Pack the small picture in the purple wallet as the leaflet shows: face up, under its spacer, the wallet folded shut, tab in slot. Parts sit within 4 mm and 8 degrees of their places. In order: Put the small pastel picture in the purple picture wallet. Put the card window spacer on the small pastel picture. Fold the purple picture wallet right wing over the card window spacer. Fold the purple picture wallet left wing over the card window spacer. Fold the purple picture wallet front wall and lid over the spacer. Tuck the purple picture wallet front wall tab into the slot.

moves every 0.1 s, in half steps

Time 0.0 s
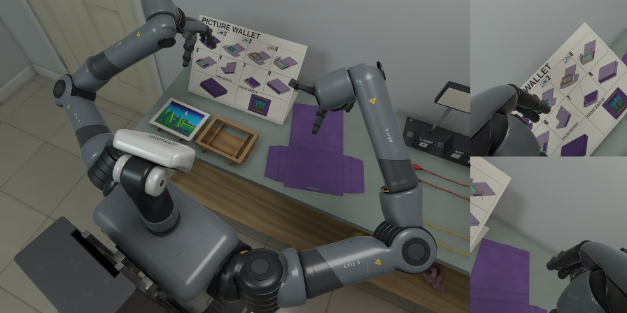C557 R564665385500600500562500579096t517487622i529606624m506607625r482607621e585655293 L472662444500600499439499421096t517513622i529394623m506393625r482393621e386666404

hold
Lm500502500
Lm500519499r501511502
Lm500544486r504542495
Li500501500m500555464r505563468
Lm500541457r504551450
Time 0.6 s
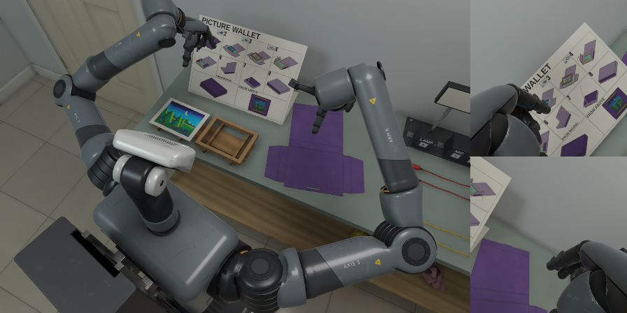C557 R564665385500600500562500579096t517487622i529606624m506607625r482607621e585655293 L472662444500600499439499421075t517513622i529395624m506446600r487449603e386666404

Lr501524457
hold
Lm500502494r500501493
Lm500500495r500500495
Rm500498500 Lr500499496
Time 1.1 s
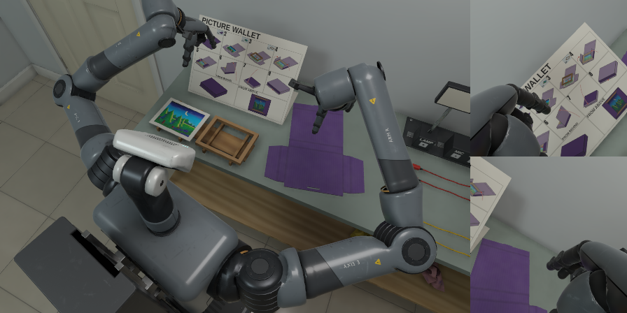C557 R564665385500600500562500579096t517487622i529606624m506607625r482607621e585655293 L472662444500600499439499421070t517513622i529395624m506456576r487461569e386666404

Rm500481499r501490501
Rm500456486r504458495
Ri500499500m500445464r505437468
Rm500459457r504449448
Rr501477454
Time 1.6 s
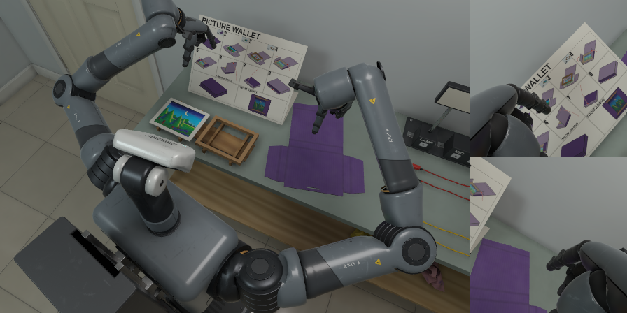C557 R564665385500600500562500579072t517487622i529605624m506546586r487541581e585655293 L472662444500600499439499421071t517513622i529395624m506456575r487460567e386666404

Rm500495487
Rm500498494r500500492
Rm500500495
R500494500r500500499 L500494500
R500480500e500482500 L500480500e500482500
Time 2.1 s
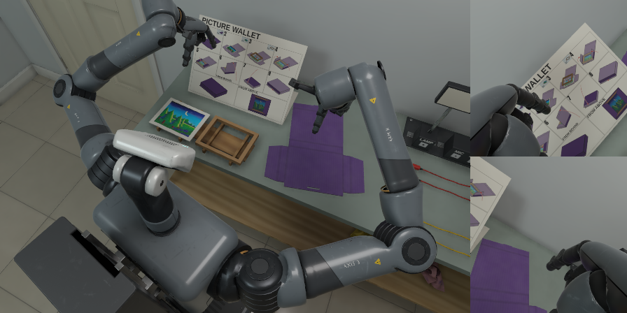C557 R564664386500600500562500579071t517487622i529605624m506544575r487540567e584655293 L472661444500600499439499421071t517513622i529395624m506456575r487460567e386665404

R500462500e500464500 L500462500e500464500
R498452499e500454500 L499450497e502454501
R499450497e499454502 L499450497e502454501
R500454500e500456500 L500456500e500456500
R500468500e501462498 L502470501e496464498
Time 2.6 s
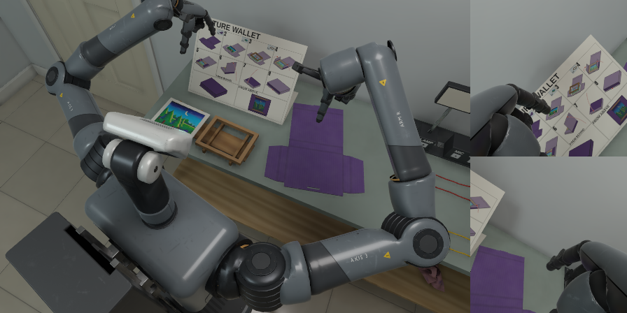C557 R564652386500600500562500579071t517487622i529605624m506544575r487540567e584644294 L472649444500600499439499421071t517513622i529395624m506456575r487460567e386654404

Re502478496 L500486500e496480498
hold
L500500500
hold
hold
hold
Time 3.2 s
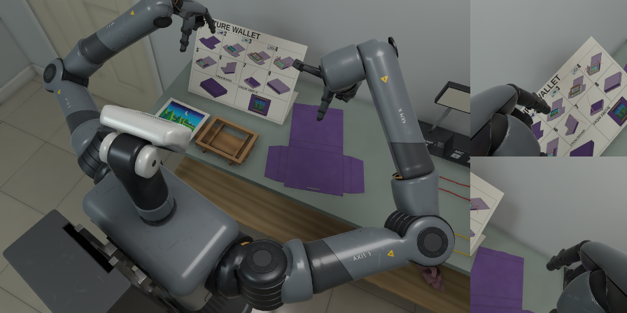C557 R564652386500600500562500579071t517487622i529605624m506544575r487540567e585641293 L472648444500600499439499421071t517513622i529395624m506456575r487460567e386652404

R492502503
R475512514502500501500
R449526524504502502500e493490523
R424540532506502502500e490482530
R400554533506502502500e483474543
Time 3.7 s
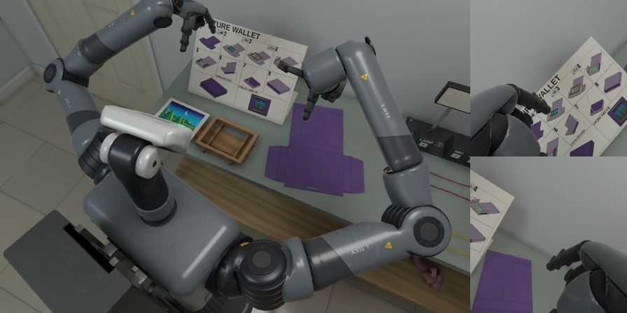C557 R554657390499600503562498578071t517487622i529605624m506544575r487540567e583639298 L472648444500600499439499421071t517513622i529395624m506456575r487460567e386652404

R385572528506502502500e478472549
R376586518507504505500e472468553
R377596506507504505500e467464555
R386604488504504506500e464460552
R404608471502506505500e461460549
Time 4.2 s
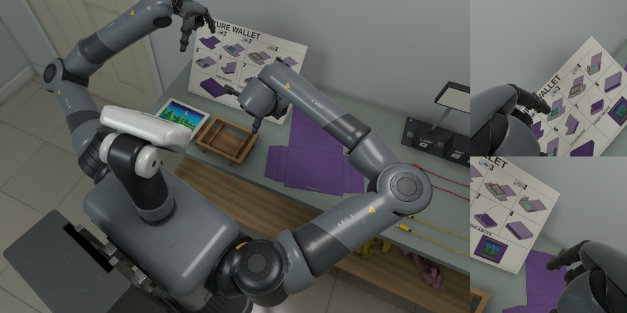C557 R522681394496600507565497576071t517487622i529605624m506544575r487540567e575630312 L472648444500600499439499421071t517513622i529395624m506456575r487460567e386652404

R428602460500508504500e462462541
R450594454498508504500e461466536
R470580453497508501500e467470528
R485564457497508501500e470472520
R493544469497506501500e479482513
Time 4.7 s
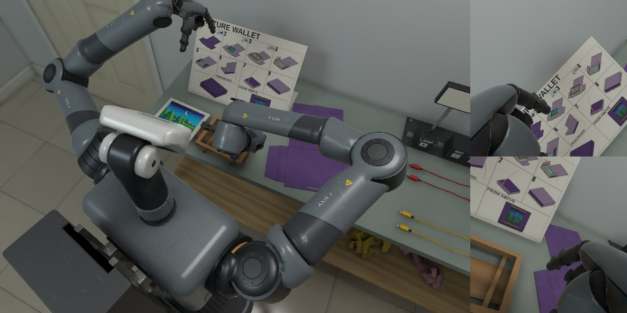C557 R509704382495600507570499571071t517487622i529605624m506544575r487540567e565621321 L472648444500600499439499421071t517513622i529395624m506456575r487460567e386652404

R499522482e489490506
hold
R501500498
hold
hold
B501500502
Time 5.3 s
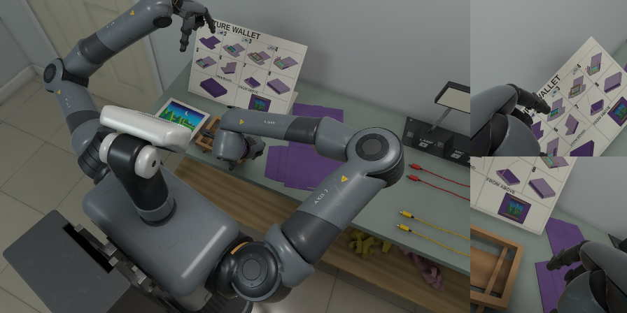C557 R509707380494600506571500570071t517487622i529605624m506544575r487540567e564620322 L472648444500600499439499421071t517513622i529395624m506456575r487460567e386652404

B505500511
B513500528
R498502504 L498502504 B521501547
B527502560
B530502565
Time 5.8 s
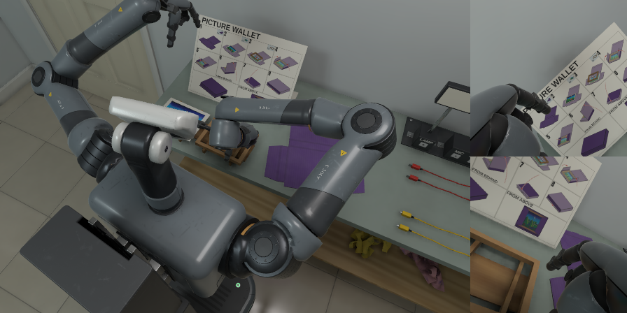C557 R503707392494600506562500579071t517487622i529605624m506544575r487540567e564620341 L458648451500600499449499414071t517513622i529395624m506456575r487460567e377652401

R497500501 L497500501 B529502561
B525501553
B519501540
B512500523
R502498496 L502498496
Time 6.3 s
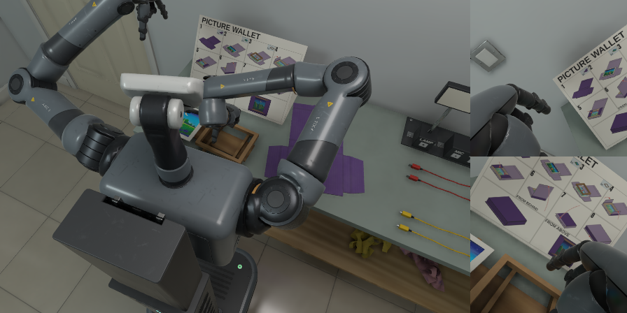C557 R491708409493600504547500588071t517487622i529605624m506544575r487540567e560620369 L436648459500600499465499406071t517513622i529395624m506456575r487460567e366652395

R503498497 L503498497
hold
hold
hold
hold
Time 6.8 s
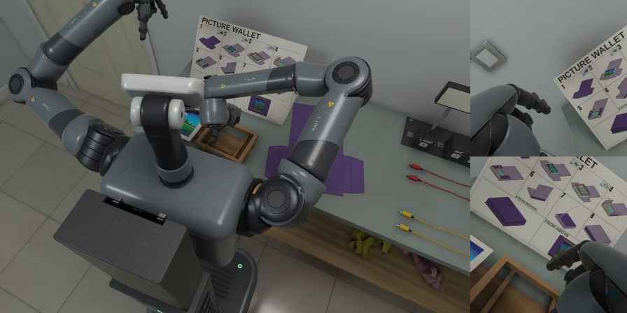C557 R491707409493600504547500588071t517487622i529605624m506544575r487540567e561620369 L437648459500600499464499407071t517513622i529395624m506456575r487460567e366652396

hold
hold
hold
R490494504502502501500
R464482513503506503500
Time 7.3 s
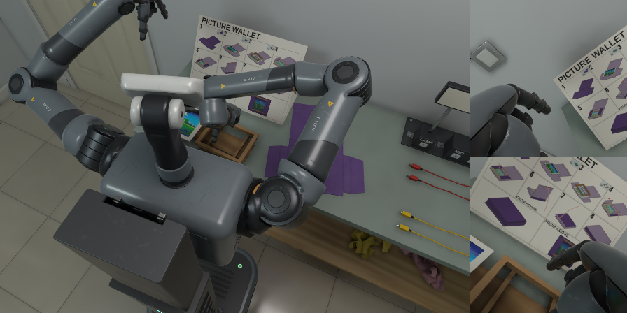C557 R491707409493600505548499588071t517487622i529605624m506544575r487540567e560620369 L437648459500600499464499407071t517513622i529395624m506456575r487460567e366652396

R433466520504512506500
R420462517504514506500
R436472508502510505500
R469486502
hold
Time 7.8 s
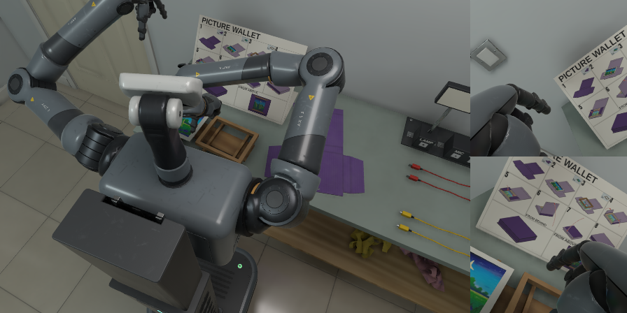C557 R475700412489599508555500583071t517487622i529605624m506544575r487540567e548619375 L436648459500600499464499407071t517513622i529395624m506456575r487460567e366652395

hold
L503500499
Rt500503501i500498501 L500504500t500498500i499504501
R493510501 L492534494499500497500t500493502i499512502
R488526502 L482572486497500492500t500488502i499516499
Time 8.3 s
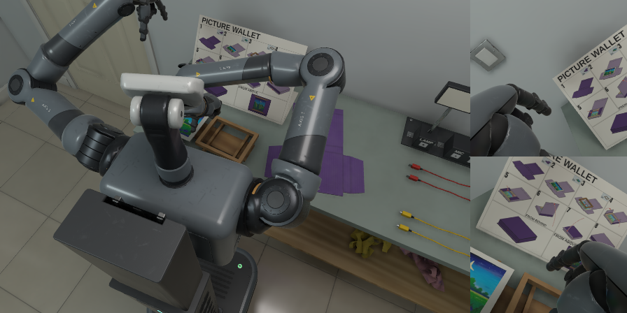C557 R475700412489599508555500583068t517489622i529604624m506544575r487540567e548620375 L437651459501600499464499407066t517511622i528400625m506456575r487460567e365653394

R484534502 L472596478496498490500t500486501i499513496
R481534503 L470600479496498490500i499511489
R481534503 L472600480495498491500i499511486
R483534504 L476602479495500491500t500497495i500504493
R486532503 L477600478497500492500t500493490i500504495
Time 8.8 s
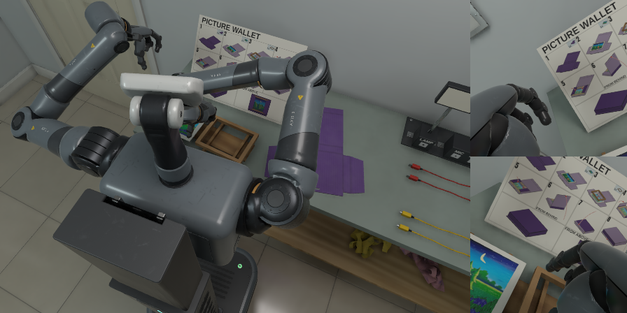C557 R470710413489599508555500583067t517490623i529603624m506544575r487540567e541625379 L430677453511599495465499406040t517496623i527421611m506456575r487460567e360677380

R488530502 L477600478497498492500t500489485
R488526502502500501500 L474600479495498491500t500490494i500504498r500500499
R488524502 L474600479495500491500t500504503i500500499
R490522503 L476600479497500492500t500500497
R490520503 L476600479497500492500t501496497i500504498m500500499
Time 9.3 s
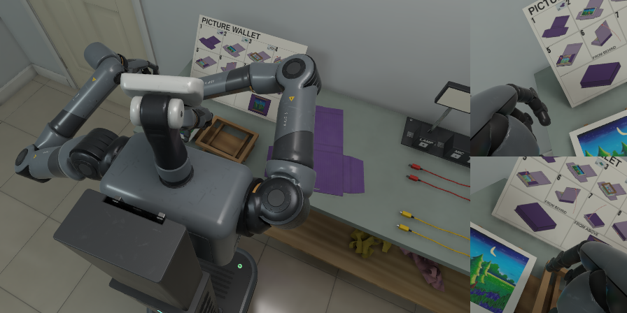C557 R467717414488599508555499583067t517490623i529603624m506544575r487540567e537629381 L423704447519598492466499406032t517488615i527423609m506456575r487460566e360693359

R491518501 L476592479496498494500t500501498i500499500m500501500r500500501
R491518501 L479580483497498497500t500499496i500499500m500500501
R493516501 L485568485m500500501
R495514502 L487554488
R497510501 L492532493
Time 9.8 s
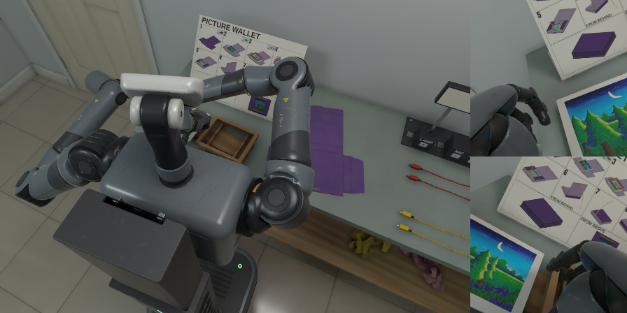C557 R465721415489599508555499583067t517490623i529603624m506544575r487540567e534632383 L418724443522597490467498406028t518485608i527423609m506456575r487460567e363699345

hold
L498500499
R498498499
R500500500 L500500500
R512508518 L510510517
R529518540 L523522538
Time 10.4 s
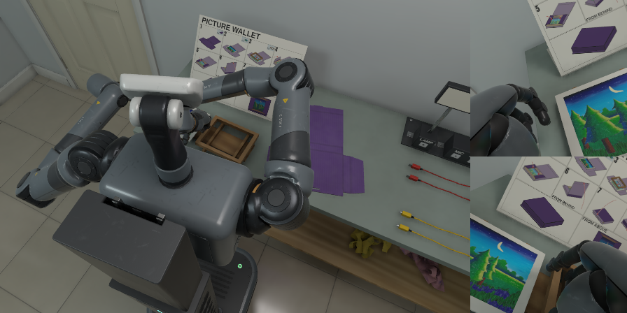C557 R466723417489599509555499583067t517490623i529603625m506544575r487540567e534633383 L419727445522597490467498406028t518484608i527423609m506456575r487460567e363699346

R533526546500502500500 L528532544
R529532540 L524536536501500498500
R517532527503500499500 L514532523
R507528514 L507528514
R503524508 L505522509
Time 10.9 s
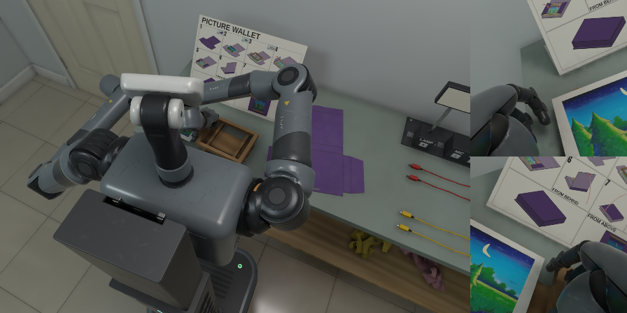C557 R472731425489599509556498583067t517490623i529603624m506544575r487540567e536637383 L423736452523597490467499406028t518484608i527423609m506456575r487460567e366702354

R503520508 L506518507
R501512507 L507512503
R496504505 L510504497
R492500503 L509500493
R492498503 L509498493
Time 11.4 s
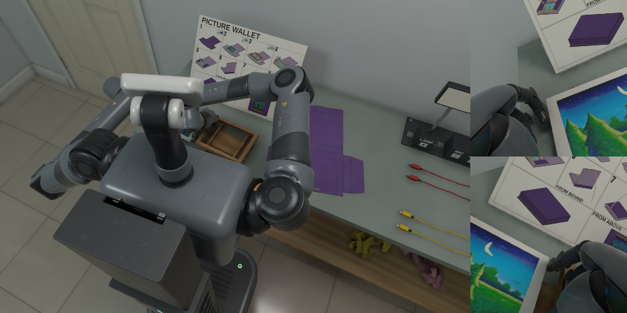C557 R471733427489599509556498583067t516490623i529603624m506544575r487540567e535639384 L425738452523597491467499406028t517484607i527423609m506456575r487460567e367703354

R491498505 L511500494
R490500504 L511500494t501500500
R488500504 L511500494
Rt504499500i500499500 Lt502501501
Rt505499500 Li500500501
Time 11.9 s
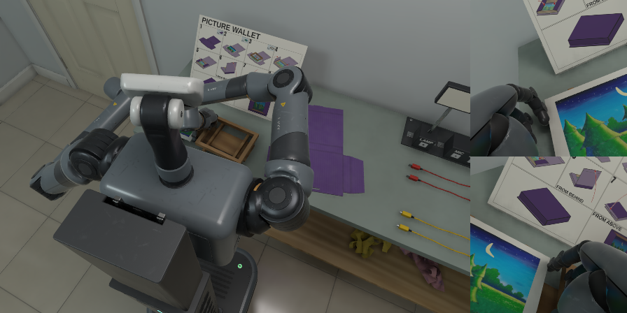C557 R471733427490599509557498582067t513490623i529603624m506544575r487540567e534640384 L426738452523597491468499405028t516484608i527423609m506456575r487460567e367704354

R490498503t506499500 Lt503501501
hold
Rt507499500 Lt504501500
R491498501t508499500 L510500496
R491490501 L509492495
R490478503t508499500i500499500 L509482495t504501500
R492466503i500499500 L511472494t505500500
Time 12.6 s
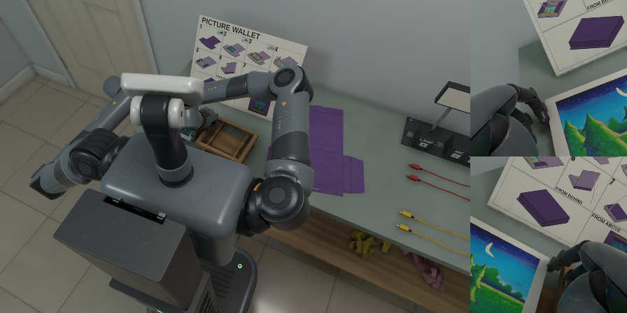C557 R471732427490599509557498582067t515490622i529602624m506544575r487540567e535638384 L426736452523597491468499405028t516485608i527423609m506456575r487460567e367703354

R496460500t508500500i500498500 L514464493
R508454497499496502500i500497501 L525456486500500500500
R523452492t508500500i499495501 L539454479498498499500t505501501
R542462487501494503500t508500500i499494502 L558464470500496500500
R558476480501492503500t508501500i499493502 L573480463500494500500
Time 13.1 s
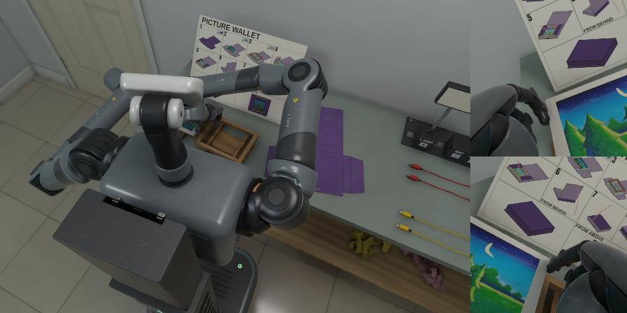C557 R477721425490599509555498584066t516489622i529601625m506544575r487540567e543631381 L431726449523597491469498405028t516484608i527423609m506456575r487460567e367702356

R567490478499492502500i499492502 L581492460500494500500
R570496477499492502500t509504501i499491502 L584496459500494500500t506501500
R566496477499492502500i499491502 L582498458501494498500i500500499
R566496477499492502500 L582498458501494498500
R566496477502492501500i499493501 L582498458501492498500
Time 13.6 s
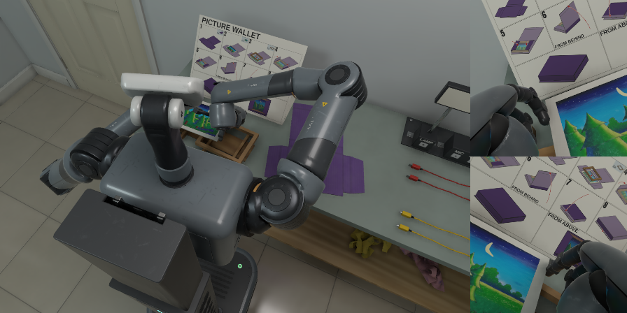C557 R498720418489599508549499587062t517491622i528595626m506544575r487540567e562625371 L450725440523597492475498403028t516484608i527423609m506456575r487460567e372707360

R567498478502492501500 L582498458501492498500
R566498477499494502500i499495501 L582498458500494500500t507501501
R566496477498494499500 L582500458500494500500
R566496477498492499500 L582500458499494497500i500500501
R566496477498492499500i500496501 L582500458499492497500
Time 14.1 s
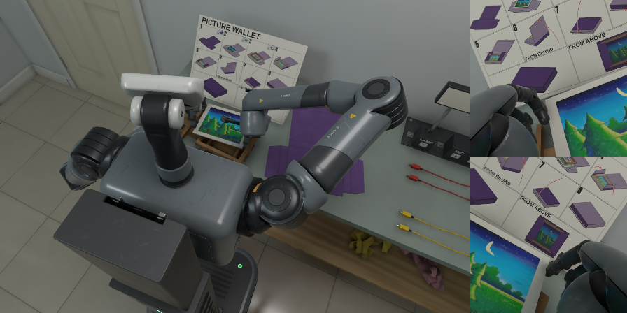C557 R518721412490599507543498590061t517492622i528595627m506544575r487540567e578622355 L470725430524597494481498402028t517484608i527423609m506456575r487460567e382713366

R566496477499494497500i500496500 L583498456500492500500t507501500
R566496477499494497500i500496500 L585498457500494500500
R566496477499492497500i500497500 L584498459500494500500
R564496476499492497500 L582500458500492500500
R564498476499494497500e523496427 L582500458501492498500
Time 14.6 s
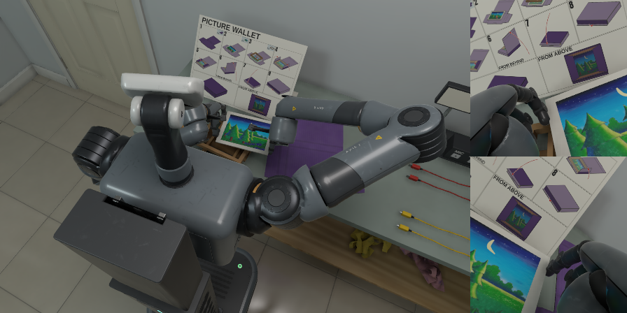C557 R538720405493600505537498593061t517492622i528595626m506544575r487540567e589621335 L489724421524597495487498401028t517484608i527423609m506456575r487460567e398719373

R564498476499494497500t509501501e520498426 L582500458499494497500
R561496477499492497500i500496501e519506421 L582498458498494499500
R564496476500492496500e518520414 L584498459500492500500i500501500
R564498476499494497500i500495501e514528413 L584498459500492500500
R562498476501494498500t510502501e509530415 L584500459500492500500
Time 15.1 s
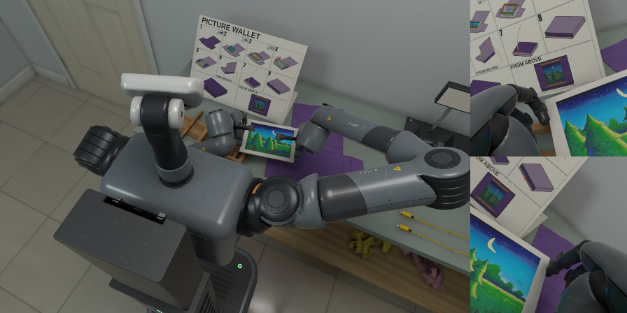C557 R559720399498600504532497595061t516491622i528595626m506544575r487540567e594625312 L508724411524597497494498400028t517484608i527423609m506456575r487460567e418722376

R562498476501494498500t510502500e502526421 L584500459
R560500475501494498500e496522429 L581502460501496498500t507501501
R561504473i500497500e492522434 L582506462501496498500
R559508472500498500500t511503501 L584508463500496500500
R559510472 L582510464t507501500
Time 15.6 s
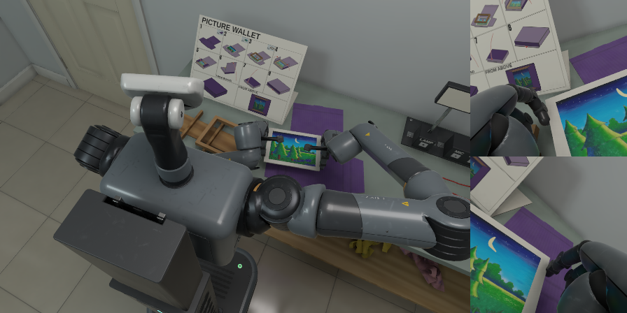C557 R579722392501600503528496596061t517492622i528595626m506544575r487540567e593631292 L528726402524597498497498400028t517485608i527423609m506456575r487460567e436721376

R556510473500500500500 L579510465e562480506
R547508476i500496501 L571510469i500499500e554474522
R538506481 L563508474e546472525
R528506485t511502500i500495501 L552506478e540472525
R520504489 L544504481t508501500e534474523
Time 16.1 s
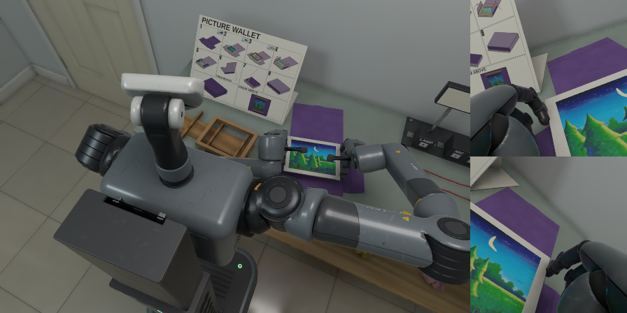C557 R594725386502600503527497596061t517492622i528594626m506544575r487540567e591633285 L543729396524597498498499400028t517485608i527423609m506456575r487460567e448715381

R507502494t511502501 L531500487e524482514
R494500500
Rt511501501 L510498496
Rt511503501
Rt511502500 Lt508501501
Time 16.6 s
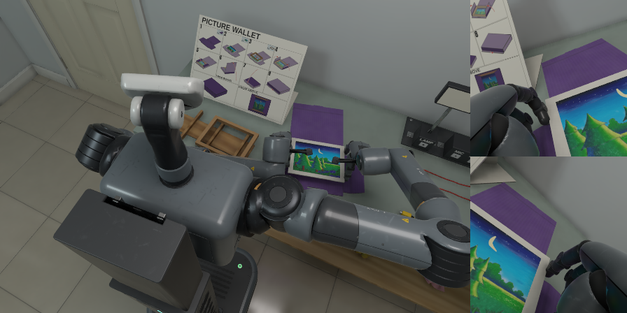C557 R597725384502600503527497596061t517491622i528594626m506544575r487540567e590633284 L546729395524597498497498400028t517484608i527423609m506456575r487460567e450713383

Li500501500
hold
hold
hold
Lt508501500
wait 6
Rt512501501
Li500499500
hold
hold
Rt511503500 Li500500501
Lt508502500
hold
Rt511503501
hold
Li500500499
Rt511503501
Rt511502501
hold
hold
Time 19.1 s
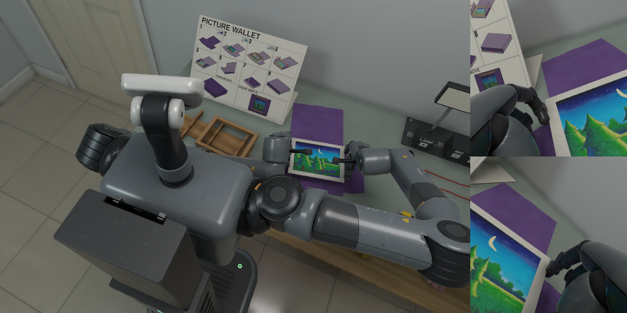C557 R597725384502600503527497596061t517491622i528594626m506544575r487540567e590633284 L546729395524597498497498400028t517485608i527423609m506456575r487460567e450713383

Rt511503500 Lt508501501i500500501
hold
hold
Rt511503501
Ri500496501
hold
Rt511502501 Lt509501500
Ri500497500
Rt511502500
Ri500498500
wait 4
Ri500496501
hold
Lt508501500
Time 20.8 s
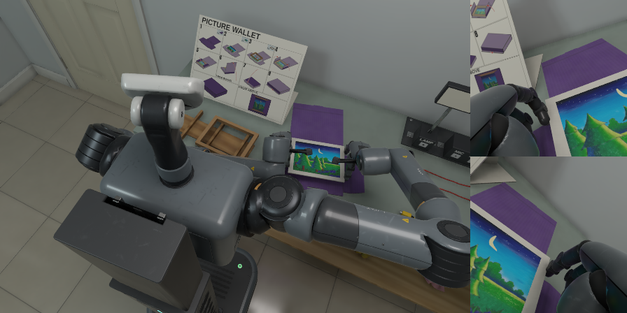C557 R597725384502600503527497596060t517492622i528595626m506544575r487540567e590633284 L546729395524597498497498400028t517484608i527423609m506456575r487460567e450713383

hold
hold
Li500500499
Ri499497500
hold
hold
Rt510501501 Li500500501
R486496503
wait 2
Ri499496501
Rt510502500
hold
Ri499495501
hold
Ri499496501
Lt508502501
hold
Ri500497500
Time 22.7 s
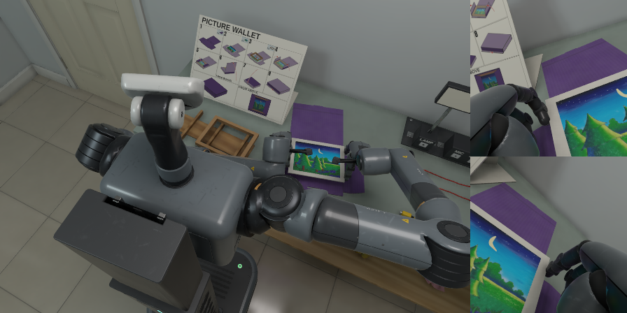C557 R597725384502600503527497596060t517492622i528594627m506544575r487540567e590633284 L546729395524597498497498400028t517485608i527423609m506456575r487460567e450713383

hold
Ri500498500
hold
Lt508501500
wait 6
Lt508500501
hold
Ri500497501
hold
Lt508501500
hold
Ri500497500 Li500501500
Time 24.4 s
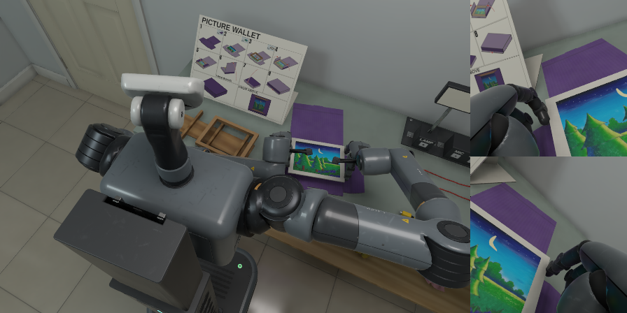C557 R597725384502600503527497596060t517493622i528595627m506544575r487540567e590633284 L546729395524597498497498400028t517484608i527423609m506456575r487460567e450713383

hold
Ri500498500
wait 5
Ri500497501 Lt508502500
hold
hold
hold
hold
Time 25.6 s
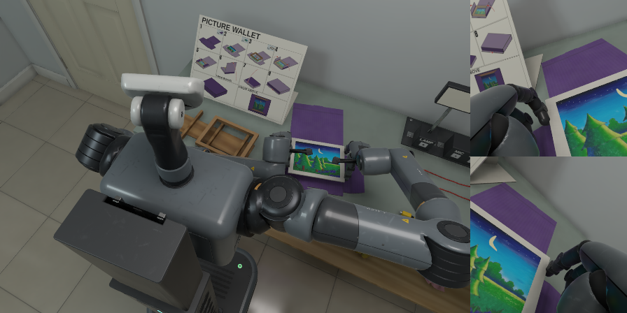C557 R597725384502600503527497596060t517493622i528595626m506544575r487540567e590633284 L546729395524597498497498400028t517485608i527423609m506456575r487460567e450713383

R490512498 L507514492e503494510
R495528496i500498500 L506528490e497490518
R495530496 L506530492500500500500e497494512
R493524497i500499500 L507526494t506501500e499500502
R492520499 L506522496
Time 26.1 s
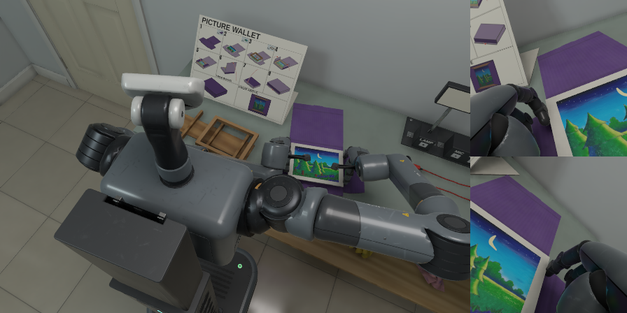C557 R597732383501600503527497596060t518493622i528595626m506544575r487540567e591633286 L546736393524597498497498400028t519485608i527423609m506456575r487460567e448712386

R492516499 L506516496i500500499
R493512501i500499500 L506514496t505500500
R492508503 L505510498i500499500
L505506498t504500500
hold
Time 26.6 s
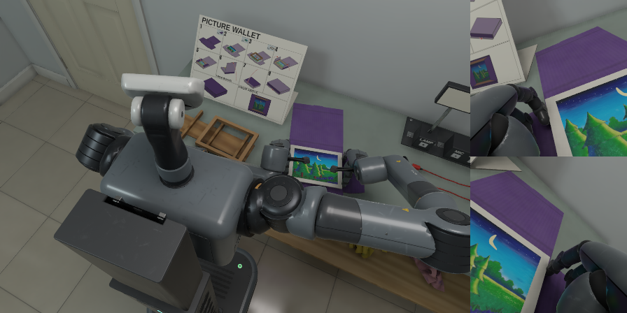C557 R597735383501600503527497596060t518493622i528596626m506544575r487540567e592633289 L546738393524597498497498400028t518484608i527423609m506456575r487460567e447713385

R491498501i500498500 Lt504501501
Lt504501501
Rt508501500
Ri500497501
Lt504501500
Ri500496501
Li500501500
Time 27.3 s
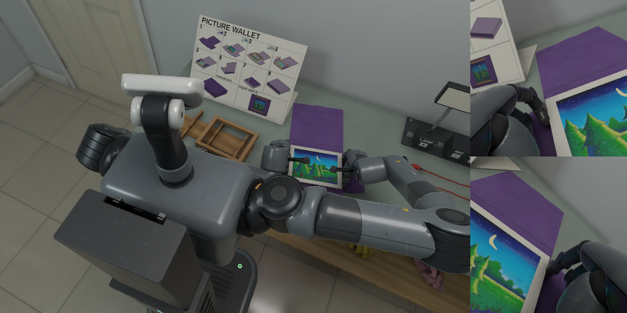C557 R597735383501600503527497596060t518492622i528593626m506544575r487540567e592633289 L546738393524597498497498400028t518484608i527423609m506456575r487460567e447713385

Rt507500501
Lt503501501
Li500500501
Rt507502500
Lt504501500
Rt506502500
Ri500499500
Li500501500
Ri500499500
R493496501501504503500t506503501 Li500501499
Rt506499500i500503499 L506500496500502500500
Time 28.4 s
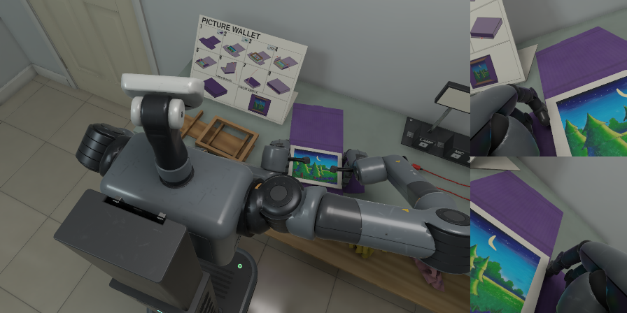C557 R597735383501600503528497596059t517493622i528593626m506544575r487540567e592633289 L546738393524597498497498400028t517484608i527423609m506456575r487460567e447713385

R496496500499504502500 L505500498
R498498499 L503498499
R500498500 L498498499
R502498501502502501500i500501500 L496500498t503501500
R502496501i500505500 L496500500500500500500t502501500
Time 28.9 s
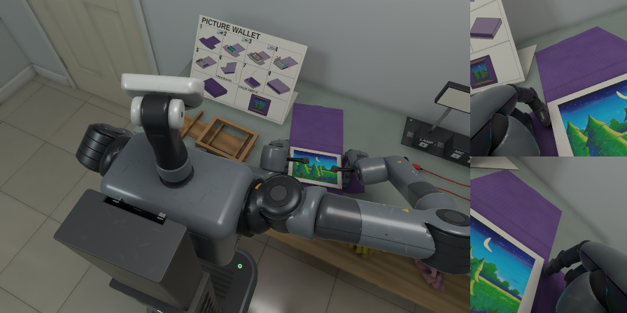C557 R598735383501600503528496596062t520492622i528597626m506544575r487540567e592633289 L546738393524597497496498400028t519485608i527424609m506456575r487460567e446713385

R503498499i501508499 L496500500i500499500
R504498500t503500500i501507498 L496500500
R505498498t501500500 L496500500t501501500
R507492499t499500500 L493494501t500500499
R509480499t498500500 L490480503t499500499
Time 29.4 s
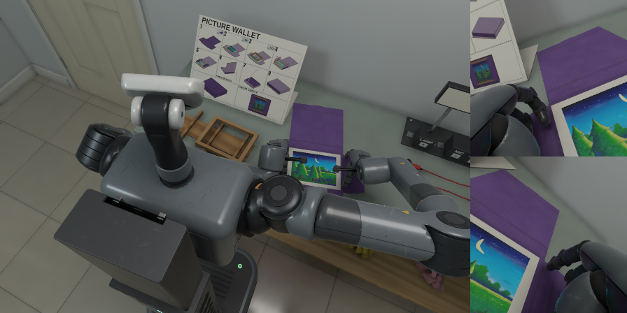C557 R600733382500600503529497596066t522492622i529605624m506544575r487540567e592633288 L544737393524597497496498400029t520485608i527423609m506456575r487460567e445714385

R507464499t496497500 L490464503t498499500
R505450498t496496500 L493450501t498500500
R504440500e483494467 L494440500
R504438500 L494438500t499500500
R503450499t499500500 L496448500
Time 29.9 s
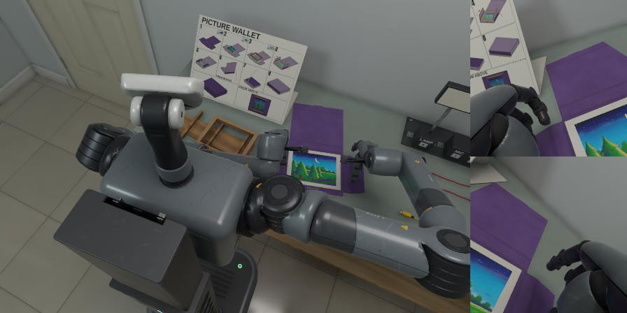C557 R601719382501600504529496596070t518488622i529605624m506544575r487540567e588633280 L542723394525597497496498400028t517485608i527423609m506456575r487460567e448712386

R502472501 L497474501e510492508
hold
Rt500499500
hold
R498500499
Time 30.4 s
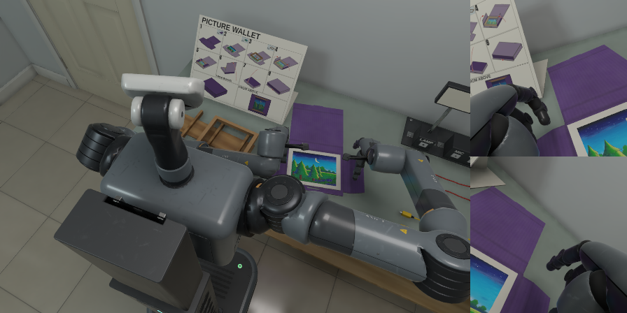C557 R601717382501600503529496596071t517487622i529605624m506544575r487540567e587633278 L542721394524597497496498400028t517485608i527423609m506456575r487460567e449711387

hold
L500500500
hold
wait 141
L503530497498500495500
L505562493497500492500
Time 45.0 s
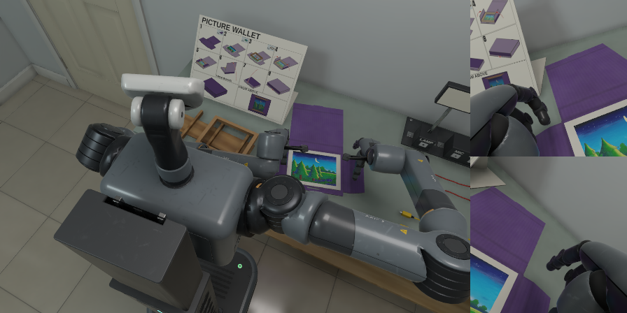C557 R601717382501600504529496596071t517487622i529605624m506544575r487540567e587633278 L543726393526596496496497400028t517485608i527423609m506456575r487460567e448712387

L505570493497502492500
L505560493497502492500
L503546497e482508497
L503536497e489502500
L503526499e494502500
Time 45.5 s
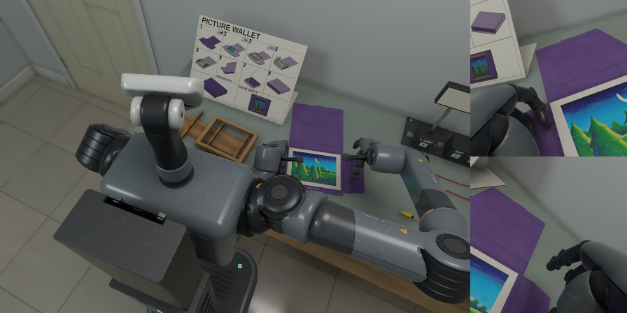C557 R601717382501600504529496596071t517487622i529605624m506544575r487540567e587633278 L544739392530595495495496400028t517485608i527423609m506456575r487460567e442715385

L500520500e494504498
L500510500e496502500
hold
hold
hold
hold
hold
hold
hold
hold
L500502500
hold
hold
hold
hold
hold
hold
Lt499501501
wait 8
L503504499501498498500
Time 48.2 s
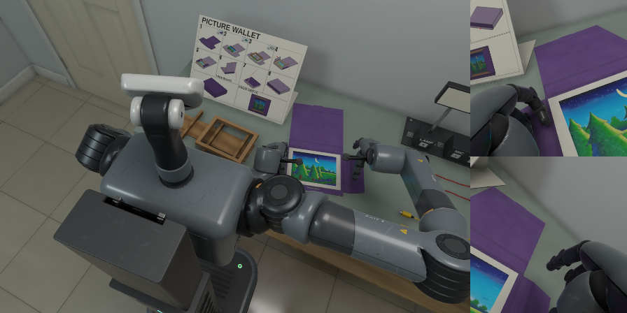C557 R601717382501600504529496596071t517487622i529605624m506544575r487540567e587633278 L544741392530595494495496400028t517484608i527423609m506456575r487460567e442715385

L506504496501494498500
L506504496t500501501
L508504497
L510504497
L509504499t501502501
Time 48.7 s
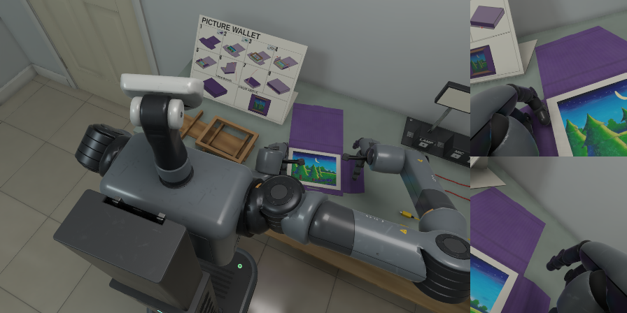C557 R601717382501600504529496596071t517487622i529605624m506544575r487540567e587633278 L545741391531595495498496400028t516484608i527423609m506456575r487460567e443715384

hold
hold
Lt502501501
hold
hold
hold
hold
hold
hold
hold
hold
hold
hold
hold
Lt500501501
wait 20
Lt500500502
hold
hold
hold
hold
hold
hold
Lt500501500
hold
hold
hold
hold
hold
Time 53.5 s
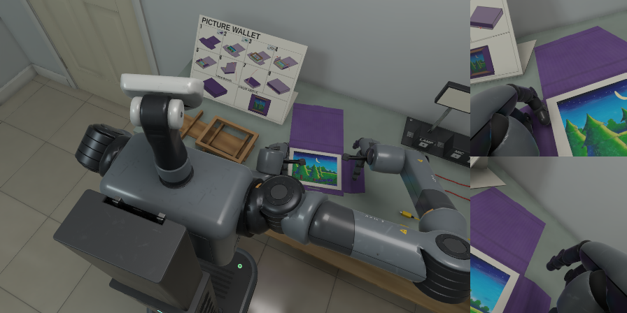C557 R601717382501600504529496596071t517487622i529605624m506544575r487540567e587633278 L546741391531595495498496400028t517484608i527423609m506456575r487460567e444715384

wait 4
L500500500
L500498500
L502498501t499501501
hold
hold
hold
L496498500
L491494501
L490476503t501499499
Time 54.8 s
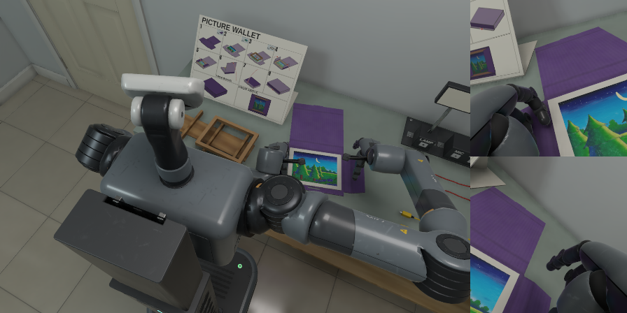C557 R601717382501600504529496596071t517487622i529605624m506544575r487540567e587633278 L545740392531595496498496400029t516485609i527423609m506456575r487460567e443715384

L488456504
L477434508501502503500
L461424516501506503500e488490525
L437442533502510505500e458492535
L418466547505514509500e429494536
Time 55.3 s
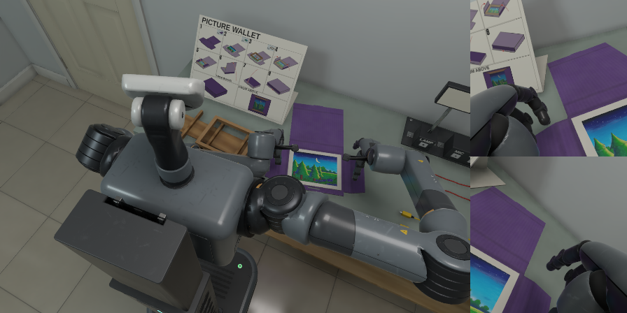C557 R601718382500600504529496596071t517487622i529605624m506544575r487540567e587633278 L536725396529596495493497400028t517484608i527423609m506456575r487460567e439714389

L409484554507518509500e412494531
L408490555507518509500e403490525
L411492554504518510500e403486521
R500500500 L409490554504518510500e399480515
L409490554507518509500e397476508
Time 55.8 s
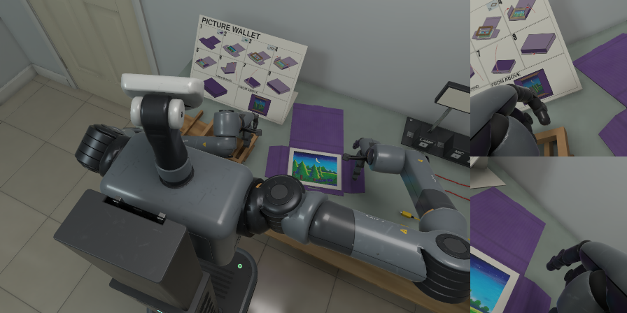C557 R601718382500600504529496596071t517487622i529605624m506544575r487540567e587633278 L512721410520598496477501403028t517484608i527423609m506456575r487460567e413711395

L409490554507518509500e398468501
L410492552504518510500e398462495
L410492552504518510500e399456487
L409492554507518509500e400450481
L409492554507518509500
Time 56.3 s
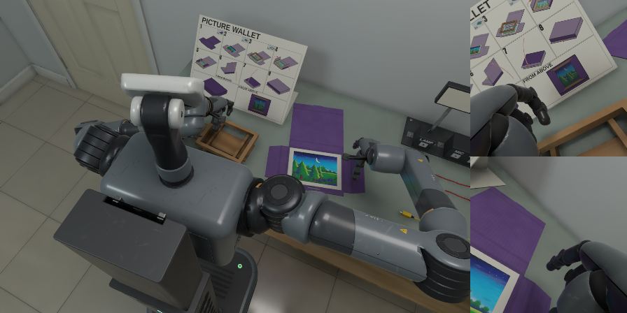C557 R601717382500600504529497596071t517487622i529605624m506544575r487540567e587633278 L487719424512599499460504408028t517484608i527423609m506456575r487460567e385700392

L409490554507518509500
L414490551505516509500
L426492543503514508500
L441494534504510506500
L466498521503506503500
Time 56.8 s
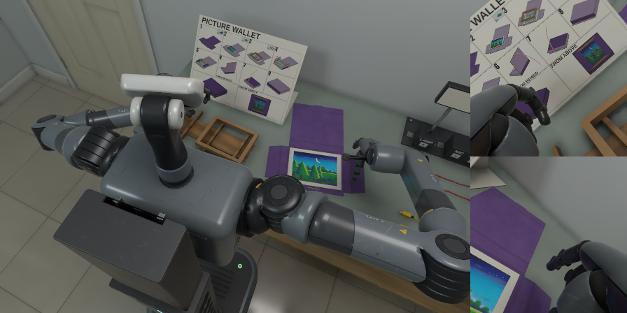C557 R601717382501600504529496596071t517487622i529605624m506544575r487540567e587633278 L466717436505600502447505415028t517484608i527423609m506456575r487460567e366685384

L488500508
hold
hold
hold
hold
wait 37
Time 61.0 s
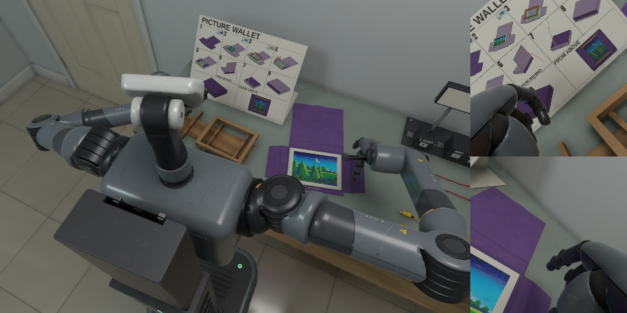C557 R601717382501600503529496596071t517487622i529605624m506544575r487540567e587633278 L464717437504600503446505416028t517484608i527423609m506456575r487460567e365684383

R503498499500502500500
R504494500500504500500
R505492498500506500500
R506490496500506500500e496490498
R509488495500508500500e496486500
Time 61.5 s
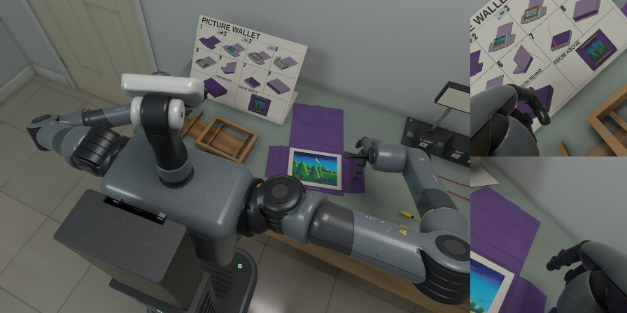C557 R603716381501600503533497594071t517487622i529605624m506544575r487540567e587632277 L464716437504600503446505416028t517484608i527423609m506456575r487460567e365684383

R510486496500510500500e494488498
R512482496502512501500e493490495
R513478495502512501500e492486494
R513476495500512500500e492482494
R511476494500514500500e490480498
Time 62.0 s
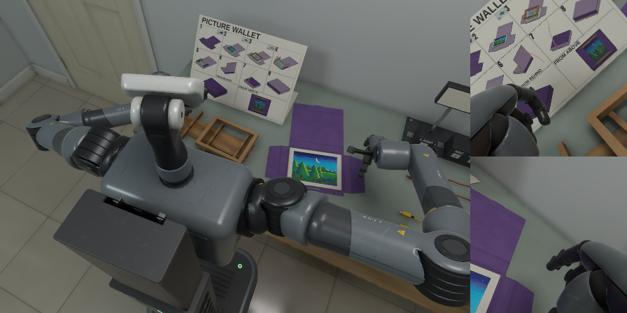C557 R606710380501600504544496590071t517487622i529605624m506544575r487540567e585628276 L464717437504600503446505416028t517484608i527423609m506456575r487460567e365684383

R511474494501516498500e488478497
R510472496499516497500e489476500
R510470497499514497500e490474504
R506472500499514497500e489472506
R501472503500514496500e487470510
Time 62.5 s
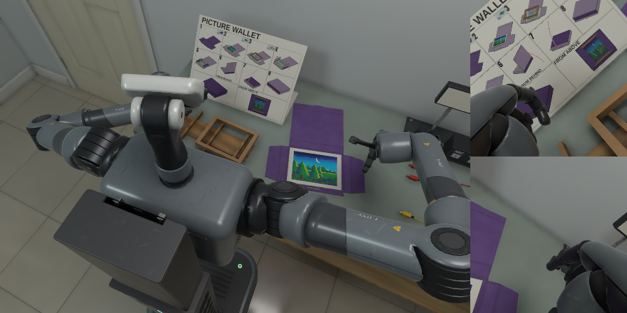C557 R608703379504600504556495583071t517487622i529605624m506544575r487540567e582622277 L464717437504600503446505416028t517484608i527423609m506456575r487460567e365684383

R496472505500512496500e488468513
R493472508500512496500e489466517
R485476511500510496500e487466521
R478482517498508495500e489468526
R472486521497506497500e492470531
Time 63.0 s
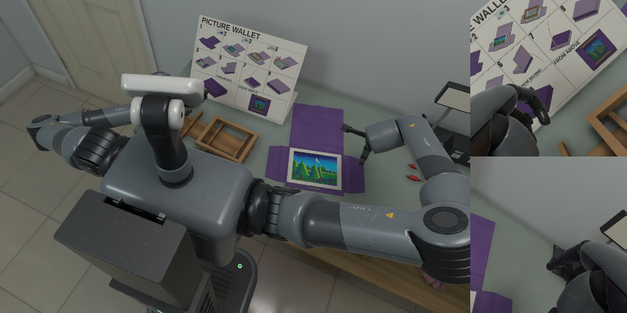C557 R605697382508600502563493577071t517487622i529605624m506544575r487540567e578613281 L464717437504600503446505416028t517484608i527423609m506456575r487460567e365684383

R464488524499506497500e491470533
R458494524e492472536
R453500526500502500500e495476539
R447504528e495480543
R441510528499500502500e495484543
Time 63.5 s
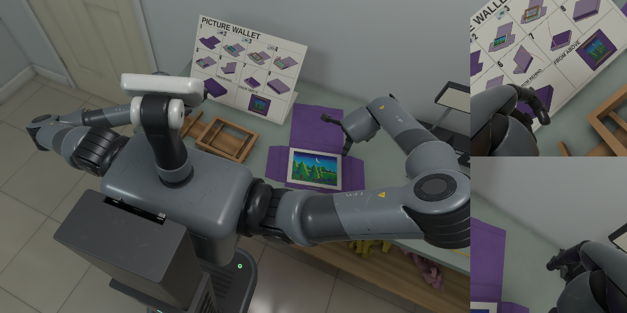C557 R592697389509600502565493575071t517487622i529605624m506544575r487540567e577606292 L464717437504600503446505416028t517484608i527423609m506456575r487460567e365684383

R435514527501498503500e497488544
R434516525500498504500e500492543
R431518521500496506500
R432520520501496509500e501498539
R432520518501496509500e504502538
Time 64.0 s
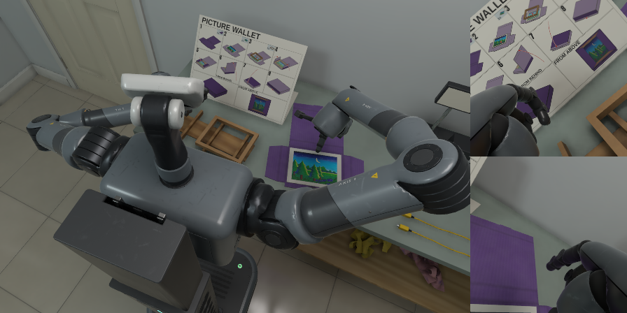C557 R574702395503600501564497577071t517487622i529605624m506544575r487540567e576604304 L464717437504600503446505416028t517484608i527423609m506456575r487460567e365684383

R436518515501498509500e505506535
R437518511501498509500e507508531
R443518507503498510500e506508526
R448514505503498510500e504508523
R455512505501498509500e502508520
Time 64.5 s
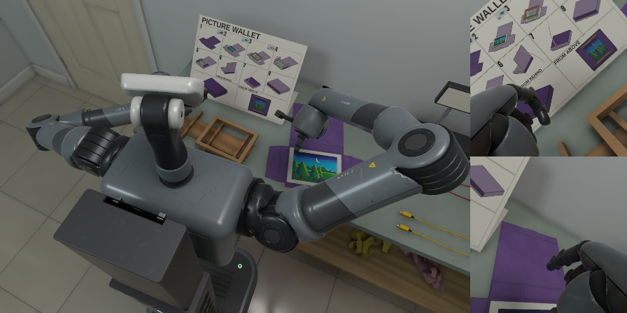C557 R558706397496600502563501578071t517487622i529605624m506544575r487540567e577605312 L464717437504600503446505416028t517484608i527423609m506456575r487460567e365684383

R460510503500498506500e504508517
R469506502500498506500e505508513
R476504501e505506509
R485504500500500504500e502504505
R494502500501500503500
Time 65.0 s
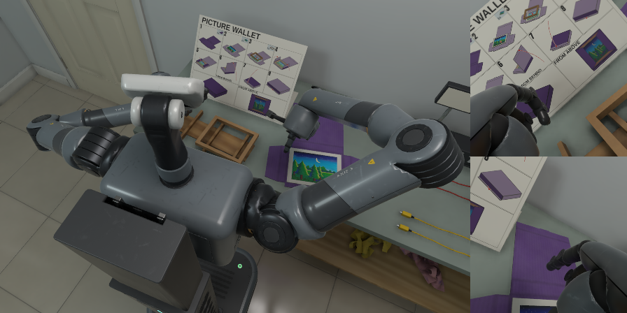C557 R551708398491600502562504579071t517487622i529605624m506544575r487540567e578607316 L464717437504600503446505416028t517484608i527423609m506456575r487460567e365684383

hold
R500500500
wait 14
R498500499
R493498501501504507500
R486494503505510515500e503500493
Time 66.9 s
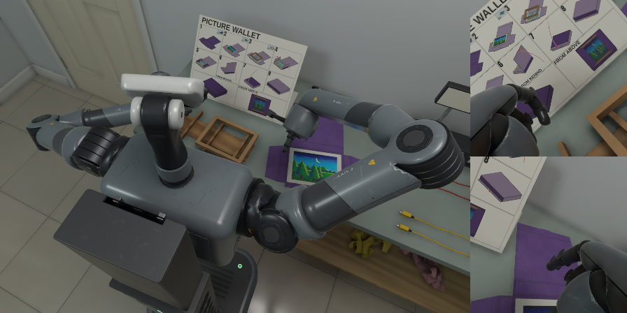C557 R550708398488599503563505577071t517487622i529605624m506544575r487540567e578607316 L464717437504600503446505416028t517484608i527423609m506456575r487460567e365684383

R477488504505516524500e503500488
R468482504508524533500e504500484
R459476509510532543500e506502481
R453466513511538552500e507504477
R449454520513544564500e509508473
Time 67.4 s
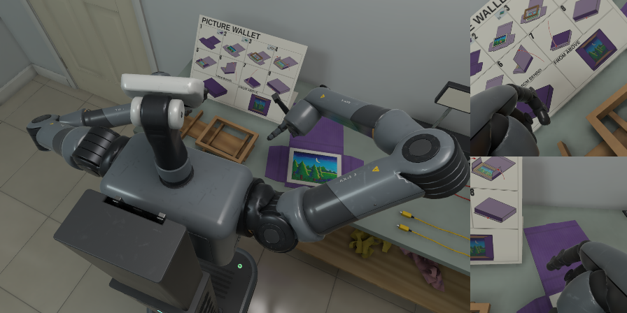C557 R538701401455587520576527559071t517487622i529605624m506544575r487540567e579607312 L464717437504600503446505416028t517484608i527423609m506456575r487460567e365684383

R448440526514548571500e510508470
R450426533515554580500e513512469
R455410540516560589500e514514467
R467394545514564599500e514518465
R481382546511566606500e515522463
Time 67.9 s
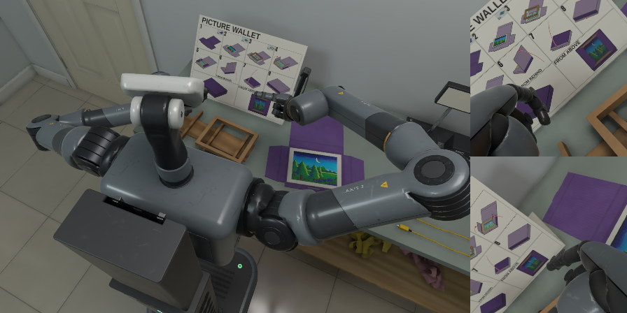C557 R526675413428530563555579526071t517487622i529605624m506544575r487540567e582610303 L464717437504600503446505416028t517484608i527423609m506456575r487460567e365684383

R498370547510568614500e517526464
R520366545509570620500e518530466
R544366542508570629500e520532467
R564376533505566636500e519536469
R583388525503562642500e520540472
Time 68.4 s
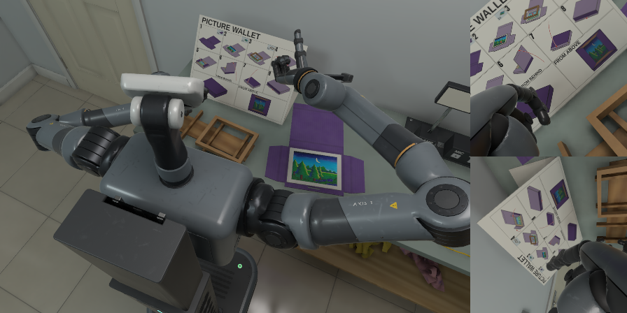C557 R538638425488470595458588523071t517487622i529605624m506544575r487540567e586617295 L464717437504600503446505416028t517484608i527423609m506456575r487460567e365684383

R599410517503560642500e520542478
R607432509501556645500e519544480
R607458503499552646500
R600484498499550646500
R591510494496546641500
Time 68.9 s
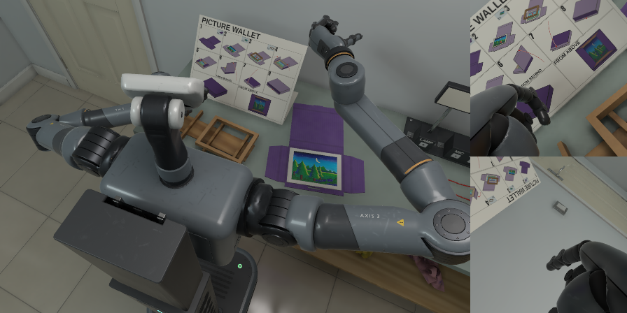C557 R568627426557511581419490558071t517487622i529605624m506544575r487540567e590628290 L464717437504600503446505416028t517484608i527423609m506456575r487460567e365684383

R577530492494544636500e518544499
R559546492492542631500e516542504
R541558491490542625500e514538508
R523566490487540616500e513538510
R506568492484536608500e512534513
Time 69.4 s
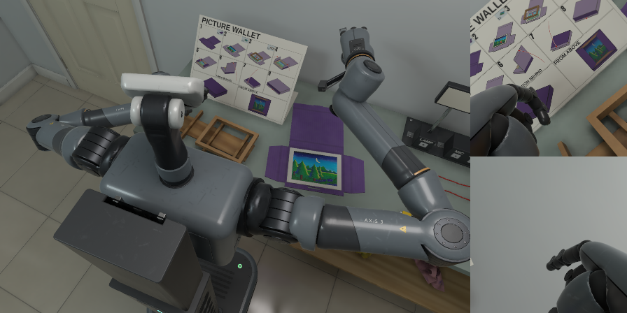C557 R579643423529576558496441580071t517487622i529605624m506544575r487540567e595639291 L464717437504600503446505416028t517484608i527423609m506456575r487460567e365684383

R491570490481534598500
R481566488480532587500
R473560487477528577500
R469552487477524566500
R469546487477520556500
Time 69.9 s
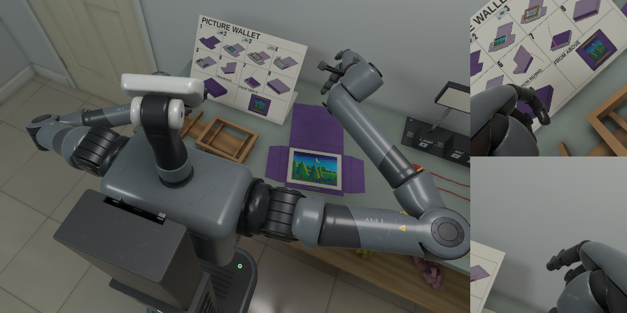C557 R571660420478589540551476582071t517487622i529605624m506544575r487540567e597645295 L464717437504600503446505416028t517484608i527423609m506456575r487460567e365684383

R470536488479518546500
R472530489483514536500
R478522491487510527500
R484516491489506517500
R491508496494504508500
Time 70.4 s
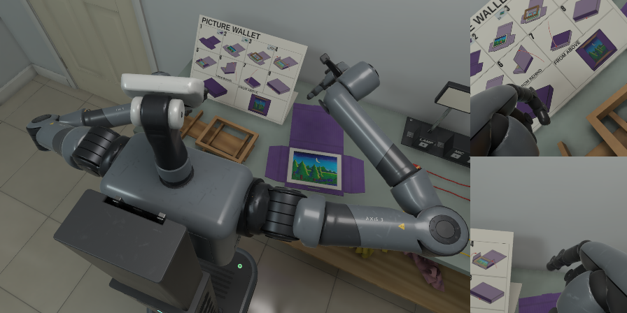C557 R564667417458585531563503578071t517487622i529605624m506544575r487540567e598648298 L464717437504600503446505416028t517484608i527423609m506456575r487460567e365684383

R496502498
hold
hold
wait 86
B500500504
B500500512
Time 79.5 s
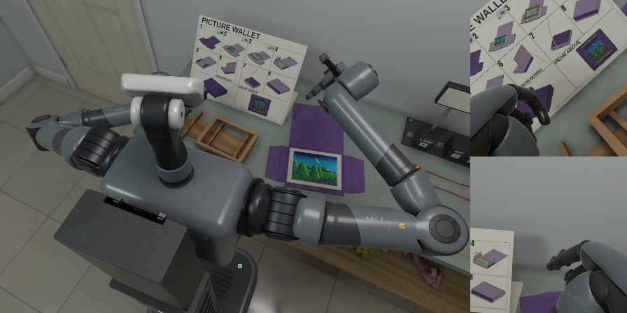C557 R564667417457585531563503578071t517487622i529605624m506544575r487540567e598648298 L464717437504600503447505415028t517484608i527423609m506456575r487460567e365684383

B500500521
B500500529
R497500501 B500500536
L498500499 B500500543
B500500548
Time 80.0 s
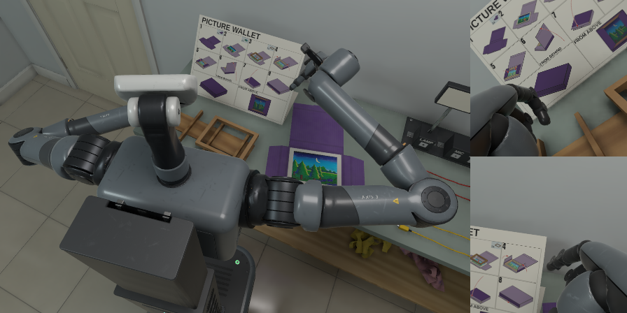C557 R549667429454585526552503585071t517487622i529605624m506544575r487540567e598648313 L447717436504600503458505409028t517484608i527423609m506456575r487460567e357684371

R497498501 L498500499 B500500554
B500500560
L498500499 B500500566
B501500570
B501500574
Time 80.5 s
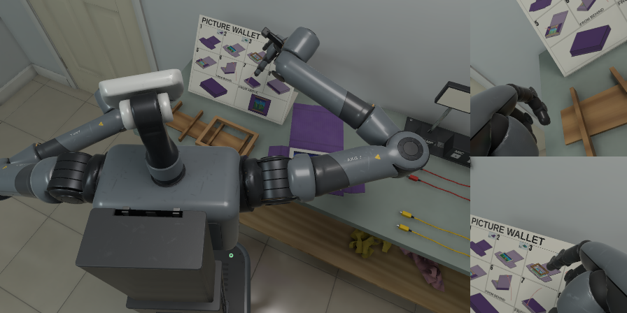C557 R519667445449585514531503595071t517487622i529605624m506544575r487540567e594649343 L418717428503600504480505402028t517484608i527423609m506456575r487460567e346684344

B500500579
B500500582
R498500499 B501500583
B501500585
B500500587
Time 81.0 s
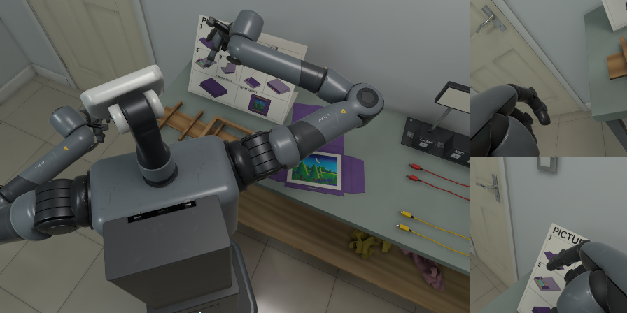C557 R476667455447585498500503600071t517487622i529605624m506544575r487540567e579649379 L385717407502600505511505401028t517484608i527423609m506456575r487460567e342684307

L498500499 B500500586
B500500585
B501500584
B501500582
B500500580
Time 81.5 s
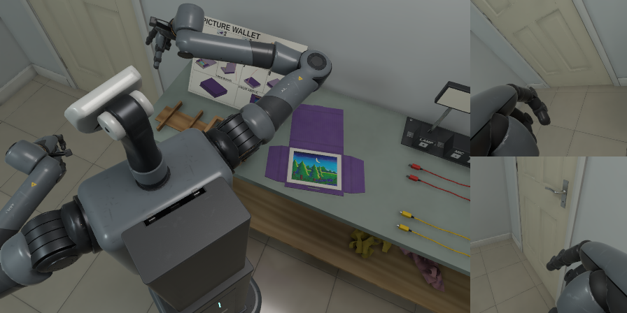C557 R431667450450585482470503595071t517487622i529605624m506544575r487540567e552649411 L359717377500600505541505409028t517484608i527423609m506456575r487460567e349684268

B500500576
B500500571
L502498501 B501500568
R502500501498500499500 B501500563
B500500556
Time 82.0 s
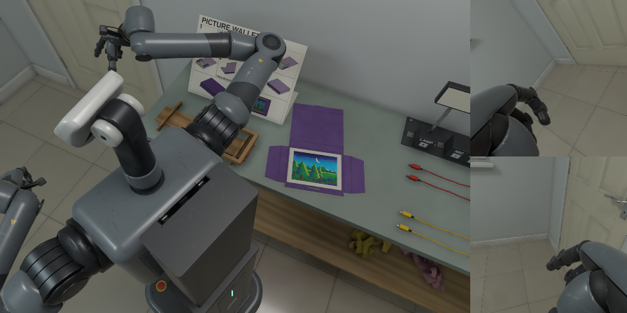C557 R397667437457585469447504585071t517487622i529605624m506544575r487540567e523649429 L346717348499600505562505422028t517484608i527423609m506456575r487460567e364684239

B500500550
B500500543
L502500501 B500500537
R501500503 B500500530
B501500522
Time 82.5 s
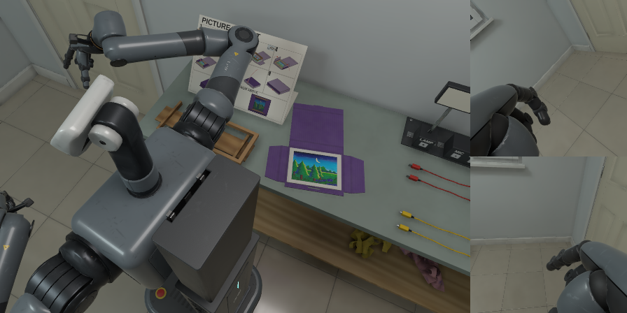C557 R380667425462585463435504576071t517487622i529605624m506544575r487540567e504649436 L342717330498600505573505432028t517484608i527423609m506456575r487460567e377684224

R502500501 B500500514
R502500501 L501500503 B500500507
B498500502
R502500501 B492500499
B484500499
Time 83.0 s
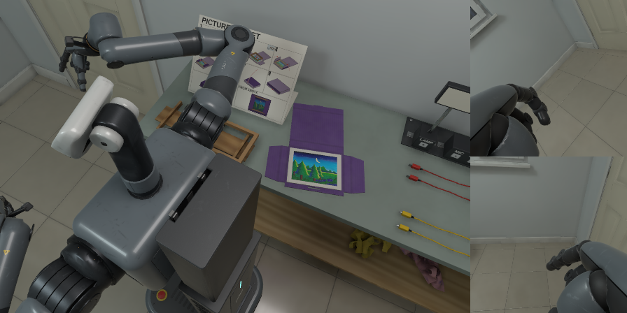C557 R379667423463585462434504575071t517487622i529605624m506544575r487540567e502649437 L343717327498600505574504433028t517484608i527423609m506456575r487460567e380684221

B477500498
B470500498
B462500498
B455500498
B450500498
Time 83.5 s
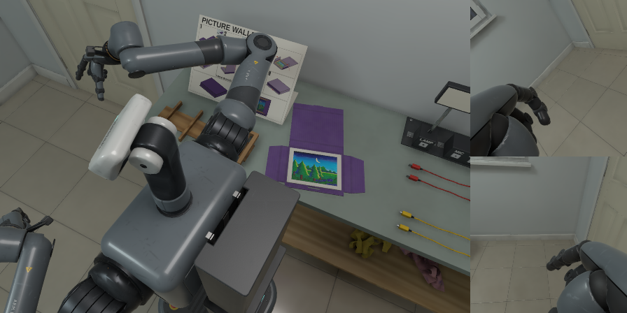C557 R396667413463585463434504575071t517487622i529605624m506544575r487540567e517649428 L360717318498600505574504433028t517484608i527423609m506456575r487460567e395684212

B445500498
B440500499
B436500499
B433500500
B430500500
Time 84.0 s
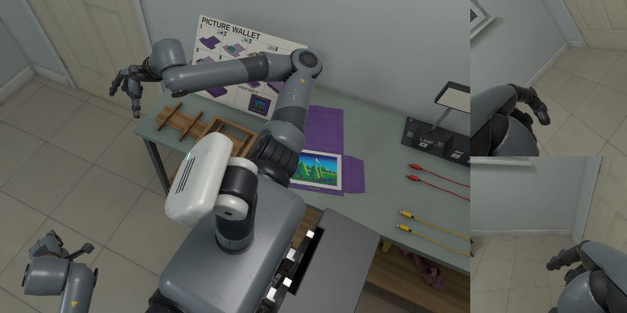C557 R426667396463585463434504575071t517487622i529605624m506544575r487540567e546648411 L389717301498600505574505433028t517484608i527423609m506456575r487460567e423684196

B428500500
B428500500
B427500500
B428500500
B429500500
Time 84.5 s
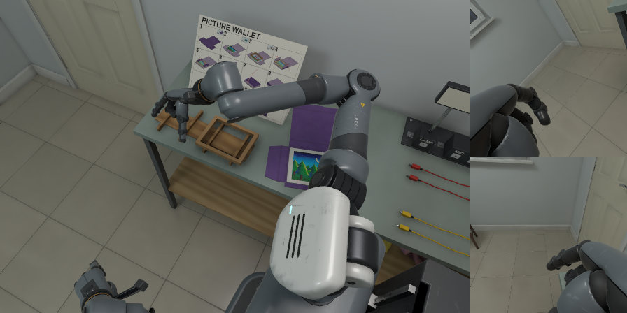C557 R460667376462585463434504575071t517487622i529605624m506544575r487540567e579648392 L423717281498600505574505433028t517484608i527423609m506456575r487460567e457684176

B431500500
B434500500
B438500500
B443500500
B449500500
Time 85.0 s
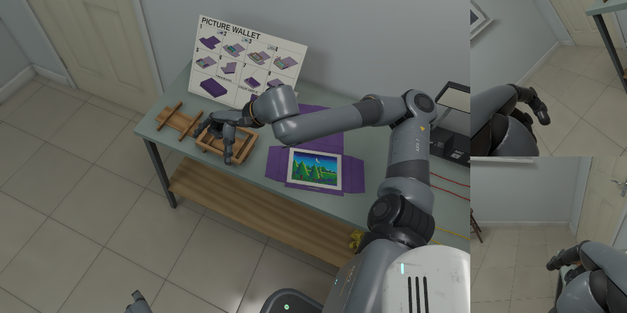C557 R489667359462585463434503575071t517487622i529605624m506544575r487540567e609648374 L452716264498600505574505433028t517484608i527423609m506456575r487460567e486684159

B454500500
B460500500
B467500500
B474500500
B481500500
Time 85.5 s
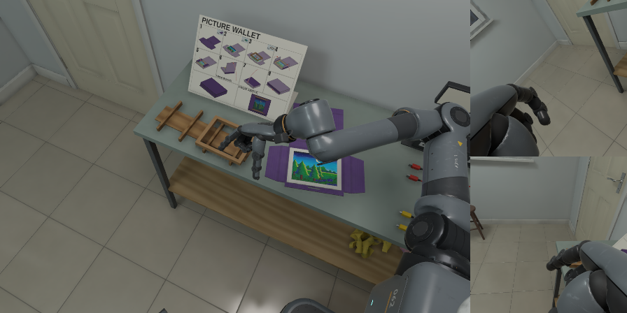C557 R505667350462585463434503575071t517487622i529605624m506544575r487540567e626648364 L468716255498600505574505433028t517484608i527423609m506456575r487460567e504684149

B489500500
B497500499
B501500494
B503500485
B504500473
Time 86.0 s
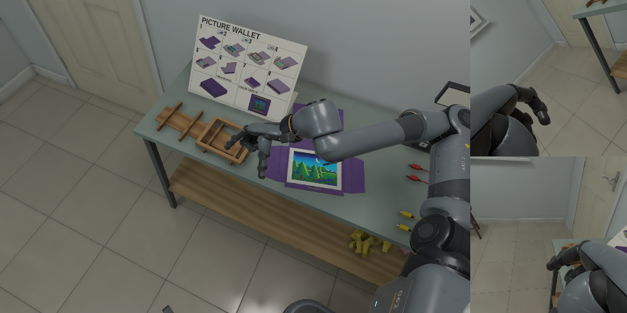C557 R508667352461585464436504577071t517487622i529605624m506544575r487540567e631648362 L469717258498600505572505431028t517484608i527423609m506456575r487460567e504684149

R504498502 L501498503 B506500462
B507500453
B508500445
R501502503 B510499437
L502498501 B511499431
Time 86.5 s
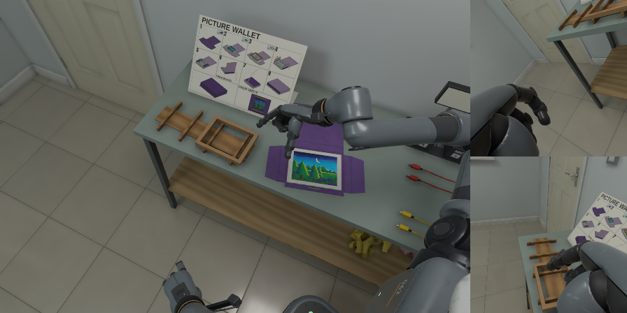C557 R530667370455585472453504588071t517487622i529605624m506544575r487540567e650648356 L472717286499600505557505418028t517484608i527423609m506456575r487460567e486684170

R502500501 B511499426
R502500501 B511499424
L500500500 B512499420
B512499419
B512499419
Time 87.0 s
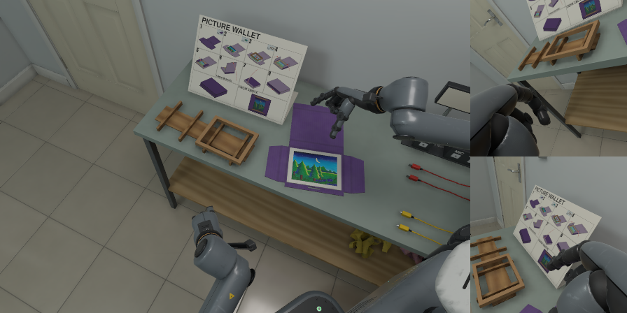C557 R567667387449585486480504598071t517487622i529605624m506544575r487540567e677648338 L487717323501600505531505405028t517484608i527423609m506456575r487460567e467684208

B512499420
B512499424
B511499429
B510499435
B509499442
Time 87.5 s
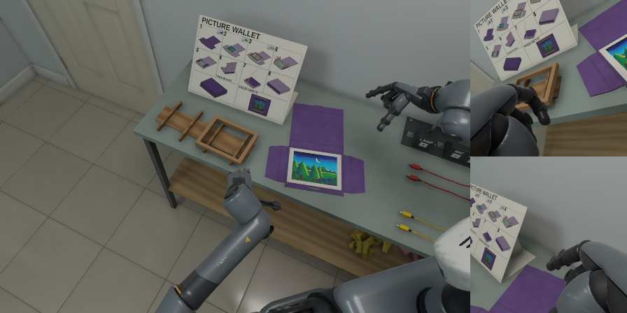C557 R603667392447585501507504600071t517487622i529605624m506544575r487540567e697648316 L509717352502600505504505400028t517484608i527423609m506456575r487460567e459684248

B508499449
R498500499 B506499458
B504499468
L499500497 B503499478
R496498498 L497500497 B502500488
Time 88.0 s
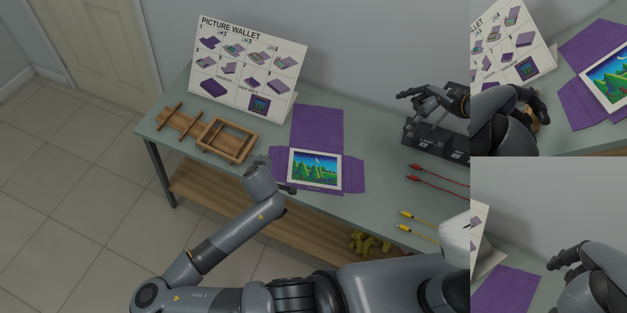C557 R621667391448585507520504598071t517487622i529605624m506544575r487540567e705648302 L523717363503600504492505400028t517484608i527423609m506456575r487460567e460684269

hold
L498500499
hold
hold
hold
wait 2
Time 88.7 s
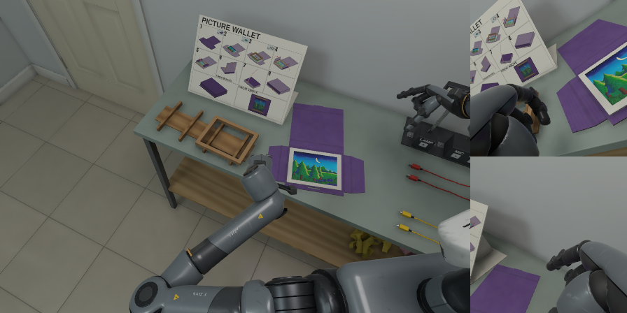C557 R620667391448585507520504598071t517487622i529605624m506544575r487540567e705648302 L522717363503600504491505400028t517484608i527423609m506456575r487460567e460684269

hold
hold
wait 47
R500538494499498493500t500507502i499491501 L469500524t500496500i500504500
R498574488498498484500t500512502i499485502 L438500546500502500500t500495500i500505500
R496590488497498481500t500514502i499485498 L425500558500504500500
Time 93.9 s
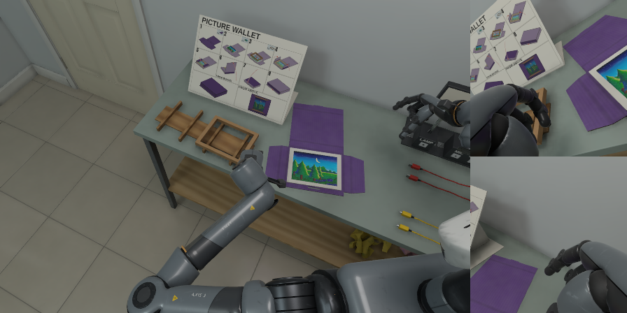C557 R621677390454589506519503598058t517494623i528593625m506544575r487540567e705650302 L514717369503600504490505401022t517481608i526427609m506456575r487460567e459682269

R496590488497498481500i499488492 L426500558t500497500i500505500
R500592485495496481500t500506500i500489486 L426498558502502501500t500498500i500505500
R500590485495496481500i500491487 L427500557502504501500t500498500
R500590485497498481500t500501495i500496493 L428506555t500498500
R497590486498498480500t500506491i500498497 L429514553502502501500t500501500
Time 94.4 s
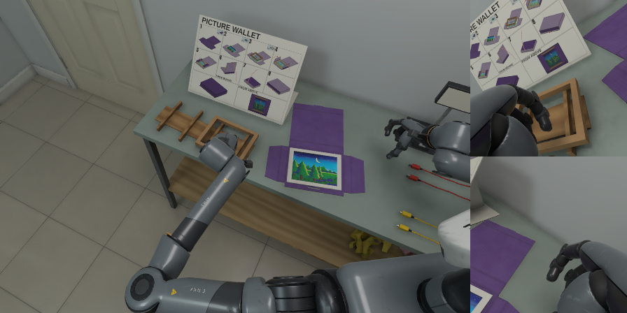C557 R621701386470595502517503598040t517504622i527578610m506544575r487540567e704659304 L494718385503600505488505401016t518477608i526432609m506456575r487460567e458679274

R497590486498498480500t500512484 L438520546t500497499i500504499m500500498r500500498
R497590486497496481500t500510493i500497499 L449522540503502499500t500500499i500500501m500500499r500500499
R499588487497496481500t500508502i499491498m500500498r500500498 L461522532t500497499i500503499m500500499r500500499
R499586487497498481500t500498499i500501500m500499500r500500499 L469522522t499500501i500498501m500500501r500500501
R498572488497498486500t500500497i500499500m500499500e485536511 L484514513
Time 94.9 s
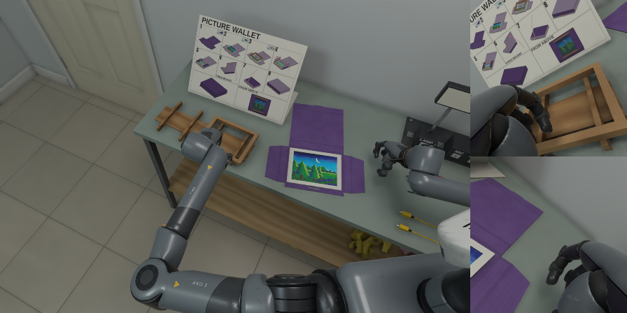C557 R621725383487599498515504599027t517515613i526574608m506543574r487540566e700673308 L483723394503600506486506401014t517475608i526433609m506456575r487460566e459681279

R498558488498498488500t500499493i501505501m500500501r500500501e488524508
R500532494 Li500499500
R501510498499500497500
hold
hold
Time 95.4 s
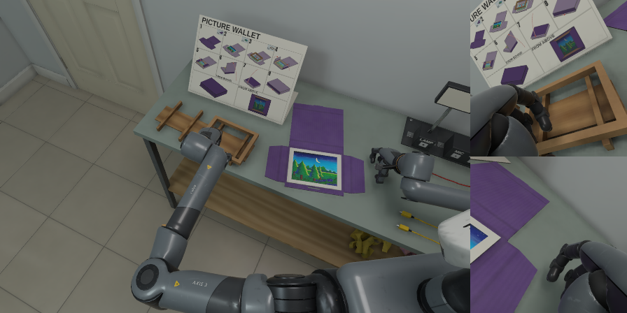C557 R621731382491600497515504599028t518515608i527577609m506544575r487540566e699676309 L483724394503600506487506401015t517476608i526432609m506456575r487460567e460681279

L505522515499502502500
L510542528
R500500500 L512548529
L508540516
L505530509
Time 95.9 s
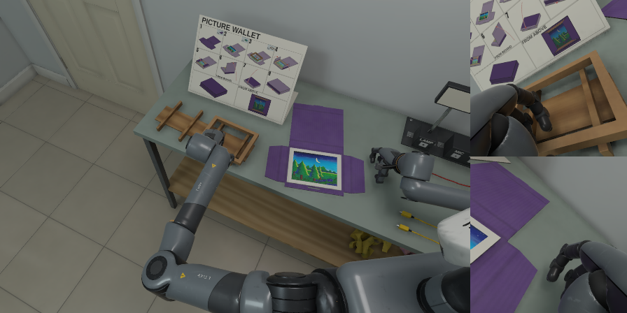C557 R621731382491600497515504599028t518515608i527577609m506544575r487540566e699676309 L485734399503600505486506401015t517476608i526432609m506456575r487460567e463686284

L501522503500500500500
L502512501
hold
L500502500
hold
Lt501497500i500503500
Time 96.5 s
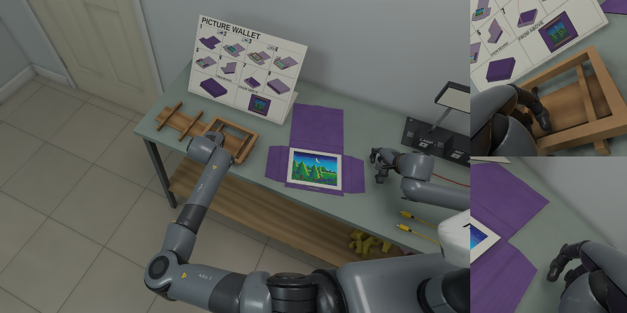C557 R621731382491600497515504599028t518515608i527577609m506544575r487540566e699676309 L485736399503600505485506401015t517476608i526432609m506456575r487460567e464687285

Lt500494500i499505500
hold
Li500505500
Li499505500
Li499505500
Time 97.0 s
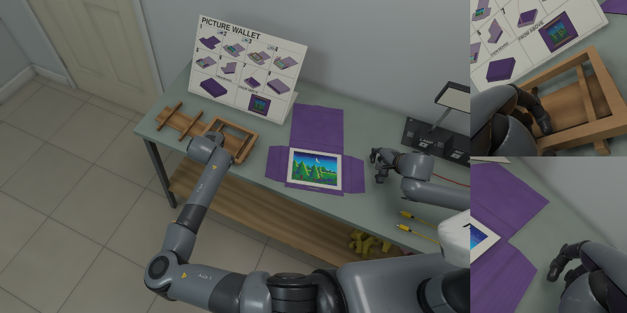C557 R621731382491600497515504599028t518515608i527577609m506544575r487540566e699676309 L485736399503600505485506401005t517470608i525439609m506456575r487460567e464687285

Lt500498500i499505500
Lt500497500i499505500
Lt500496500i499505500
Lt501499499i500502499
Lt501494496i499506496m500500498r500500498
Lt502490494i499509493m500500497r500500497
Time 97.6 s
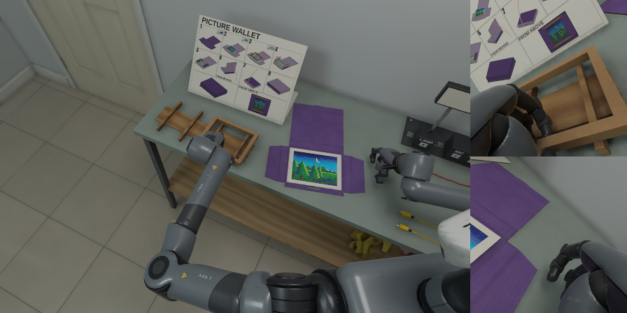C557 R621731382491600497515504599028t518515608i527577609m506544575r487540566e699676309 L485736399503600505485506401001t517468608i525445609m506456574r487460566e464687285

Lt502488494i499510493
Lt502487494i499512493m500500497r500500497
Lm500500497r500500497
Lm500500497r500500497
Lm500500497r500500497
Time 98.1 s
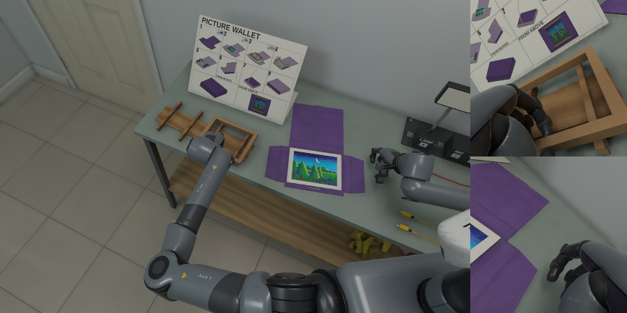C557 R621731382491600497515504599028t518515608i527577609m506544575r487540566e699676309 L485736399503600505485506401000t516468607i525445609m506456569r487460561e464687285

L500496500
L501486498m500500497r500499497
L504472500
L515460495500498500500m500500497r500499498
L531454489500496500500
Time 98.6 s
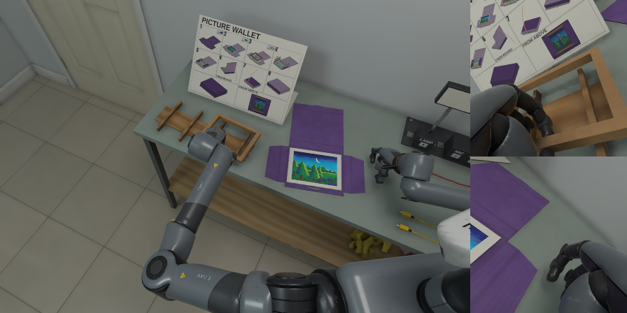C557 R621731382491600497515504599028t518515608i527577609m506544575r487540566e699676309 L487730399503600505487506401000t516467607i525446609m506456565r487459557e463686285

L556462480500492500500
L579478472500490500500m500499498r500499499
L593492467500488500500
L595498468500488500500
L595500468500488500500
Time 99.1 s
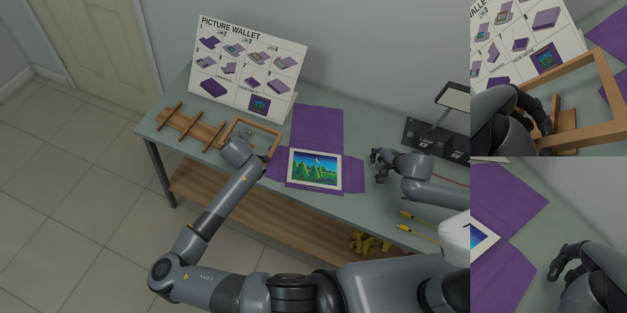C557 R621731382491600497515504599028t518515608i527577609m506544575r487540566e699676309 L509725391502600506496506400000t516467607i525446609m506455563r486458556e465690284

L595500468501488498500
L596500466501488498500
L595500468500488500500e532530528
L595500468500488500500
L595500468500488500500
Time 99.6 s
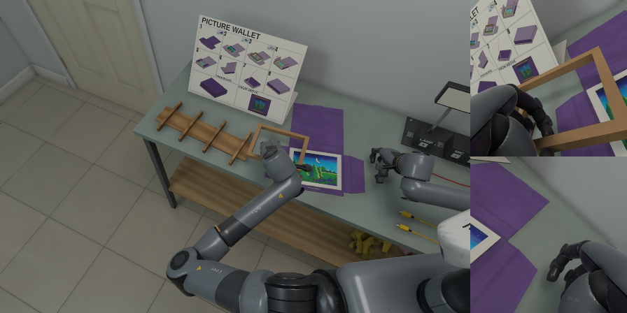C557 R621731382491600497515504599028t518515608i527577609m506544575r487540566e699676309 L535726382502600507508506401000t516467607i525446609m506455563r486458556e474699290

L595500468498488499500
L595504468498490499500
L592508471500492500500
L585514472500494500500e553520530
L573516476
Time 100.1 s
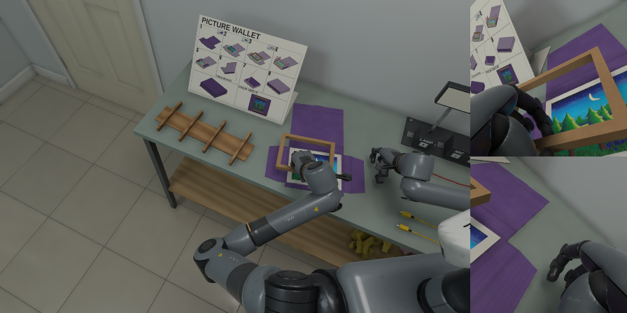C557 R621731382491600497515504599028t518515608i527577609m506544575r487540566e699676309 L559728374501600506516506401000t516467607i525445609m506455563r486458556e488707299

L558516479
L545514484
L535512488
L520506493t504488495i499512492
hold
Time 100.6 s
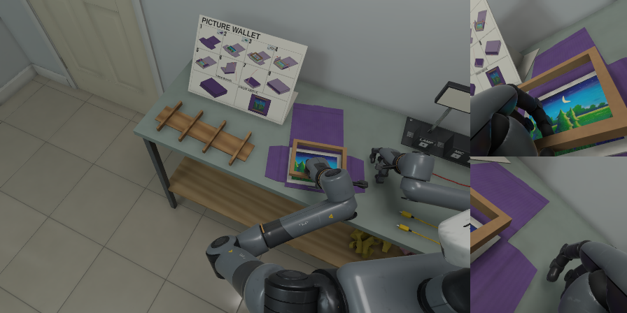C557 R621731382491600497515504599028t518515608i527577609m506544575r487540566e699676309 L568730371501600506516506401001t516467607i525445609m506455563r486458556e496710302

L500500500
hold
L500504500
L501518498500504500500
L499534497502506501500
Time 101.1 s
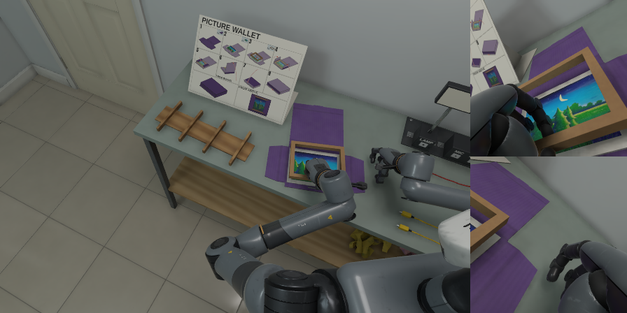C557 R621731382491600497515504599028t518515608i527577609m506544575r487540566e699676309 L568733371501600506514506401001t517468608i525445609m506455563r486458556e495710301

L498536499503506499500
L498530499
L500522500
L501516498
L501508498
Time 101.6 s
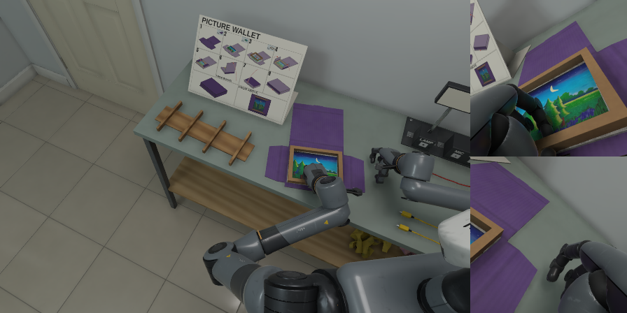C557 R621731382491600497515504599028t518515608i527577609m506544575r487540566e699676309 L568740371502600507512507401001t517468608i525445609m506455563r486458556e494711298

L500502500
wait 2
Lt502494498i500506496
Lt500499500i500501500
Lt500501500i500499500
Lt500502500i500498500
Lt500503500i500498500
Lt500503500i500497500
Lt500508501i501490500m500501504r500501504
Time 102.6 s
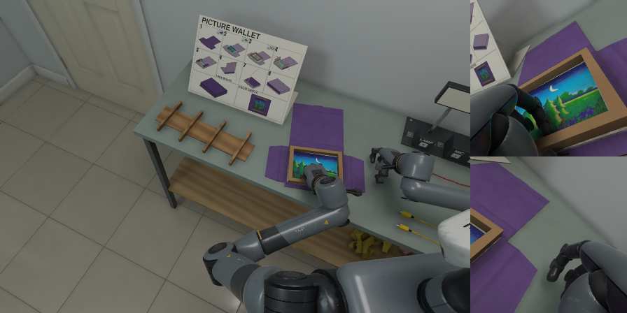C557 R621731382491600497515504599028t518515608i527577609m506544575r487540566e699676309 L568740371502600507512507401005t517471608i525442609m506455563r486458556e494712298

Lt500511500i501485500m500502507r500502506
Lt501513502i502483500m500501508r500502507
Lt500509501m500500506r500501506
Lt500503499m500499505r500500504
hold
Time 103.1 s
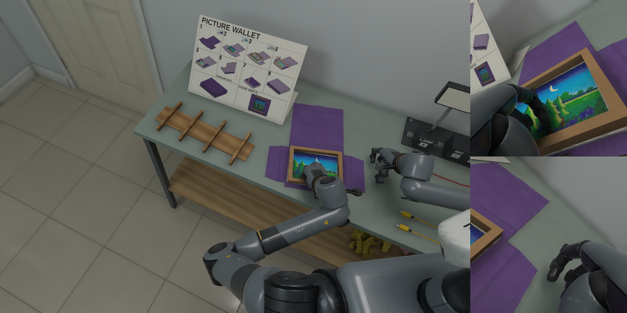C557 R621731382491600497515504599028t518515608i527577609m506544575r487540566e699676309 L568740371502600507512507401028t517485609i527423609m506456573r487460565e494712298

Lm500500502r500500501
L500498500r500500501
L500488500e496494509
L498470499
L482460508497504501500
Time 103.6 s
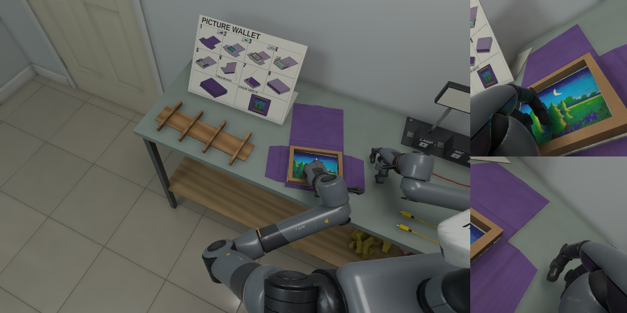C557 R621731382491600497515504599028t518515608i527577609m506544575r487540566e699676309 L568736371502600507512507401028t517484608i527423609m506456575r487460567e493711299

L452460523496510498500
L423472535494516498500
L405488543493520497500
L399498547493520497500e432454476
L399500547494520498500
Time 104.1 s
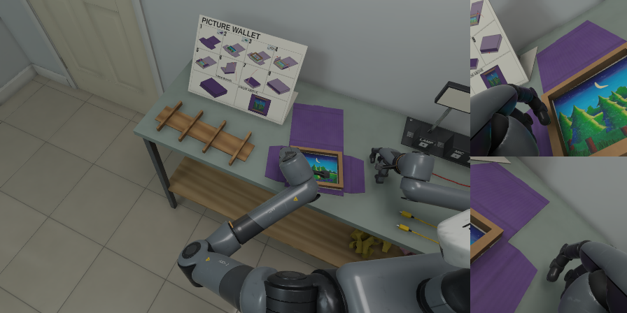C557 R621731382491600497515504599028t518515608i527577609m506544575r487540566e699676309 L545731381505600501496501400028t517484608i527423609m506456575r487460567e479702295

L403500547494520498500
L409500543493520495500
L417498539495518496500
L433500531496514498500
L458500519498508499500
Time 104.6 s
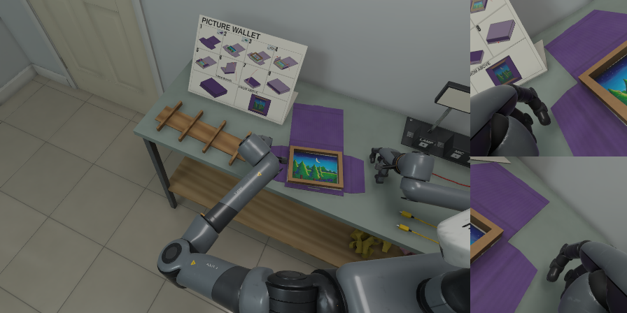C557 R621731382491600497515504599028t518515608i527577609m506544575r487540566e699676309 L524731391507600495480497402028t517484608i527423609m506456575r487460567e470692293

hold
L497500501500500500500
hold
L500500500
R499502502 L517500505500504500500
R499508502 L553498513501512498500
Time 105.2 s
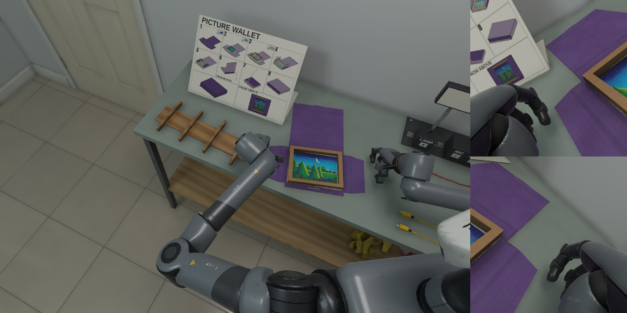C557 R621731382491600497515504599028t518515608i527577609m506544575r487540566e699676309 L524731392507600495479497402028t517484608i527423609m506456575r487460567e470691293

R499514502502500501500 L579498519503520497500
R499516502 L584498521503522497500
R499516502 L583498519503520497500
R497516501 L581496518503520497500
R499516502 L570502518503516497500
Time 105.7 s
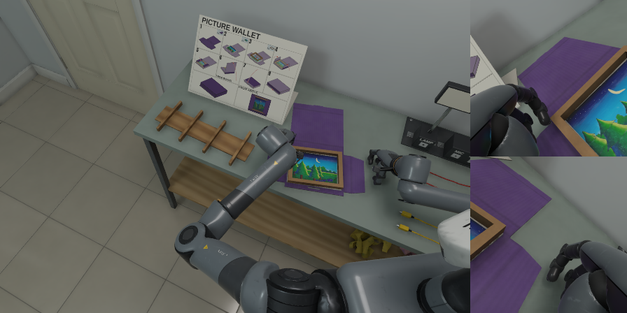C557 R621735382491600498515503599028t518515608i527577609m506544575r487540566e698679309 L546730397509599496461500408028t517484608i527423609m506456575r487460567e479694305

R499514502 L555512514503514497500
R498512499 L534520507
R498510499 L516524504501504498500
R500508500 L504522500
R500508500 L500520500
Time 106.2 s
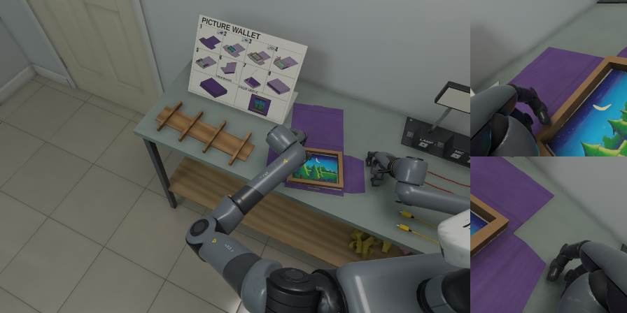C557 R620738383491600498515503599028t518515608i527577609m506544575r487540566e697681309 L554735400510599496454501411028t517484608i527423609m506456575r487460567e484696309

R498508499 L500514500
R496510500 L500516500
R492508503 L500520500
R490504504
R490504504 Lt501501501
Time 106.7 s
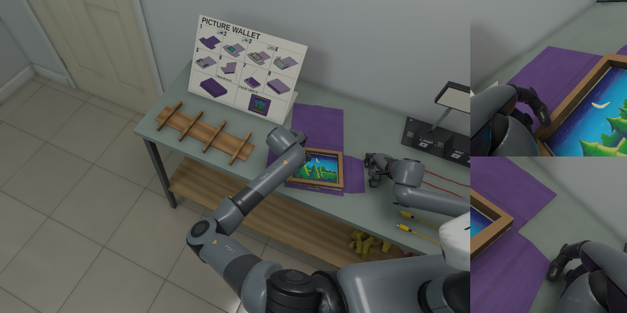C557 R619740382491600499515503599028t518515608i527577609m506544575r487540566e696683309 L554736400510599497454502411027t517484607i527423609m506456575r487460567e484696309

R490504504
R490502504500498500500
Ri500501501
Lt501501501i500500499
Ri500502501
hold
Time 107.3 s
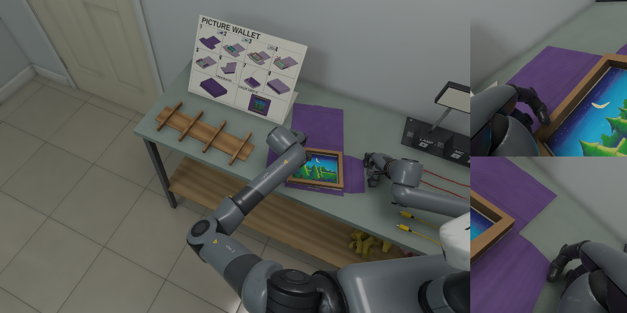C557 R618740383491600499515502599028t518515608i527576609m506544575r487540566e695683310 L554736400510599496454501411028t517484607i527423608m506456575r487460567e484696309

R493502501502498501500
R493500501507498503500
R495496502515498506500i500503501
R494494504522498509500
R492494503529498510500 Li500500501
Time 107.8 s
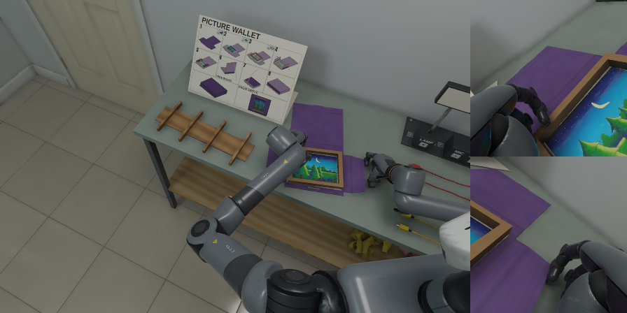C557 R618739383487598512516490598028t518515608i527576609m506544575r487540566e697684306 L554736400510599496454501411028t517484607i527423608m506456575r487460567e484696309

R490494503531502508500 Lt502502502
R488494504523508507500
R485498505512514503500e485528500
R487498505504516502500i500503501e480524511
R489498506500514500500e484520513
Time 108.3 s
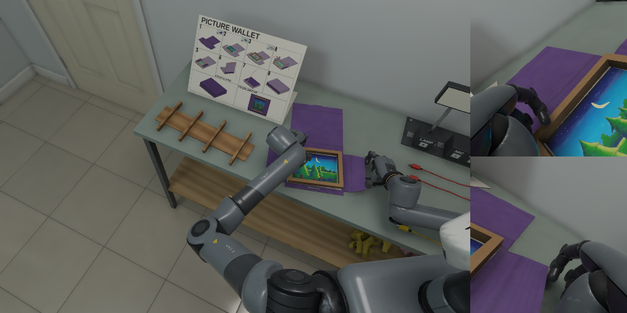C557 R617738384486595527527477593028t518515608i527577609m506544575r487540566e696690302 L554736400510599496454501411028t517484608i527423609m506456575r487460567e485696309

R492498503499514502500
R497498503497520501500
R499494502500520500500
R499492502503514499500i500499500
R495486502510506497500t504500500i500498499
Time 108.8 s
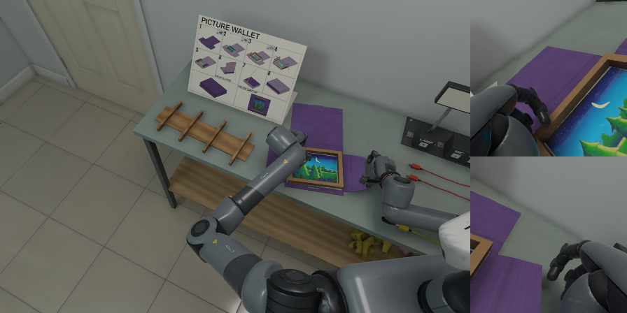C557 R617736384490595530540476589029t515516608i527579610m506544575r487540566e692695304 L554736400510599496454501411028t517484608i527423609m506456575r487460567e484696309

R488474502517502496500
R481468503517498494500t505500500
R475468507515490495500
R471472508509482499500e504484512
R468476509503474499500t505499500
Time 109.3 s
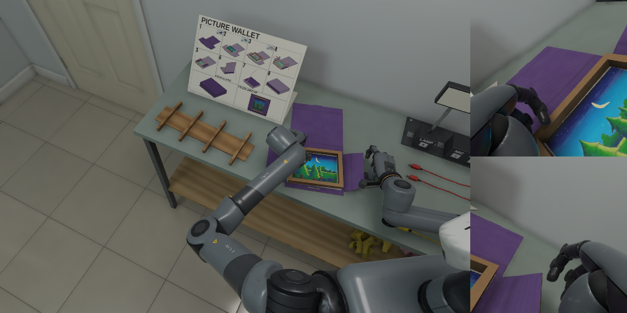C557 R613728384489591540529464589028t516516608i527577609m506544575r487540566e692693305 L554736400510599496454501411028t517484608i527423609m506456575r487460567e484696309

R465480512500470500500t505499500
R463482511500468500500
R459486511499468502500
R452488511497468501500 Lt501502502
R452492511495468502500t501499500
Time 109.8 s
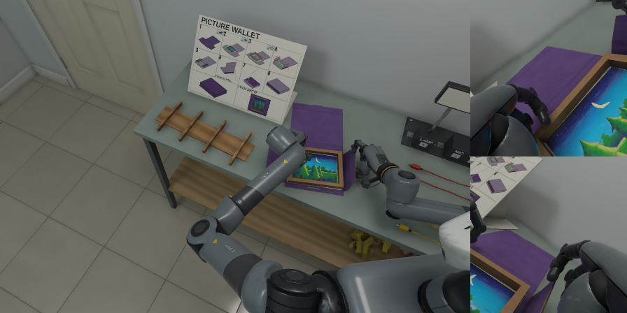C557 R601724386478591534502465594028t520516608i527577609m506544575r487540566e694688308 L554736400510599496454501411028t517484608i527423609m506456575r487460567e484696309

R452498511493468506500t500499500e498482521
R457502510491476507500e494486526
R461506510486486503500t499500500
R464512509480492501500
R468518511478498500500
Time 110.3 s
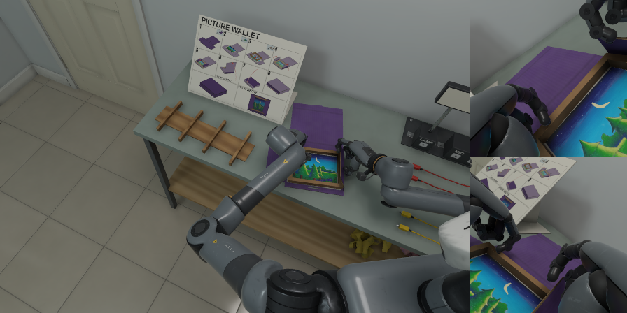C557 R591725388471594518487477596029t517515608i527577609m506544575r487540566e691685316 L554736400510599496454501411028t517484608i527423609m506456575r487460567e484696309

R472524510475500498500t501500500
R477528510469500496500
R479530509468502493500
R484530507471504492500
R492528503474508494500
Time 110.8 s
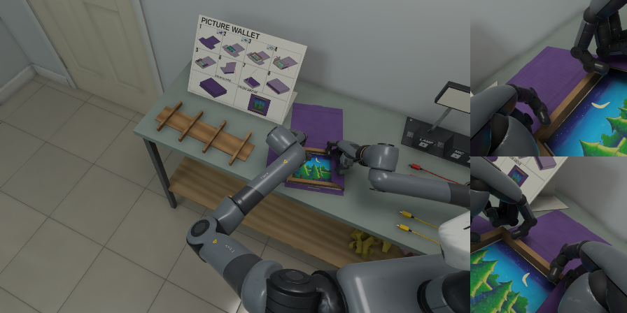C557 R586732388475597494488503599028t517516608i527577609m506544575r487540566e683685326 L554736400510599496454501411028t517484608i527423609m506456575r487460567e484696309

R499524502478514495500e481498520
R504518502486522497500 Lt501502503
R510512502494530498500t501499501
R510510502501526498500
R506506500504514500500
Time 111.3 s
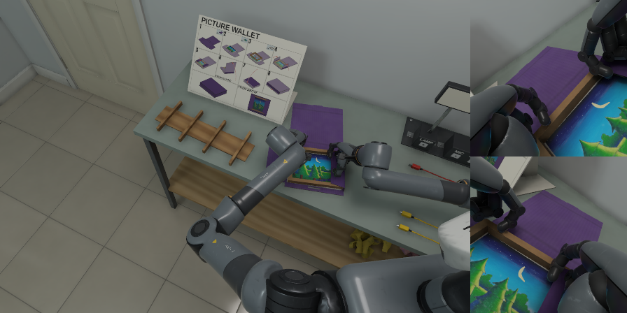C557 R586734388474596491507511599028t518516608i527577609m506544575r487540566e680687328 L554736400510599496454501411028t517484608i527423609m506456575r487460567e485696309

R506504502509504499500
R504502502513496499500
R502502501518492499500
R501502503520490499500t499500500
R501500503520488499500t498500500
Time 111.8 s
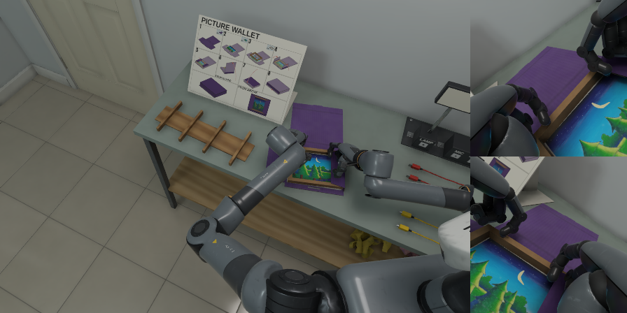C557 R586733388474597503501497600029t519515608i527577609m506544575r487540566e682688326 L554736400510599496454501411028t517484608i527423609m506456575r487460567e485696309

R501500503520488499500
R501500503519488501500t498500500
R499502502519486501500t498500500
R499502502517488501500t498500500
hold
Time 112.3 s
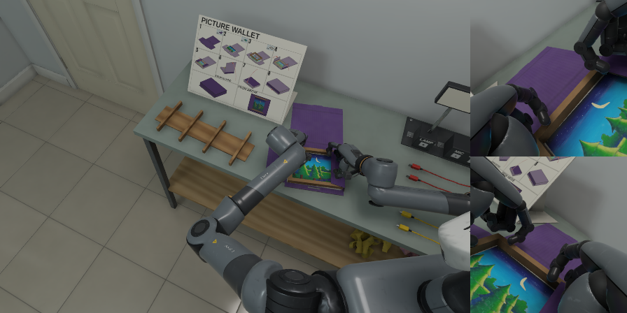C557 R585732388473595515490482598028t518516608i527577609m506544575r487540566e685688322 L554736400510599496454501411028t517484608i527423609m506456575r487460567e485696309

hold
Rt498500500
R505506504t498500501
R505508504 L499506497
R506510502 L494480498500498500500
R506512502 L473470493500492500500e476484490
R506514500 L441482485499484502500t500500499
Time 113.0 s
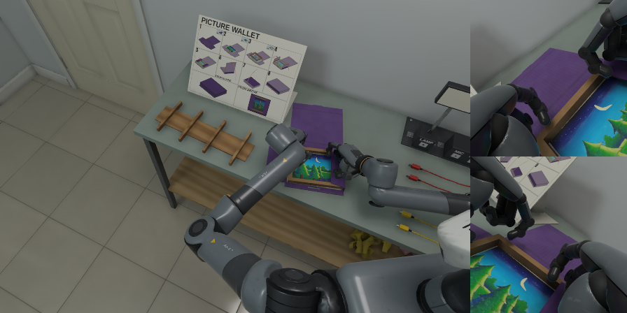C557 R585732388473595515490482598028t518516608i527577609m506544575r487540566e685688321 L552732399510599496456501410030t518486610i527423609m506456575r487460567e482695308

L418504477499478502500t499499498
L408514476497476501500
R506514502t498498501 L410516476497476503500
L421516481497478503500t500499499
Rt498497501 L437520485497484503500
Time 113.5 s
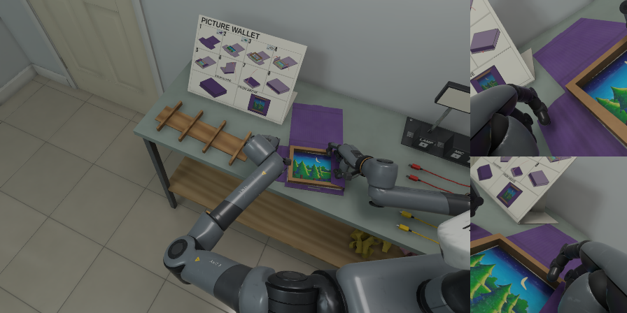C557 R585732388473595515490482598027t518517607i527577609m506544575r487540566e685688321 L529734392509600496476499403028t517485608i527423609m506456575r487460567e472694295

L457526489499490502500
Rt497497501 L476528495499494502500
L490528498
Rt497497501 L500524500
L506516500
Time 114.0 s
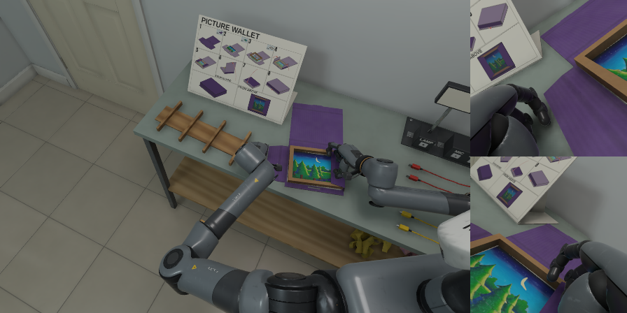C557 R585732388473595515490482598027t517516608i527577609m506544575r487540566e685688321 L523741390508600496481498402028t517484608i527423609m506456575r487460567e470695290

Rt498496501 L508510501
L511506500
L513506499
L513504499
L512504498498500499500
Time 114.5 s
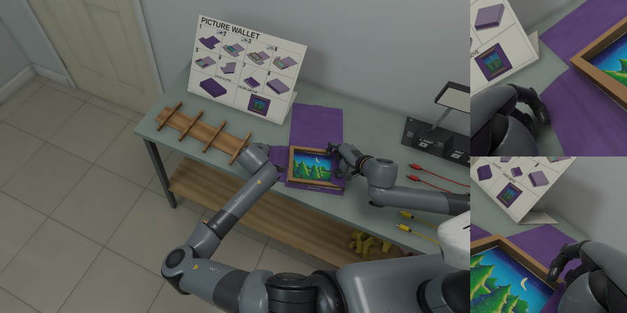C557 R585732388473595515490482598028t517516608i527577609m506544575r487540566e685688321 L525742390507600497482498402027t517484608i527424608m506456575r487460567e471696290

hold
Li500498501
Rt499496500
hold
L509502499501502498500
L509498499506502496500
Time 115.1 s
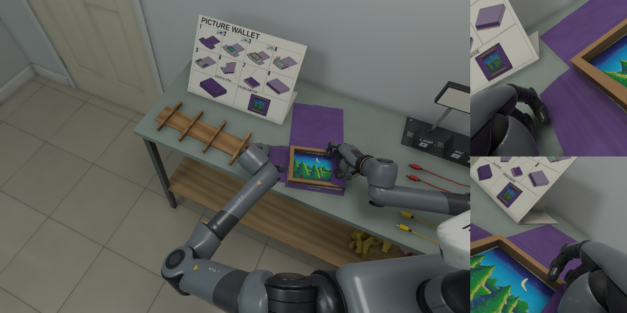C557 R585731388473595515490482598028t516515608i527577609m506544575r487540566e685688322 L525742390509600497482499402027t517484608i527423609m506456575r487460567e471696290

L508494501513502490500i500498501
L506494500519502484500
L507494499523500481500
Rt500497500 L510494497525498480500
L512494498521494485500
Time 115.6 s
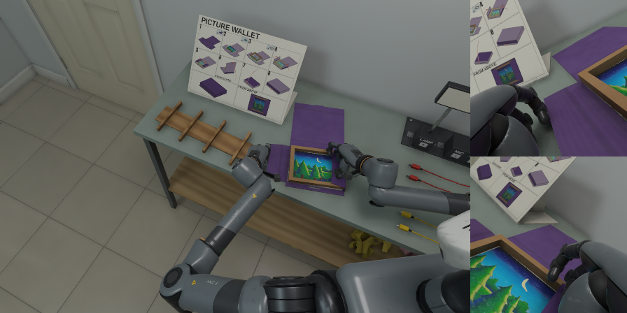C557 R586731388473595515490482598029t516515608i527577609m506544575r487540566e685688321 L526740390522596516486520403028t517484608i527422609m506456575r487460567e471700280

L513498499512490492500
Rt501497500 L513498501503486497500
L508498501498488499500
L506498500498486499500i500500501
L502496501500480500500i500501500
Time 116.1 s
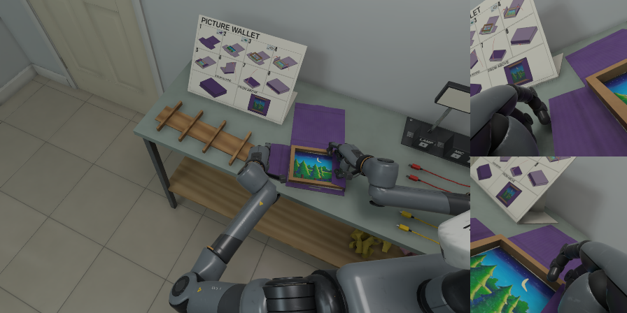C557 R586731388473595515490482598029t517515608i527577609m506544575r487540566e685688321 L528739390522595521499522402028t516484608i527422610m506456575r487460567e476706277

L497494501502478501500i500501500
L499490502504482500500t501501500i500501499
L503484499509490499500
Rt501498500 L510474497516496498500t502501500
L516468498518504499500t502500500
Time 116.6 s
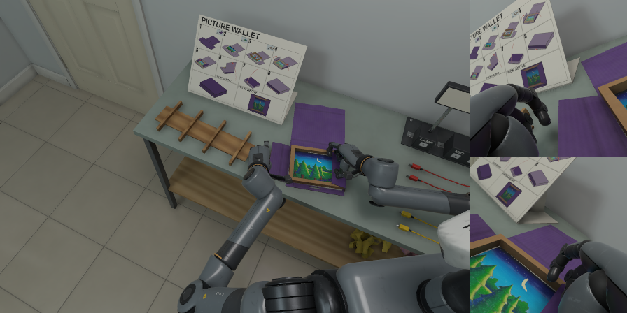C557 R586732388473595515490482598029t517515608i527577609m506544575r487540566e685688321 L528735390520593532509530405028t516484608i527423609m506456575r487460567e480711273

L520466498515512500500e490492492
L525470497509520499500t503500500e477480504
L531476498503526499500e469470513
L534480497501530498500
L536482497500532500500
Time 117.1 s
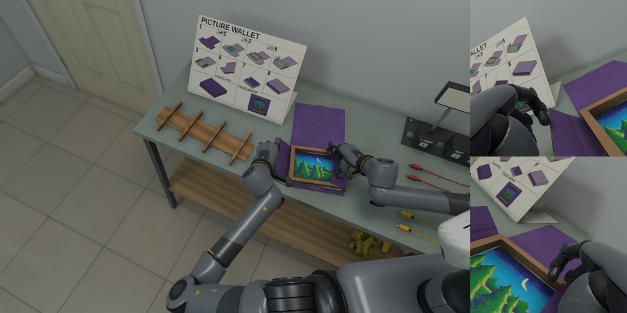C557 R586732388473595515490482598029t517515608i527577609m506544575r487540566e685688321 L535728389528591532488536407028t517484608i527423609m506456575r487460567e474705274

L539484494498534499500
L544488492496534500500
L546492493494532500500
L546498493493532497500
Rt500498500 L542502493490524498500
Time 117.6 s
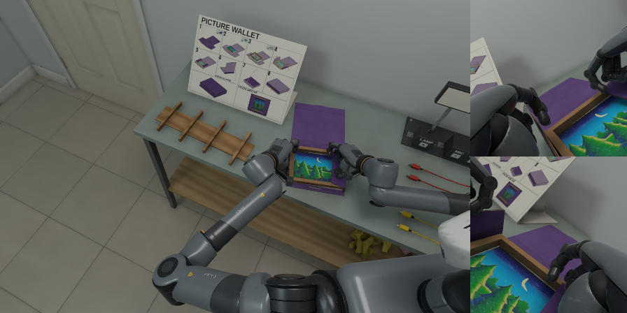C557 R586732388473595515490482598029t517515608i527577609m506544575r487540566e685688321 L547725387536592518462532414028t518484608i527423609m506456575r487460567e467693284

L538506496486514503500
L536512497481506505500t501501501
L534518497479504509500
L531522498476502512500
Rt501499500 L526528500473500513500
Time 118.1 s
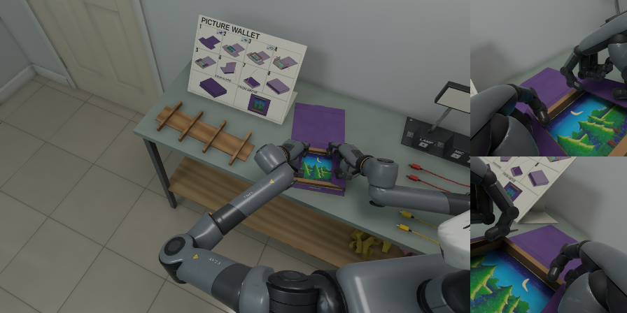C557 R586732388473595515490482598029t517515608i527577609m506544575r487540566e685688321 L555729385529596499455513412028t516485608i527423609m506456575r487460567e470690296

L522528500472498515500t503501500
L515530500473494517500
L508528501479490515500
L501524503482486512500
L497518503488478508500
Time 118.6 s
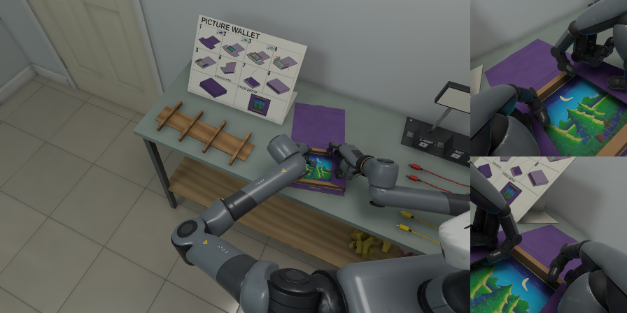C557 R586732388473595515490482598028t518516607i527577609m506544575r487540566e685688321 L557735384519596481461489408028t519485608i527423609m506456575r487460567e476690306

L492512503494470504500
L492508503500472500500t500500501
L492506503505484498500
Rt499498501 L494504504510496497500t499500500
Rt499497501 L495504502514504497500
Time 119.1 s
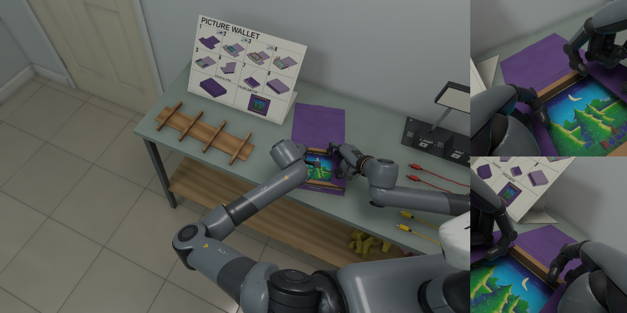C557 R586732388473595515490482598028t518516608i527577609m506544575r487540566e685688321 L557735385522597486474492404028t519485608i527423609m506456575r487460567e477692304

L497502503517508494500t498500500
L497502501517510494500
L497502501518510492500t497500500e486500477
L497502501518512492500
Rt499497500 L497502501518514492500
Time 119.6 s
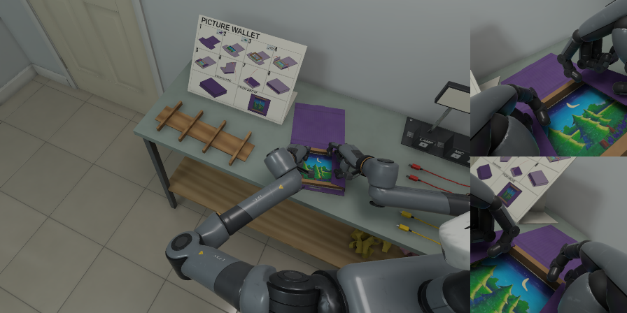C557 R586732388473595515490482598028t518516608i527577609m506544575r487540566e685688321 L557734384527596499464510407028t518485608i527423609m506456575r487460567e473693298

L499502502518514492500t497500500
L497504503514510493500
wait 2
L496508505
hold
Li499505503
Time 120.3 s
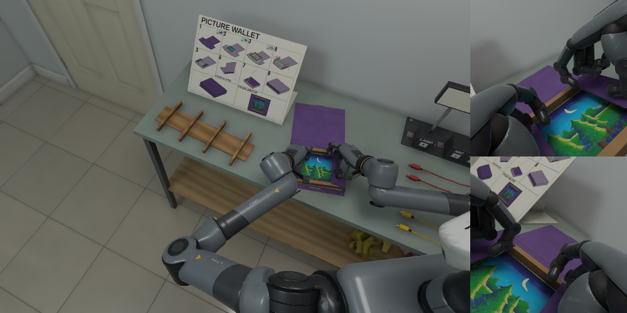C557 R586732388473595515490482598028t517516608i527577609m506544575r487540566e685688321 L558733384531595505459518410028t517485608i527423609m506456575r487460567e471693295

Rt499496500 L496508505502500501500
Li499505502
Li501489502
Li501489502
Li501489502
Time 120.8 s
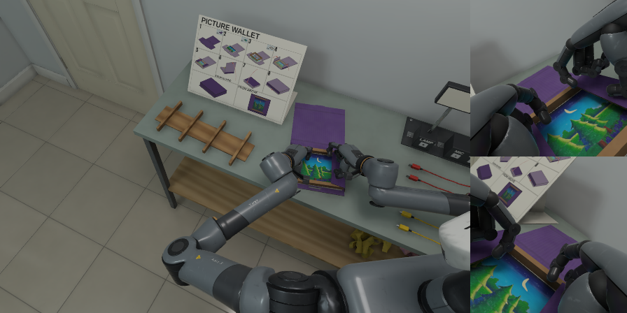C557 R586732388473595515490482598028t517516608i527577609m506544575r487540566e685688321 L558733384531595505459518411031t517485608i527418614m506456575r487460567e471693295

Li501488501
Li501488500
Li501488500
Li501488499
Li501488498
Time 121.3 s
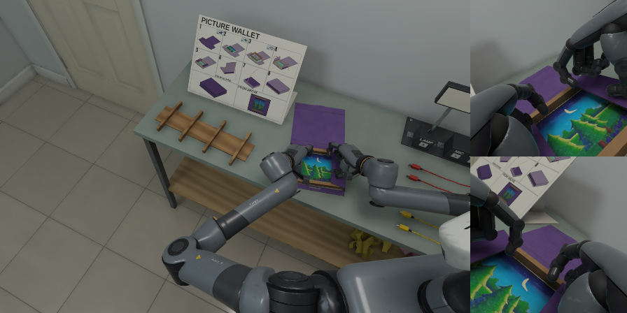C557 R586732388473595515490482598028t517516608i527577609m506544575r487540566e685688321 L558733384531595505459518411040t517485608i529400614m506456575r487460567e471693295

Li501488497
Rt498496500 Li501488497
R503516503492502499500 Li501488496
R505514509477504497500e494482521 Li501489496
R507514509471504497500 Li501491497
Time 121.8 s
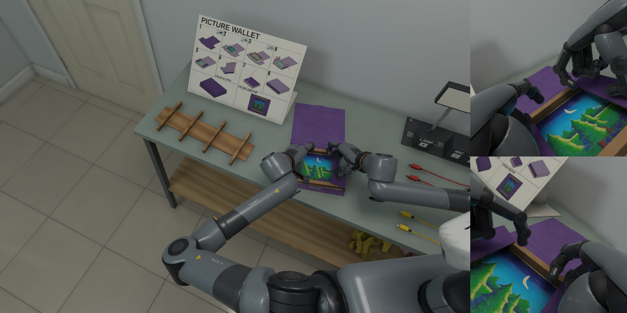C557 R586732389474596505491493599029t517514608i527577609m506544575r487540566e684686324 L558733384531595505459518411049t517485608i531381608m506456575r487460567e471693295

R506514507474504496500 Li501494498
R506512502476504496500t499498499 Li500495498
R506512502477504497500 Li500495498
R506510500484512498500
R511508500492526499500 Li500497499
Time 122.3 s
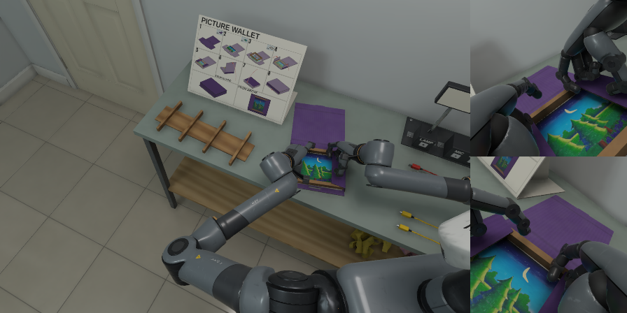C557 R587734389475596488499512599030t517514608i527577609m506544575r487540566e681683329 L558733384531595505459518411053t517485608i532373606m506456575r487460567e471693295

R513506499500528500500 Li500497499
R511506500504516500500 Li500497499
R506504500509502499500 Li500497499
R502504501516494498500 Li500497499
R502502501518490499500 Li500497499
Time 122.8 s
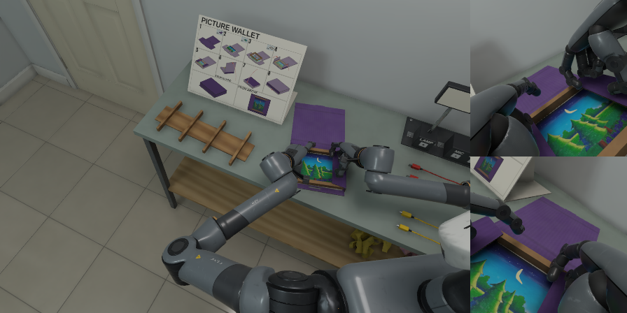C557 R588733389475597497505504600030t517514608i527577609m506544575r487540566e682685327 L558733384531595505459518411056t517485608i532368604m506456575r487460567e471693295

R502502501520488499500e513498488 Li500497498
R499502502520486499500 L498508504502506501500i500496498
R496502500522480500500 L503508503503516503500i500496498
R495502502522474498500 L505508504505524504500i501497498
R495502502522472498500 L505508504507528505500i501496497
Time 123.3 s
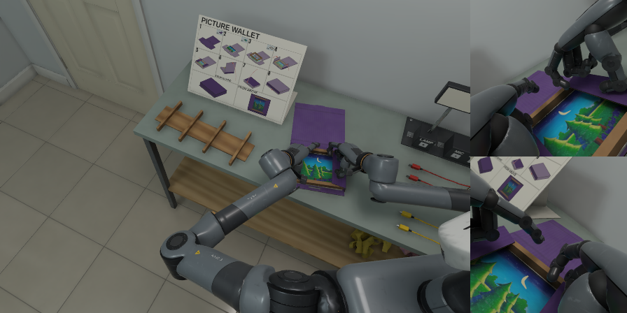C557 R586732389474596510487486598031t517513608i527577609m506544575r487540566e685685324 L559733384529596504447519417059t517485608i533362601m506456575r487460567e470689297

R497502503518474499500 L506508502506530507500i500496497
R497504503510474497500 L504508500506532507500i500497497
R497506503504474495500 L504508500508534507500i500498498
R495506502504474495500 L505508498508536507500i500498498
R489506500504472495500 L513508488508538507500
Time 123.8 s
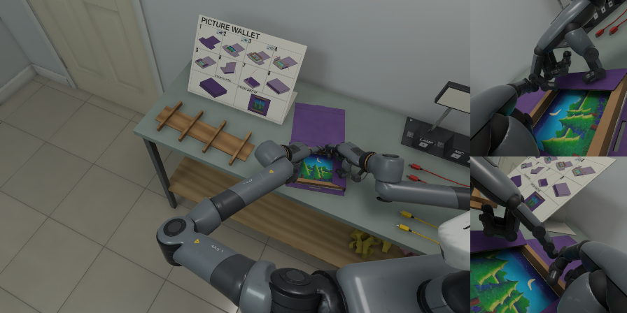C557 R586731388475596511465480592026t519514608i526569607m506544575r487540566e688681323 L558733385523597502427519435059t517484608i533361601m506456575r487460567e469681303

R487506501503470493500i501508501e498474516 L521508485510542508500
R482506501503468493500t496499499i501513502e496472520 L527508481511546511500t498500501
R481506503503468493500i502518504e493472523 L530508480509550515500
R480508496503470493500i501517503 L523510486508548516500i501490491
R494506500504476491500i500503500 L507510492508542516500i500497496
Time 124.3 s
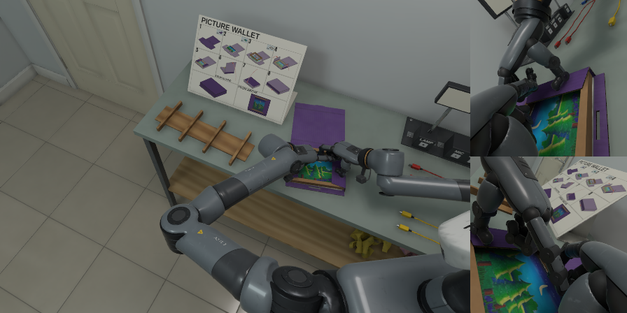C557 R583731387478597508443480580032t516515608i527583610m506543575r487540566e688674326 L561733381515599504408515465060t515485608i533358598m506456575r487460567e471676309

R498506499505484493500i500496499 L503510493508534512500i500499499
R499506502504492495500t499498500 L502510496506526511500
Ri500496500 L499510497507522509500
R503506503501500498500t500498500 L499510497505520509500
R503506503503502497500 L499510497505518509500
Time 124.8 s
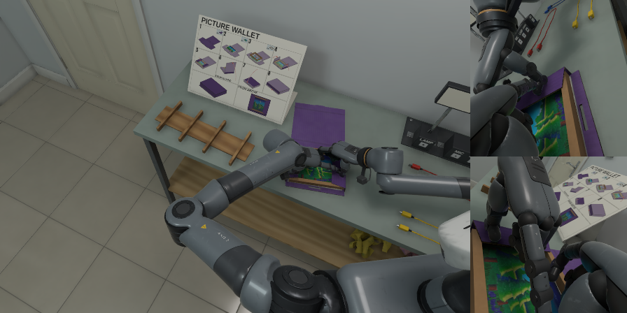C557 R582731387481598509438481576030t516514608i527577609m506544575r487540566e688672328 L561734379507600507401507487060t516483608i533357597m506456575r487460567e473675312

L498510499505518509500
R504506502503500497500t500499500 L498508499506518507500t499501500
L498508499506518507500
Rt500499500 L498510499511516509500
L496510498523512512500
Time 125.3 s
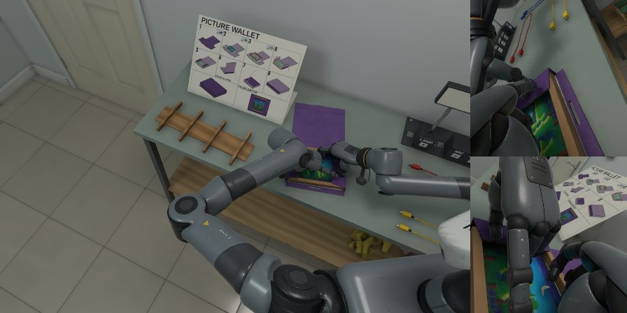C557 R583731387482598511438481576029t517514608i527577609m506544575r487540566e688673328 L561735379500599515400500503059t516483608i533357597m506456575r487460567e475674314

Rt500498500 L496512498530508510500
Rt500498500 L496512500533504509500
L497510503526502504500
L498510504514500502500
Li500500499
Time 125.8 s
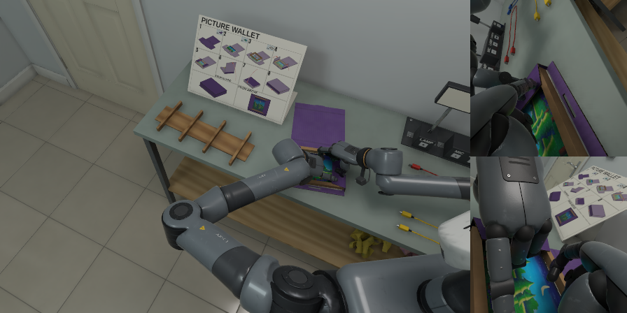C557 R583731387482598511438481576029t517514608i527577609m506544575r487540566e688673328 L561735379496593535400494505060t515483608i533356596m506456575r487460567e472675310

Li500499498
Li500500499
R503494503501502498500t501498500 L496510505509500499500i500501501e494500493
R504472506 L497510503523500496500i500503504
R511456526498506499500t500500499 L497510503533500494500i500504505
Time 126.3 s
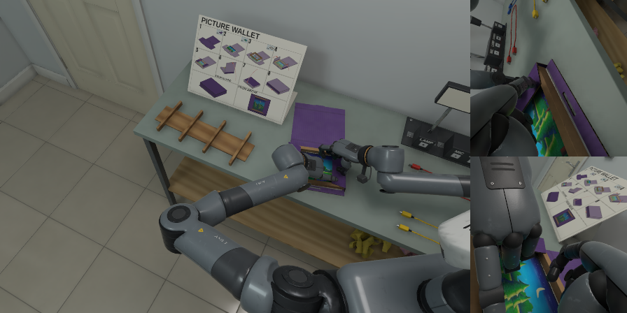C557 R583728388483598511438481577031t518513608i527577609m506544575r487540566e688671328 L561735379498589545400495504060t515483608i533356594m506456575r487460567e470675308

R527456556497510497500t500502500 L496508500535502493500
R538470581494514493500 L497510503537502494500i500502503
R546488592492518493500t500502500 L497510503539500494500i499503504
R549500598492520493500 L497508501539500494500i499504505
R549504598494520493500e474486526 L497508501539500494500i499506507
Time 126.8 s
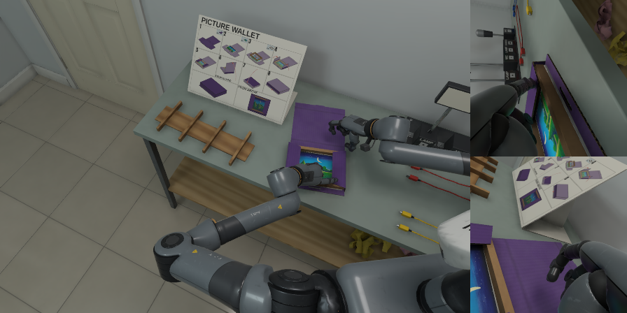C557 R594723410490599507450489586028t517516608i527577609m506544575r487540566e685663333 L561734380505569572400501505061t514484608i533356595m506456575r487460567e467686295

R550506600494520493500e468486530 L497508501531500498500i499507508
R550506600494520493500 Li499508508
R550506600495520491500
R549506598493518491500 L496510505503498503500
R547512597494518493500 L493510506
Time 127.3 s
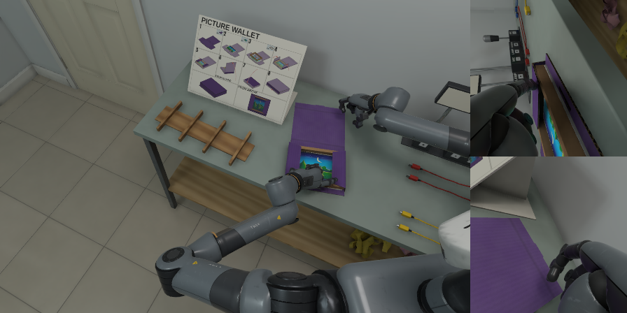C557 R608724437497600501465498594028t517516608i527577609m506544575r487540566e674661342 L562734380507562578400504506060t514484608i533359598m506456575r487460567e468692288

R540520596496516494500
R531530584498510495500
R520534567500506496500
R510528543
R505514519
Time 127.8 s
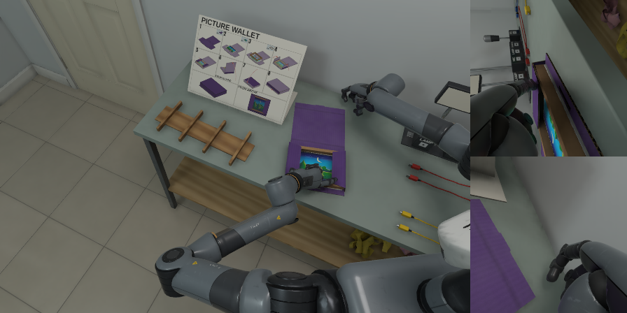C557 R614730454500600499472501596028t517516608i527577609m506544575r487540566e656666349 L562734380507561579400504506060t514484608i533359598m506456575r487460567e468692288

R502506505
hold
hold
hold
R499502502
R498504504
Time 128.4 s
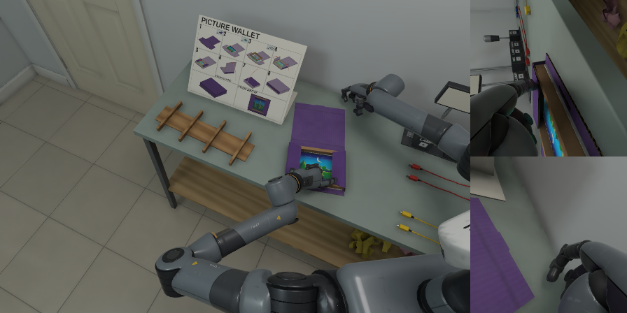C557 R614731454500600500472501596028t517516608i527577609m506544575r487540566e656666349 L562734380507561579400504506060t514484608i533359598m506456575r487460567e468692288

hold
hold
hold
R500516504498502499500 L494512504501498503500
R502532505 L494514504500498500500
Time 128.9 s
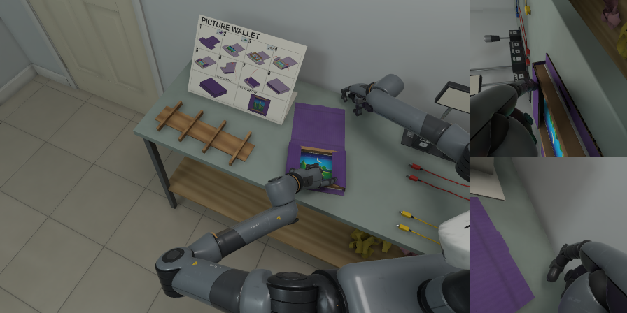C557 R614732454501600499473501596028t517516608i527577609m506544575r487540566e654667350 L562734380508561579400505506059t514484608i533359598m506456575r487460567e468692288

R500536504498502499500 L496516505498498499500
R501528503 L500516504498498499500
R499522502500502500500 L503514503i501496496
R499520502 L503514503i501494494
R498518499e497500501 L503514503i501493491
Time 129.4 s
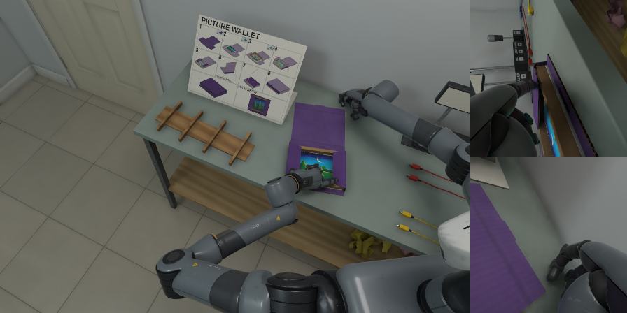C557 R614739454501600498474502597028t517516608i527577609m506544575r487540566e651670350 L562735380509562578400507506062t512485607i533356596m506456575r487460567e468693288

R495514496
R495510491 L501512503i500496495
R496508488
R499508487
R501508487
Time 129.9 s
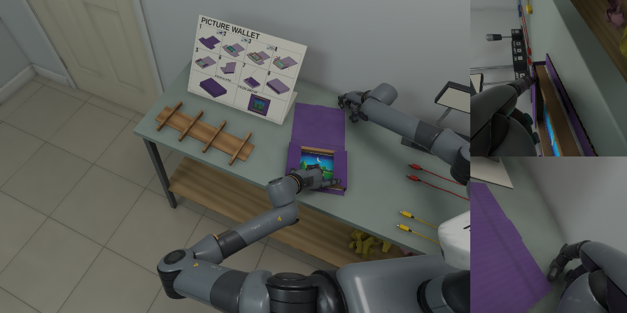C557 R613740452500600499474501597028t517516608i527577609m506544575r487540566e654670349 L563735380508562578400506505064t511485607i534352590m506456575r487460567e469694288

hold
R502508494
R502508496
Ri500497500
Ri500496500
R500508494
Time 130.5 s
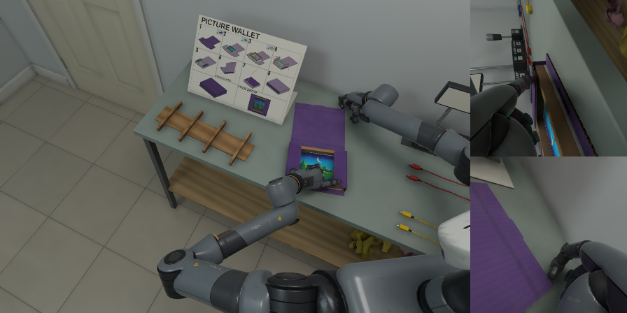C557 R613739451500600499474501597029t517516608i527580609m506544575r487540566e655670349 L563735380508562578400506505064t511485607i534352589m506456575r487460567e469694288

R501506492i500495500
hold
Ri500493499
hold
Ri499492499
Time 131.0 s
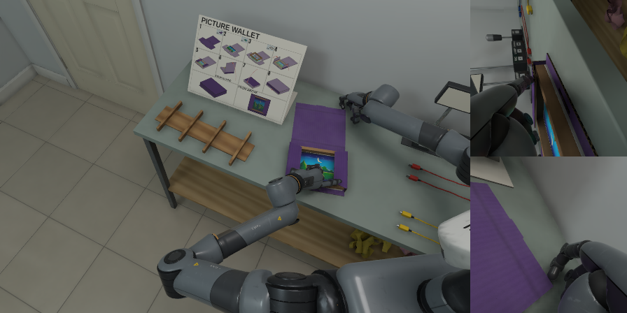C557 R614739451501600499475501597029t517516608i527580609m506544575r487540566e657669348 L563735380508562578400506506064t511485607i534351588m506456575r487460567e469694288

hold
R498504495i499492499
R499498493
R497490492i499492498
R495478491
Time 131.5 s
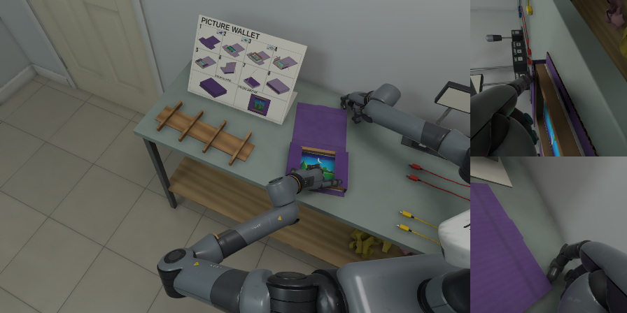C557 R615738450501600499475501597028t517516608i527578610m506544575r487540566e658669348 L563735380509562578400506506065t511485607i534351587m506456575r487460567e469694288

R493466491
R492456488i499492497
R493446484i500495498
R500436485i500504501
R497426475i501506502e536456491
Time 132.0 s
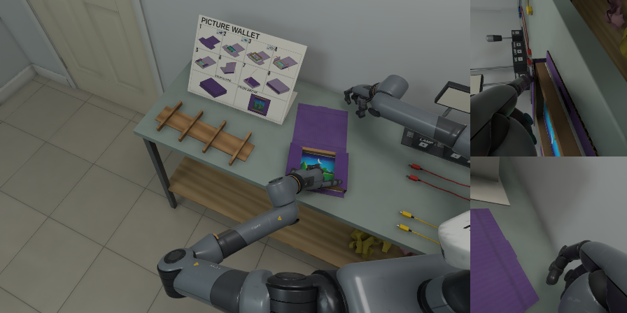C557 R613723446501600499474501597026t517516608i526573608m506544575r487540566e665663347 L563735380509562578400506506064t511484607i534350587m506456575r487460567e469694288

R494418467
R493432465
R493446465i500501500
R493454465
R493456469
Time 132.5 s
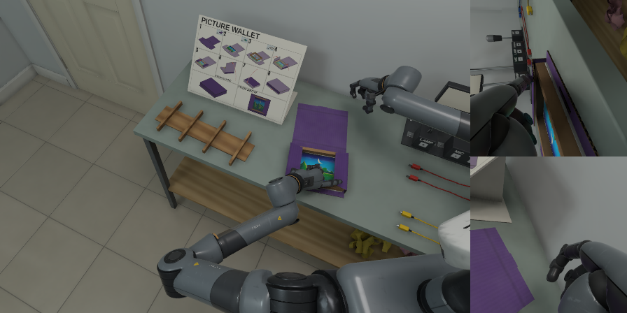C557 R612707436501600499474501597028t517516608i527577609m506544575r487540566e674654343 L563735380509562578400507506064t512484607i534350587m506456575r487460567e469694288

R495474481
hold
hold
hold
R508528527 L497512503500498500500
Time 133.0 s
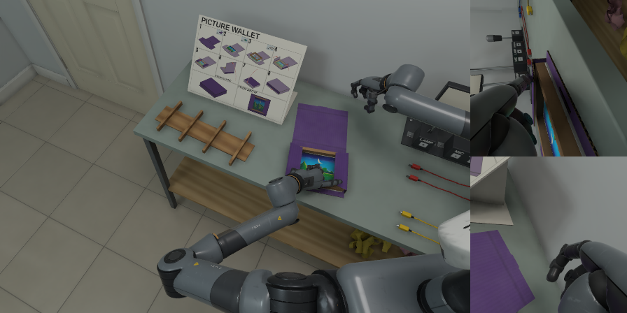C557 R611705435501600499474501597028t517516608i527577609m506544575r487540566e675652342 L563735380509562578400507506064t512484607i534350587m506456575r487460567e469694288

R515554554497502501500 L497514503499498497500
R517570563497504501500 L496514505
R514568560500504500500e451526525 L494516504499498497500
R514574551 L494516504499498497500
R511576541503502499500 L494518504497498497500
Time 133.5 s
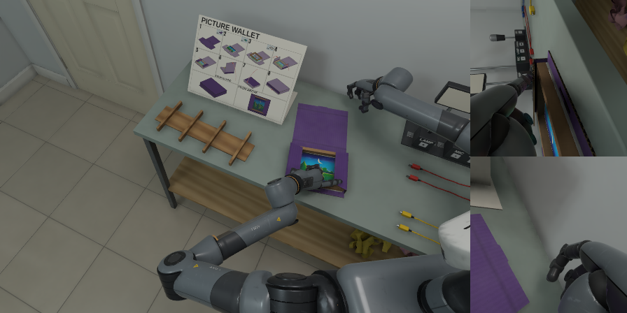C557 R615722449500600497477503597028t517516608i527577609m506544575r487540566e664659347 L563735379510561578401509506064t510484607i534350587m506456575r487460567e469694287

R507576525 L494518504497498497500
R502566512 Li499508511
R500554504
R501544503 Li499509511
R499534502 L493518506i499509510
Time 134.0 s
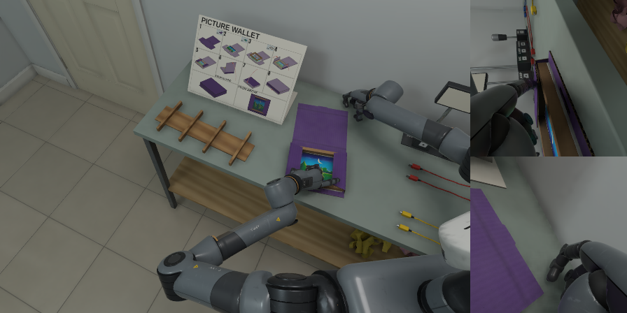C557 R616737451501600498477502597028t517516608i527577609m506544575r487540566e657668348 L563735379511561578401510506060t510484607i533357596m506456575r487460567e469694287

R499526502 Li499509509
R496518498 L493520506498498499500i499508508
R493514497
R494510493
R497508490
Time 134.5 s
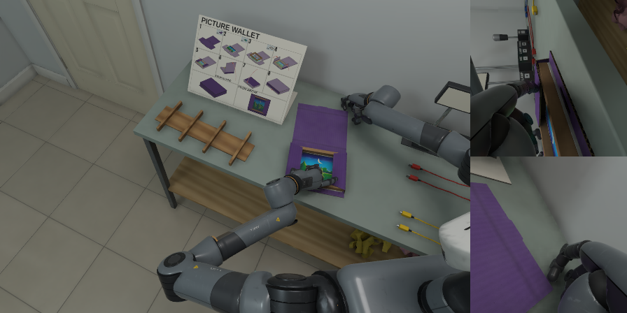C557 R615739450501600499477502597028t517516608i527577609m506544575r487540566e657670348 L563735379511561578401511506058t510484607i533362601m506456575r487460567e469694287

R500508489
R500508489
R499508491
Ri500495500 L493520506
Ri500493499
R497510497i499492499
Ri499491499
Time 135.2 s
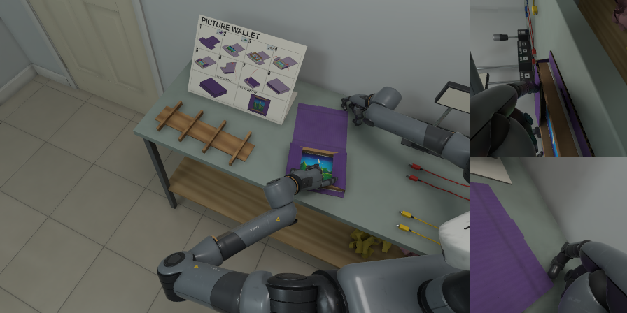C557 R615739448500600499478501597030t517516608i527582610m506544575r487540566e660669347 L563735379511561578401511506058t510484607i533362602m506456575r487460567e469694287

Ri499490499 L493522506497498497500
Ri499490498 L493524506496498494500
R498506495i499489498 L493526506
R496502494 L495526507497500497500
R493498495i499489498 Li501491490
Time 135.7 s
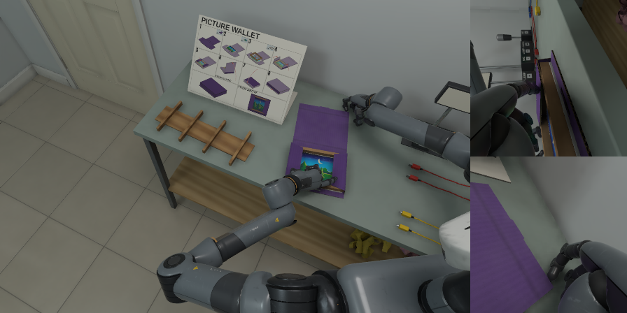C557 R616739448501600498478502598029t517516608i527580610m506544575r487540566e661669347 L563735379513561578401514506057t508483606i533364603m506456575r487460567e469695286

R493490497i499489497
R492482494 Li501491489
R490474494e511480500 Li501493490
R490468492i499490497e513478501 Li500496494
R489462489e515478500 Li500501502
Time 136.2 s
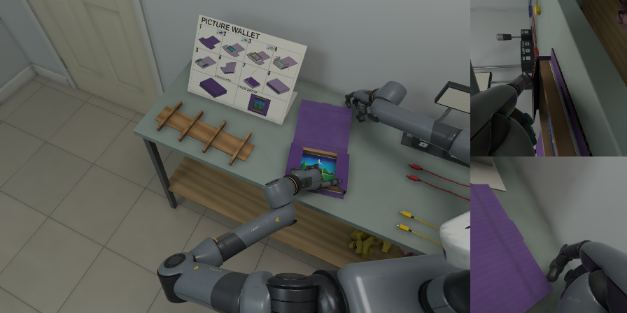C557 R617731447501600499478502598028t517516608i527577609m506544575r487540566e663665347 L563735379513561578401514506063t508483606i534351587m506456575r487460567e469695286

R488460487i499491497e518476499
R486462486
R487480488i499492497
Ri499492497
hold
hold
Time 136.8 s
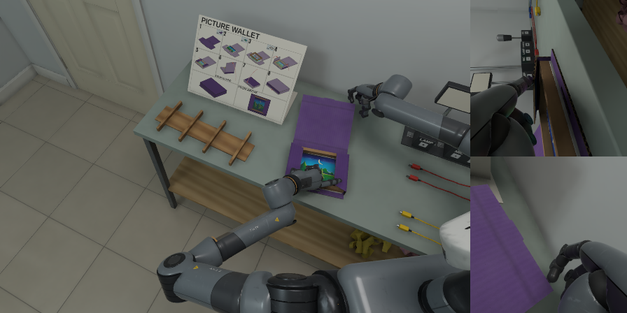C557 R616724446501600499479501598027t517516608i527576608m506544575r487540566e667661346 L563735379514561578401514506062t507483606i534352590m506456575r487460567e469694286

R489490489i500493498
R490472483
R488462478i500494498
R487460473
R487458469
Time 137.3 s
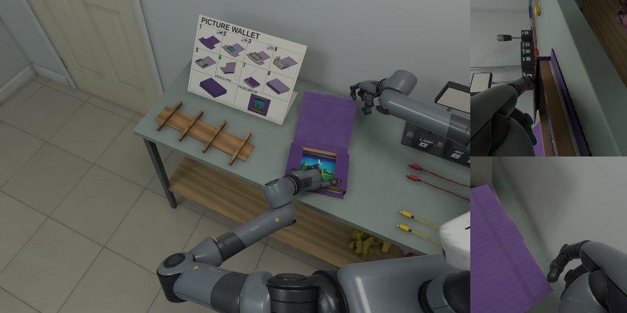C557 R615715442500600499478501598027t517516608i527576608m506544575r487540566e671657344 L563735379514561578401514506062t507483606i534352590m506456575r487460567e469694286

R487458464i500494499
R484456459i500495500
R485460457
R490476472i500497501
Ri500498501
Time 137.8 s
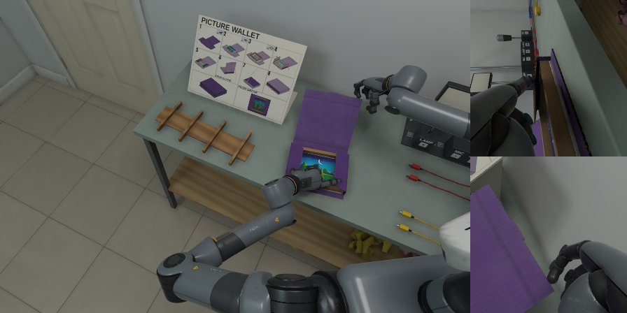C557 R613703433500600499478501597026t517516608i526574608m506544575r487540566e677652341 L563735379514561578401514506062t507483606i534352590m506456575r487460567e469694286

Ri500499501
Ri500499500
Ri500499500
R498510504i500499500
R504524510497502501500i500499500
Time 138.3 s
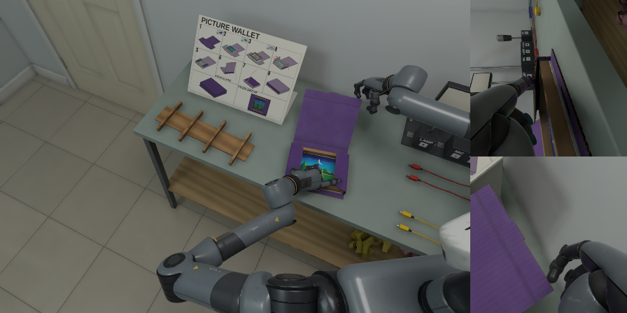C557 R613704433500600499477502597027t517516608i527575609m506544575r487540566e677652341 L563735379514561578401514506062t507483606i534353590m506456575r487460567e469694286

R511544522497504501500i500499500e490508509
R515566538498504499500i500499500
R516582550
R514590551
R510588543i500497499
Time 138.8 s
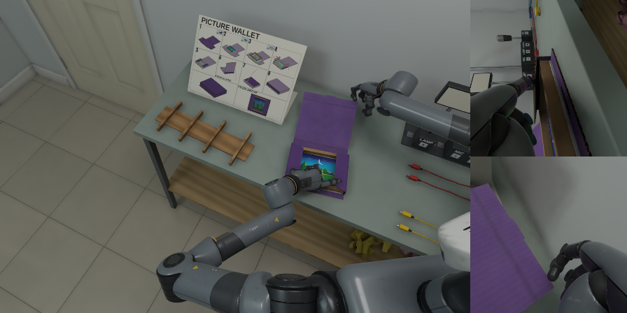C557 R616719443500600497480503598028t517516608i527578609m506544575r487540566e670659345 L563735379514561578401514506062t507483606i534353590m506456575r487460567e469695286

R509582532i500497499
R506574522
R501556509
R499540497
R495522487
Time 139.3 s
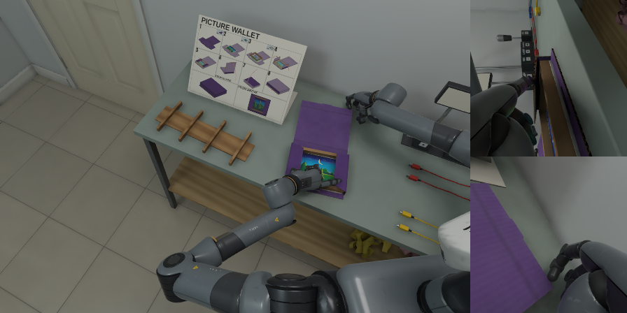C557 R617735447500600498480502598028t517516608i527578609m506544575r487540566e664667346 L563735379514561578401514506062t507483606i534353590m506456575r487460567e469695286

R491504479
R488478476e525480491
R486454475i499491499e527468492
R482428469i499489499e532458489
R481420462i499488498
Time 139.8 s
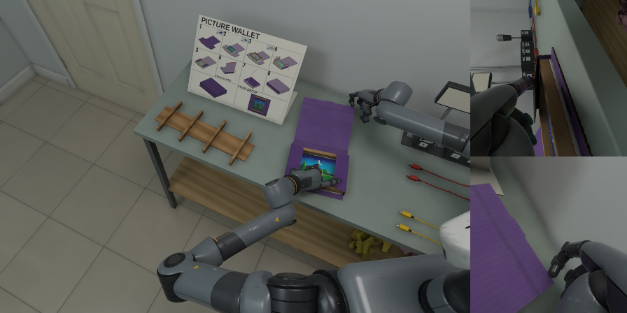C557 R618725442500600499482501598031t517516608i527584610m506544575r487540566e671661344 L563735379513561578401514506062t507484606i534353590m506456575r487460567e469694286

R480450470i499486498 L493524506
R485488485i499486497
Ri499487497
hold
R490512492498496499500i499489498 L495524507
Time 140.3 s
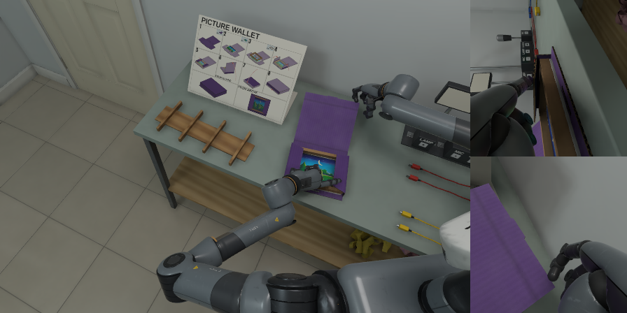C557 R616716439500600499482501598028t517516608i527577608m506544575r487540566e674657343 L563735379513561578401514506062t507483606i534353590m506456575r487460567e469694286

R492498484506496496500
R489484474514496493500i499491499
R487474464520496493500
R483468456523496492500i499493500
R482472454523496492500
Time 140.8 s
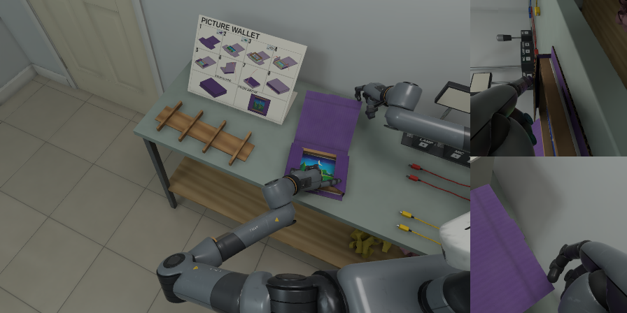C557 R615708433505599515481486597027t517516608i527575608m506544575r487540566e681655338 L563735379513561578401514506062t507484606i534353590m506456575r487460567e469694286

R485482457518498492500
R487494469511498494500i500494500
R493506484
R502526516487498501500i500495499
R512544544472498506500e473496524
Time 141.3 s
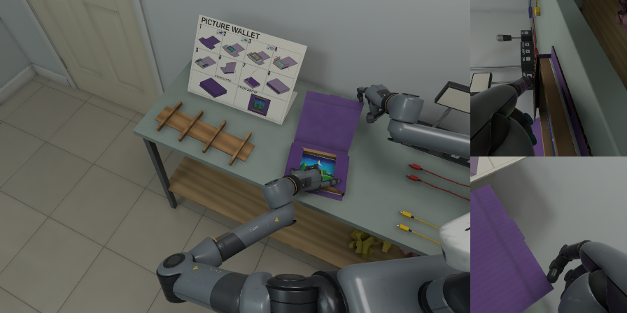C557 R613704429507597523480478596027t517516608i527575609m506544575r487540566e684655335 L563735379514561578401514506062t507484606i534353590m506456575r487460567e469694286

R520556558467498508500e460500533
R520560558468498509500i500496499e457506532
R516562550478500506500
R511562541488502504500i500498500
R510562539491504501500
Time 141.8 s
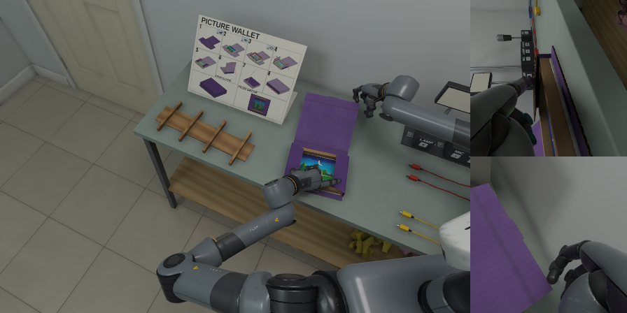C557 R617718441501600501481499598026t517516608i526573608m506544575r487540566e673658343 L563735379513561578401514506062t507483606i534353590m506456575r487460567e469694286

R509564536493504501500i500501500
R507564531i500502500
R505564524i500504501
R504558512
R501550503i500502500
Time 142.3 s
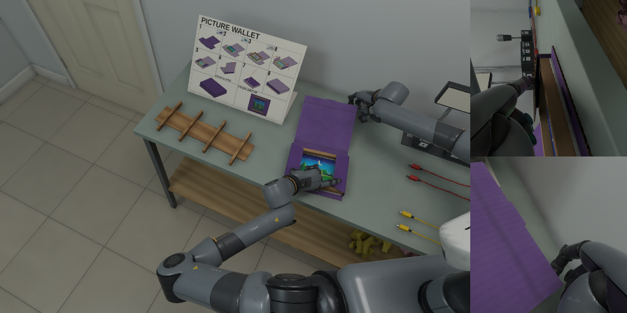C557 R619734447500600497482503598027t517516608i527576609m506544575r487540566e664666346 L563735379514561578401514506062t507483606i534353590m506456575r487460567e469694286

R498530499
R499514502
hold
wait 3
R500504504
R500506506
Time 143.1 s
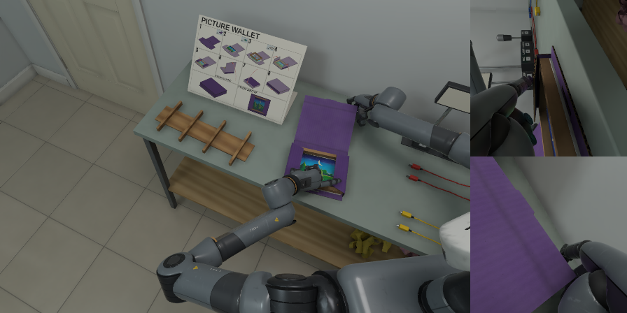C557 R619737446500600498483502598028t517516608i527577609m506544575r487540566e664668346 L563735379514561578401514506062t507483606i534353591m506456575r487460567e469694286

hold
hold
hold
R498498484e523488492
R494492467500502500500e538480485
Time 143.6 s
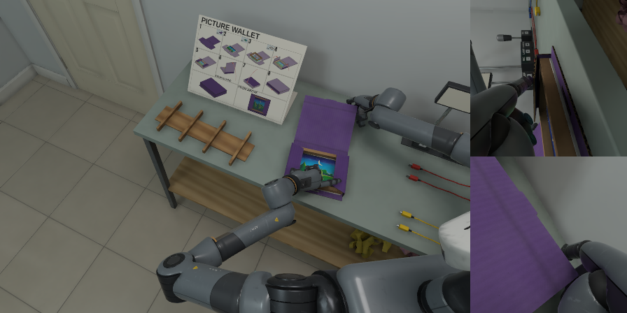C557 R618737444500600498483502598028t517516608i527577609m506544575r487540566e665667346 L563735379514561578401514506062t507483606i534353590m506456575r487460567e469694286

R496480468e536480487
R496468479e525480491
R496458490
R495446491
R492430482
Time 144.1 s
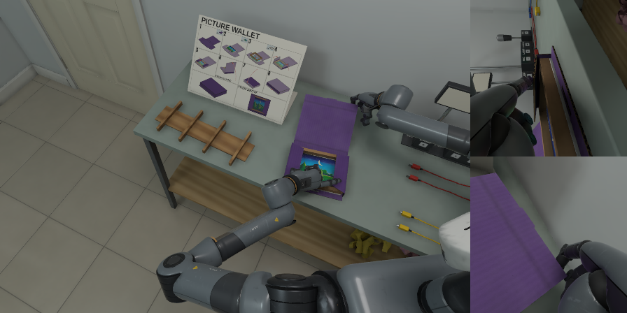C557 R617725438500600499483501599028t517516608i527577609m506544575r487540566e673661343 L563735379514561578401514506062t507483606i534353591m506456575r487460567e469694286

R489420469
R486416455
R482416443
R480422433e532454474
R478432428e530458473
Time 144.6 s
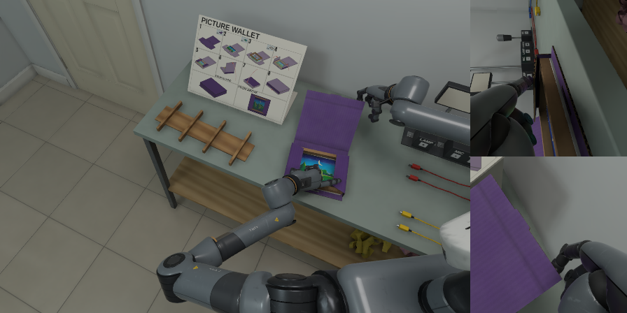C557 R613702423500600499483501599028t517516608i527577609m506544575r487540566e682651337 L563735379514561578401514506062t507483606i534353591m506456575r487460567e469694286

R474442420e526464474
R472454415e527474472
R476468426e521478476
R481482440
R484490448
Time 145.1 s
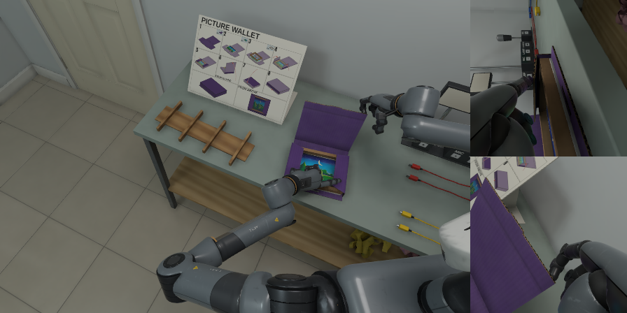C557 R607693402500600499484501599028t517516608i527578609m506544575r487540566e688644330 L563735379514561578401514506062t507483606i534353591m506456575r487460567e469694286

R484490450
R481492445
R478496437496500500500
R476504427490500498500i500498500
R473512422483498493500
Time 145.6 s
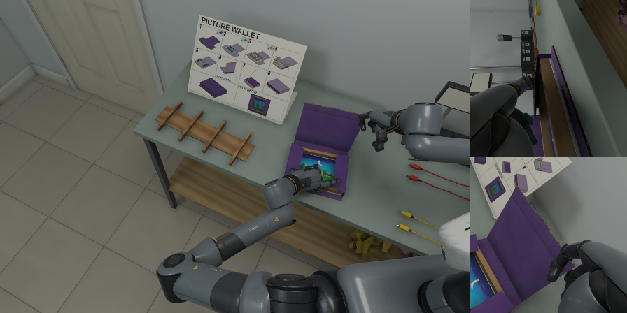C557 R602691384501600495484506598028t517516608i527577609m506544575r487540566e690642327 L563735379514561578401514506062t507483606i534353591m506456575r487460567e469694286

R476520432478498491500i500499500e485492515
R481528445473500491500i500501500
R483532456471504490500
R482534460471508490500
R480534464473516493500
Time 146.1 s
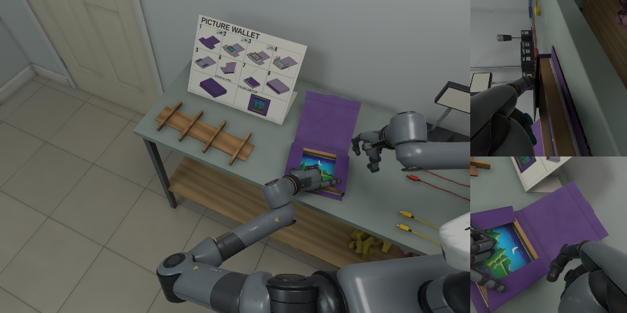C557 R597698368508595471489529595028t517516608i527577609m506544575r487540566e685642333 L563735379514561578401514506062t507483606i534353591m506456575r487460567e469694286

R476534469476524495500
R479526478483524495500
R482516491490520498500
R484512496492518499500
R486512497492518499500
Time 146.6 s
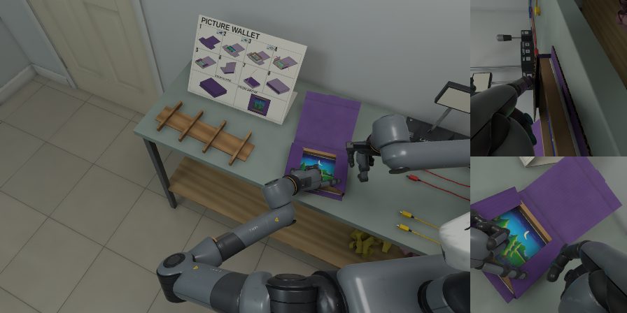C557 R592703362503591458508541591028t517516608i527577609m506544575r487540566e678645339 L563735379514561578401514506062t507483606i534353591m506456575r487460567e469694286

R487512501494520500500
R487512505497520501500
R488510508498520499500
R490512509498520499500
R487516516498528499500e482502512
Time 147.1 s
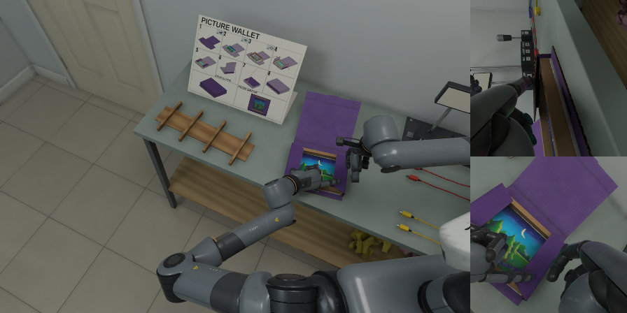C557 R588706363495590456526544586028t517516608i527577609m506544575r487540566e674647342 L563735379514561578401514506062t507483606i534353591m506456575r487460567e469694286

R488518523498532499500e482504512
R492512520500522500500e488504508
Re495500502
hold
hold
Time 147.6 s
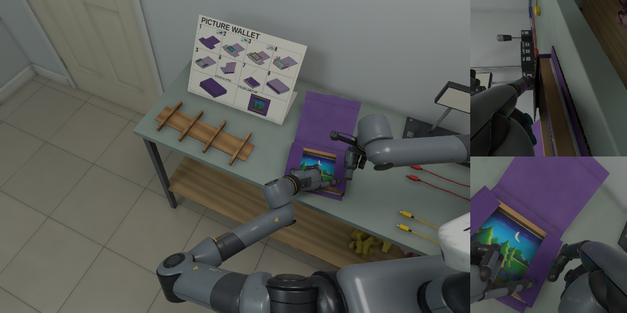C557 R587708365489590457537544582028t517516608i527577609m506544575r487540566e672647344 L563735379514561578401514506062t507483606i534353591m506456575r487460567e469695286

hold
hold
hold
R498500504
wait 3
R514496529508488501500
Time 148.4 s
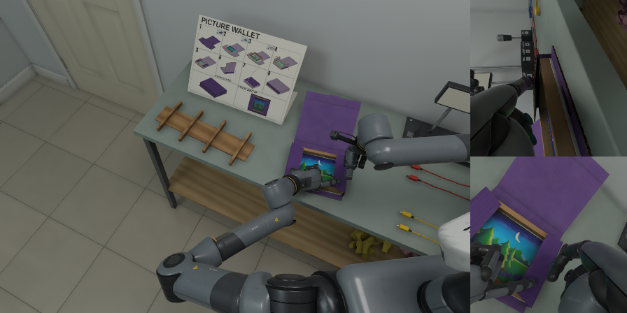C557 R587707365489590457537544582028t517516608i527577609m506544575r487540566e672647344 L563735379514561578401514506062t507483606i534353591m506456575r487460567e469695286

R530488553519476501500
R536484565523470501500
R535486562523470501500
R534486564523470501500
R534486564523470501500
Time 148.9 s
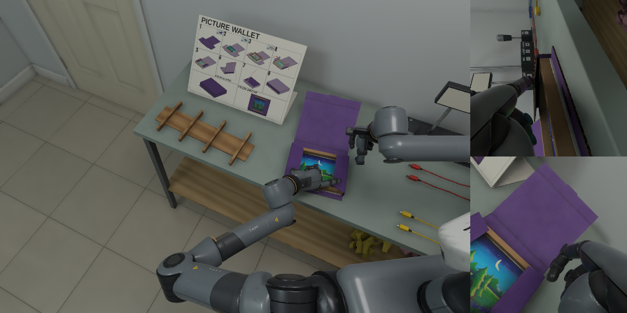C557 R595703381498597474513526596028t517516608i527577609m506544575r487540566e680645338 L563735379514561578401514506062t507483606i534353591m506456575r487460567e469695286

R537486567523472501500
R538488572523472503500
R539490583521472502500
R541494595519476501500e514500486
R540504603514484502500e500502500
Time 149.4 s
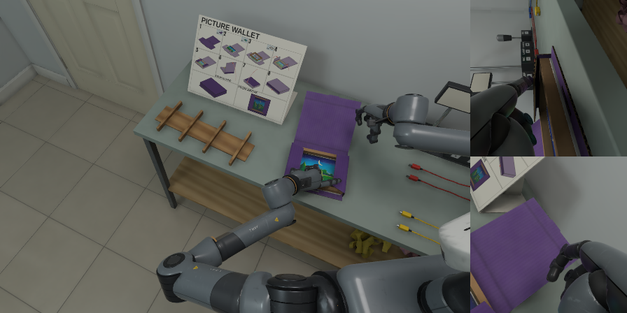C557 R606699401501600494488506599028t517516608i527577609m506544575r487540566e686645332 L563735379514561578401514506062t507483606i534353591m506456575r487460567e469694286

R536510608508490501500e488508513
R531516608504496502500e478514523
R529518609e468518530
R530522607e460520535
R529526605e453520537
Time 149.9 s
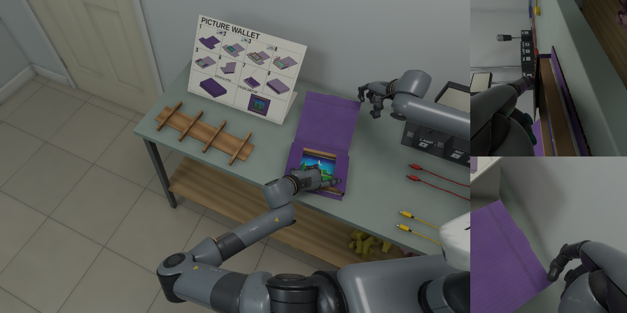C557 R615702429501600497483503599028t517516608i527577609m506544575r487540566e679648339 L563735379514561578401514506062t507483606i534353591m506456575r487460567e469694286

R522550584e457526532
R511578557
R504588528
R498578504
R492548482
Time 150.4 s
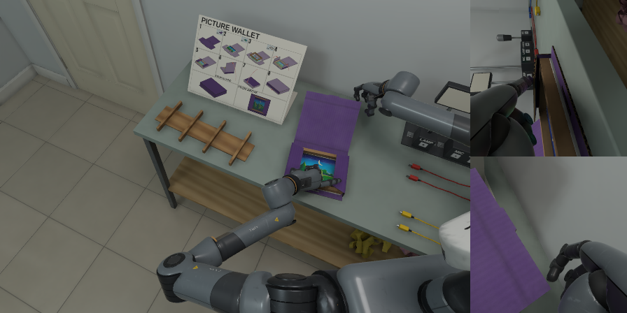C557 R618719441501600498483502599028t517516608i527577609m506544575r487540566e672657344 L563735379514561578401514506062t507483606i534353591m506456575r487460567e469694286

R489516468
R489486468500500500500
R489470469
R487456469e521470487 Le502506496
R487454464
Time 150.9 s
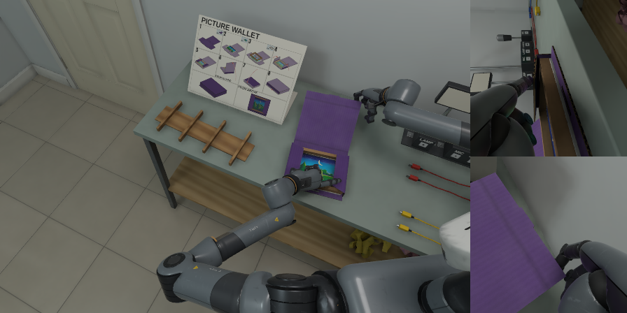C557 R616715432501600498483502599028t517516608i527577609m506544575r487540566e678654340 L563735379514561578401514506062t507483606i534353591m506456575r487460567e469694286

R490470477
R497492492
hold
hold
hold
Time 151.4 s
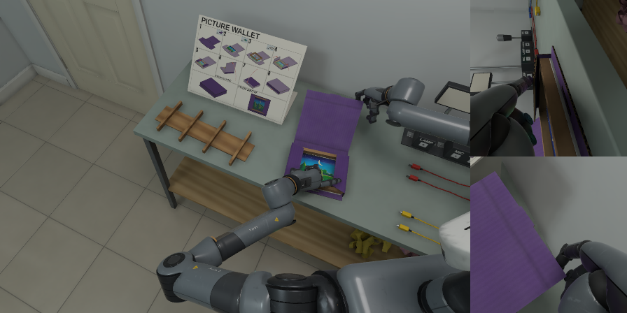C557 R615710428500600498483502599028t517516608i527577609m506544575r487540566e680652339 L563735379514561578401514506062t507483606i534353591m506456575r487460567e469694286

hold
R491478475
R482454443
R476450426
R476458421
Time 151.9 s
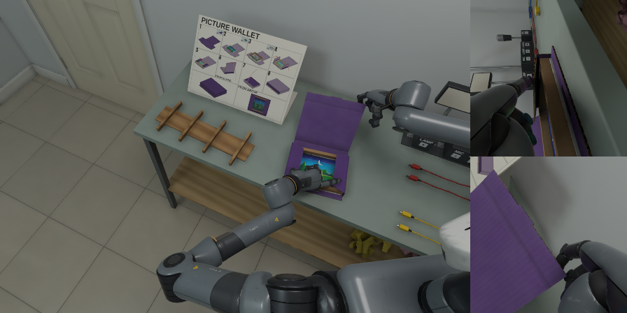C557 R611702416500600499483502599028t517516608i527578609m506544575r487540566e684648335 L563735379514561578401514506062t507483606i534353591m506456575r487460567e469694286

R474470420i500499500e523476475
R473478418e521476476
R473488418e517482479
R474496416
R472498411491500496500
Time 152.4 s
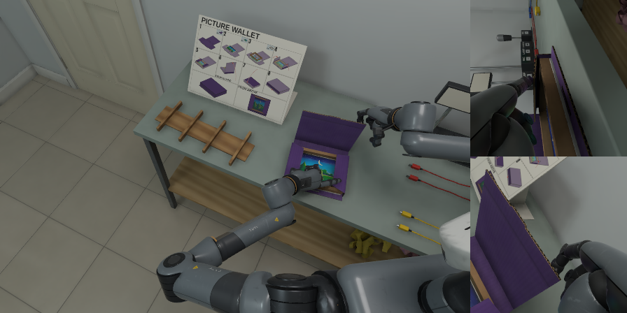C557 R604697392501600498483502599028t517516608i527578609m506544575r487540566e690643328 L563735379514561578401514506062t507483606i534353591m506456575r487460567e469694286

R471502408483500495500
R473510422477500493500i500498499
R479518440473500491500
R482522454471502490500
R482526460471508490500
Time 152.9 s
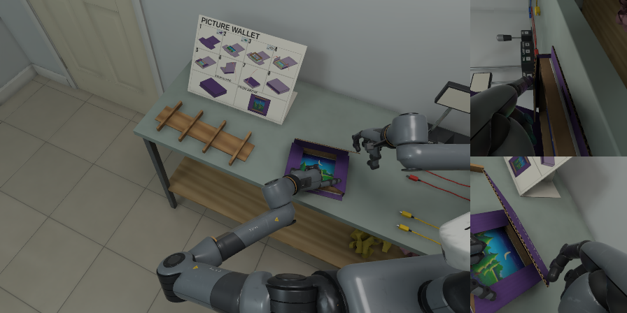C557 R599700373507597477486524596028t517516608i527577609m506544575r487540566e687642331 L563735379514561578401514506062t507483606i534353591m506456575r487460567e469694286

R479528466473516493500e466500531
R476528469474522494500
R479522478483522495500
R483516489490520498500
R486512497492520499500
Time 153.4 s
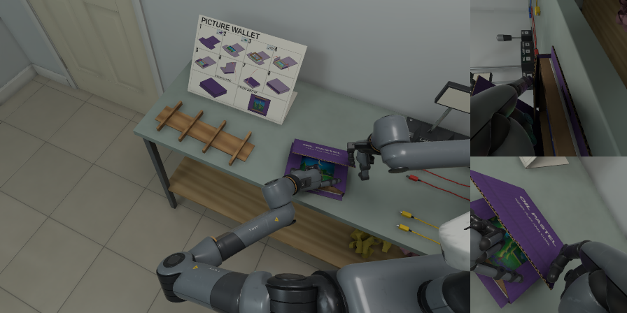C557 R594705365505592460505540592027t517516608i527576608m506544575r487540566e679644338 L563735379514561578401514506062t507483606i534353591m506456575r487460567e469694286

R486512498492520499500i500500501
R485512500494518500500i500501501
R488510504497518501500
R487510505497520501500
R489510506498522499500i500501500
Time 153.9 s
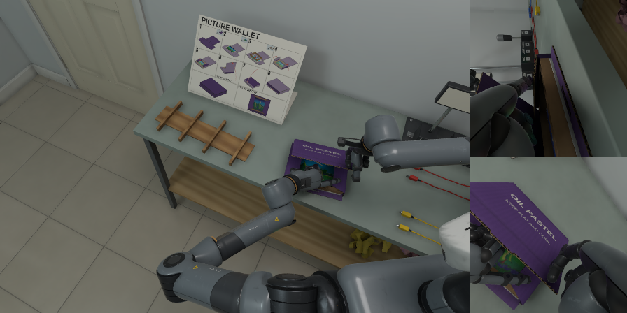C557 R590707365496590456522543587027t517516608i527576609m506544575r487540566e675645341 L563735379514561578401514506062t507483606i534353591m506456575r487460567e469694286

R485510511498528499500
R485510515498532499500
R490508513498522499500
hold
R498504504
hold
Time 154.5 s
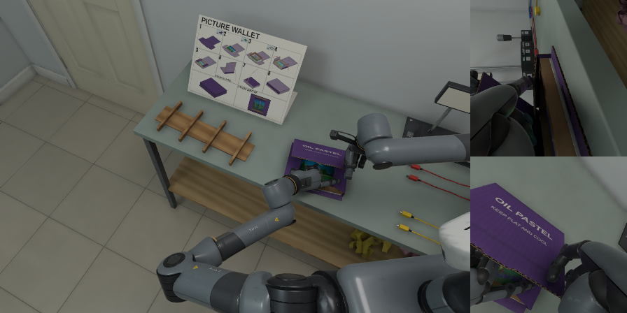C557 R587709366489590457537544582028t517516608i527577609m506544575r487540566e672647344 L563735379514561578401514506062t507483606i534353591m506456575r487460567e469694286

Ri500501501
hold
R506496511508500501500
R517486522523498503500
R523482529528498505500
R522482531524500505500
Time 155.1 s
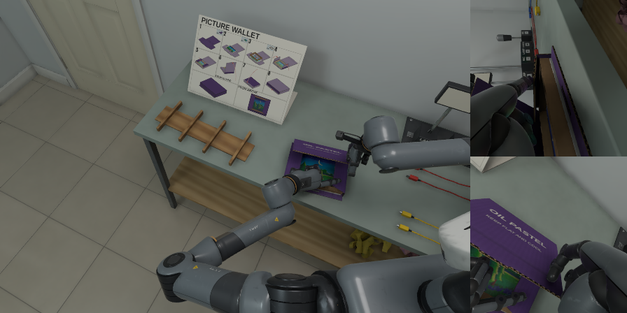C557 R590706370488594469536533587028t517516608i527578610m506544575r487540566e676645341 L563735380514561578401514506062t507483606i534353591m506456575r487460567e469694286

R518484531520502504500i500500499
R518486531520502504500
R517488533519502506500
R515488537519502506500
R516490541519502506500e512492486
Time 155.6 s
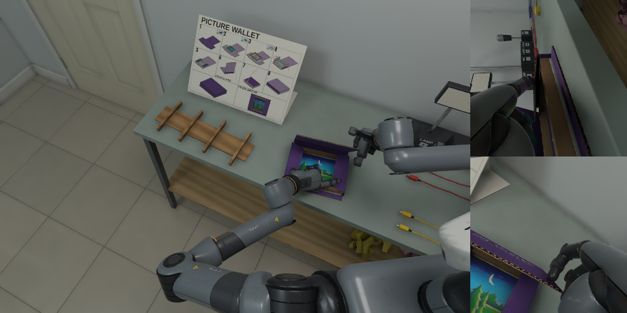C557 R594701379483598488536518592028t517516608i527578609m506544575r487540566e682644336 L563735379514561578401514506062t507483606i534353591m506456575r487460567e469694286

R515492543520502504500i500499500
R516490552523500503500
R521492571528500501500
R526494590529500499500
R528498600527498498500
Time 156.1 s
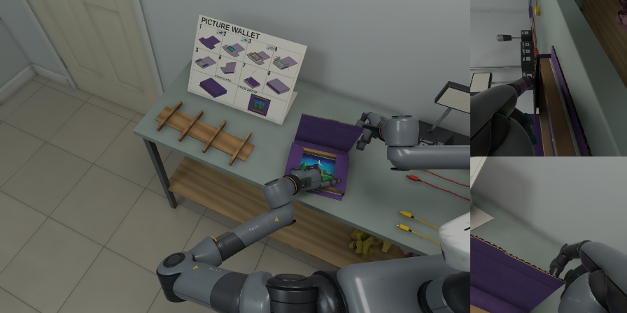C557 R600698395481598510536497593028t517516608i527577609m506544575r487540566e685645334 L563735380514561578401514506062t507483606i534353591m506456575r487460567e469694286

R527500602521496496500e496510505
R527500602514498497500e490502509
R526502599509500499500
R528514600
R527528598
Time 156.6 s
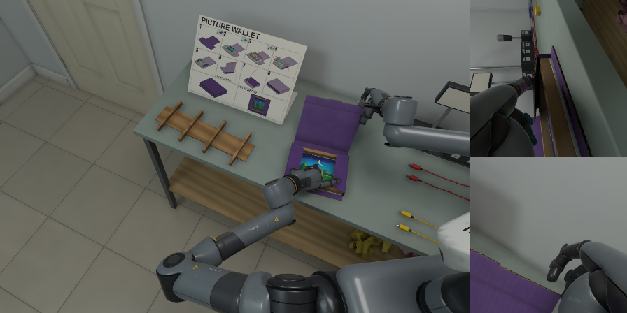C557 R607698422483596521534486593028t517516608i527577609m506544575r487540566e682647337 L563735380514561578401514506062t507483606i534353591m506456575r487460567e468695286

R525540592
R522552583e472524525
R521564576e469528524
R517574565e469534518
R513584553
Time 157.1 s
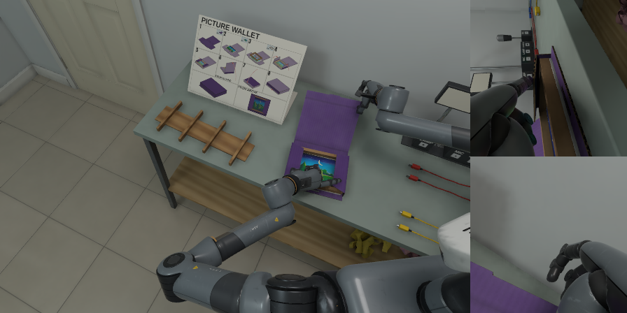C557 R613712442483596521534486593028t517516608i527577609m506544575r487540566e674655343 L563735380514561578401514506062t507483606i534353591m506456575r487460567e468695286

R509590541
R508594529
R505588519502500501500
R501576513t500499499
R501558509e481528505
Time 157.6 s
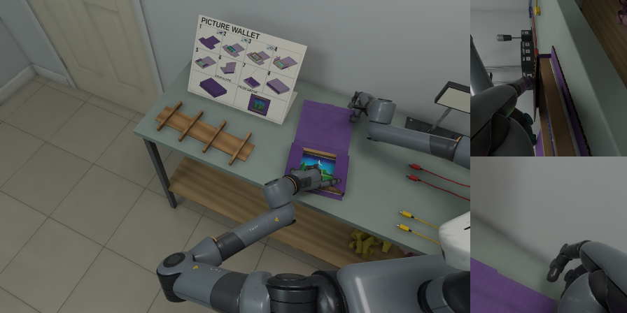C557 R615733449483596522534485593028t517516608i527577609m506544575r487540566e667667345 L563735380514561578401514506062t507483606i534353591m506456575r487460567e469694286

R500534506e491510501
R498500504496500500500
R499464502486500503500
R499436497477502504500t500499500
R495426491470500505500
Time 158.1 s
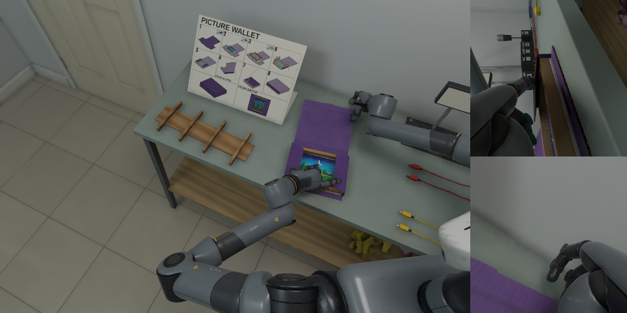C557 R615730448481597513535494593028t517516608i527577609m506544575r487540566e666663346 L563735380514561578401514506062t507483606i534353591m506456575r487460567e469694286

R492424482467500506500
R489428474469500507500e501448503
R490444477477500504500e498456504
R494474489487498501500
hold
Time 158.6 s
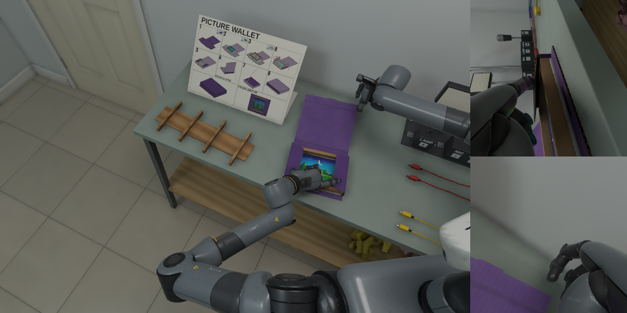C557 R613714442477597493534515593028t517515608i527577609m506544575r487540566e666652347 L563735380514561578401514506062t507483606i534353591m506456575r487460567e469694286

hold
hold
hold
R502522512506492496500
R505542519509486493500
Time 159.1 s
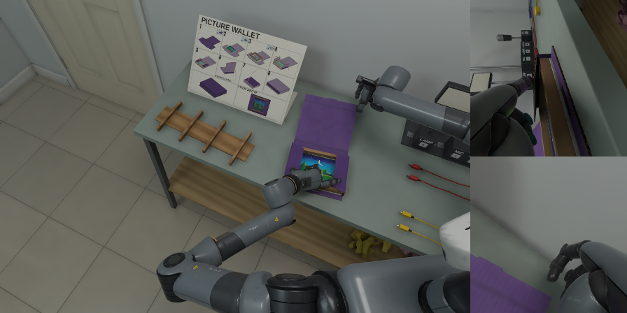C557 R613716443480598494531513594028t517515608i527577609m506544575r487540566e666652347 L563735380514561578401514506062t507483606i534353591m506456575r487460567e469694286

R506556517503490503500
R501554507496498516500
R499550493494502515500
R494542483
R492522477
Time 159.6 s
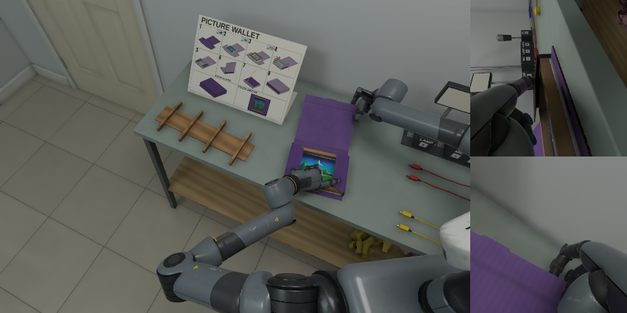C557 R613728441472596491528517595028t517515608i527577609m506544575r487540566e666659346 L563735380514561578401514506062t507483606i534353591m506456575r487460567e469694286

R491500475
R492480477
R493462480
R489446478497502501500e517462494
R487438473496506500500e517460494
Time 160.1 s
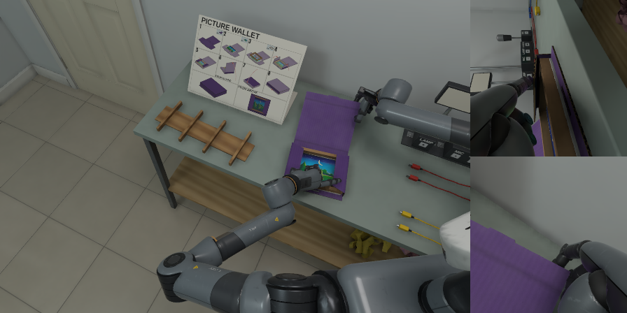C557 R611718434472596492529517594028t517515608i527577609m506544575r487540566e672654344 L563735380514561578401514506062t507483606i534353591m506456575r487460567e469694286

R484432465494512500500e517464490
R482432458494514500500e518466488
R479434450493514501500e516462487
R478440448493512501500
R486464466496508500500
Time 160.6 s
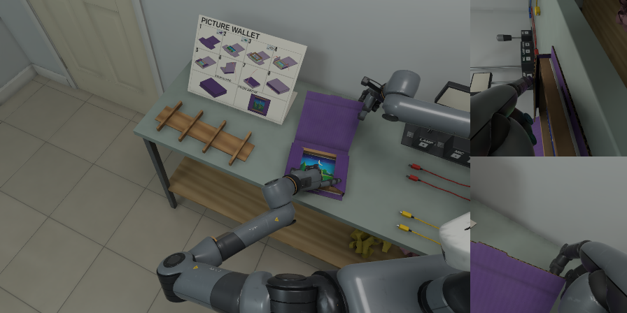C557 R606701421470595491540521589028t517515608i527577609m506544575r487540566e677645340 L563735380514561578401514506062t507483606i534353591m506456575r487460567e469694286

hold
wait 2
R498502504
hold
R497504503
R497508503 L496526505
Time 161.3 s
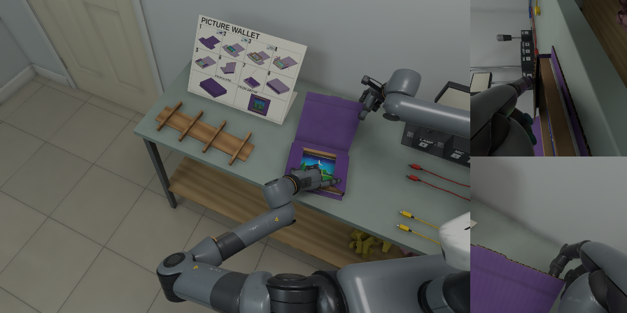C557 R606700420470595491541521589028t517515608i527577609m506544575r487540566e677644340 L563735380514561578401514506062t507483606i534353591m506456575r487460567e469694286

R496510500 L496528505
hold
hold
hold
Rt500505500
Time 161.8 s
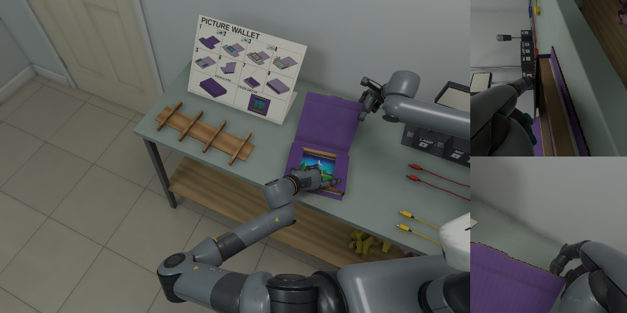C557 R605701420470595491541521589028t517515608i527577609m506544575r487540566e677644340 L563735380514561578401514506062t506483606i534353591m506456575r487460567e469695286

hold
hold
Rt500503500
hold
Rt500502500
Rt500502500
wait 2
Rt500501500
Rt500501500
hold
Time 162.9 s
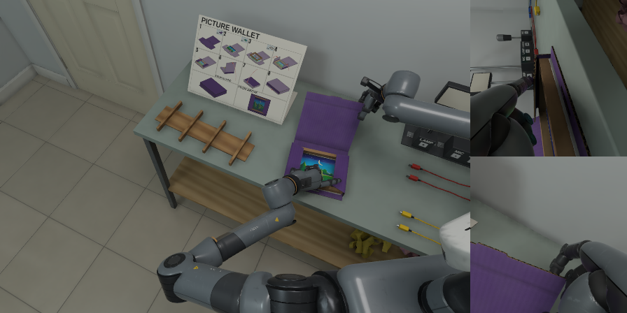C557 R605701420470595491541521589020t518524608i527577609m506544575r487540566e677644340 L563735380514561578401514506062t506483606i534353591m506456575r487460567e469695286

Rt500501500
hold
Rt500497500
Rt500499499i500497499m500500499r500500499
Rt500504498i499493498m500500497r500500497
Rt500509497i499490497
Ri499491498m500500497r500500497
Rt500507499i499492498m500500497r500500497
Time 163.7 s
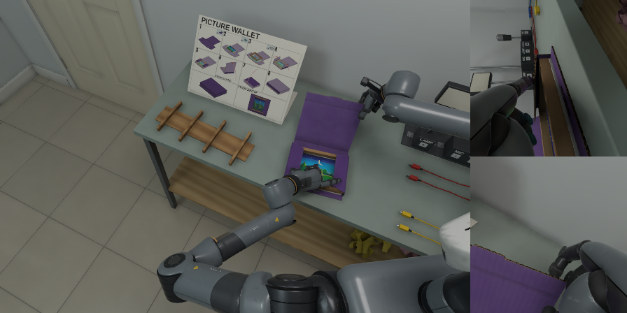C557 R605701420470595491541521589010t518530605i526569607m506544570r487540563e677644340 L563735380513561578401514506062t506483606i534353591m506456575r487460567e469695286

Ri500494499m500500497r500500497
Rt501504500i500494499m500500497r500500497
Rt501504499i500494499m500500497r500500497
Rt501505499i500494499m500500497
Rt500504499i499494499r500501498
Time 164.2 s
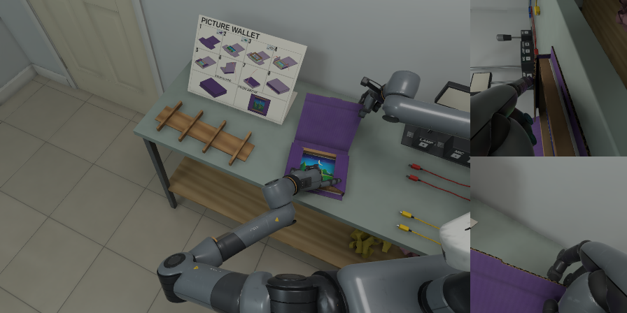C557 R605701420470595491541521589000t519537604i525562606m506543565r487540559e677644340 L563735380513561578401514506062t506483606i534353591m506456575r487460567e469695286

Rt500504499i500494499m500501498
Rt500504499i500494499r500501499
Rt500505500i499494499m500502499r500501499
Rt500505500i499494499m500501500r500501499
Rt500505499i499494498r500501499
Rt500506498i499493497
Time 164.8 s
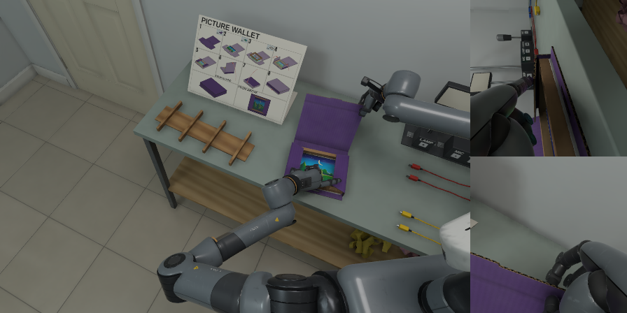C557 R605701420470595491541521589000t518542605i525557607m506545563r486542557e677644340 L563735380513561578401514506062t506483606i534353591m506456575r487460567e469695286

hold
Rt501506498
hold
Ri500493497
Rt501506497i499492497
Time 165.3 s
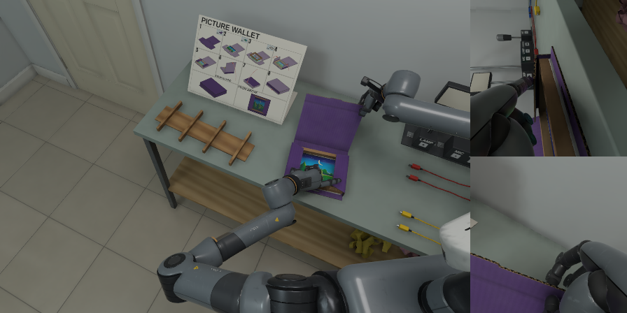C557 R605701420470595491541521589000t518542605i525557607m506545563r486543556e677644340 L563735380513561578401514506062t506483606i534353591m506456575r487460567e469695286

R496502498503498499500
R493496486505498498500
R489490474508500497500t501508497
R488486467510500496500
R487486464512500496500
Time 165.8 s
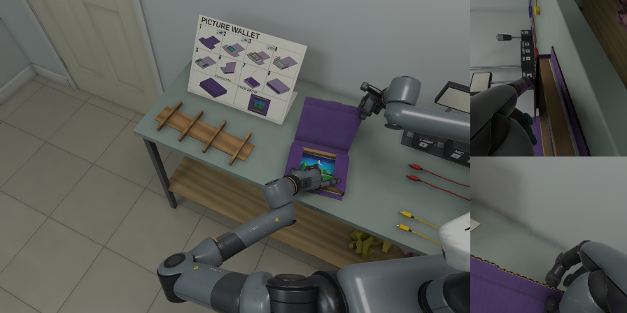C557 R604698414472596496541515590000t518542606i525556608m506545563r486543556e680643338 L563735380513561578401514506062t506483606i534353591m506456575r487460567e469695286

R485486462514500497500i499491496
R484488459515498495500
R483488456513498495500t502509495i499491495
R483490456512500496500
R484492459512500496500
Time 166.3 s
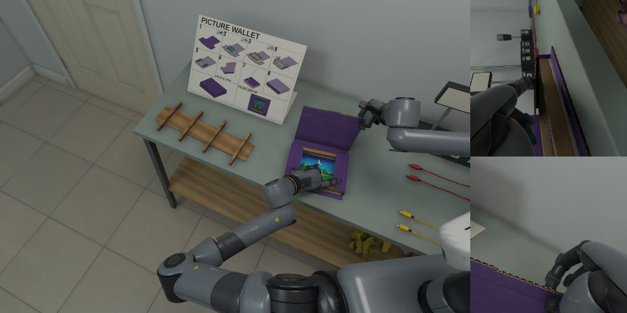C557 R600695402475597509541502591000t518542607i525556609m506545563r486543556e683643335 L563735380513561578401514506062t506483606i534353591m506456575r487460567e469695286

R486494460512500496500e507496494
R487496462510500497500e504494495
R490494472507500499500e499494497
hold
hold
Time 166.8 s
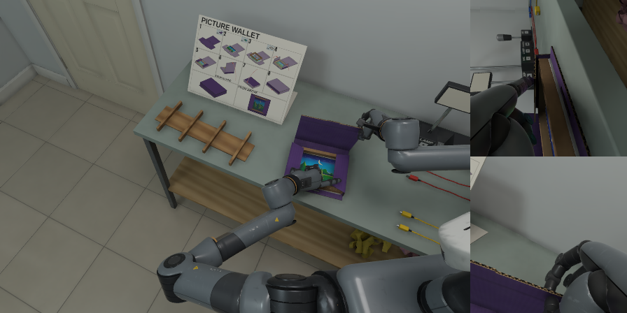C557 R598695394477596517541494591000t517542607i525557609m506545563r486543556e684642334 L563735380513561578401514506062t506483606i534353591m506456575r487460567e469695286

hold
hold
R499496502500498500500
R496498494505498498500t503513492i499487491
R492502477516500493500t503514491i499486491
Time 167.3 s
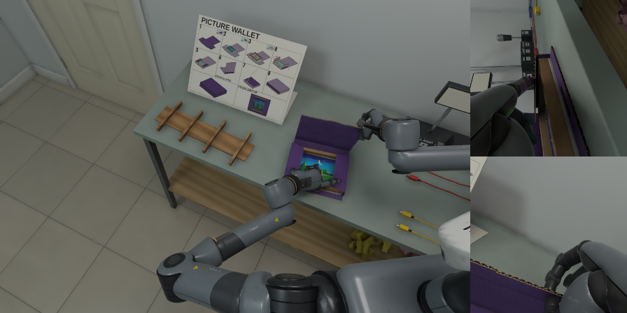C557 R598695393478596518541492591000t517542607i525557609m506545563r486543556e684642334 L563735380514561578401514506062t506483606i534353591m506456575r487460567e469695286

R488508467523500492500
R485510462525500493500i499485490
R484512461525498493500
R485514462525498491500
R485518463525500491500
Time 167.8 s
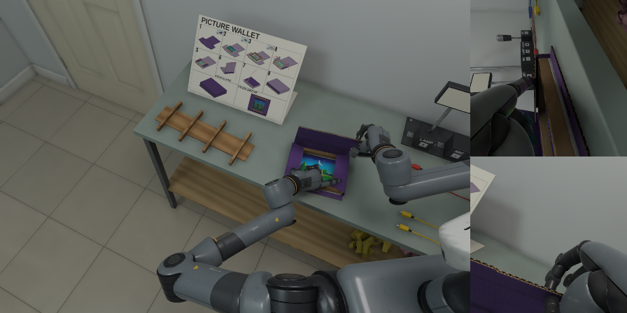C557 R595697384485591540540469586000t517543607i525556609m506545563r486543556e682648337 L563735379514561578401514506062t506483606i534353591m506456575r487460567e469695286

R485520463525500493500
R488516471519498495500
Re485508509
R494502498
hold
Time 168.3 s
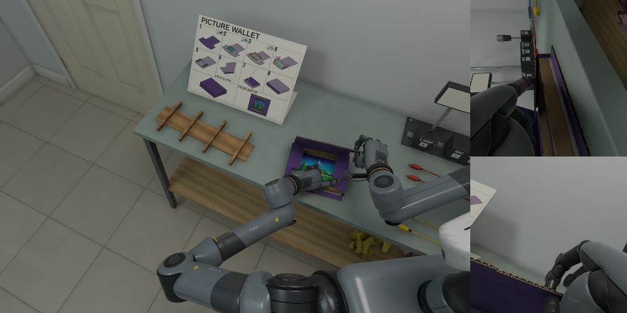C557 R594700379488584552538455581000t517543607i525556609m506545563r486543556e677653340 L563736379514561578401514506062t506483606i534353591m506456575r487460567e469695286

hold
hold
R492508488501500498500
R488518471505500498500
R487524464505498498500e472524515
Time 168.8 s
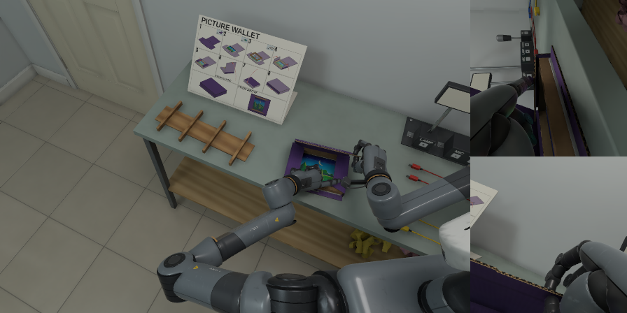C557 R592702374489583555538453579000t517542607i525556609m506545563r486543556e675656342 L563736379514561578401514506062t506483606i534353591m506456575r487460567e469695286

R486526466505498498500e472522515
R488528467505498498500t504514491e471524514
R486530466503498497500e463518517
R483532467503498497500e431460537 L493526506
R486530471503500497500e394394547 Le503506497
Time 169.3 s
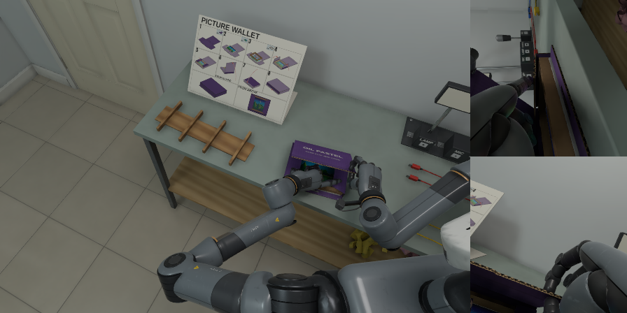C557 R590709366489579560537447577000t517542608i525557609m506545563r486543556e665656347 L563736379513561578401514506062t506483606i534353591m506456575r487460567e469695286

R495518487502500496500e413402529
Re462454508
hold
hold
R493504497490500503500t505516489e538550492
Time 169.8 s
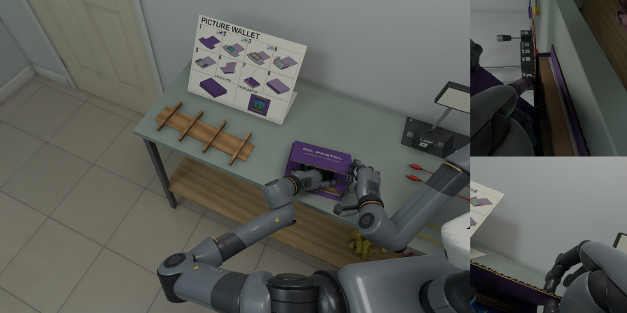C557 R589710364490579560537447576000t517541608i525557609m506545563r486543556e654644351 L563736379514561578401514506062t506483606i534353591m506456575r487460567e469694286

R491498496485498505500e571598475
R493496495483498506500e579626459
R499494497485500505500e565622451
R502500501e539580464
R502502501496500500500
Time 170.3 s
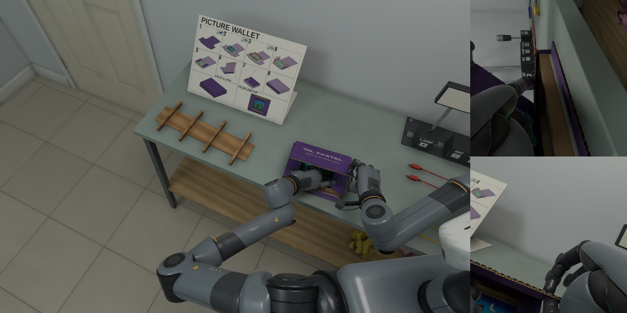C557 R588709363487584552539456581000t518541608i525557609m506545563r486543556e670670343 L563736379514561578401514506062t506483606i534353590m506456575r487460567e469694286

hold
hold
R500506504496500500500t503512492i499488493
R498504506494500500500t501504498i500496498
R496504505489500500500t500499500i500501500e506522490
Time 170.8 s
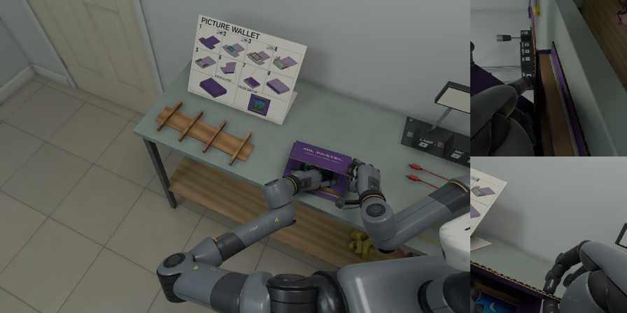C557 R588709363487585550539458582000t517540609i525558609m506545563r486543556e670670342 L563736379513561578401514506062t506484606i534353590m506456575r487460567e469694286

R496504505485498500500i500501500e514544476
R496502505477498499500t501499499i500502500e516574461
R500500504470498499500t501498499i500502500e509586452
R502500505466498499500t500493500i500505499m500500502r500499502e500578457
R502498505463498500500t500486500i501510499m500499506r500499505
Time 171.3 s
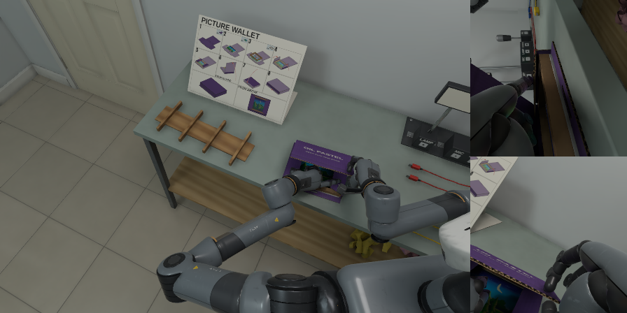C557 R588708363487595528538479590003t518534609i525563609m506545564r487542558e673688333 L563736379514561578401514506062t506484606i534353590m506456575r487460567e469694286

R500496504461498499500t500482499i502516498m500498507r500499505e494506500
R500494506461498499500t500484500i502520500m500499507r500499506e497480514
R500496506461498499500t500490499i502517500m500500506r500499505e497474518
R501496509460498499500i501511501r500499504e497474518
R501494509460498499500i500497500e495476517
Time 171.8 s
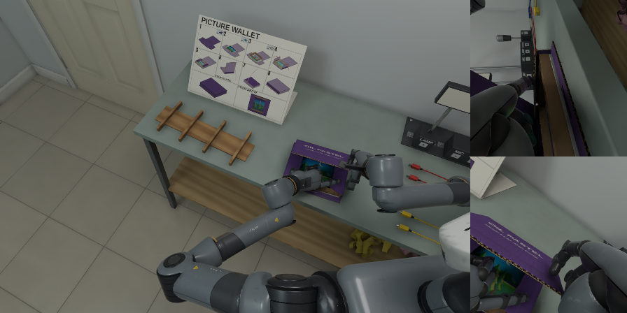C557 R588706362487599492536512593033t518516608i528587609m506543574r487540566e672685335 L563736379514561578401514506062t506483606i534353590m506456575r487460567e469695286

R501494509461498499500i499491500m500501502r500500501e494476515
R501494509461498499500r500500501e494478515
R501494509463498500500i500493499e492480514
R500496506477498499500e496488509
Ri500497500
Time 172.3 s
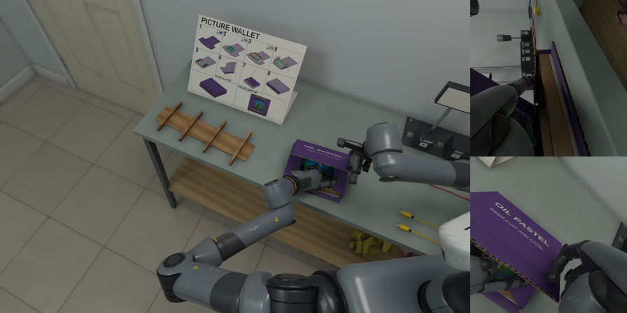C557 R588704362488593465535537586028t518516608i527576608m506544575r487540567e670680339 L563736379514561578401514506062t506483606i534353590m506456575r487460567e469694286

hold
hold
R495516513495506496500e496486509
R492528520492512493500i500501500e493474517
R491532527495514496500e491470516
R492530525499512497500e495478511 L496522505
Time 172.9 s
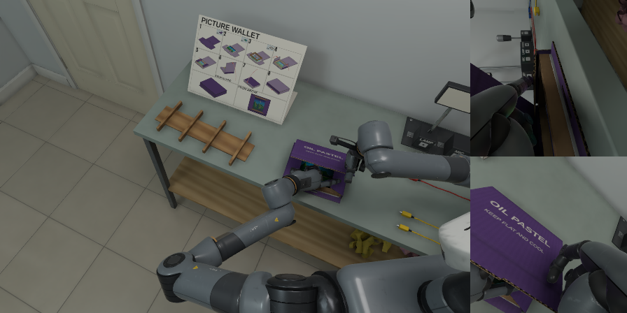C557 R587709365489592463541538583027t518516608i527576609m506544575r487540567e669675342 L563736379514561578401514506062t506483606i534353590m506456575r487460567e469694286

R495520517500508500500e498488506 L497502501498498499500
Ri500501501 L497478497500500500500
R501502503 L493468491i499505506
Ri500502501 L485468483i499506508
R499502497503500499500e502492501 L468476467
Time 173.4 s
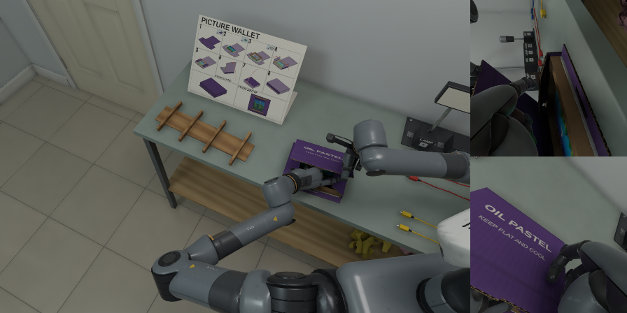C557 R586711367488592464544538581028t518516608i527577609m506544575r487540567e669673342 L561730378514561578401514506061t514484608i533357596m506456575r487460567e466691285

R499504497e501488503 L452486459i500501501
Ri500501500e501488503 L463494470i500499498
hold
Li500499499
R502500501 L500500500
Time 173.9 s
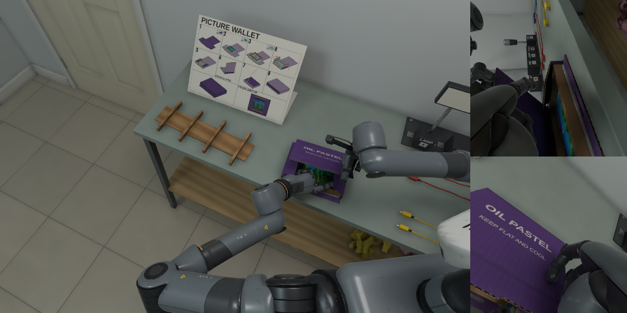C557 R586711367488593465545537582029t518516608i527578609m506544575r487540567e669671343 L555728372514561578401514506061t515484608i533357596m506456575r487460567e461685278

R501502498503500499500 L477500482
R502506494505500498500e506488500 L447500461
R500512489508500497500i500499500e506484502 L446496463493504501500
R499518487513500495500t499500500e501488503 L464488481481508505500
R498520488513498495500e498490504 L479484498477508508500
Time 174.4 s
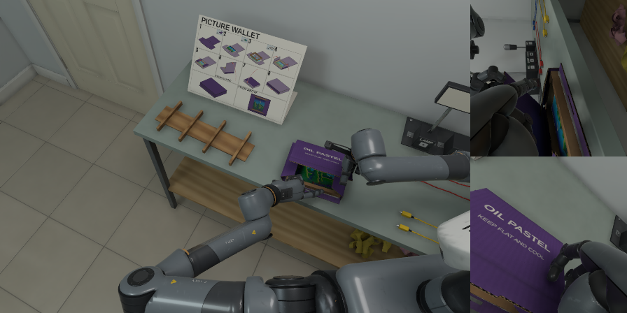C557 R586713365491595471545530584029t518516608i527578609m506544575r487540567e669669343 L545727365515566574401513508061t515484608i533357597m506456575r487460567e455669274

R499518493510500497500e498490504 L484486502480506507500
R497516492509500499500e498492504 L485488500484506507500e500414537
R497514492508500497500e497492503 L488488497485506505500e509420530
R497514492508500497500e496490505 L488490497485504505500
R499514493507500499500e497494503 L486492503485504505500
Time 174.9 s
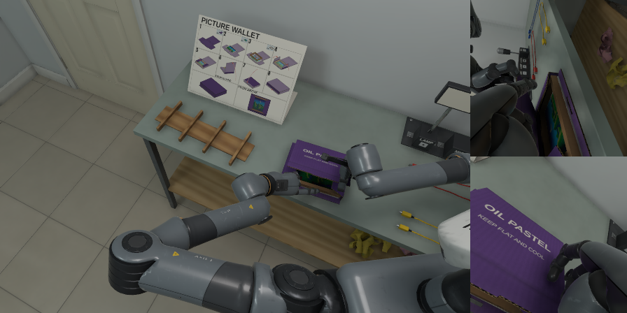C557 R585717363493598479546521586029t517515608i527577609m506544575r487540567e668666344 L541724364515576563401510512061t515484608i533357597m506456575r487460567e456646283

R499514493505500498500e497498503 L487490501485504505500e517436527
R498512495505500498500e494498504 L491488496485504505500e511458515
R499512493505500498500e495498502 L491486496485504505500e505482504
R499516493505500498500e494498504 L486486498483506506500e501494503
R497520490507500499500t501500500e494496504 L479482498475510509500
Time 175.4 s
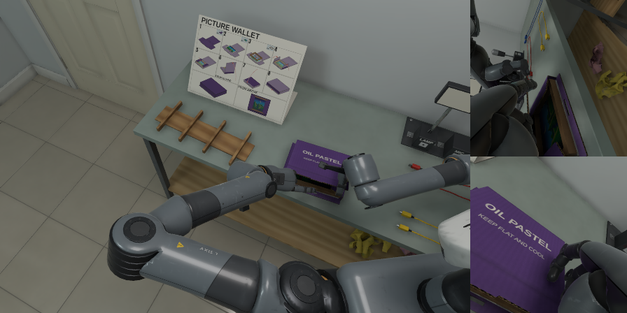C557 R585721362495599485546516587029t517515608i527577609m506544575r487540567e667665345 L538721364514584552401507514061t515484608i533357597m506456575r487460567e458636286

R497518492507500499500e491496505 L478478500470512509500
R498512495 L478476500470510509500
R499506497501500498500 L483482499475508507500
hold
R500502500500500500500
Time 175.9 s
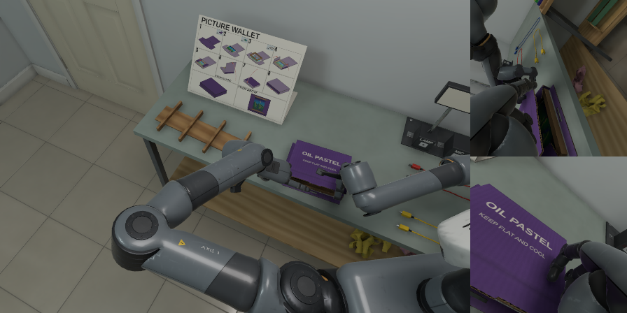C557 R585723361497599488547512588029t518515608i527577609m506544575r487540567e665665346 L533717363512594532402505521061t515484608i533357597m506456575r487460567e459635290

hold
R501500498r500498500
Rr500500505
Rr500501507
Rr500502507
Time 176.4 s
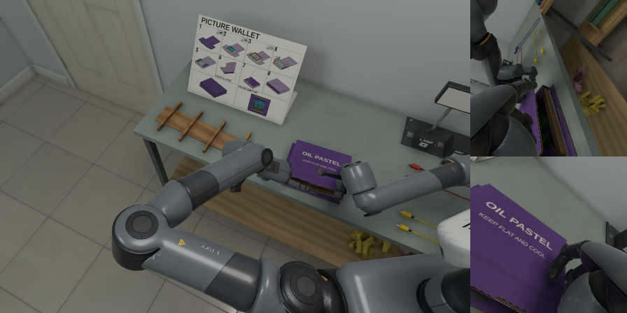C557 R585723361496599488546512588029t518515608i527577609m506544575r487540571e665665346 L533717363512594532402505521061t515484608i533357597m506456575r487460567e459635290

Rr500502507
Rr500503507
Rr500503507
Rr500504507
Rr500504507
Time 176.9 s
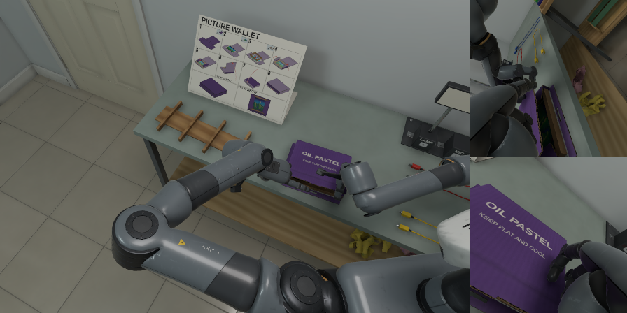C557 R585723361496599488546512588029t518515608i527577609m506544575r487544582e665665346 L533717363512594532402505521061t515484608i533357597m506456575r487460567e459635290

Rr500505507
Rr500505507
Rr500506507
Rr500506507
Rr500507506 Lt500500501i499503503
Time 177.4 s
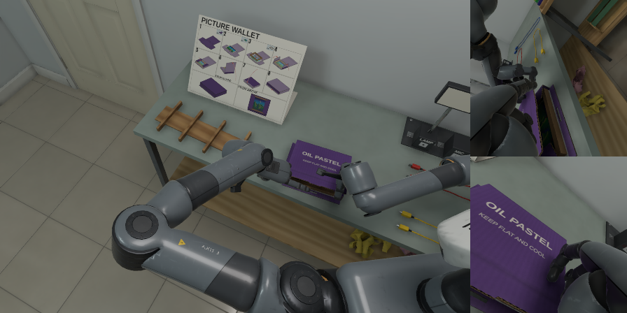C557 R585723361496599488546512588029t518515608i527577609m506544575r486552594e665665346 L533717363512594532402505521061t515484608i533357597m506456575r487460567e459635290

Rr500505505 L504498512496496494500t501504510i496540526
Rr500503504 L511498531490490483500t502512514i495547527
Rr500502504 L519500544486488475500t502513512
Rr500501504 L521500550485488472500i498520506
Rr500501504 L521498550485486472500
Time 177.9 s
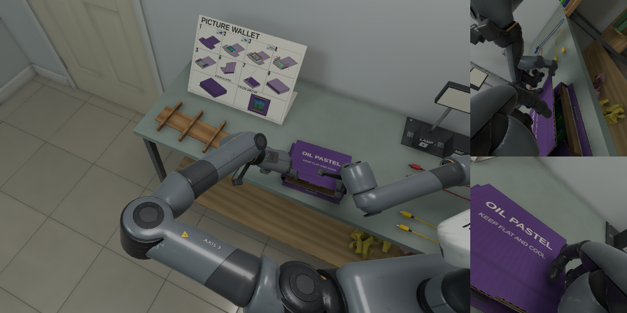C557 R585723361496599488546512588029t518515608i527577609m506544575r486558601e665665346 L537717371524594525403522512050t517497623i528405624m506456575r487460567e461640297

Rr500502504 L520498547485486472500t500502501
Rr500502504 L520506545485486472500i500501500e509550530
Rr500502504 L520514545485486474500e509566525
Rr500502503 L519526538486488475500e511570522
Rr500502503 L518538531489490478500e514570519
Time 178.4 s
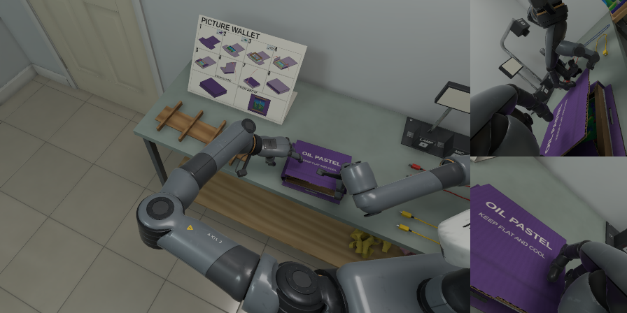C557 R585723361496599489547512588029t518515608i527577609m506544575r486561608e665665346 L543719383544588516411545496050t516499624i528408625m506456575r487460567e464654305

Rr500503503 L517540522492492484500e515566515
Rr500503503 L516536513495494487500e511556505
Rr500503503 L517524505497496492500e507542499
Rr500502503 L518514499e503526497
Rr500502503 L517506494500498500500e500512496
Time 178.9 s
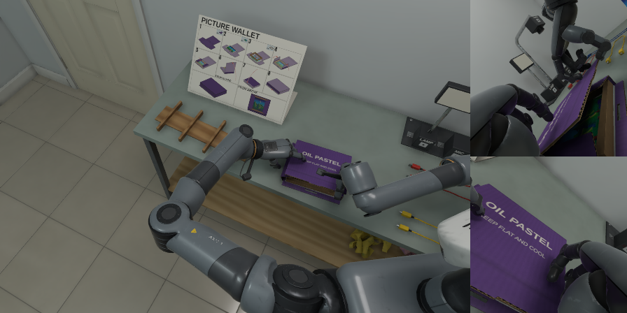C557 R585723361496599488547512588028t518515608i527576609m506544575r486565613e665665346 L548727386552584514416554489050t516499624i528408625m506456575r487460567e467667306

Rr500502503 L516502492e500510496
Rr500503503 L516500493e500510496
Rr500503503 L516500493e501508498
Rr500503503 L516500493e501508498
Rr500503503 L515500495t501498500e502512496
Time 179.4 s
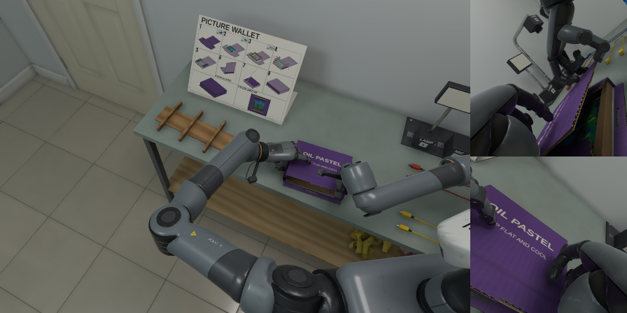C557 R585723361496599488546512588029t518515608i527577609m506544575r485569618e665665346 L552727384552584514416553488051t516500624i528408625m506456575r487460567e467670305

Rr500504502 L515500495e502514496
Rr500504502 L512500496e502512496
Rr500505502 L508500497t502497500
Rr500505502 Lt502496500
Rr500505502
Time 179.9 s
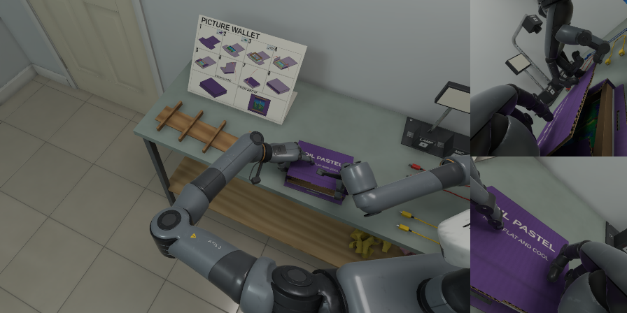C557 R585723361496599488547512588029t518515608i527577609m506544575r485575621e665665346 L554727383552584514416553489052t516501623i528408625m506456575r487460567e467672305

Lt502496501
Rr500501501 Lt502496501
Rr500497499 L503500499
Rr500495498 L505500498t502496501
Rr500495498 L508500497t502496501
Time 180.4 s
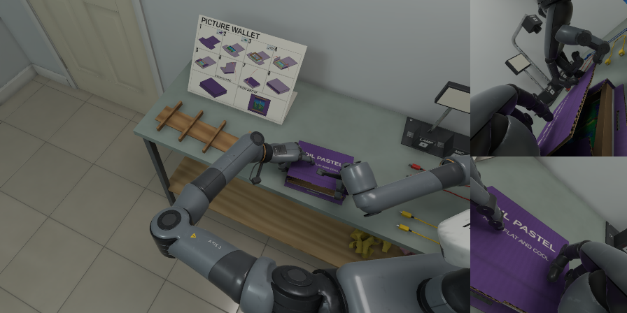C557 R585723361496599488547512588028t518515608i527576609m506544575r485576621e665665346 L554727383552584514416553489051t517500623i528408625m506456575r487460567e467672305

Rr500494498 L508500497t502495501
Rr500494498
hold
Rr500496499 L495500502
Rr500497500 L480496507t502495500
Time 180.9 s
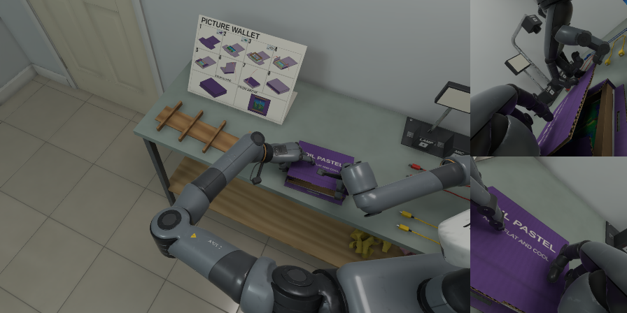C557 R585723361496599488547512588028t518515608i527576609m506544575r485573620e666665346 L554727383552584514416553489049t517498624i528408625m506456575r487460567e467672305

Rr500499501 L471486508500496506500
Rt499500500r500501502 L472470504499490517500t500500499
Rr500503502 L484458496500484526500t499503500
L498454488500482532500t499504500
Rr500501499 L509458482499480534500t499503500
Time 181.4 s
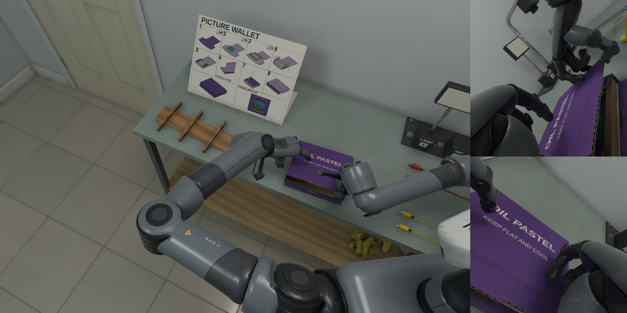C557 R584723361496599488547512588029t517515608i527577609m506544575r485575622e665665346 L549718382531593518409535478049t518498624i528408625m506456575r487460567e463658303

Rr500502498 L517464479497478533500e506394507
Rr500503498 L525474476497478529500e516402513
Rr500502498 L533484472497480523500e518430514
Rr500499499 L539494468498482521500e514472514
Rr500498501 L545500464498480521500e511512520
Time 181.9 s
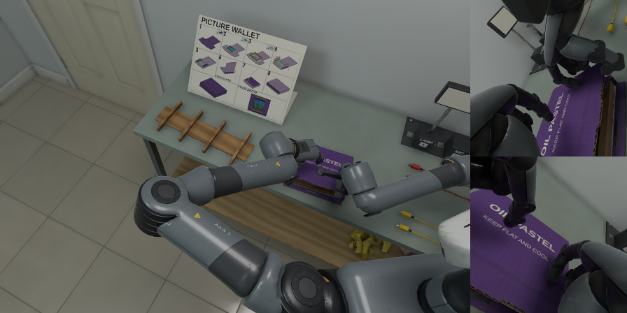C557 R585723361496599488546512588029t517515608i527577609m506544575r485576619e665665346 L557714375505598518409512461050t517499624i528408625m506456575r487460567e466638306

L549502464498476521500
L536500476498482514500
Rr500498501 L515498491500492504500
Rr500499500
hold
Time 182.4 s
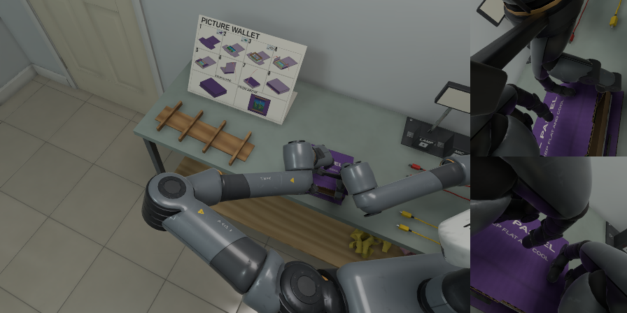C557 R585723361496599488547512588029t517515608i527577609m506544575r485575621e665665346 L562714370495598517412504452050t517499624i528408625m506456575r487460567e468642310

hold
hold
Rt499494506r499511500
Rt499498506r499513501
Rt499497506r499513501
Rt499495503r499513499
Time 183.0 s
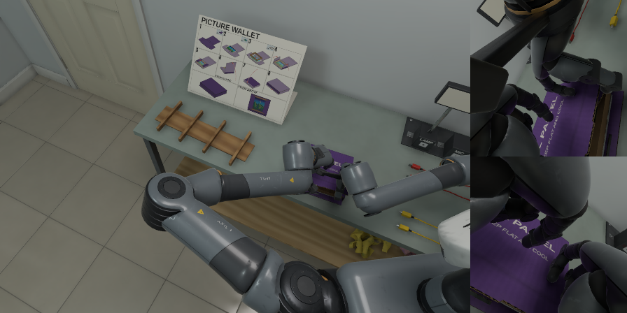C557 R585723361496599488546512588032t516512614i527577609m506544575r484587622e665665346 L562714370495598517412504452050t517499624i528408625m506456575r487460567e468642310

Rt499494503r499514499
Rt499494504r499514498
Rt499497504r499513497
Rt499497503r499513496
Rt499496503r499513495
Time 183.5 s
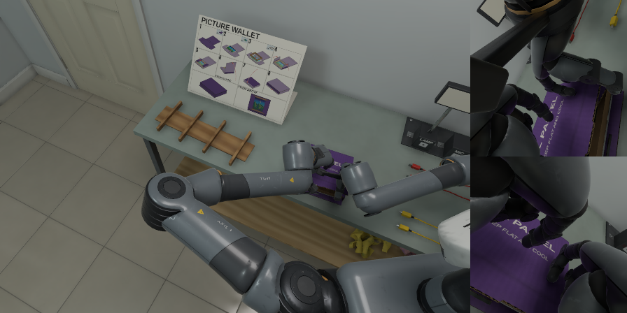C557 R585723361496599488546512588040t514504619i527577609m506544575r482608618e665665346 L562714371495598517412504452050t517499624i528408625m506456575r487460567e468642310

Rt499495502r499513495
Rt499495502r499513494
Rt499494501r499512493
Rt499494501r499512492
Rt499494500r499511492
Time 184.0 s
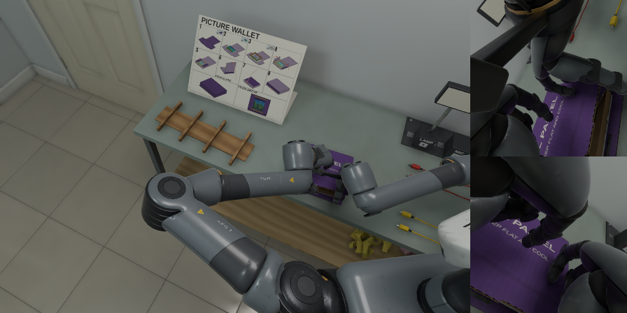C557 R585723361496599488546512588048t513495622i527577609m506544575r480628609e665665346 L562714371495598517412504452050t517499624i528408625m506456575r487460567e468642310

hold
R500500496r499505496
Rr500504498
R501500498r500503498
Rr500503498
Rr500504497
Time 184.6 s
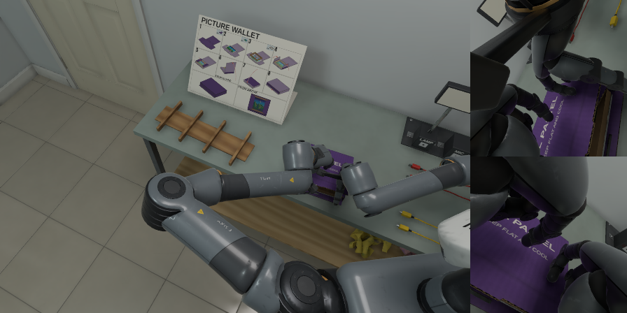C557 R585723360496599488546512588052t512492622i527577609m506544575r479639601e665665346 L562714371495598517412504452050t517499624i528408625m506456575r487460567e468642310

R501502498498494499500
R503508497496480500500r500503497
R507514494495470502500r500502498
R509516493495466502500
R509518495495466502500 L503506499499502502500
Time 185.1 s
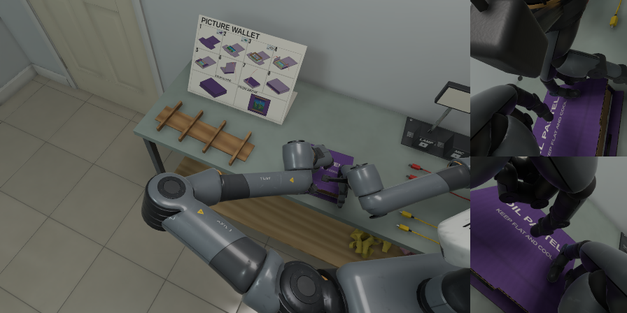C557 R586725359498599485529515595052t512492622i527577609m506544575r478644597e670664344 L562714371495598517412504452050t517499624i528408625m506456575r487460567e468642310

R507518494496466500500 L505516498498504506500
R506516496496466500500 L508526497497504507500
R507510499497466501500 L510536496496506509500
R507506499497468501500 L508540497497506507500
R507506499496474498500 L505536498498504506500
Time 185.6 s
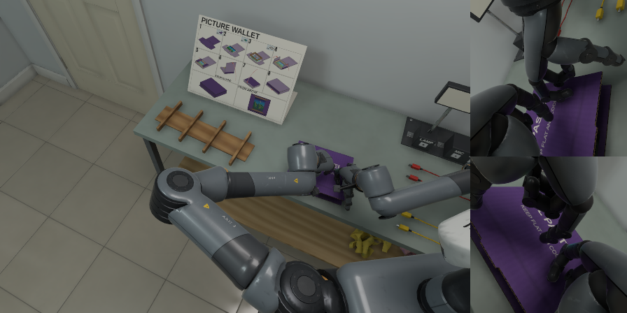C557 R588728359503598483498517598052t512492622i527577608m506544575r478644597e677662340 L564722370490598515410497456050t517499624i528408625m506456575r487460567e471644314

R505506498496482498500e511488494 L503528499498502504500
R503506499498490499500 L499522502501502503500
L502516501
R501504498
L498510499497500501500
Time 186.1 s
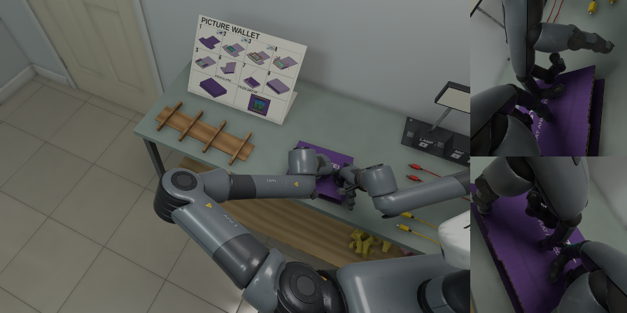C557 R588728359505598483489518598052t512492622i527577609m506544575r478644597e679660339 L564726370489598515410496457049t517499624i528410625m506456575r487460567e472647316

L498508499
hold
hold
R501482503t505509501r504457523 L500504500498502504500
R504464510498498499500t505513499r508411509 L500500500i500498500
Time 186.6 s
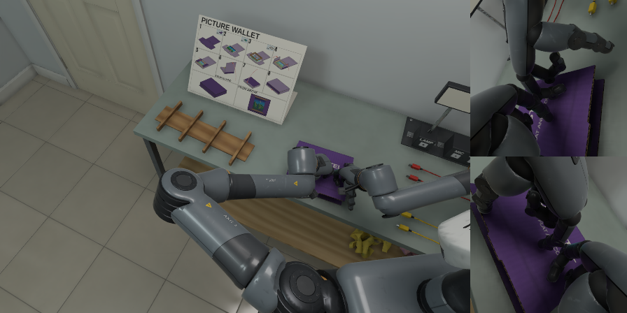C557 R588727359505598482489518598050t513494623i527577609m506544575r479635605e679659339 L564726370489598515409496458050t517499624i528409625m506456575r487460567e472647316

R513464542501488503500t504515493r508404468 L501502498499502502500
R522478572505476504500t501514486r504441447 L501504498
R529492592505468504500t500512491i500498499m500499499
R532502597506466507500t500508503i499492498m500499497r500499487e525478480
R531506599506466507500t500499500i500501500m500499500
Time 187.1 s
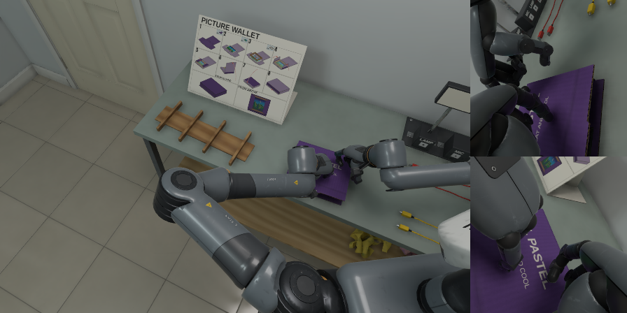C557 R594722377506599486467515593027t517515613i526574608m506544574r487540567e685653334 L564725370489598515409496459050t517499624i528409625m506456575r487460567e472647316

R527506598506466507500t500500498i500500501
R513504590506466507500t501506494i500497499m500500498r500500497 Li500498499
R495506580508466507500t500500494i500502500m500501500r500500501
R472506564508466507500t500499496r500500501
R455506553506466507500
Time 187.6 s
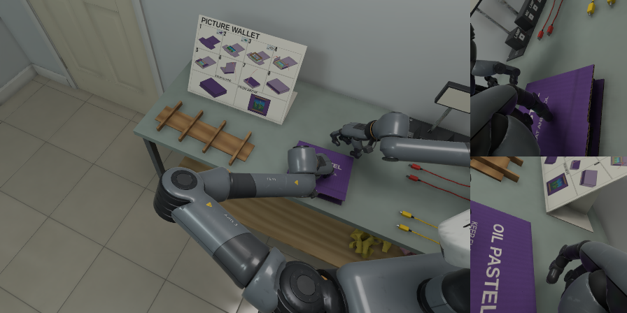C557 R595724400503600493439507579026t517516608i527575608m506544574r487540567e683653336 L564726370489598515409496459050t517499624i528409624m506456575r487460567e472647316

R442504546506466507500m500500501e453502537 Li500498500
R439506544508466506500
R437510543508466506500
R442518537506468507500
R458532524505478504500 Li500498501
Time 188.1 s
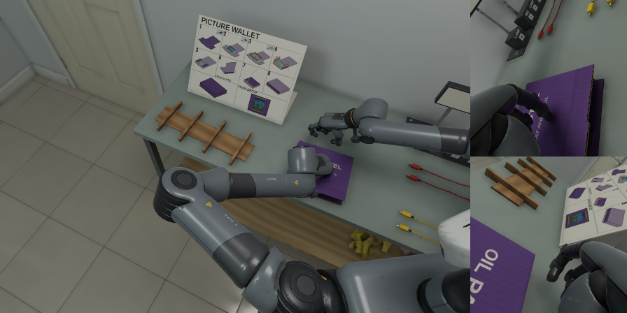C557 R579726411499600499417500556028t517515608i527577609m506544575r487540567e668656346 L564726370489598515409496459050t517499624i528408624m506456575r487460567e472646316

R477544510504488502500
R489542500
R497534497
R501518498
Li500498499
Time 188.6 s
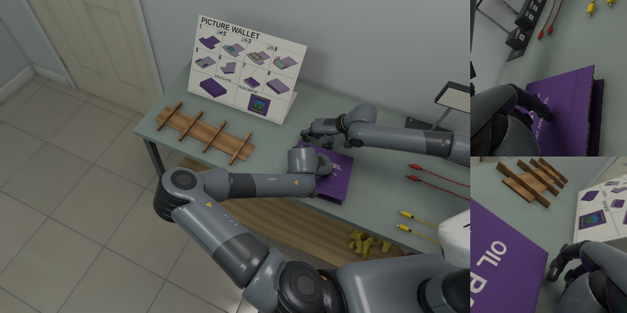C557 R575735412499600501414499551028t517515608i527577609m506544575r487540567e664661347 L564725370489598515409496459050t517499624i528409626m506456575r487460567e472646316

hold
hold
R494502500500496500500 L501506498500506494500
R490502498 L500510500503510486500
R491500496498498499500 L498512499506508481500
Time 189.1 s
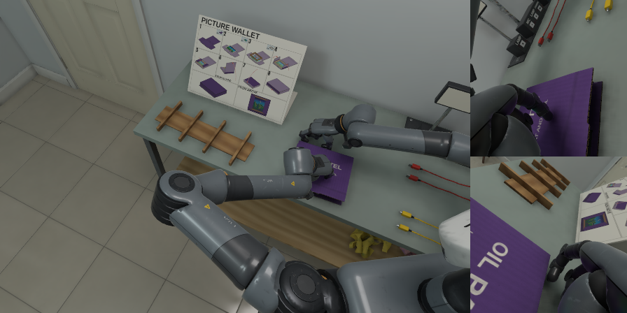C557 R574736412499600501413499550028t517515608i527577609m506544575r487540567e663661348 L565727370496598517407502463052t518501623i528407625m506456575r487460567e471647314

R495500496 L496510500506502479500i500501500
R497500497 L494512500505500478500t499497500
R499502497 L493516501505500478500
R499502497 L492518503505500476500t500496501
R498502495 L494516504506500474500t500495501
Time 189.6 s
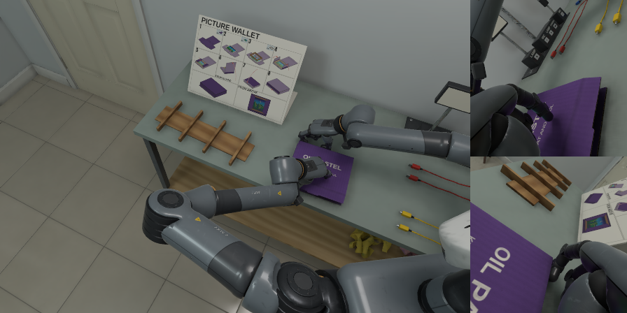C557 R573735411499600500413499550028t517516608i527577609m506544575r487540567e663661348 L564728369514597522410521463053t516502623i528408625m506456575r487460567e466654307

L494518504505502476500
R497502497t501500500 L494520504505504478500t500493501
L498516506502506484500
R495502496t502500500 L500512506502510490500t502493501
R496502494 L503506508502512494500
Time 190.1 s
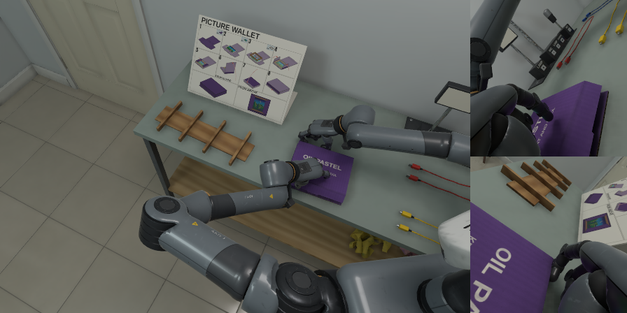C557 R573735411499600500413499550028t516516608i527577609m506544575r487540567e663661348 L564729370525594523411532468053t518502623i528408625m506456575r487460567e464656305

L505504509501512498500t500491501
R496504494i500500501 L506504507500512500500
R494504493t503499501 L506502507501512503500t498489501
R495504491 L508500507501512503500t496487501
R493504491 L507500509502512501500t495486501
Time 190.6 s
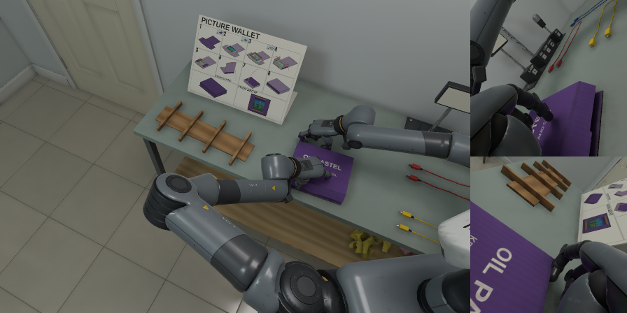C557 R573735411499600500413499550028t516516608i527577610m506544575r487540567e663661347 L565729370524595520407528476055t521504623i528408625m506456575r487460567e469645312

R494504489t504499500 L507500509503514499500t494485501
R492504488500498500500 L504500510502514496500t493484501
R492504488 L506502511502512496500t492483501
R492504488i500500499 L506504511504512495500t491481501
Rt504499500 Lt490480501
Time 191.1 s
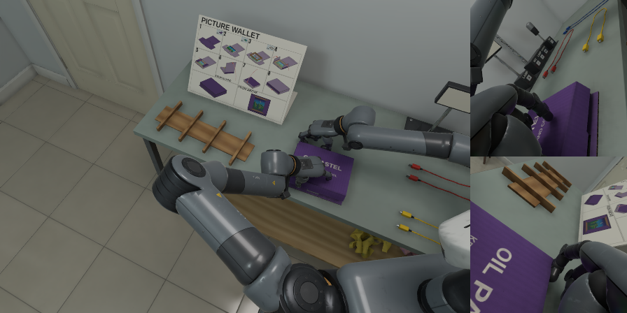C557 R573735410499600500413499550028t516515608i527577609m506544575r487540567e664661347 L566729371526595517406529483055t522504623i528408625m506456575r487460567e475636317

R493506491t505499500 L503502510t489480500
Lt488480500
Lt488480500
Lt488481499
Lt488481499
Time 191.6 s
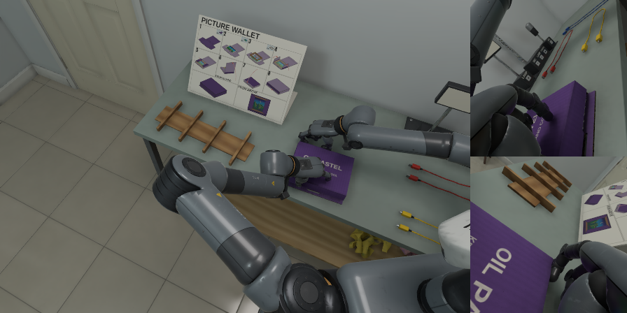C557 R573735410499600500413499550028t516515608i527577608m506544575r487540567e664661347 L565730370526595517406529483050t519499624i528408625m506456575r487460567e475636317

Ri500501501 Lt488481499
Rt506500500 Lt488482499
Lt488482499
Lt488482499
Lt488483499
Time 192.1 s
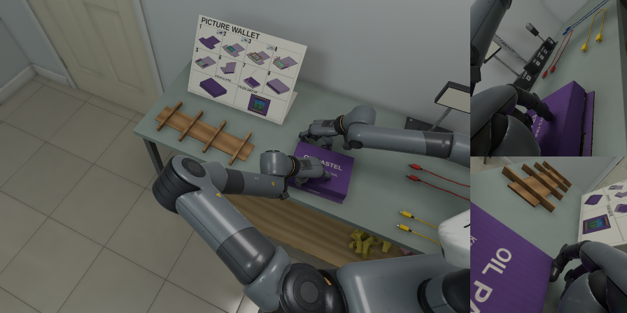C557 R573735410499600500413499549028t516516608i527577609m506544575r487540567e664661347 L565730370527595517406530483049t517498624i528408625m506456575r487460567e475637317

hold
hold
L505498513
Rt506499500 L505504513
Rt507499500 L506508511
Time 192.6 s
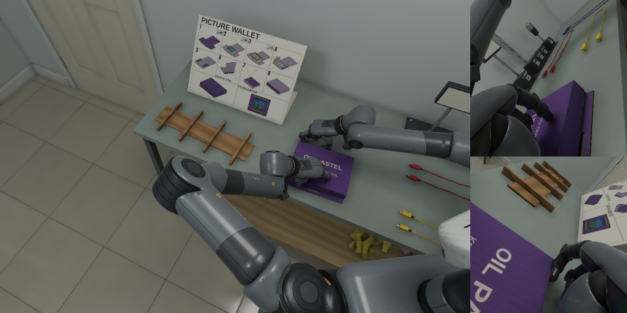C557 R573735410499600501413499549028t517516608i527577609m506544575r487540567e664661347 L565731370527595517406530483049t517498623i528408625m506456575r487460567e475637317

L506512511504506502500
Ri500501500 L506510511503504503500t488484500
L504508510504502506500i500501501
Rt507499501 L505508509504500506500t488485500i500502501
R491506490 L505510509503496503500
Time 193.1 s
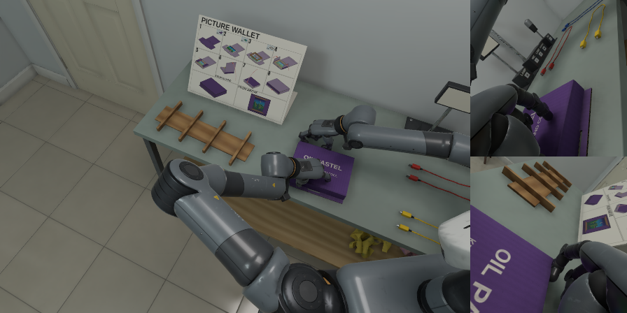C557 R573735410499600501413499549028t517516608i527577609m506544575r487540567e664661347 L565731370525595518406528481049t516497624i528407625m506456575r487460567e474639317

R490506492 L503510508504494502500t495494500
L501510507504494502500t500494500i499508501m500500499r500500499
R492506493t507500500 L501510507503492503500t503489500i499515500m500500497r500500497
R493506495 L498508506501490503500t502483500i498520500
L494510504501490503500t501484500m500500497r500500497
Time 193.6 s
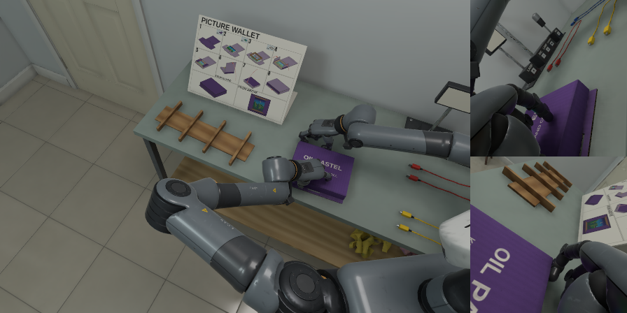C557 R574735411499600500413499549028t518516608i527577609m506544575r487540567e663661347 L566731370524595521408529474044t518494624i528410625m506456572r487460564e468650311

R495506496 L492510503500490504500t500489500i499515500m500500497r500500497
L492510503500490504500t499495500i499511500m500500497r500500497
R493506497 L490510503501490503500t499499500i499508500m500500497r500500497
R493506497t505499500 L488510504501492503500t499501500i500506500m500500497r500500497
R494506498t504499499i500499500 L490510504501494503500t499502500i500504500r500499498
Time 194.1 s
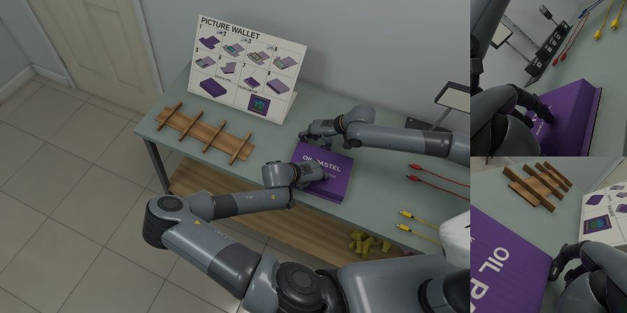C557 R573735411499600500413499549029t520515608i527578609m506544575r487540567e663661348 L565732370523595523410530467042t518493624i527412625m506456567r487460559e465658306

L494504504500496500500t499502499i500502499m500499500r500499500
R501504498t502500500 L497504503500496500500t499502499m500500502r500500502
Rt501500500 Lt499502500i500501500m500500503r500500503
Rt500500499 L497504501502498501500t499502500m500501503r500500503
R498504499t499500500 Li500500499m500500503r500500503
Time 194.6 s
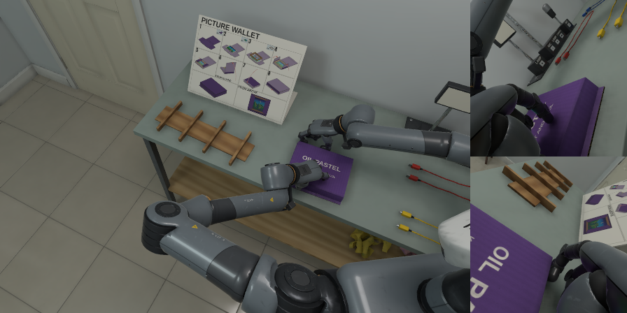C557 R573735411499600500413499549028t520516608i527577609m506544575r487540567e663661348 L564732370524594524412531465045t517496624i527412624m506456570r487459562e464661304

Lt499502500i500498501
Rt499500500 Li500498501m500500502r500501502
R502498505 L498500499501492498500m500500502
R505492513t499500500 L494498498500480496500t500501500r500500501
R505472515t499500500e498478504 L489490495502474494500r500500501
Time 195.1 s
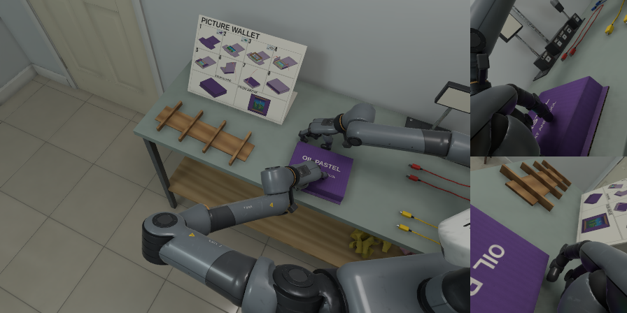C557 R574734412499600500413499549028t518516608i527577609m506544575r487540567e663661348 L563732370523594526416533457048t517498624i528409625m506456573r487460565e463667300

R503450508e503470503 L487478495504478495500t500501500i500499500m500500502r500500502
R517432496t499500500 L488462493502486496500t500501500
R538428481 L491444490501494498500
R560434469 L480434492
R576450456 L460430497
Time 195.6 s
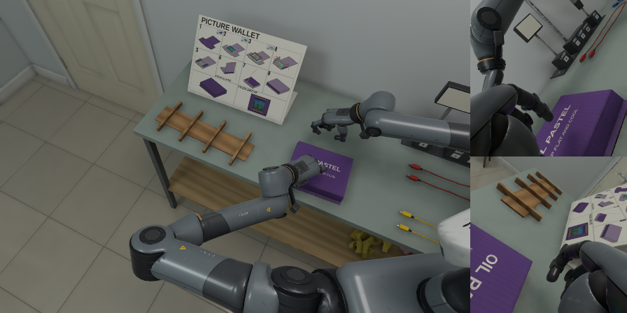C557 R583717408499600501413498549028t517516608i527577609m506544575r487540567e672652344 L558719368523593529421535450049t517498624i528409625m506456575r487460566e459665292

R583458450 L443434503
R585462446e573460437 L431442506
R578466452 L432452507
R569470459 L441460508499500502500
R546480471 L462472504
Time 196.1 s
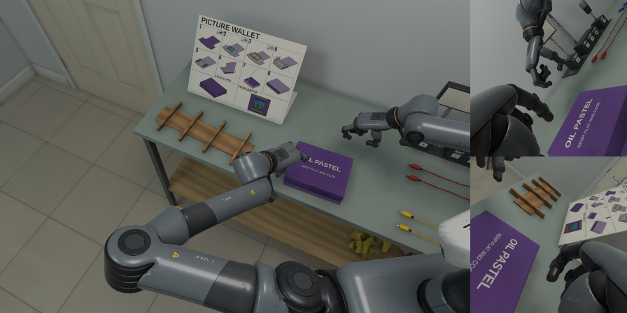C557 R603708396499600501413498550028t517516608i527577609m506544575r487540567e690643328 L542705370522593530420535451049t517498624i528409625m506456575r487460566e456640282

R521492487
L496500500
L499502502498500499500
hold
hold
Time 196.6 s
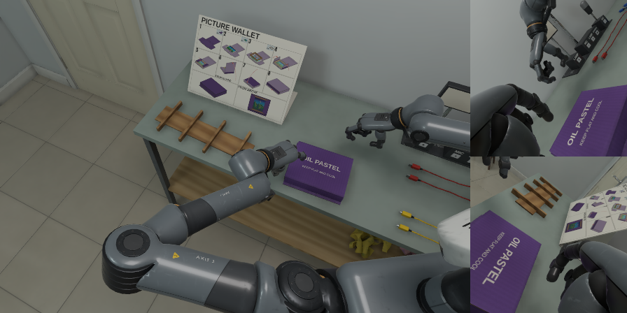C557 R604708395499600500413499549028t517516608i527577609m506544575r487540567e692642326 L541704370523593529421535450049t517498624i528409625m506456575r487460566e457637281

hold
hold
hold
hold
hold
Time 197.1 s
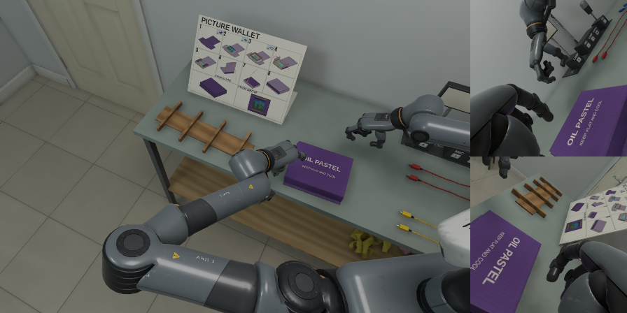C557 R604708395499600500413499549028t517516608i527577609m506544575r487540567e692642326 L541704370523593529421535450049t517498624i528409625m506456575r487460566e457637281

L500500500
hold
hold
hold
hold
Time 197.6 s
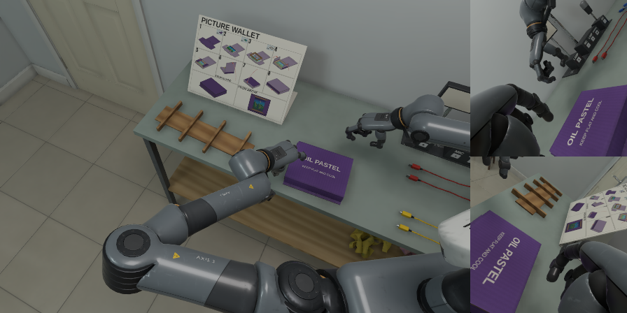C557 R604708395499600500413499549028t517516608i527577609m506544575r487540567e692642326 L541704370523593529421535450049t517498624i528409625m506456575r487460566e457637281

done
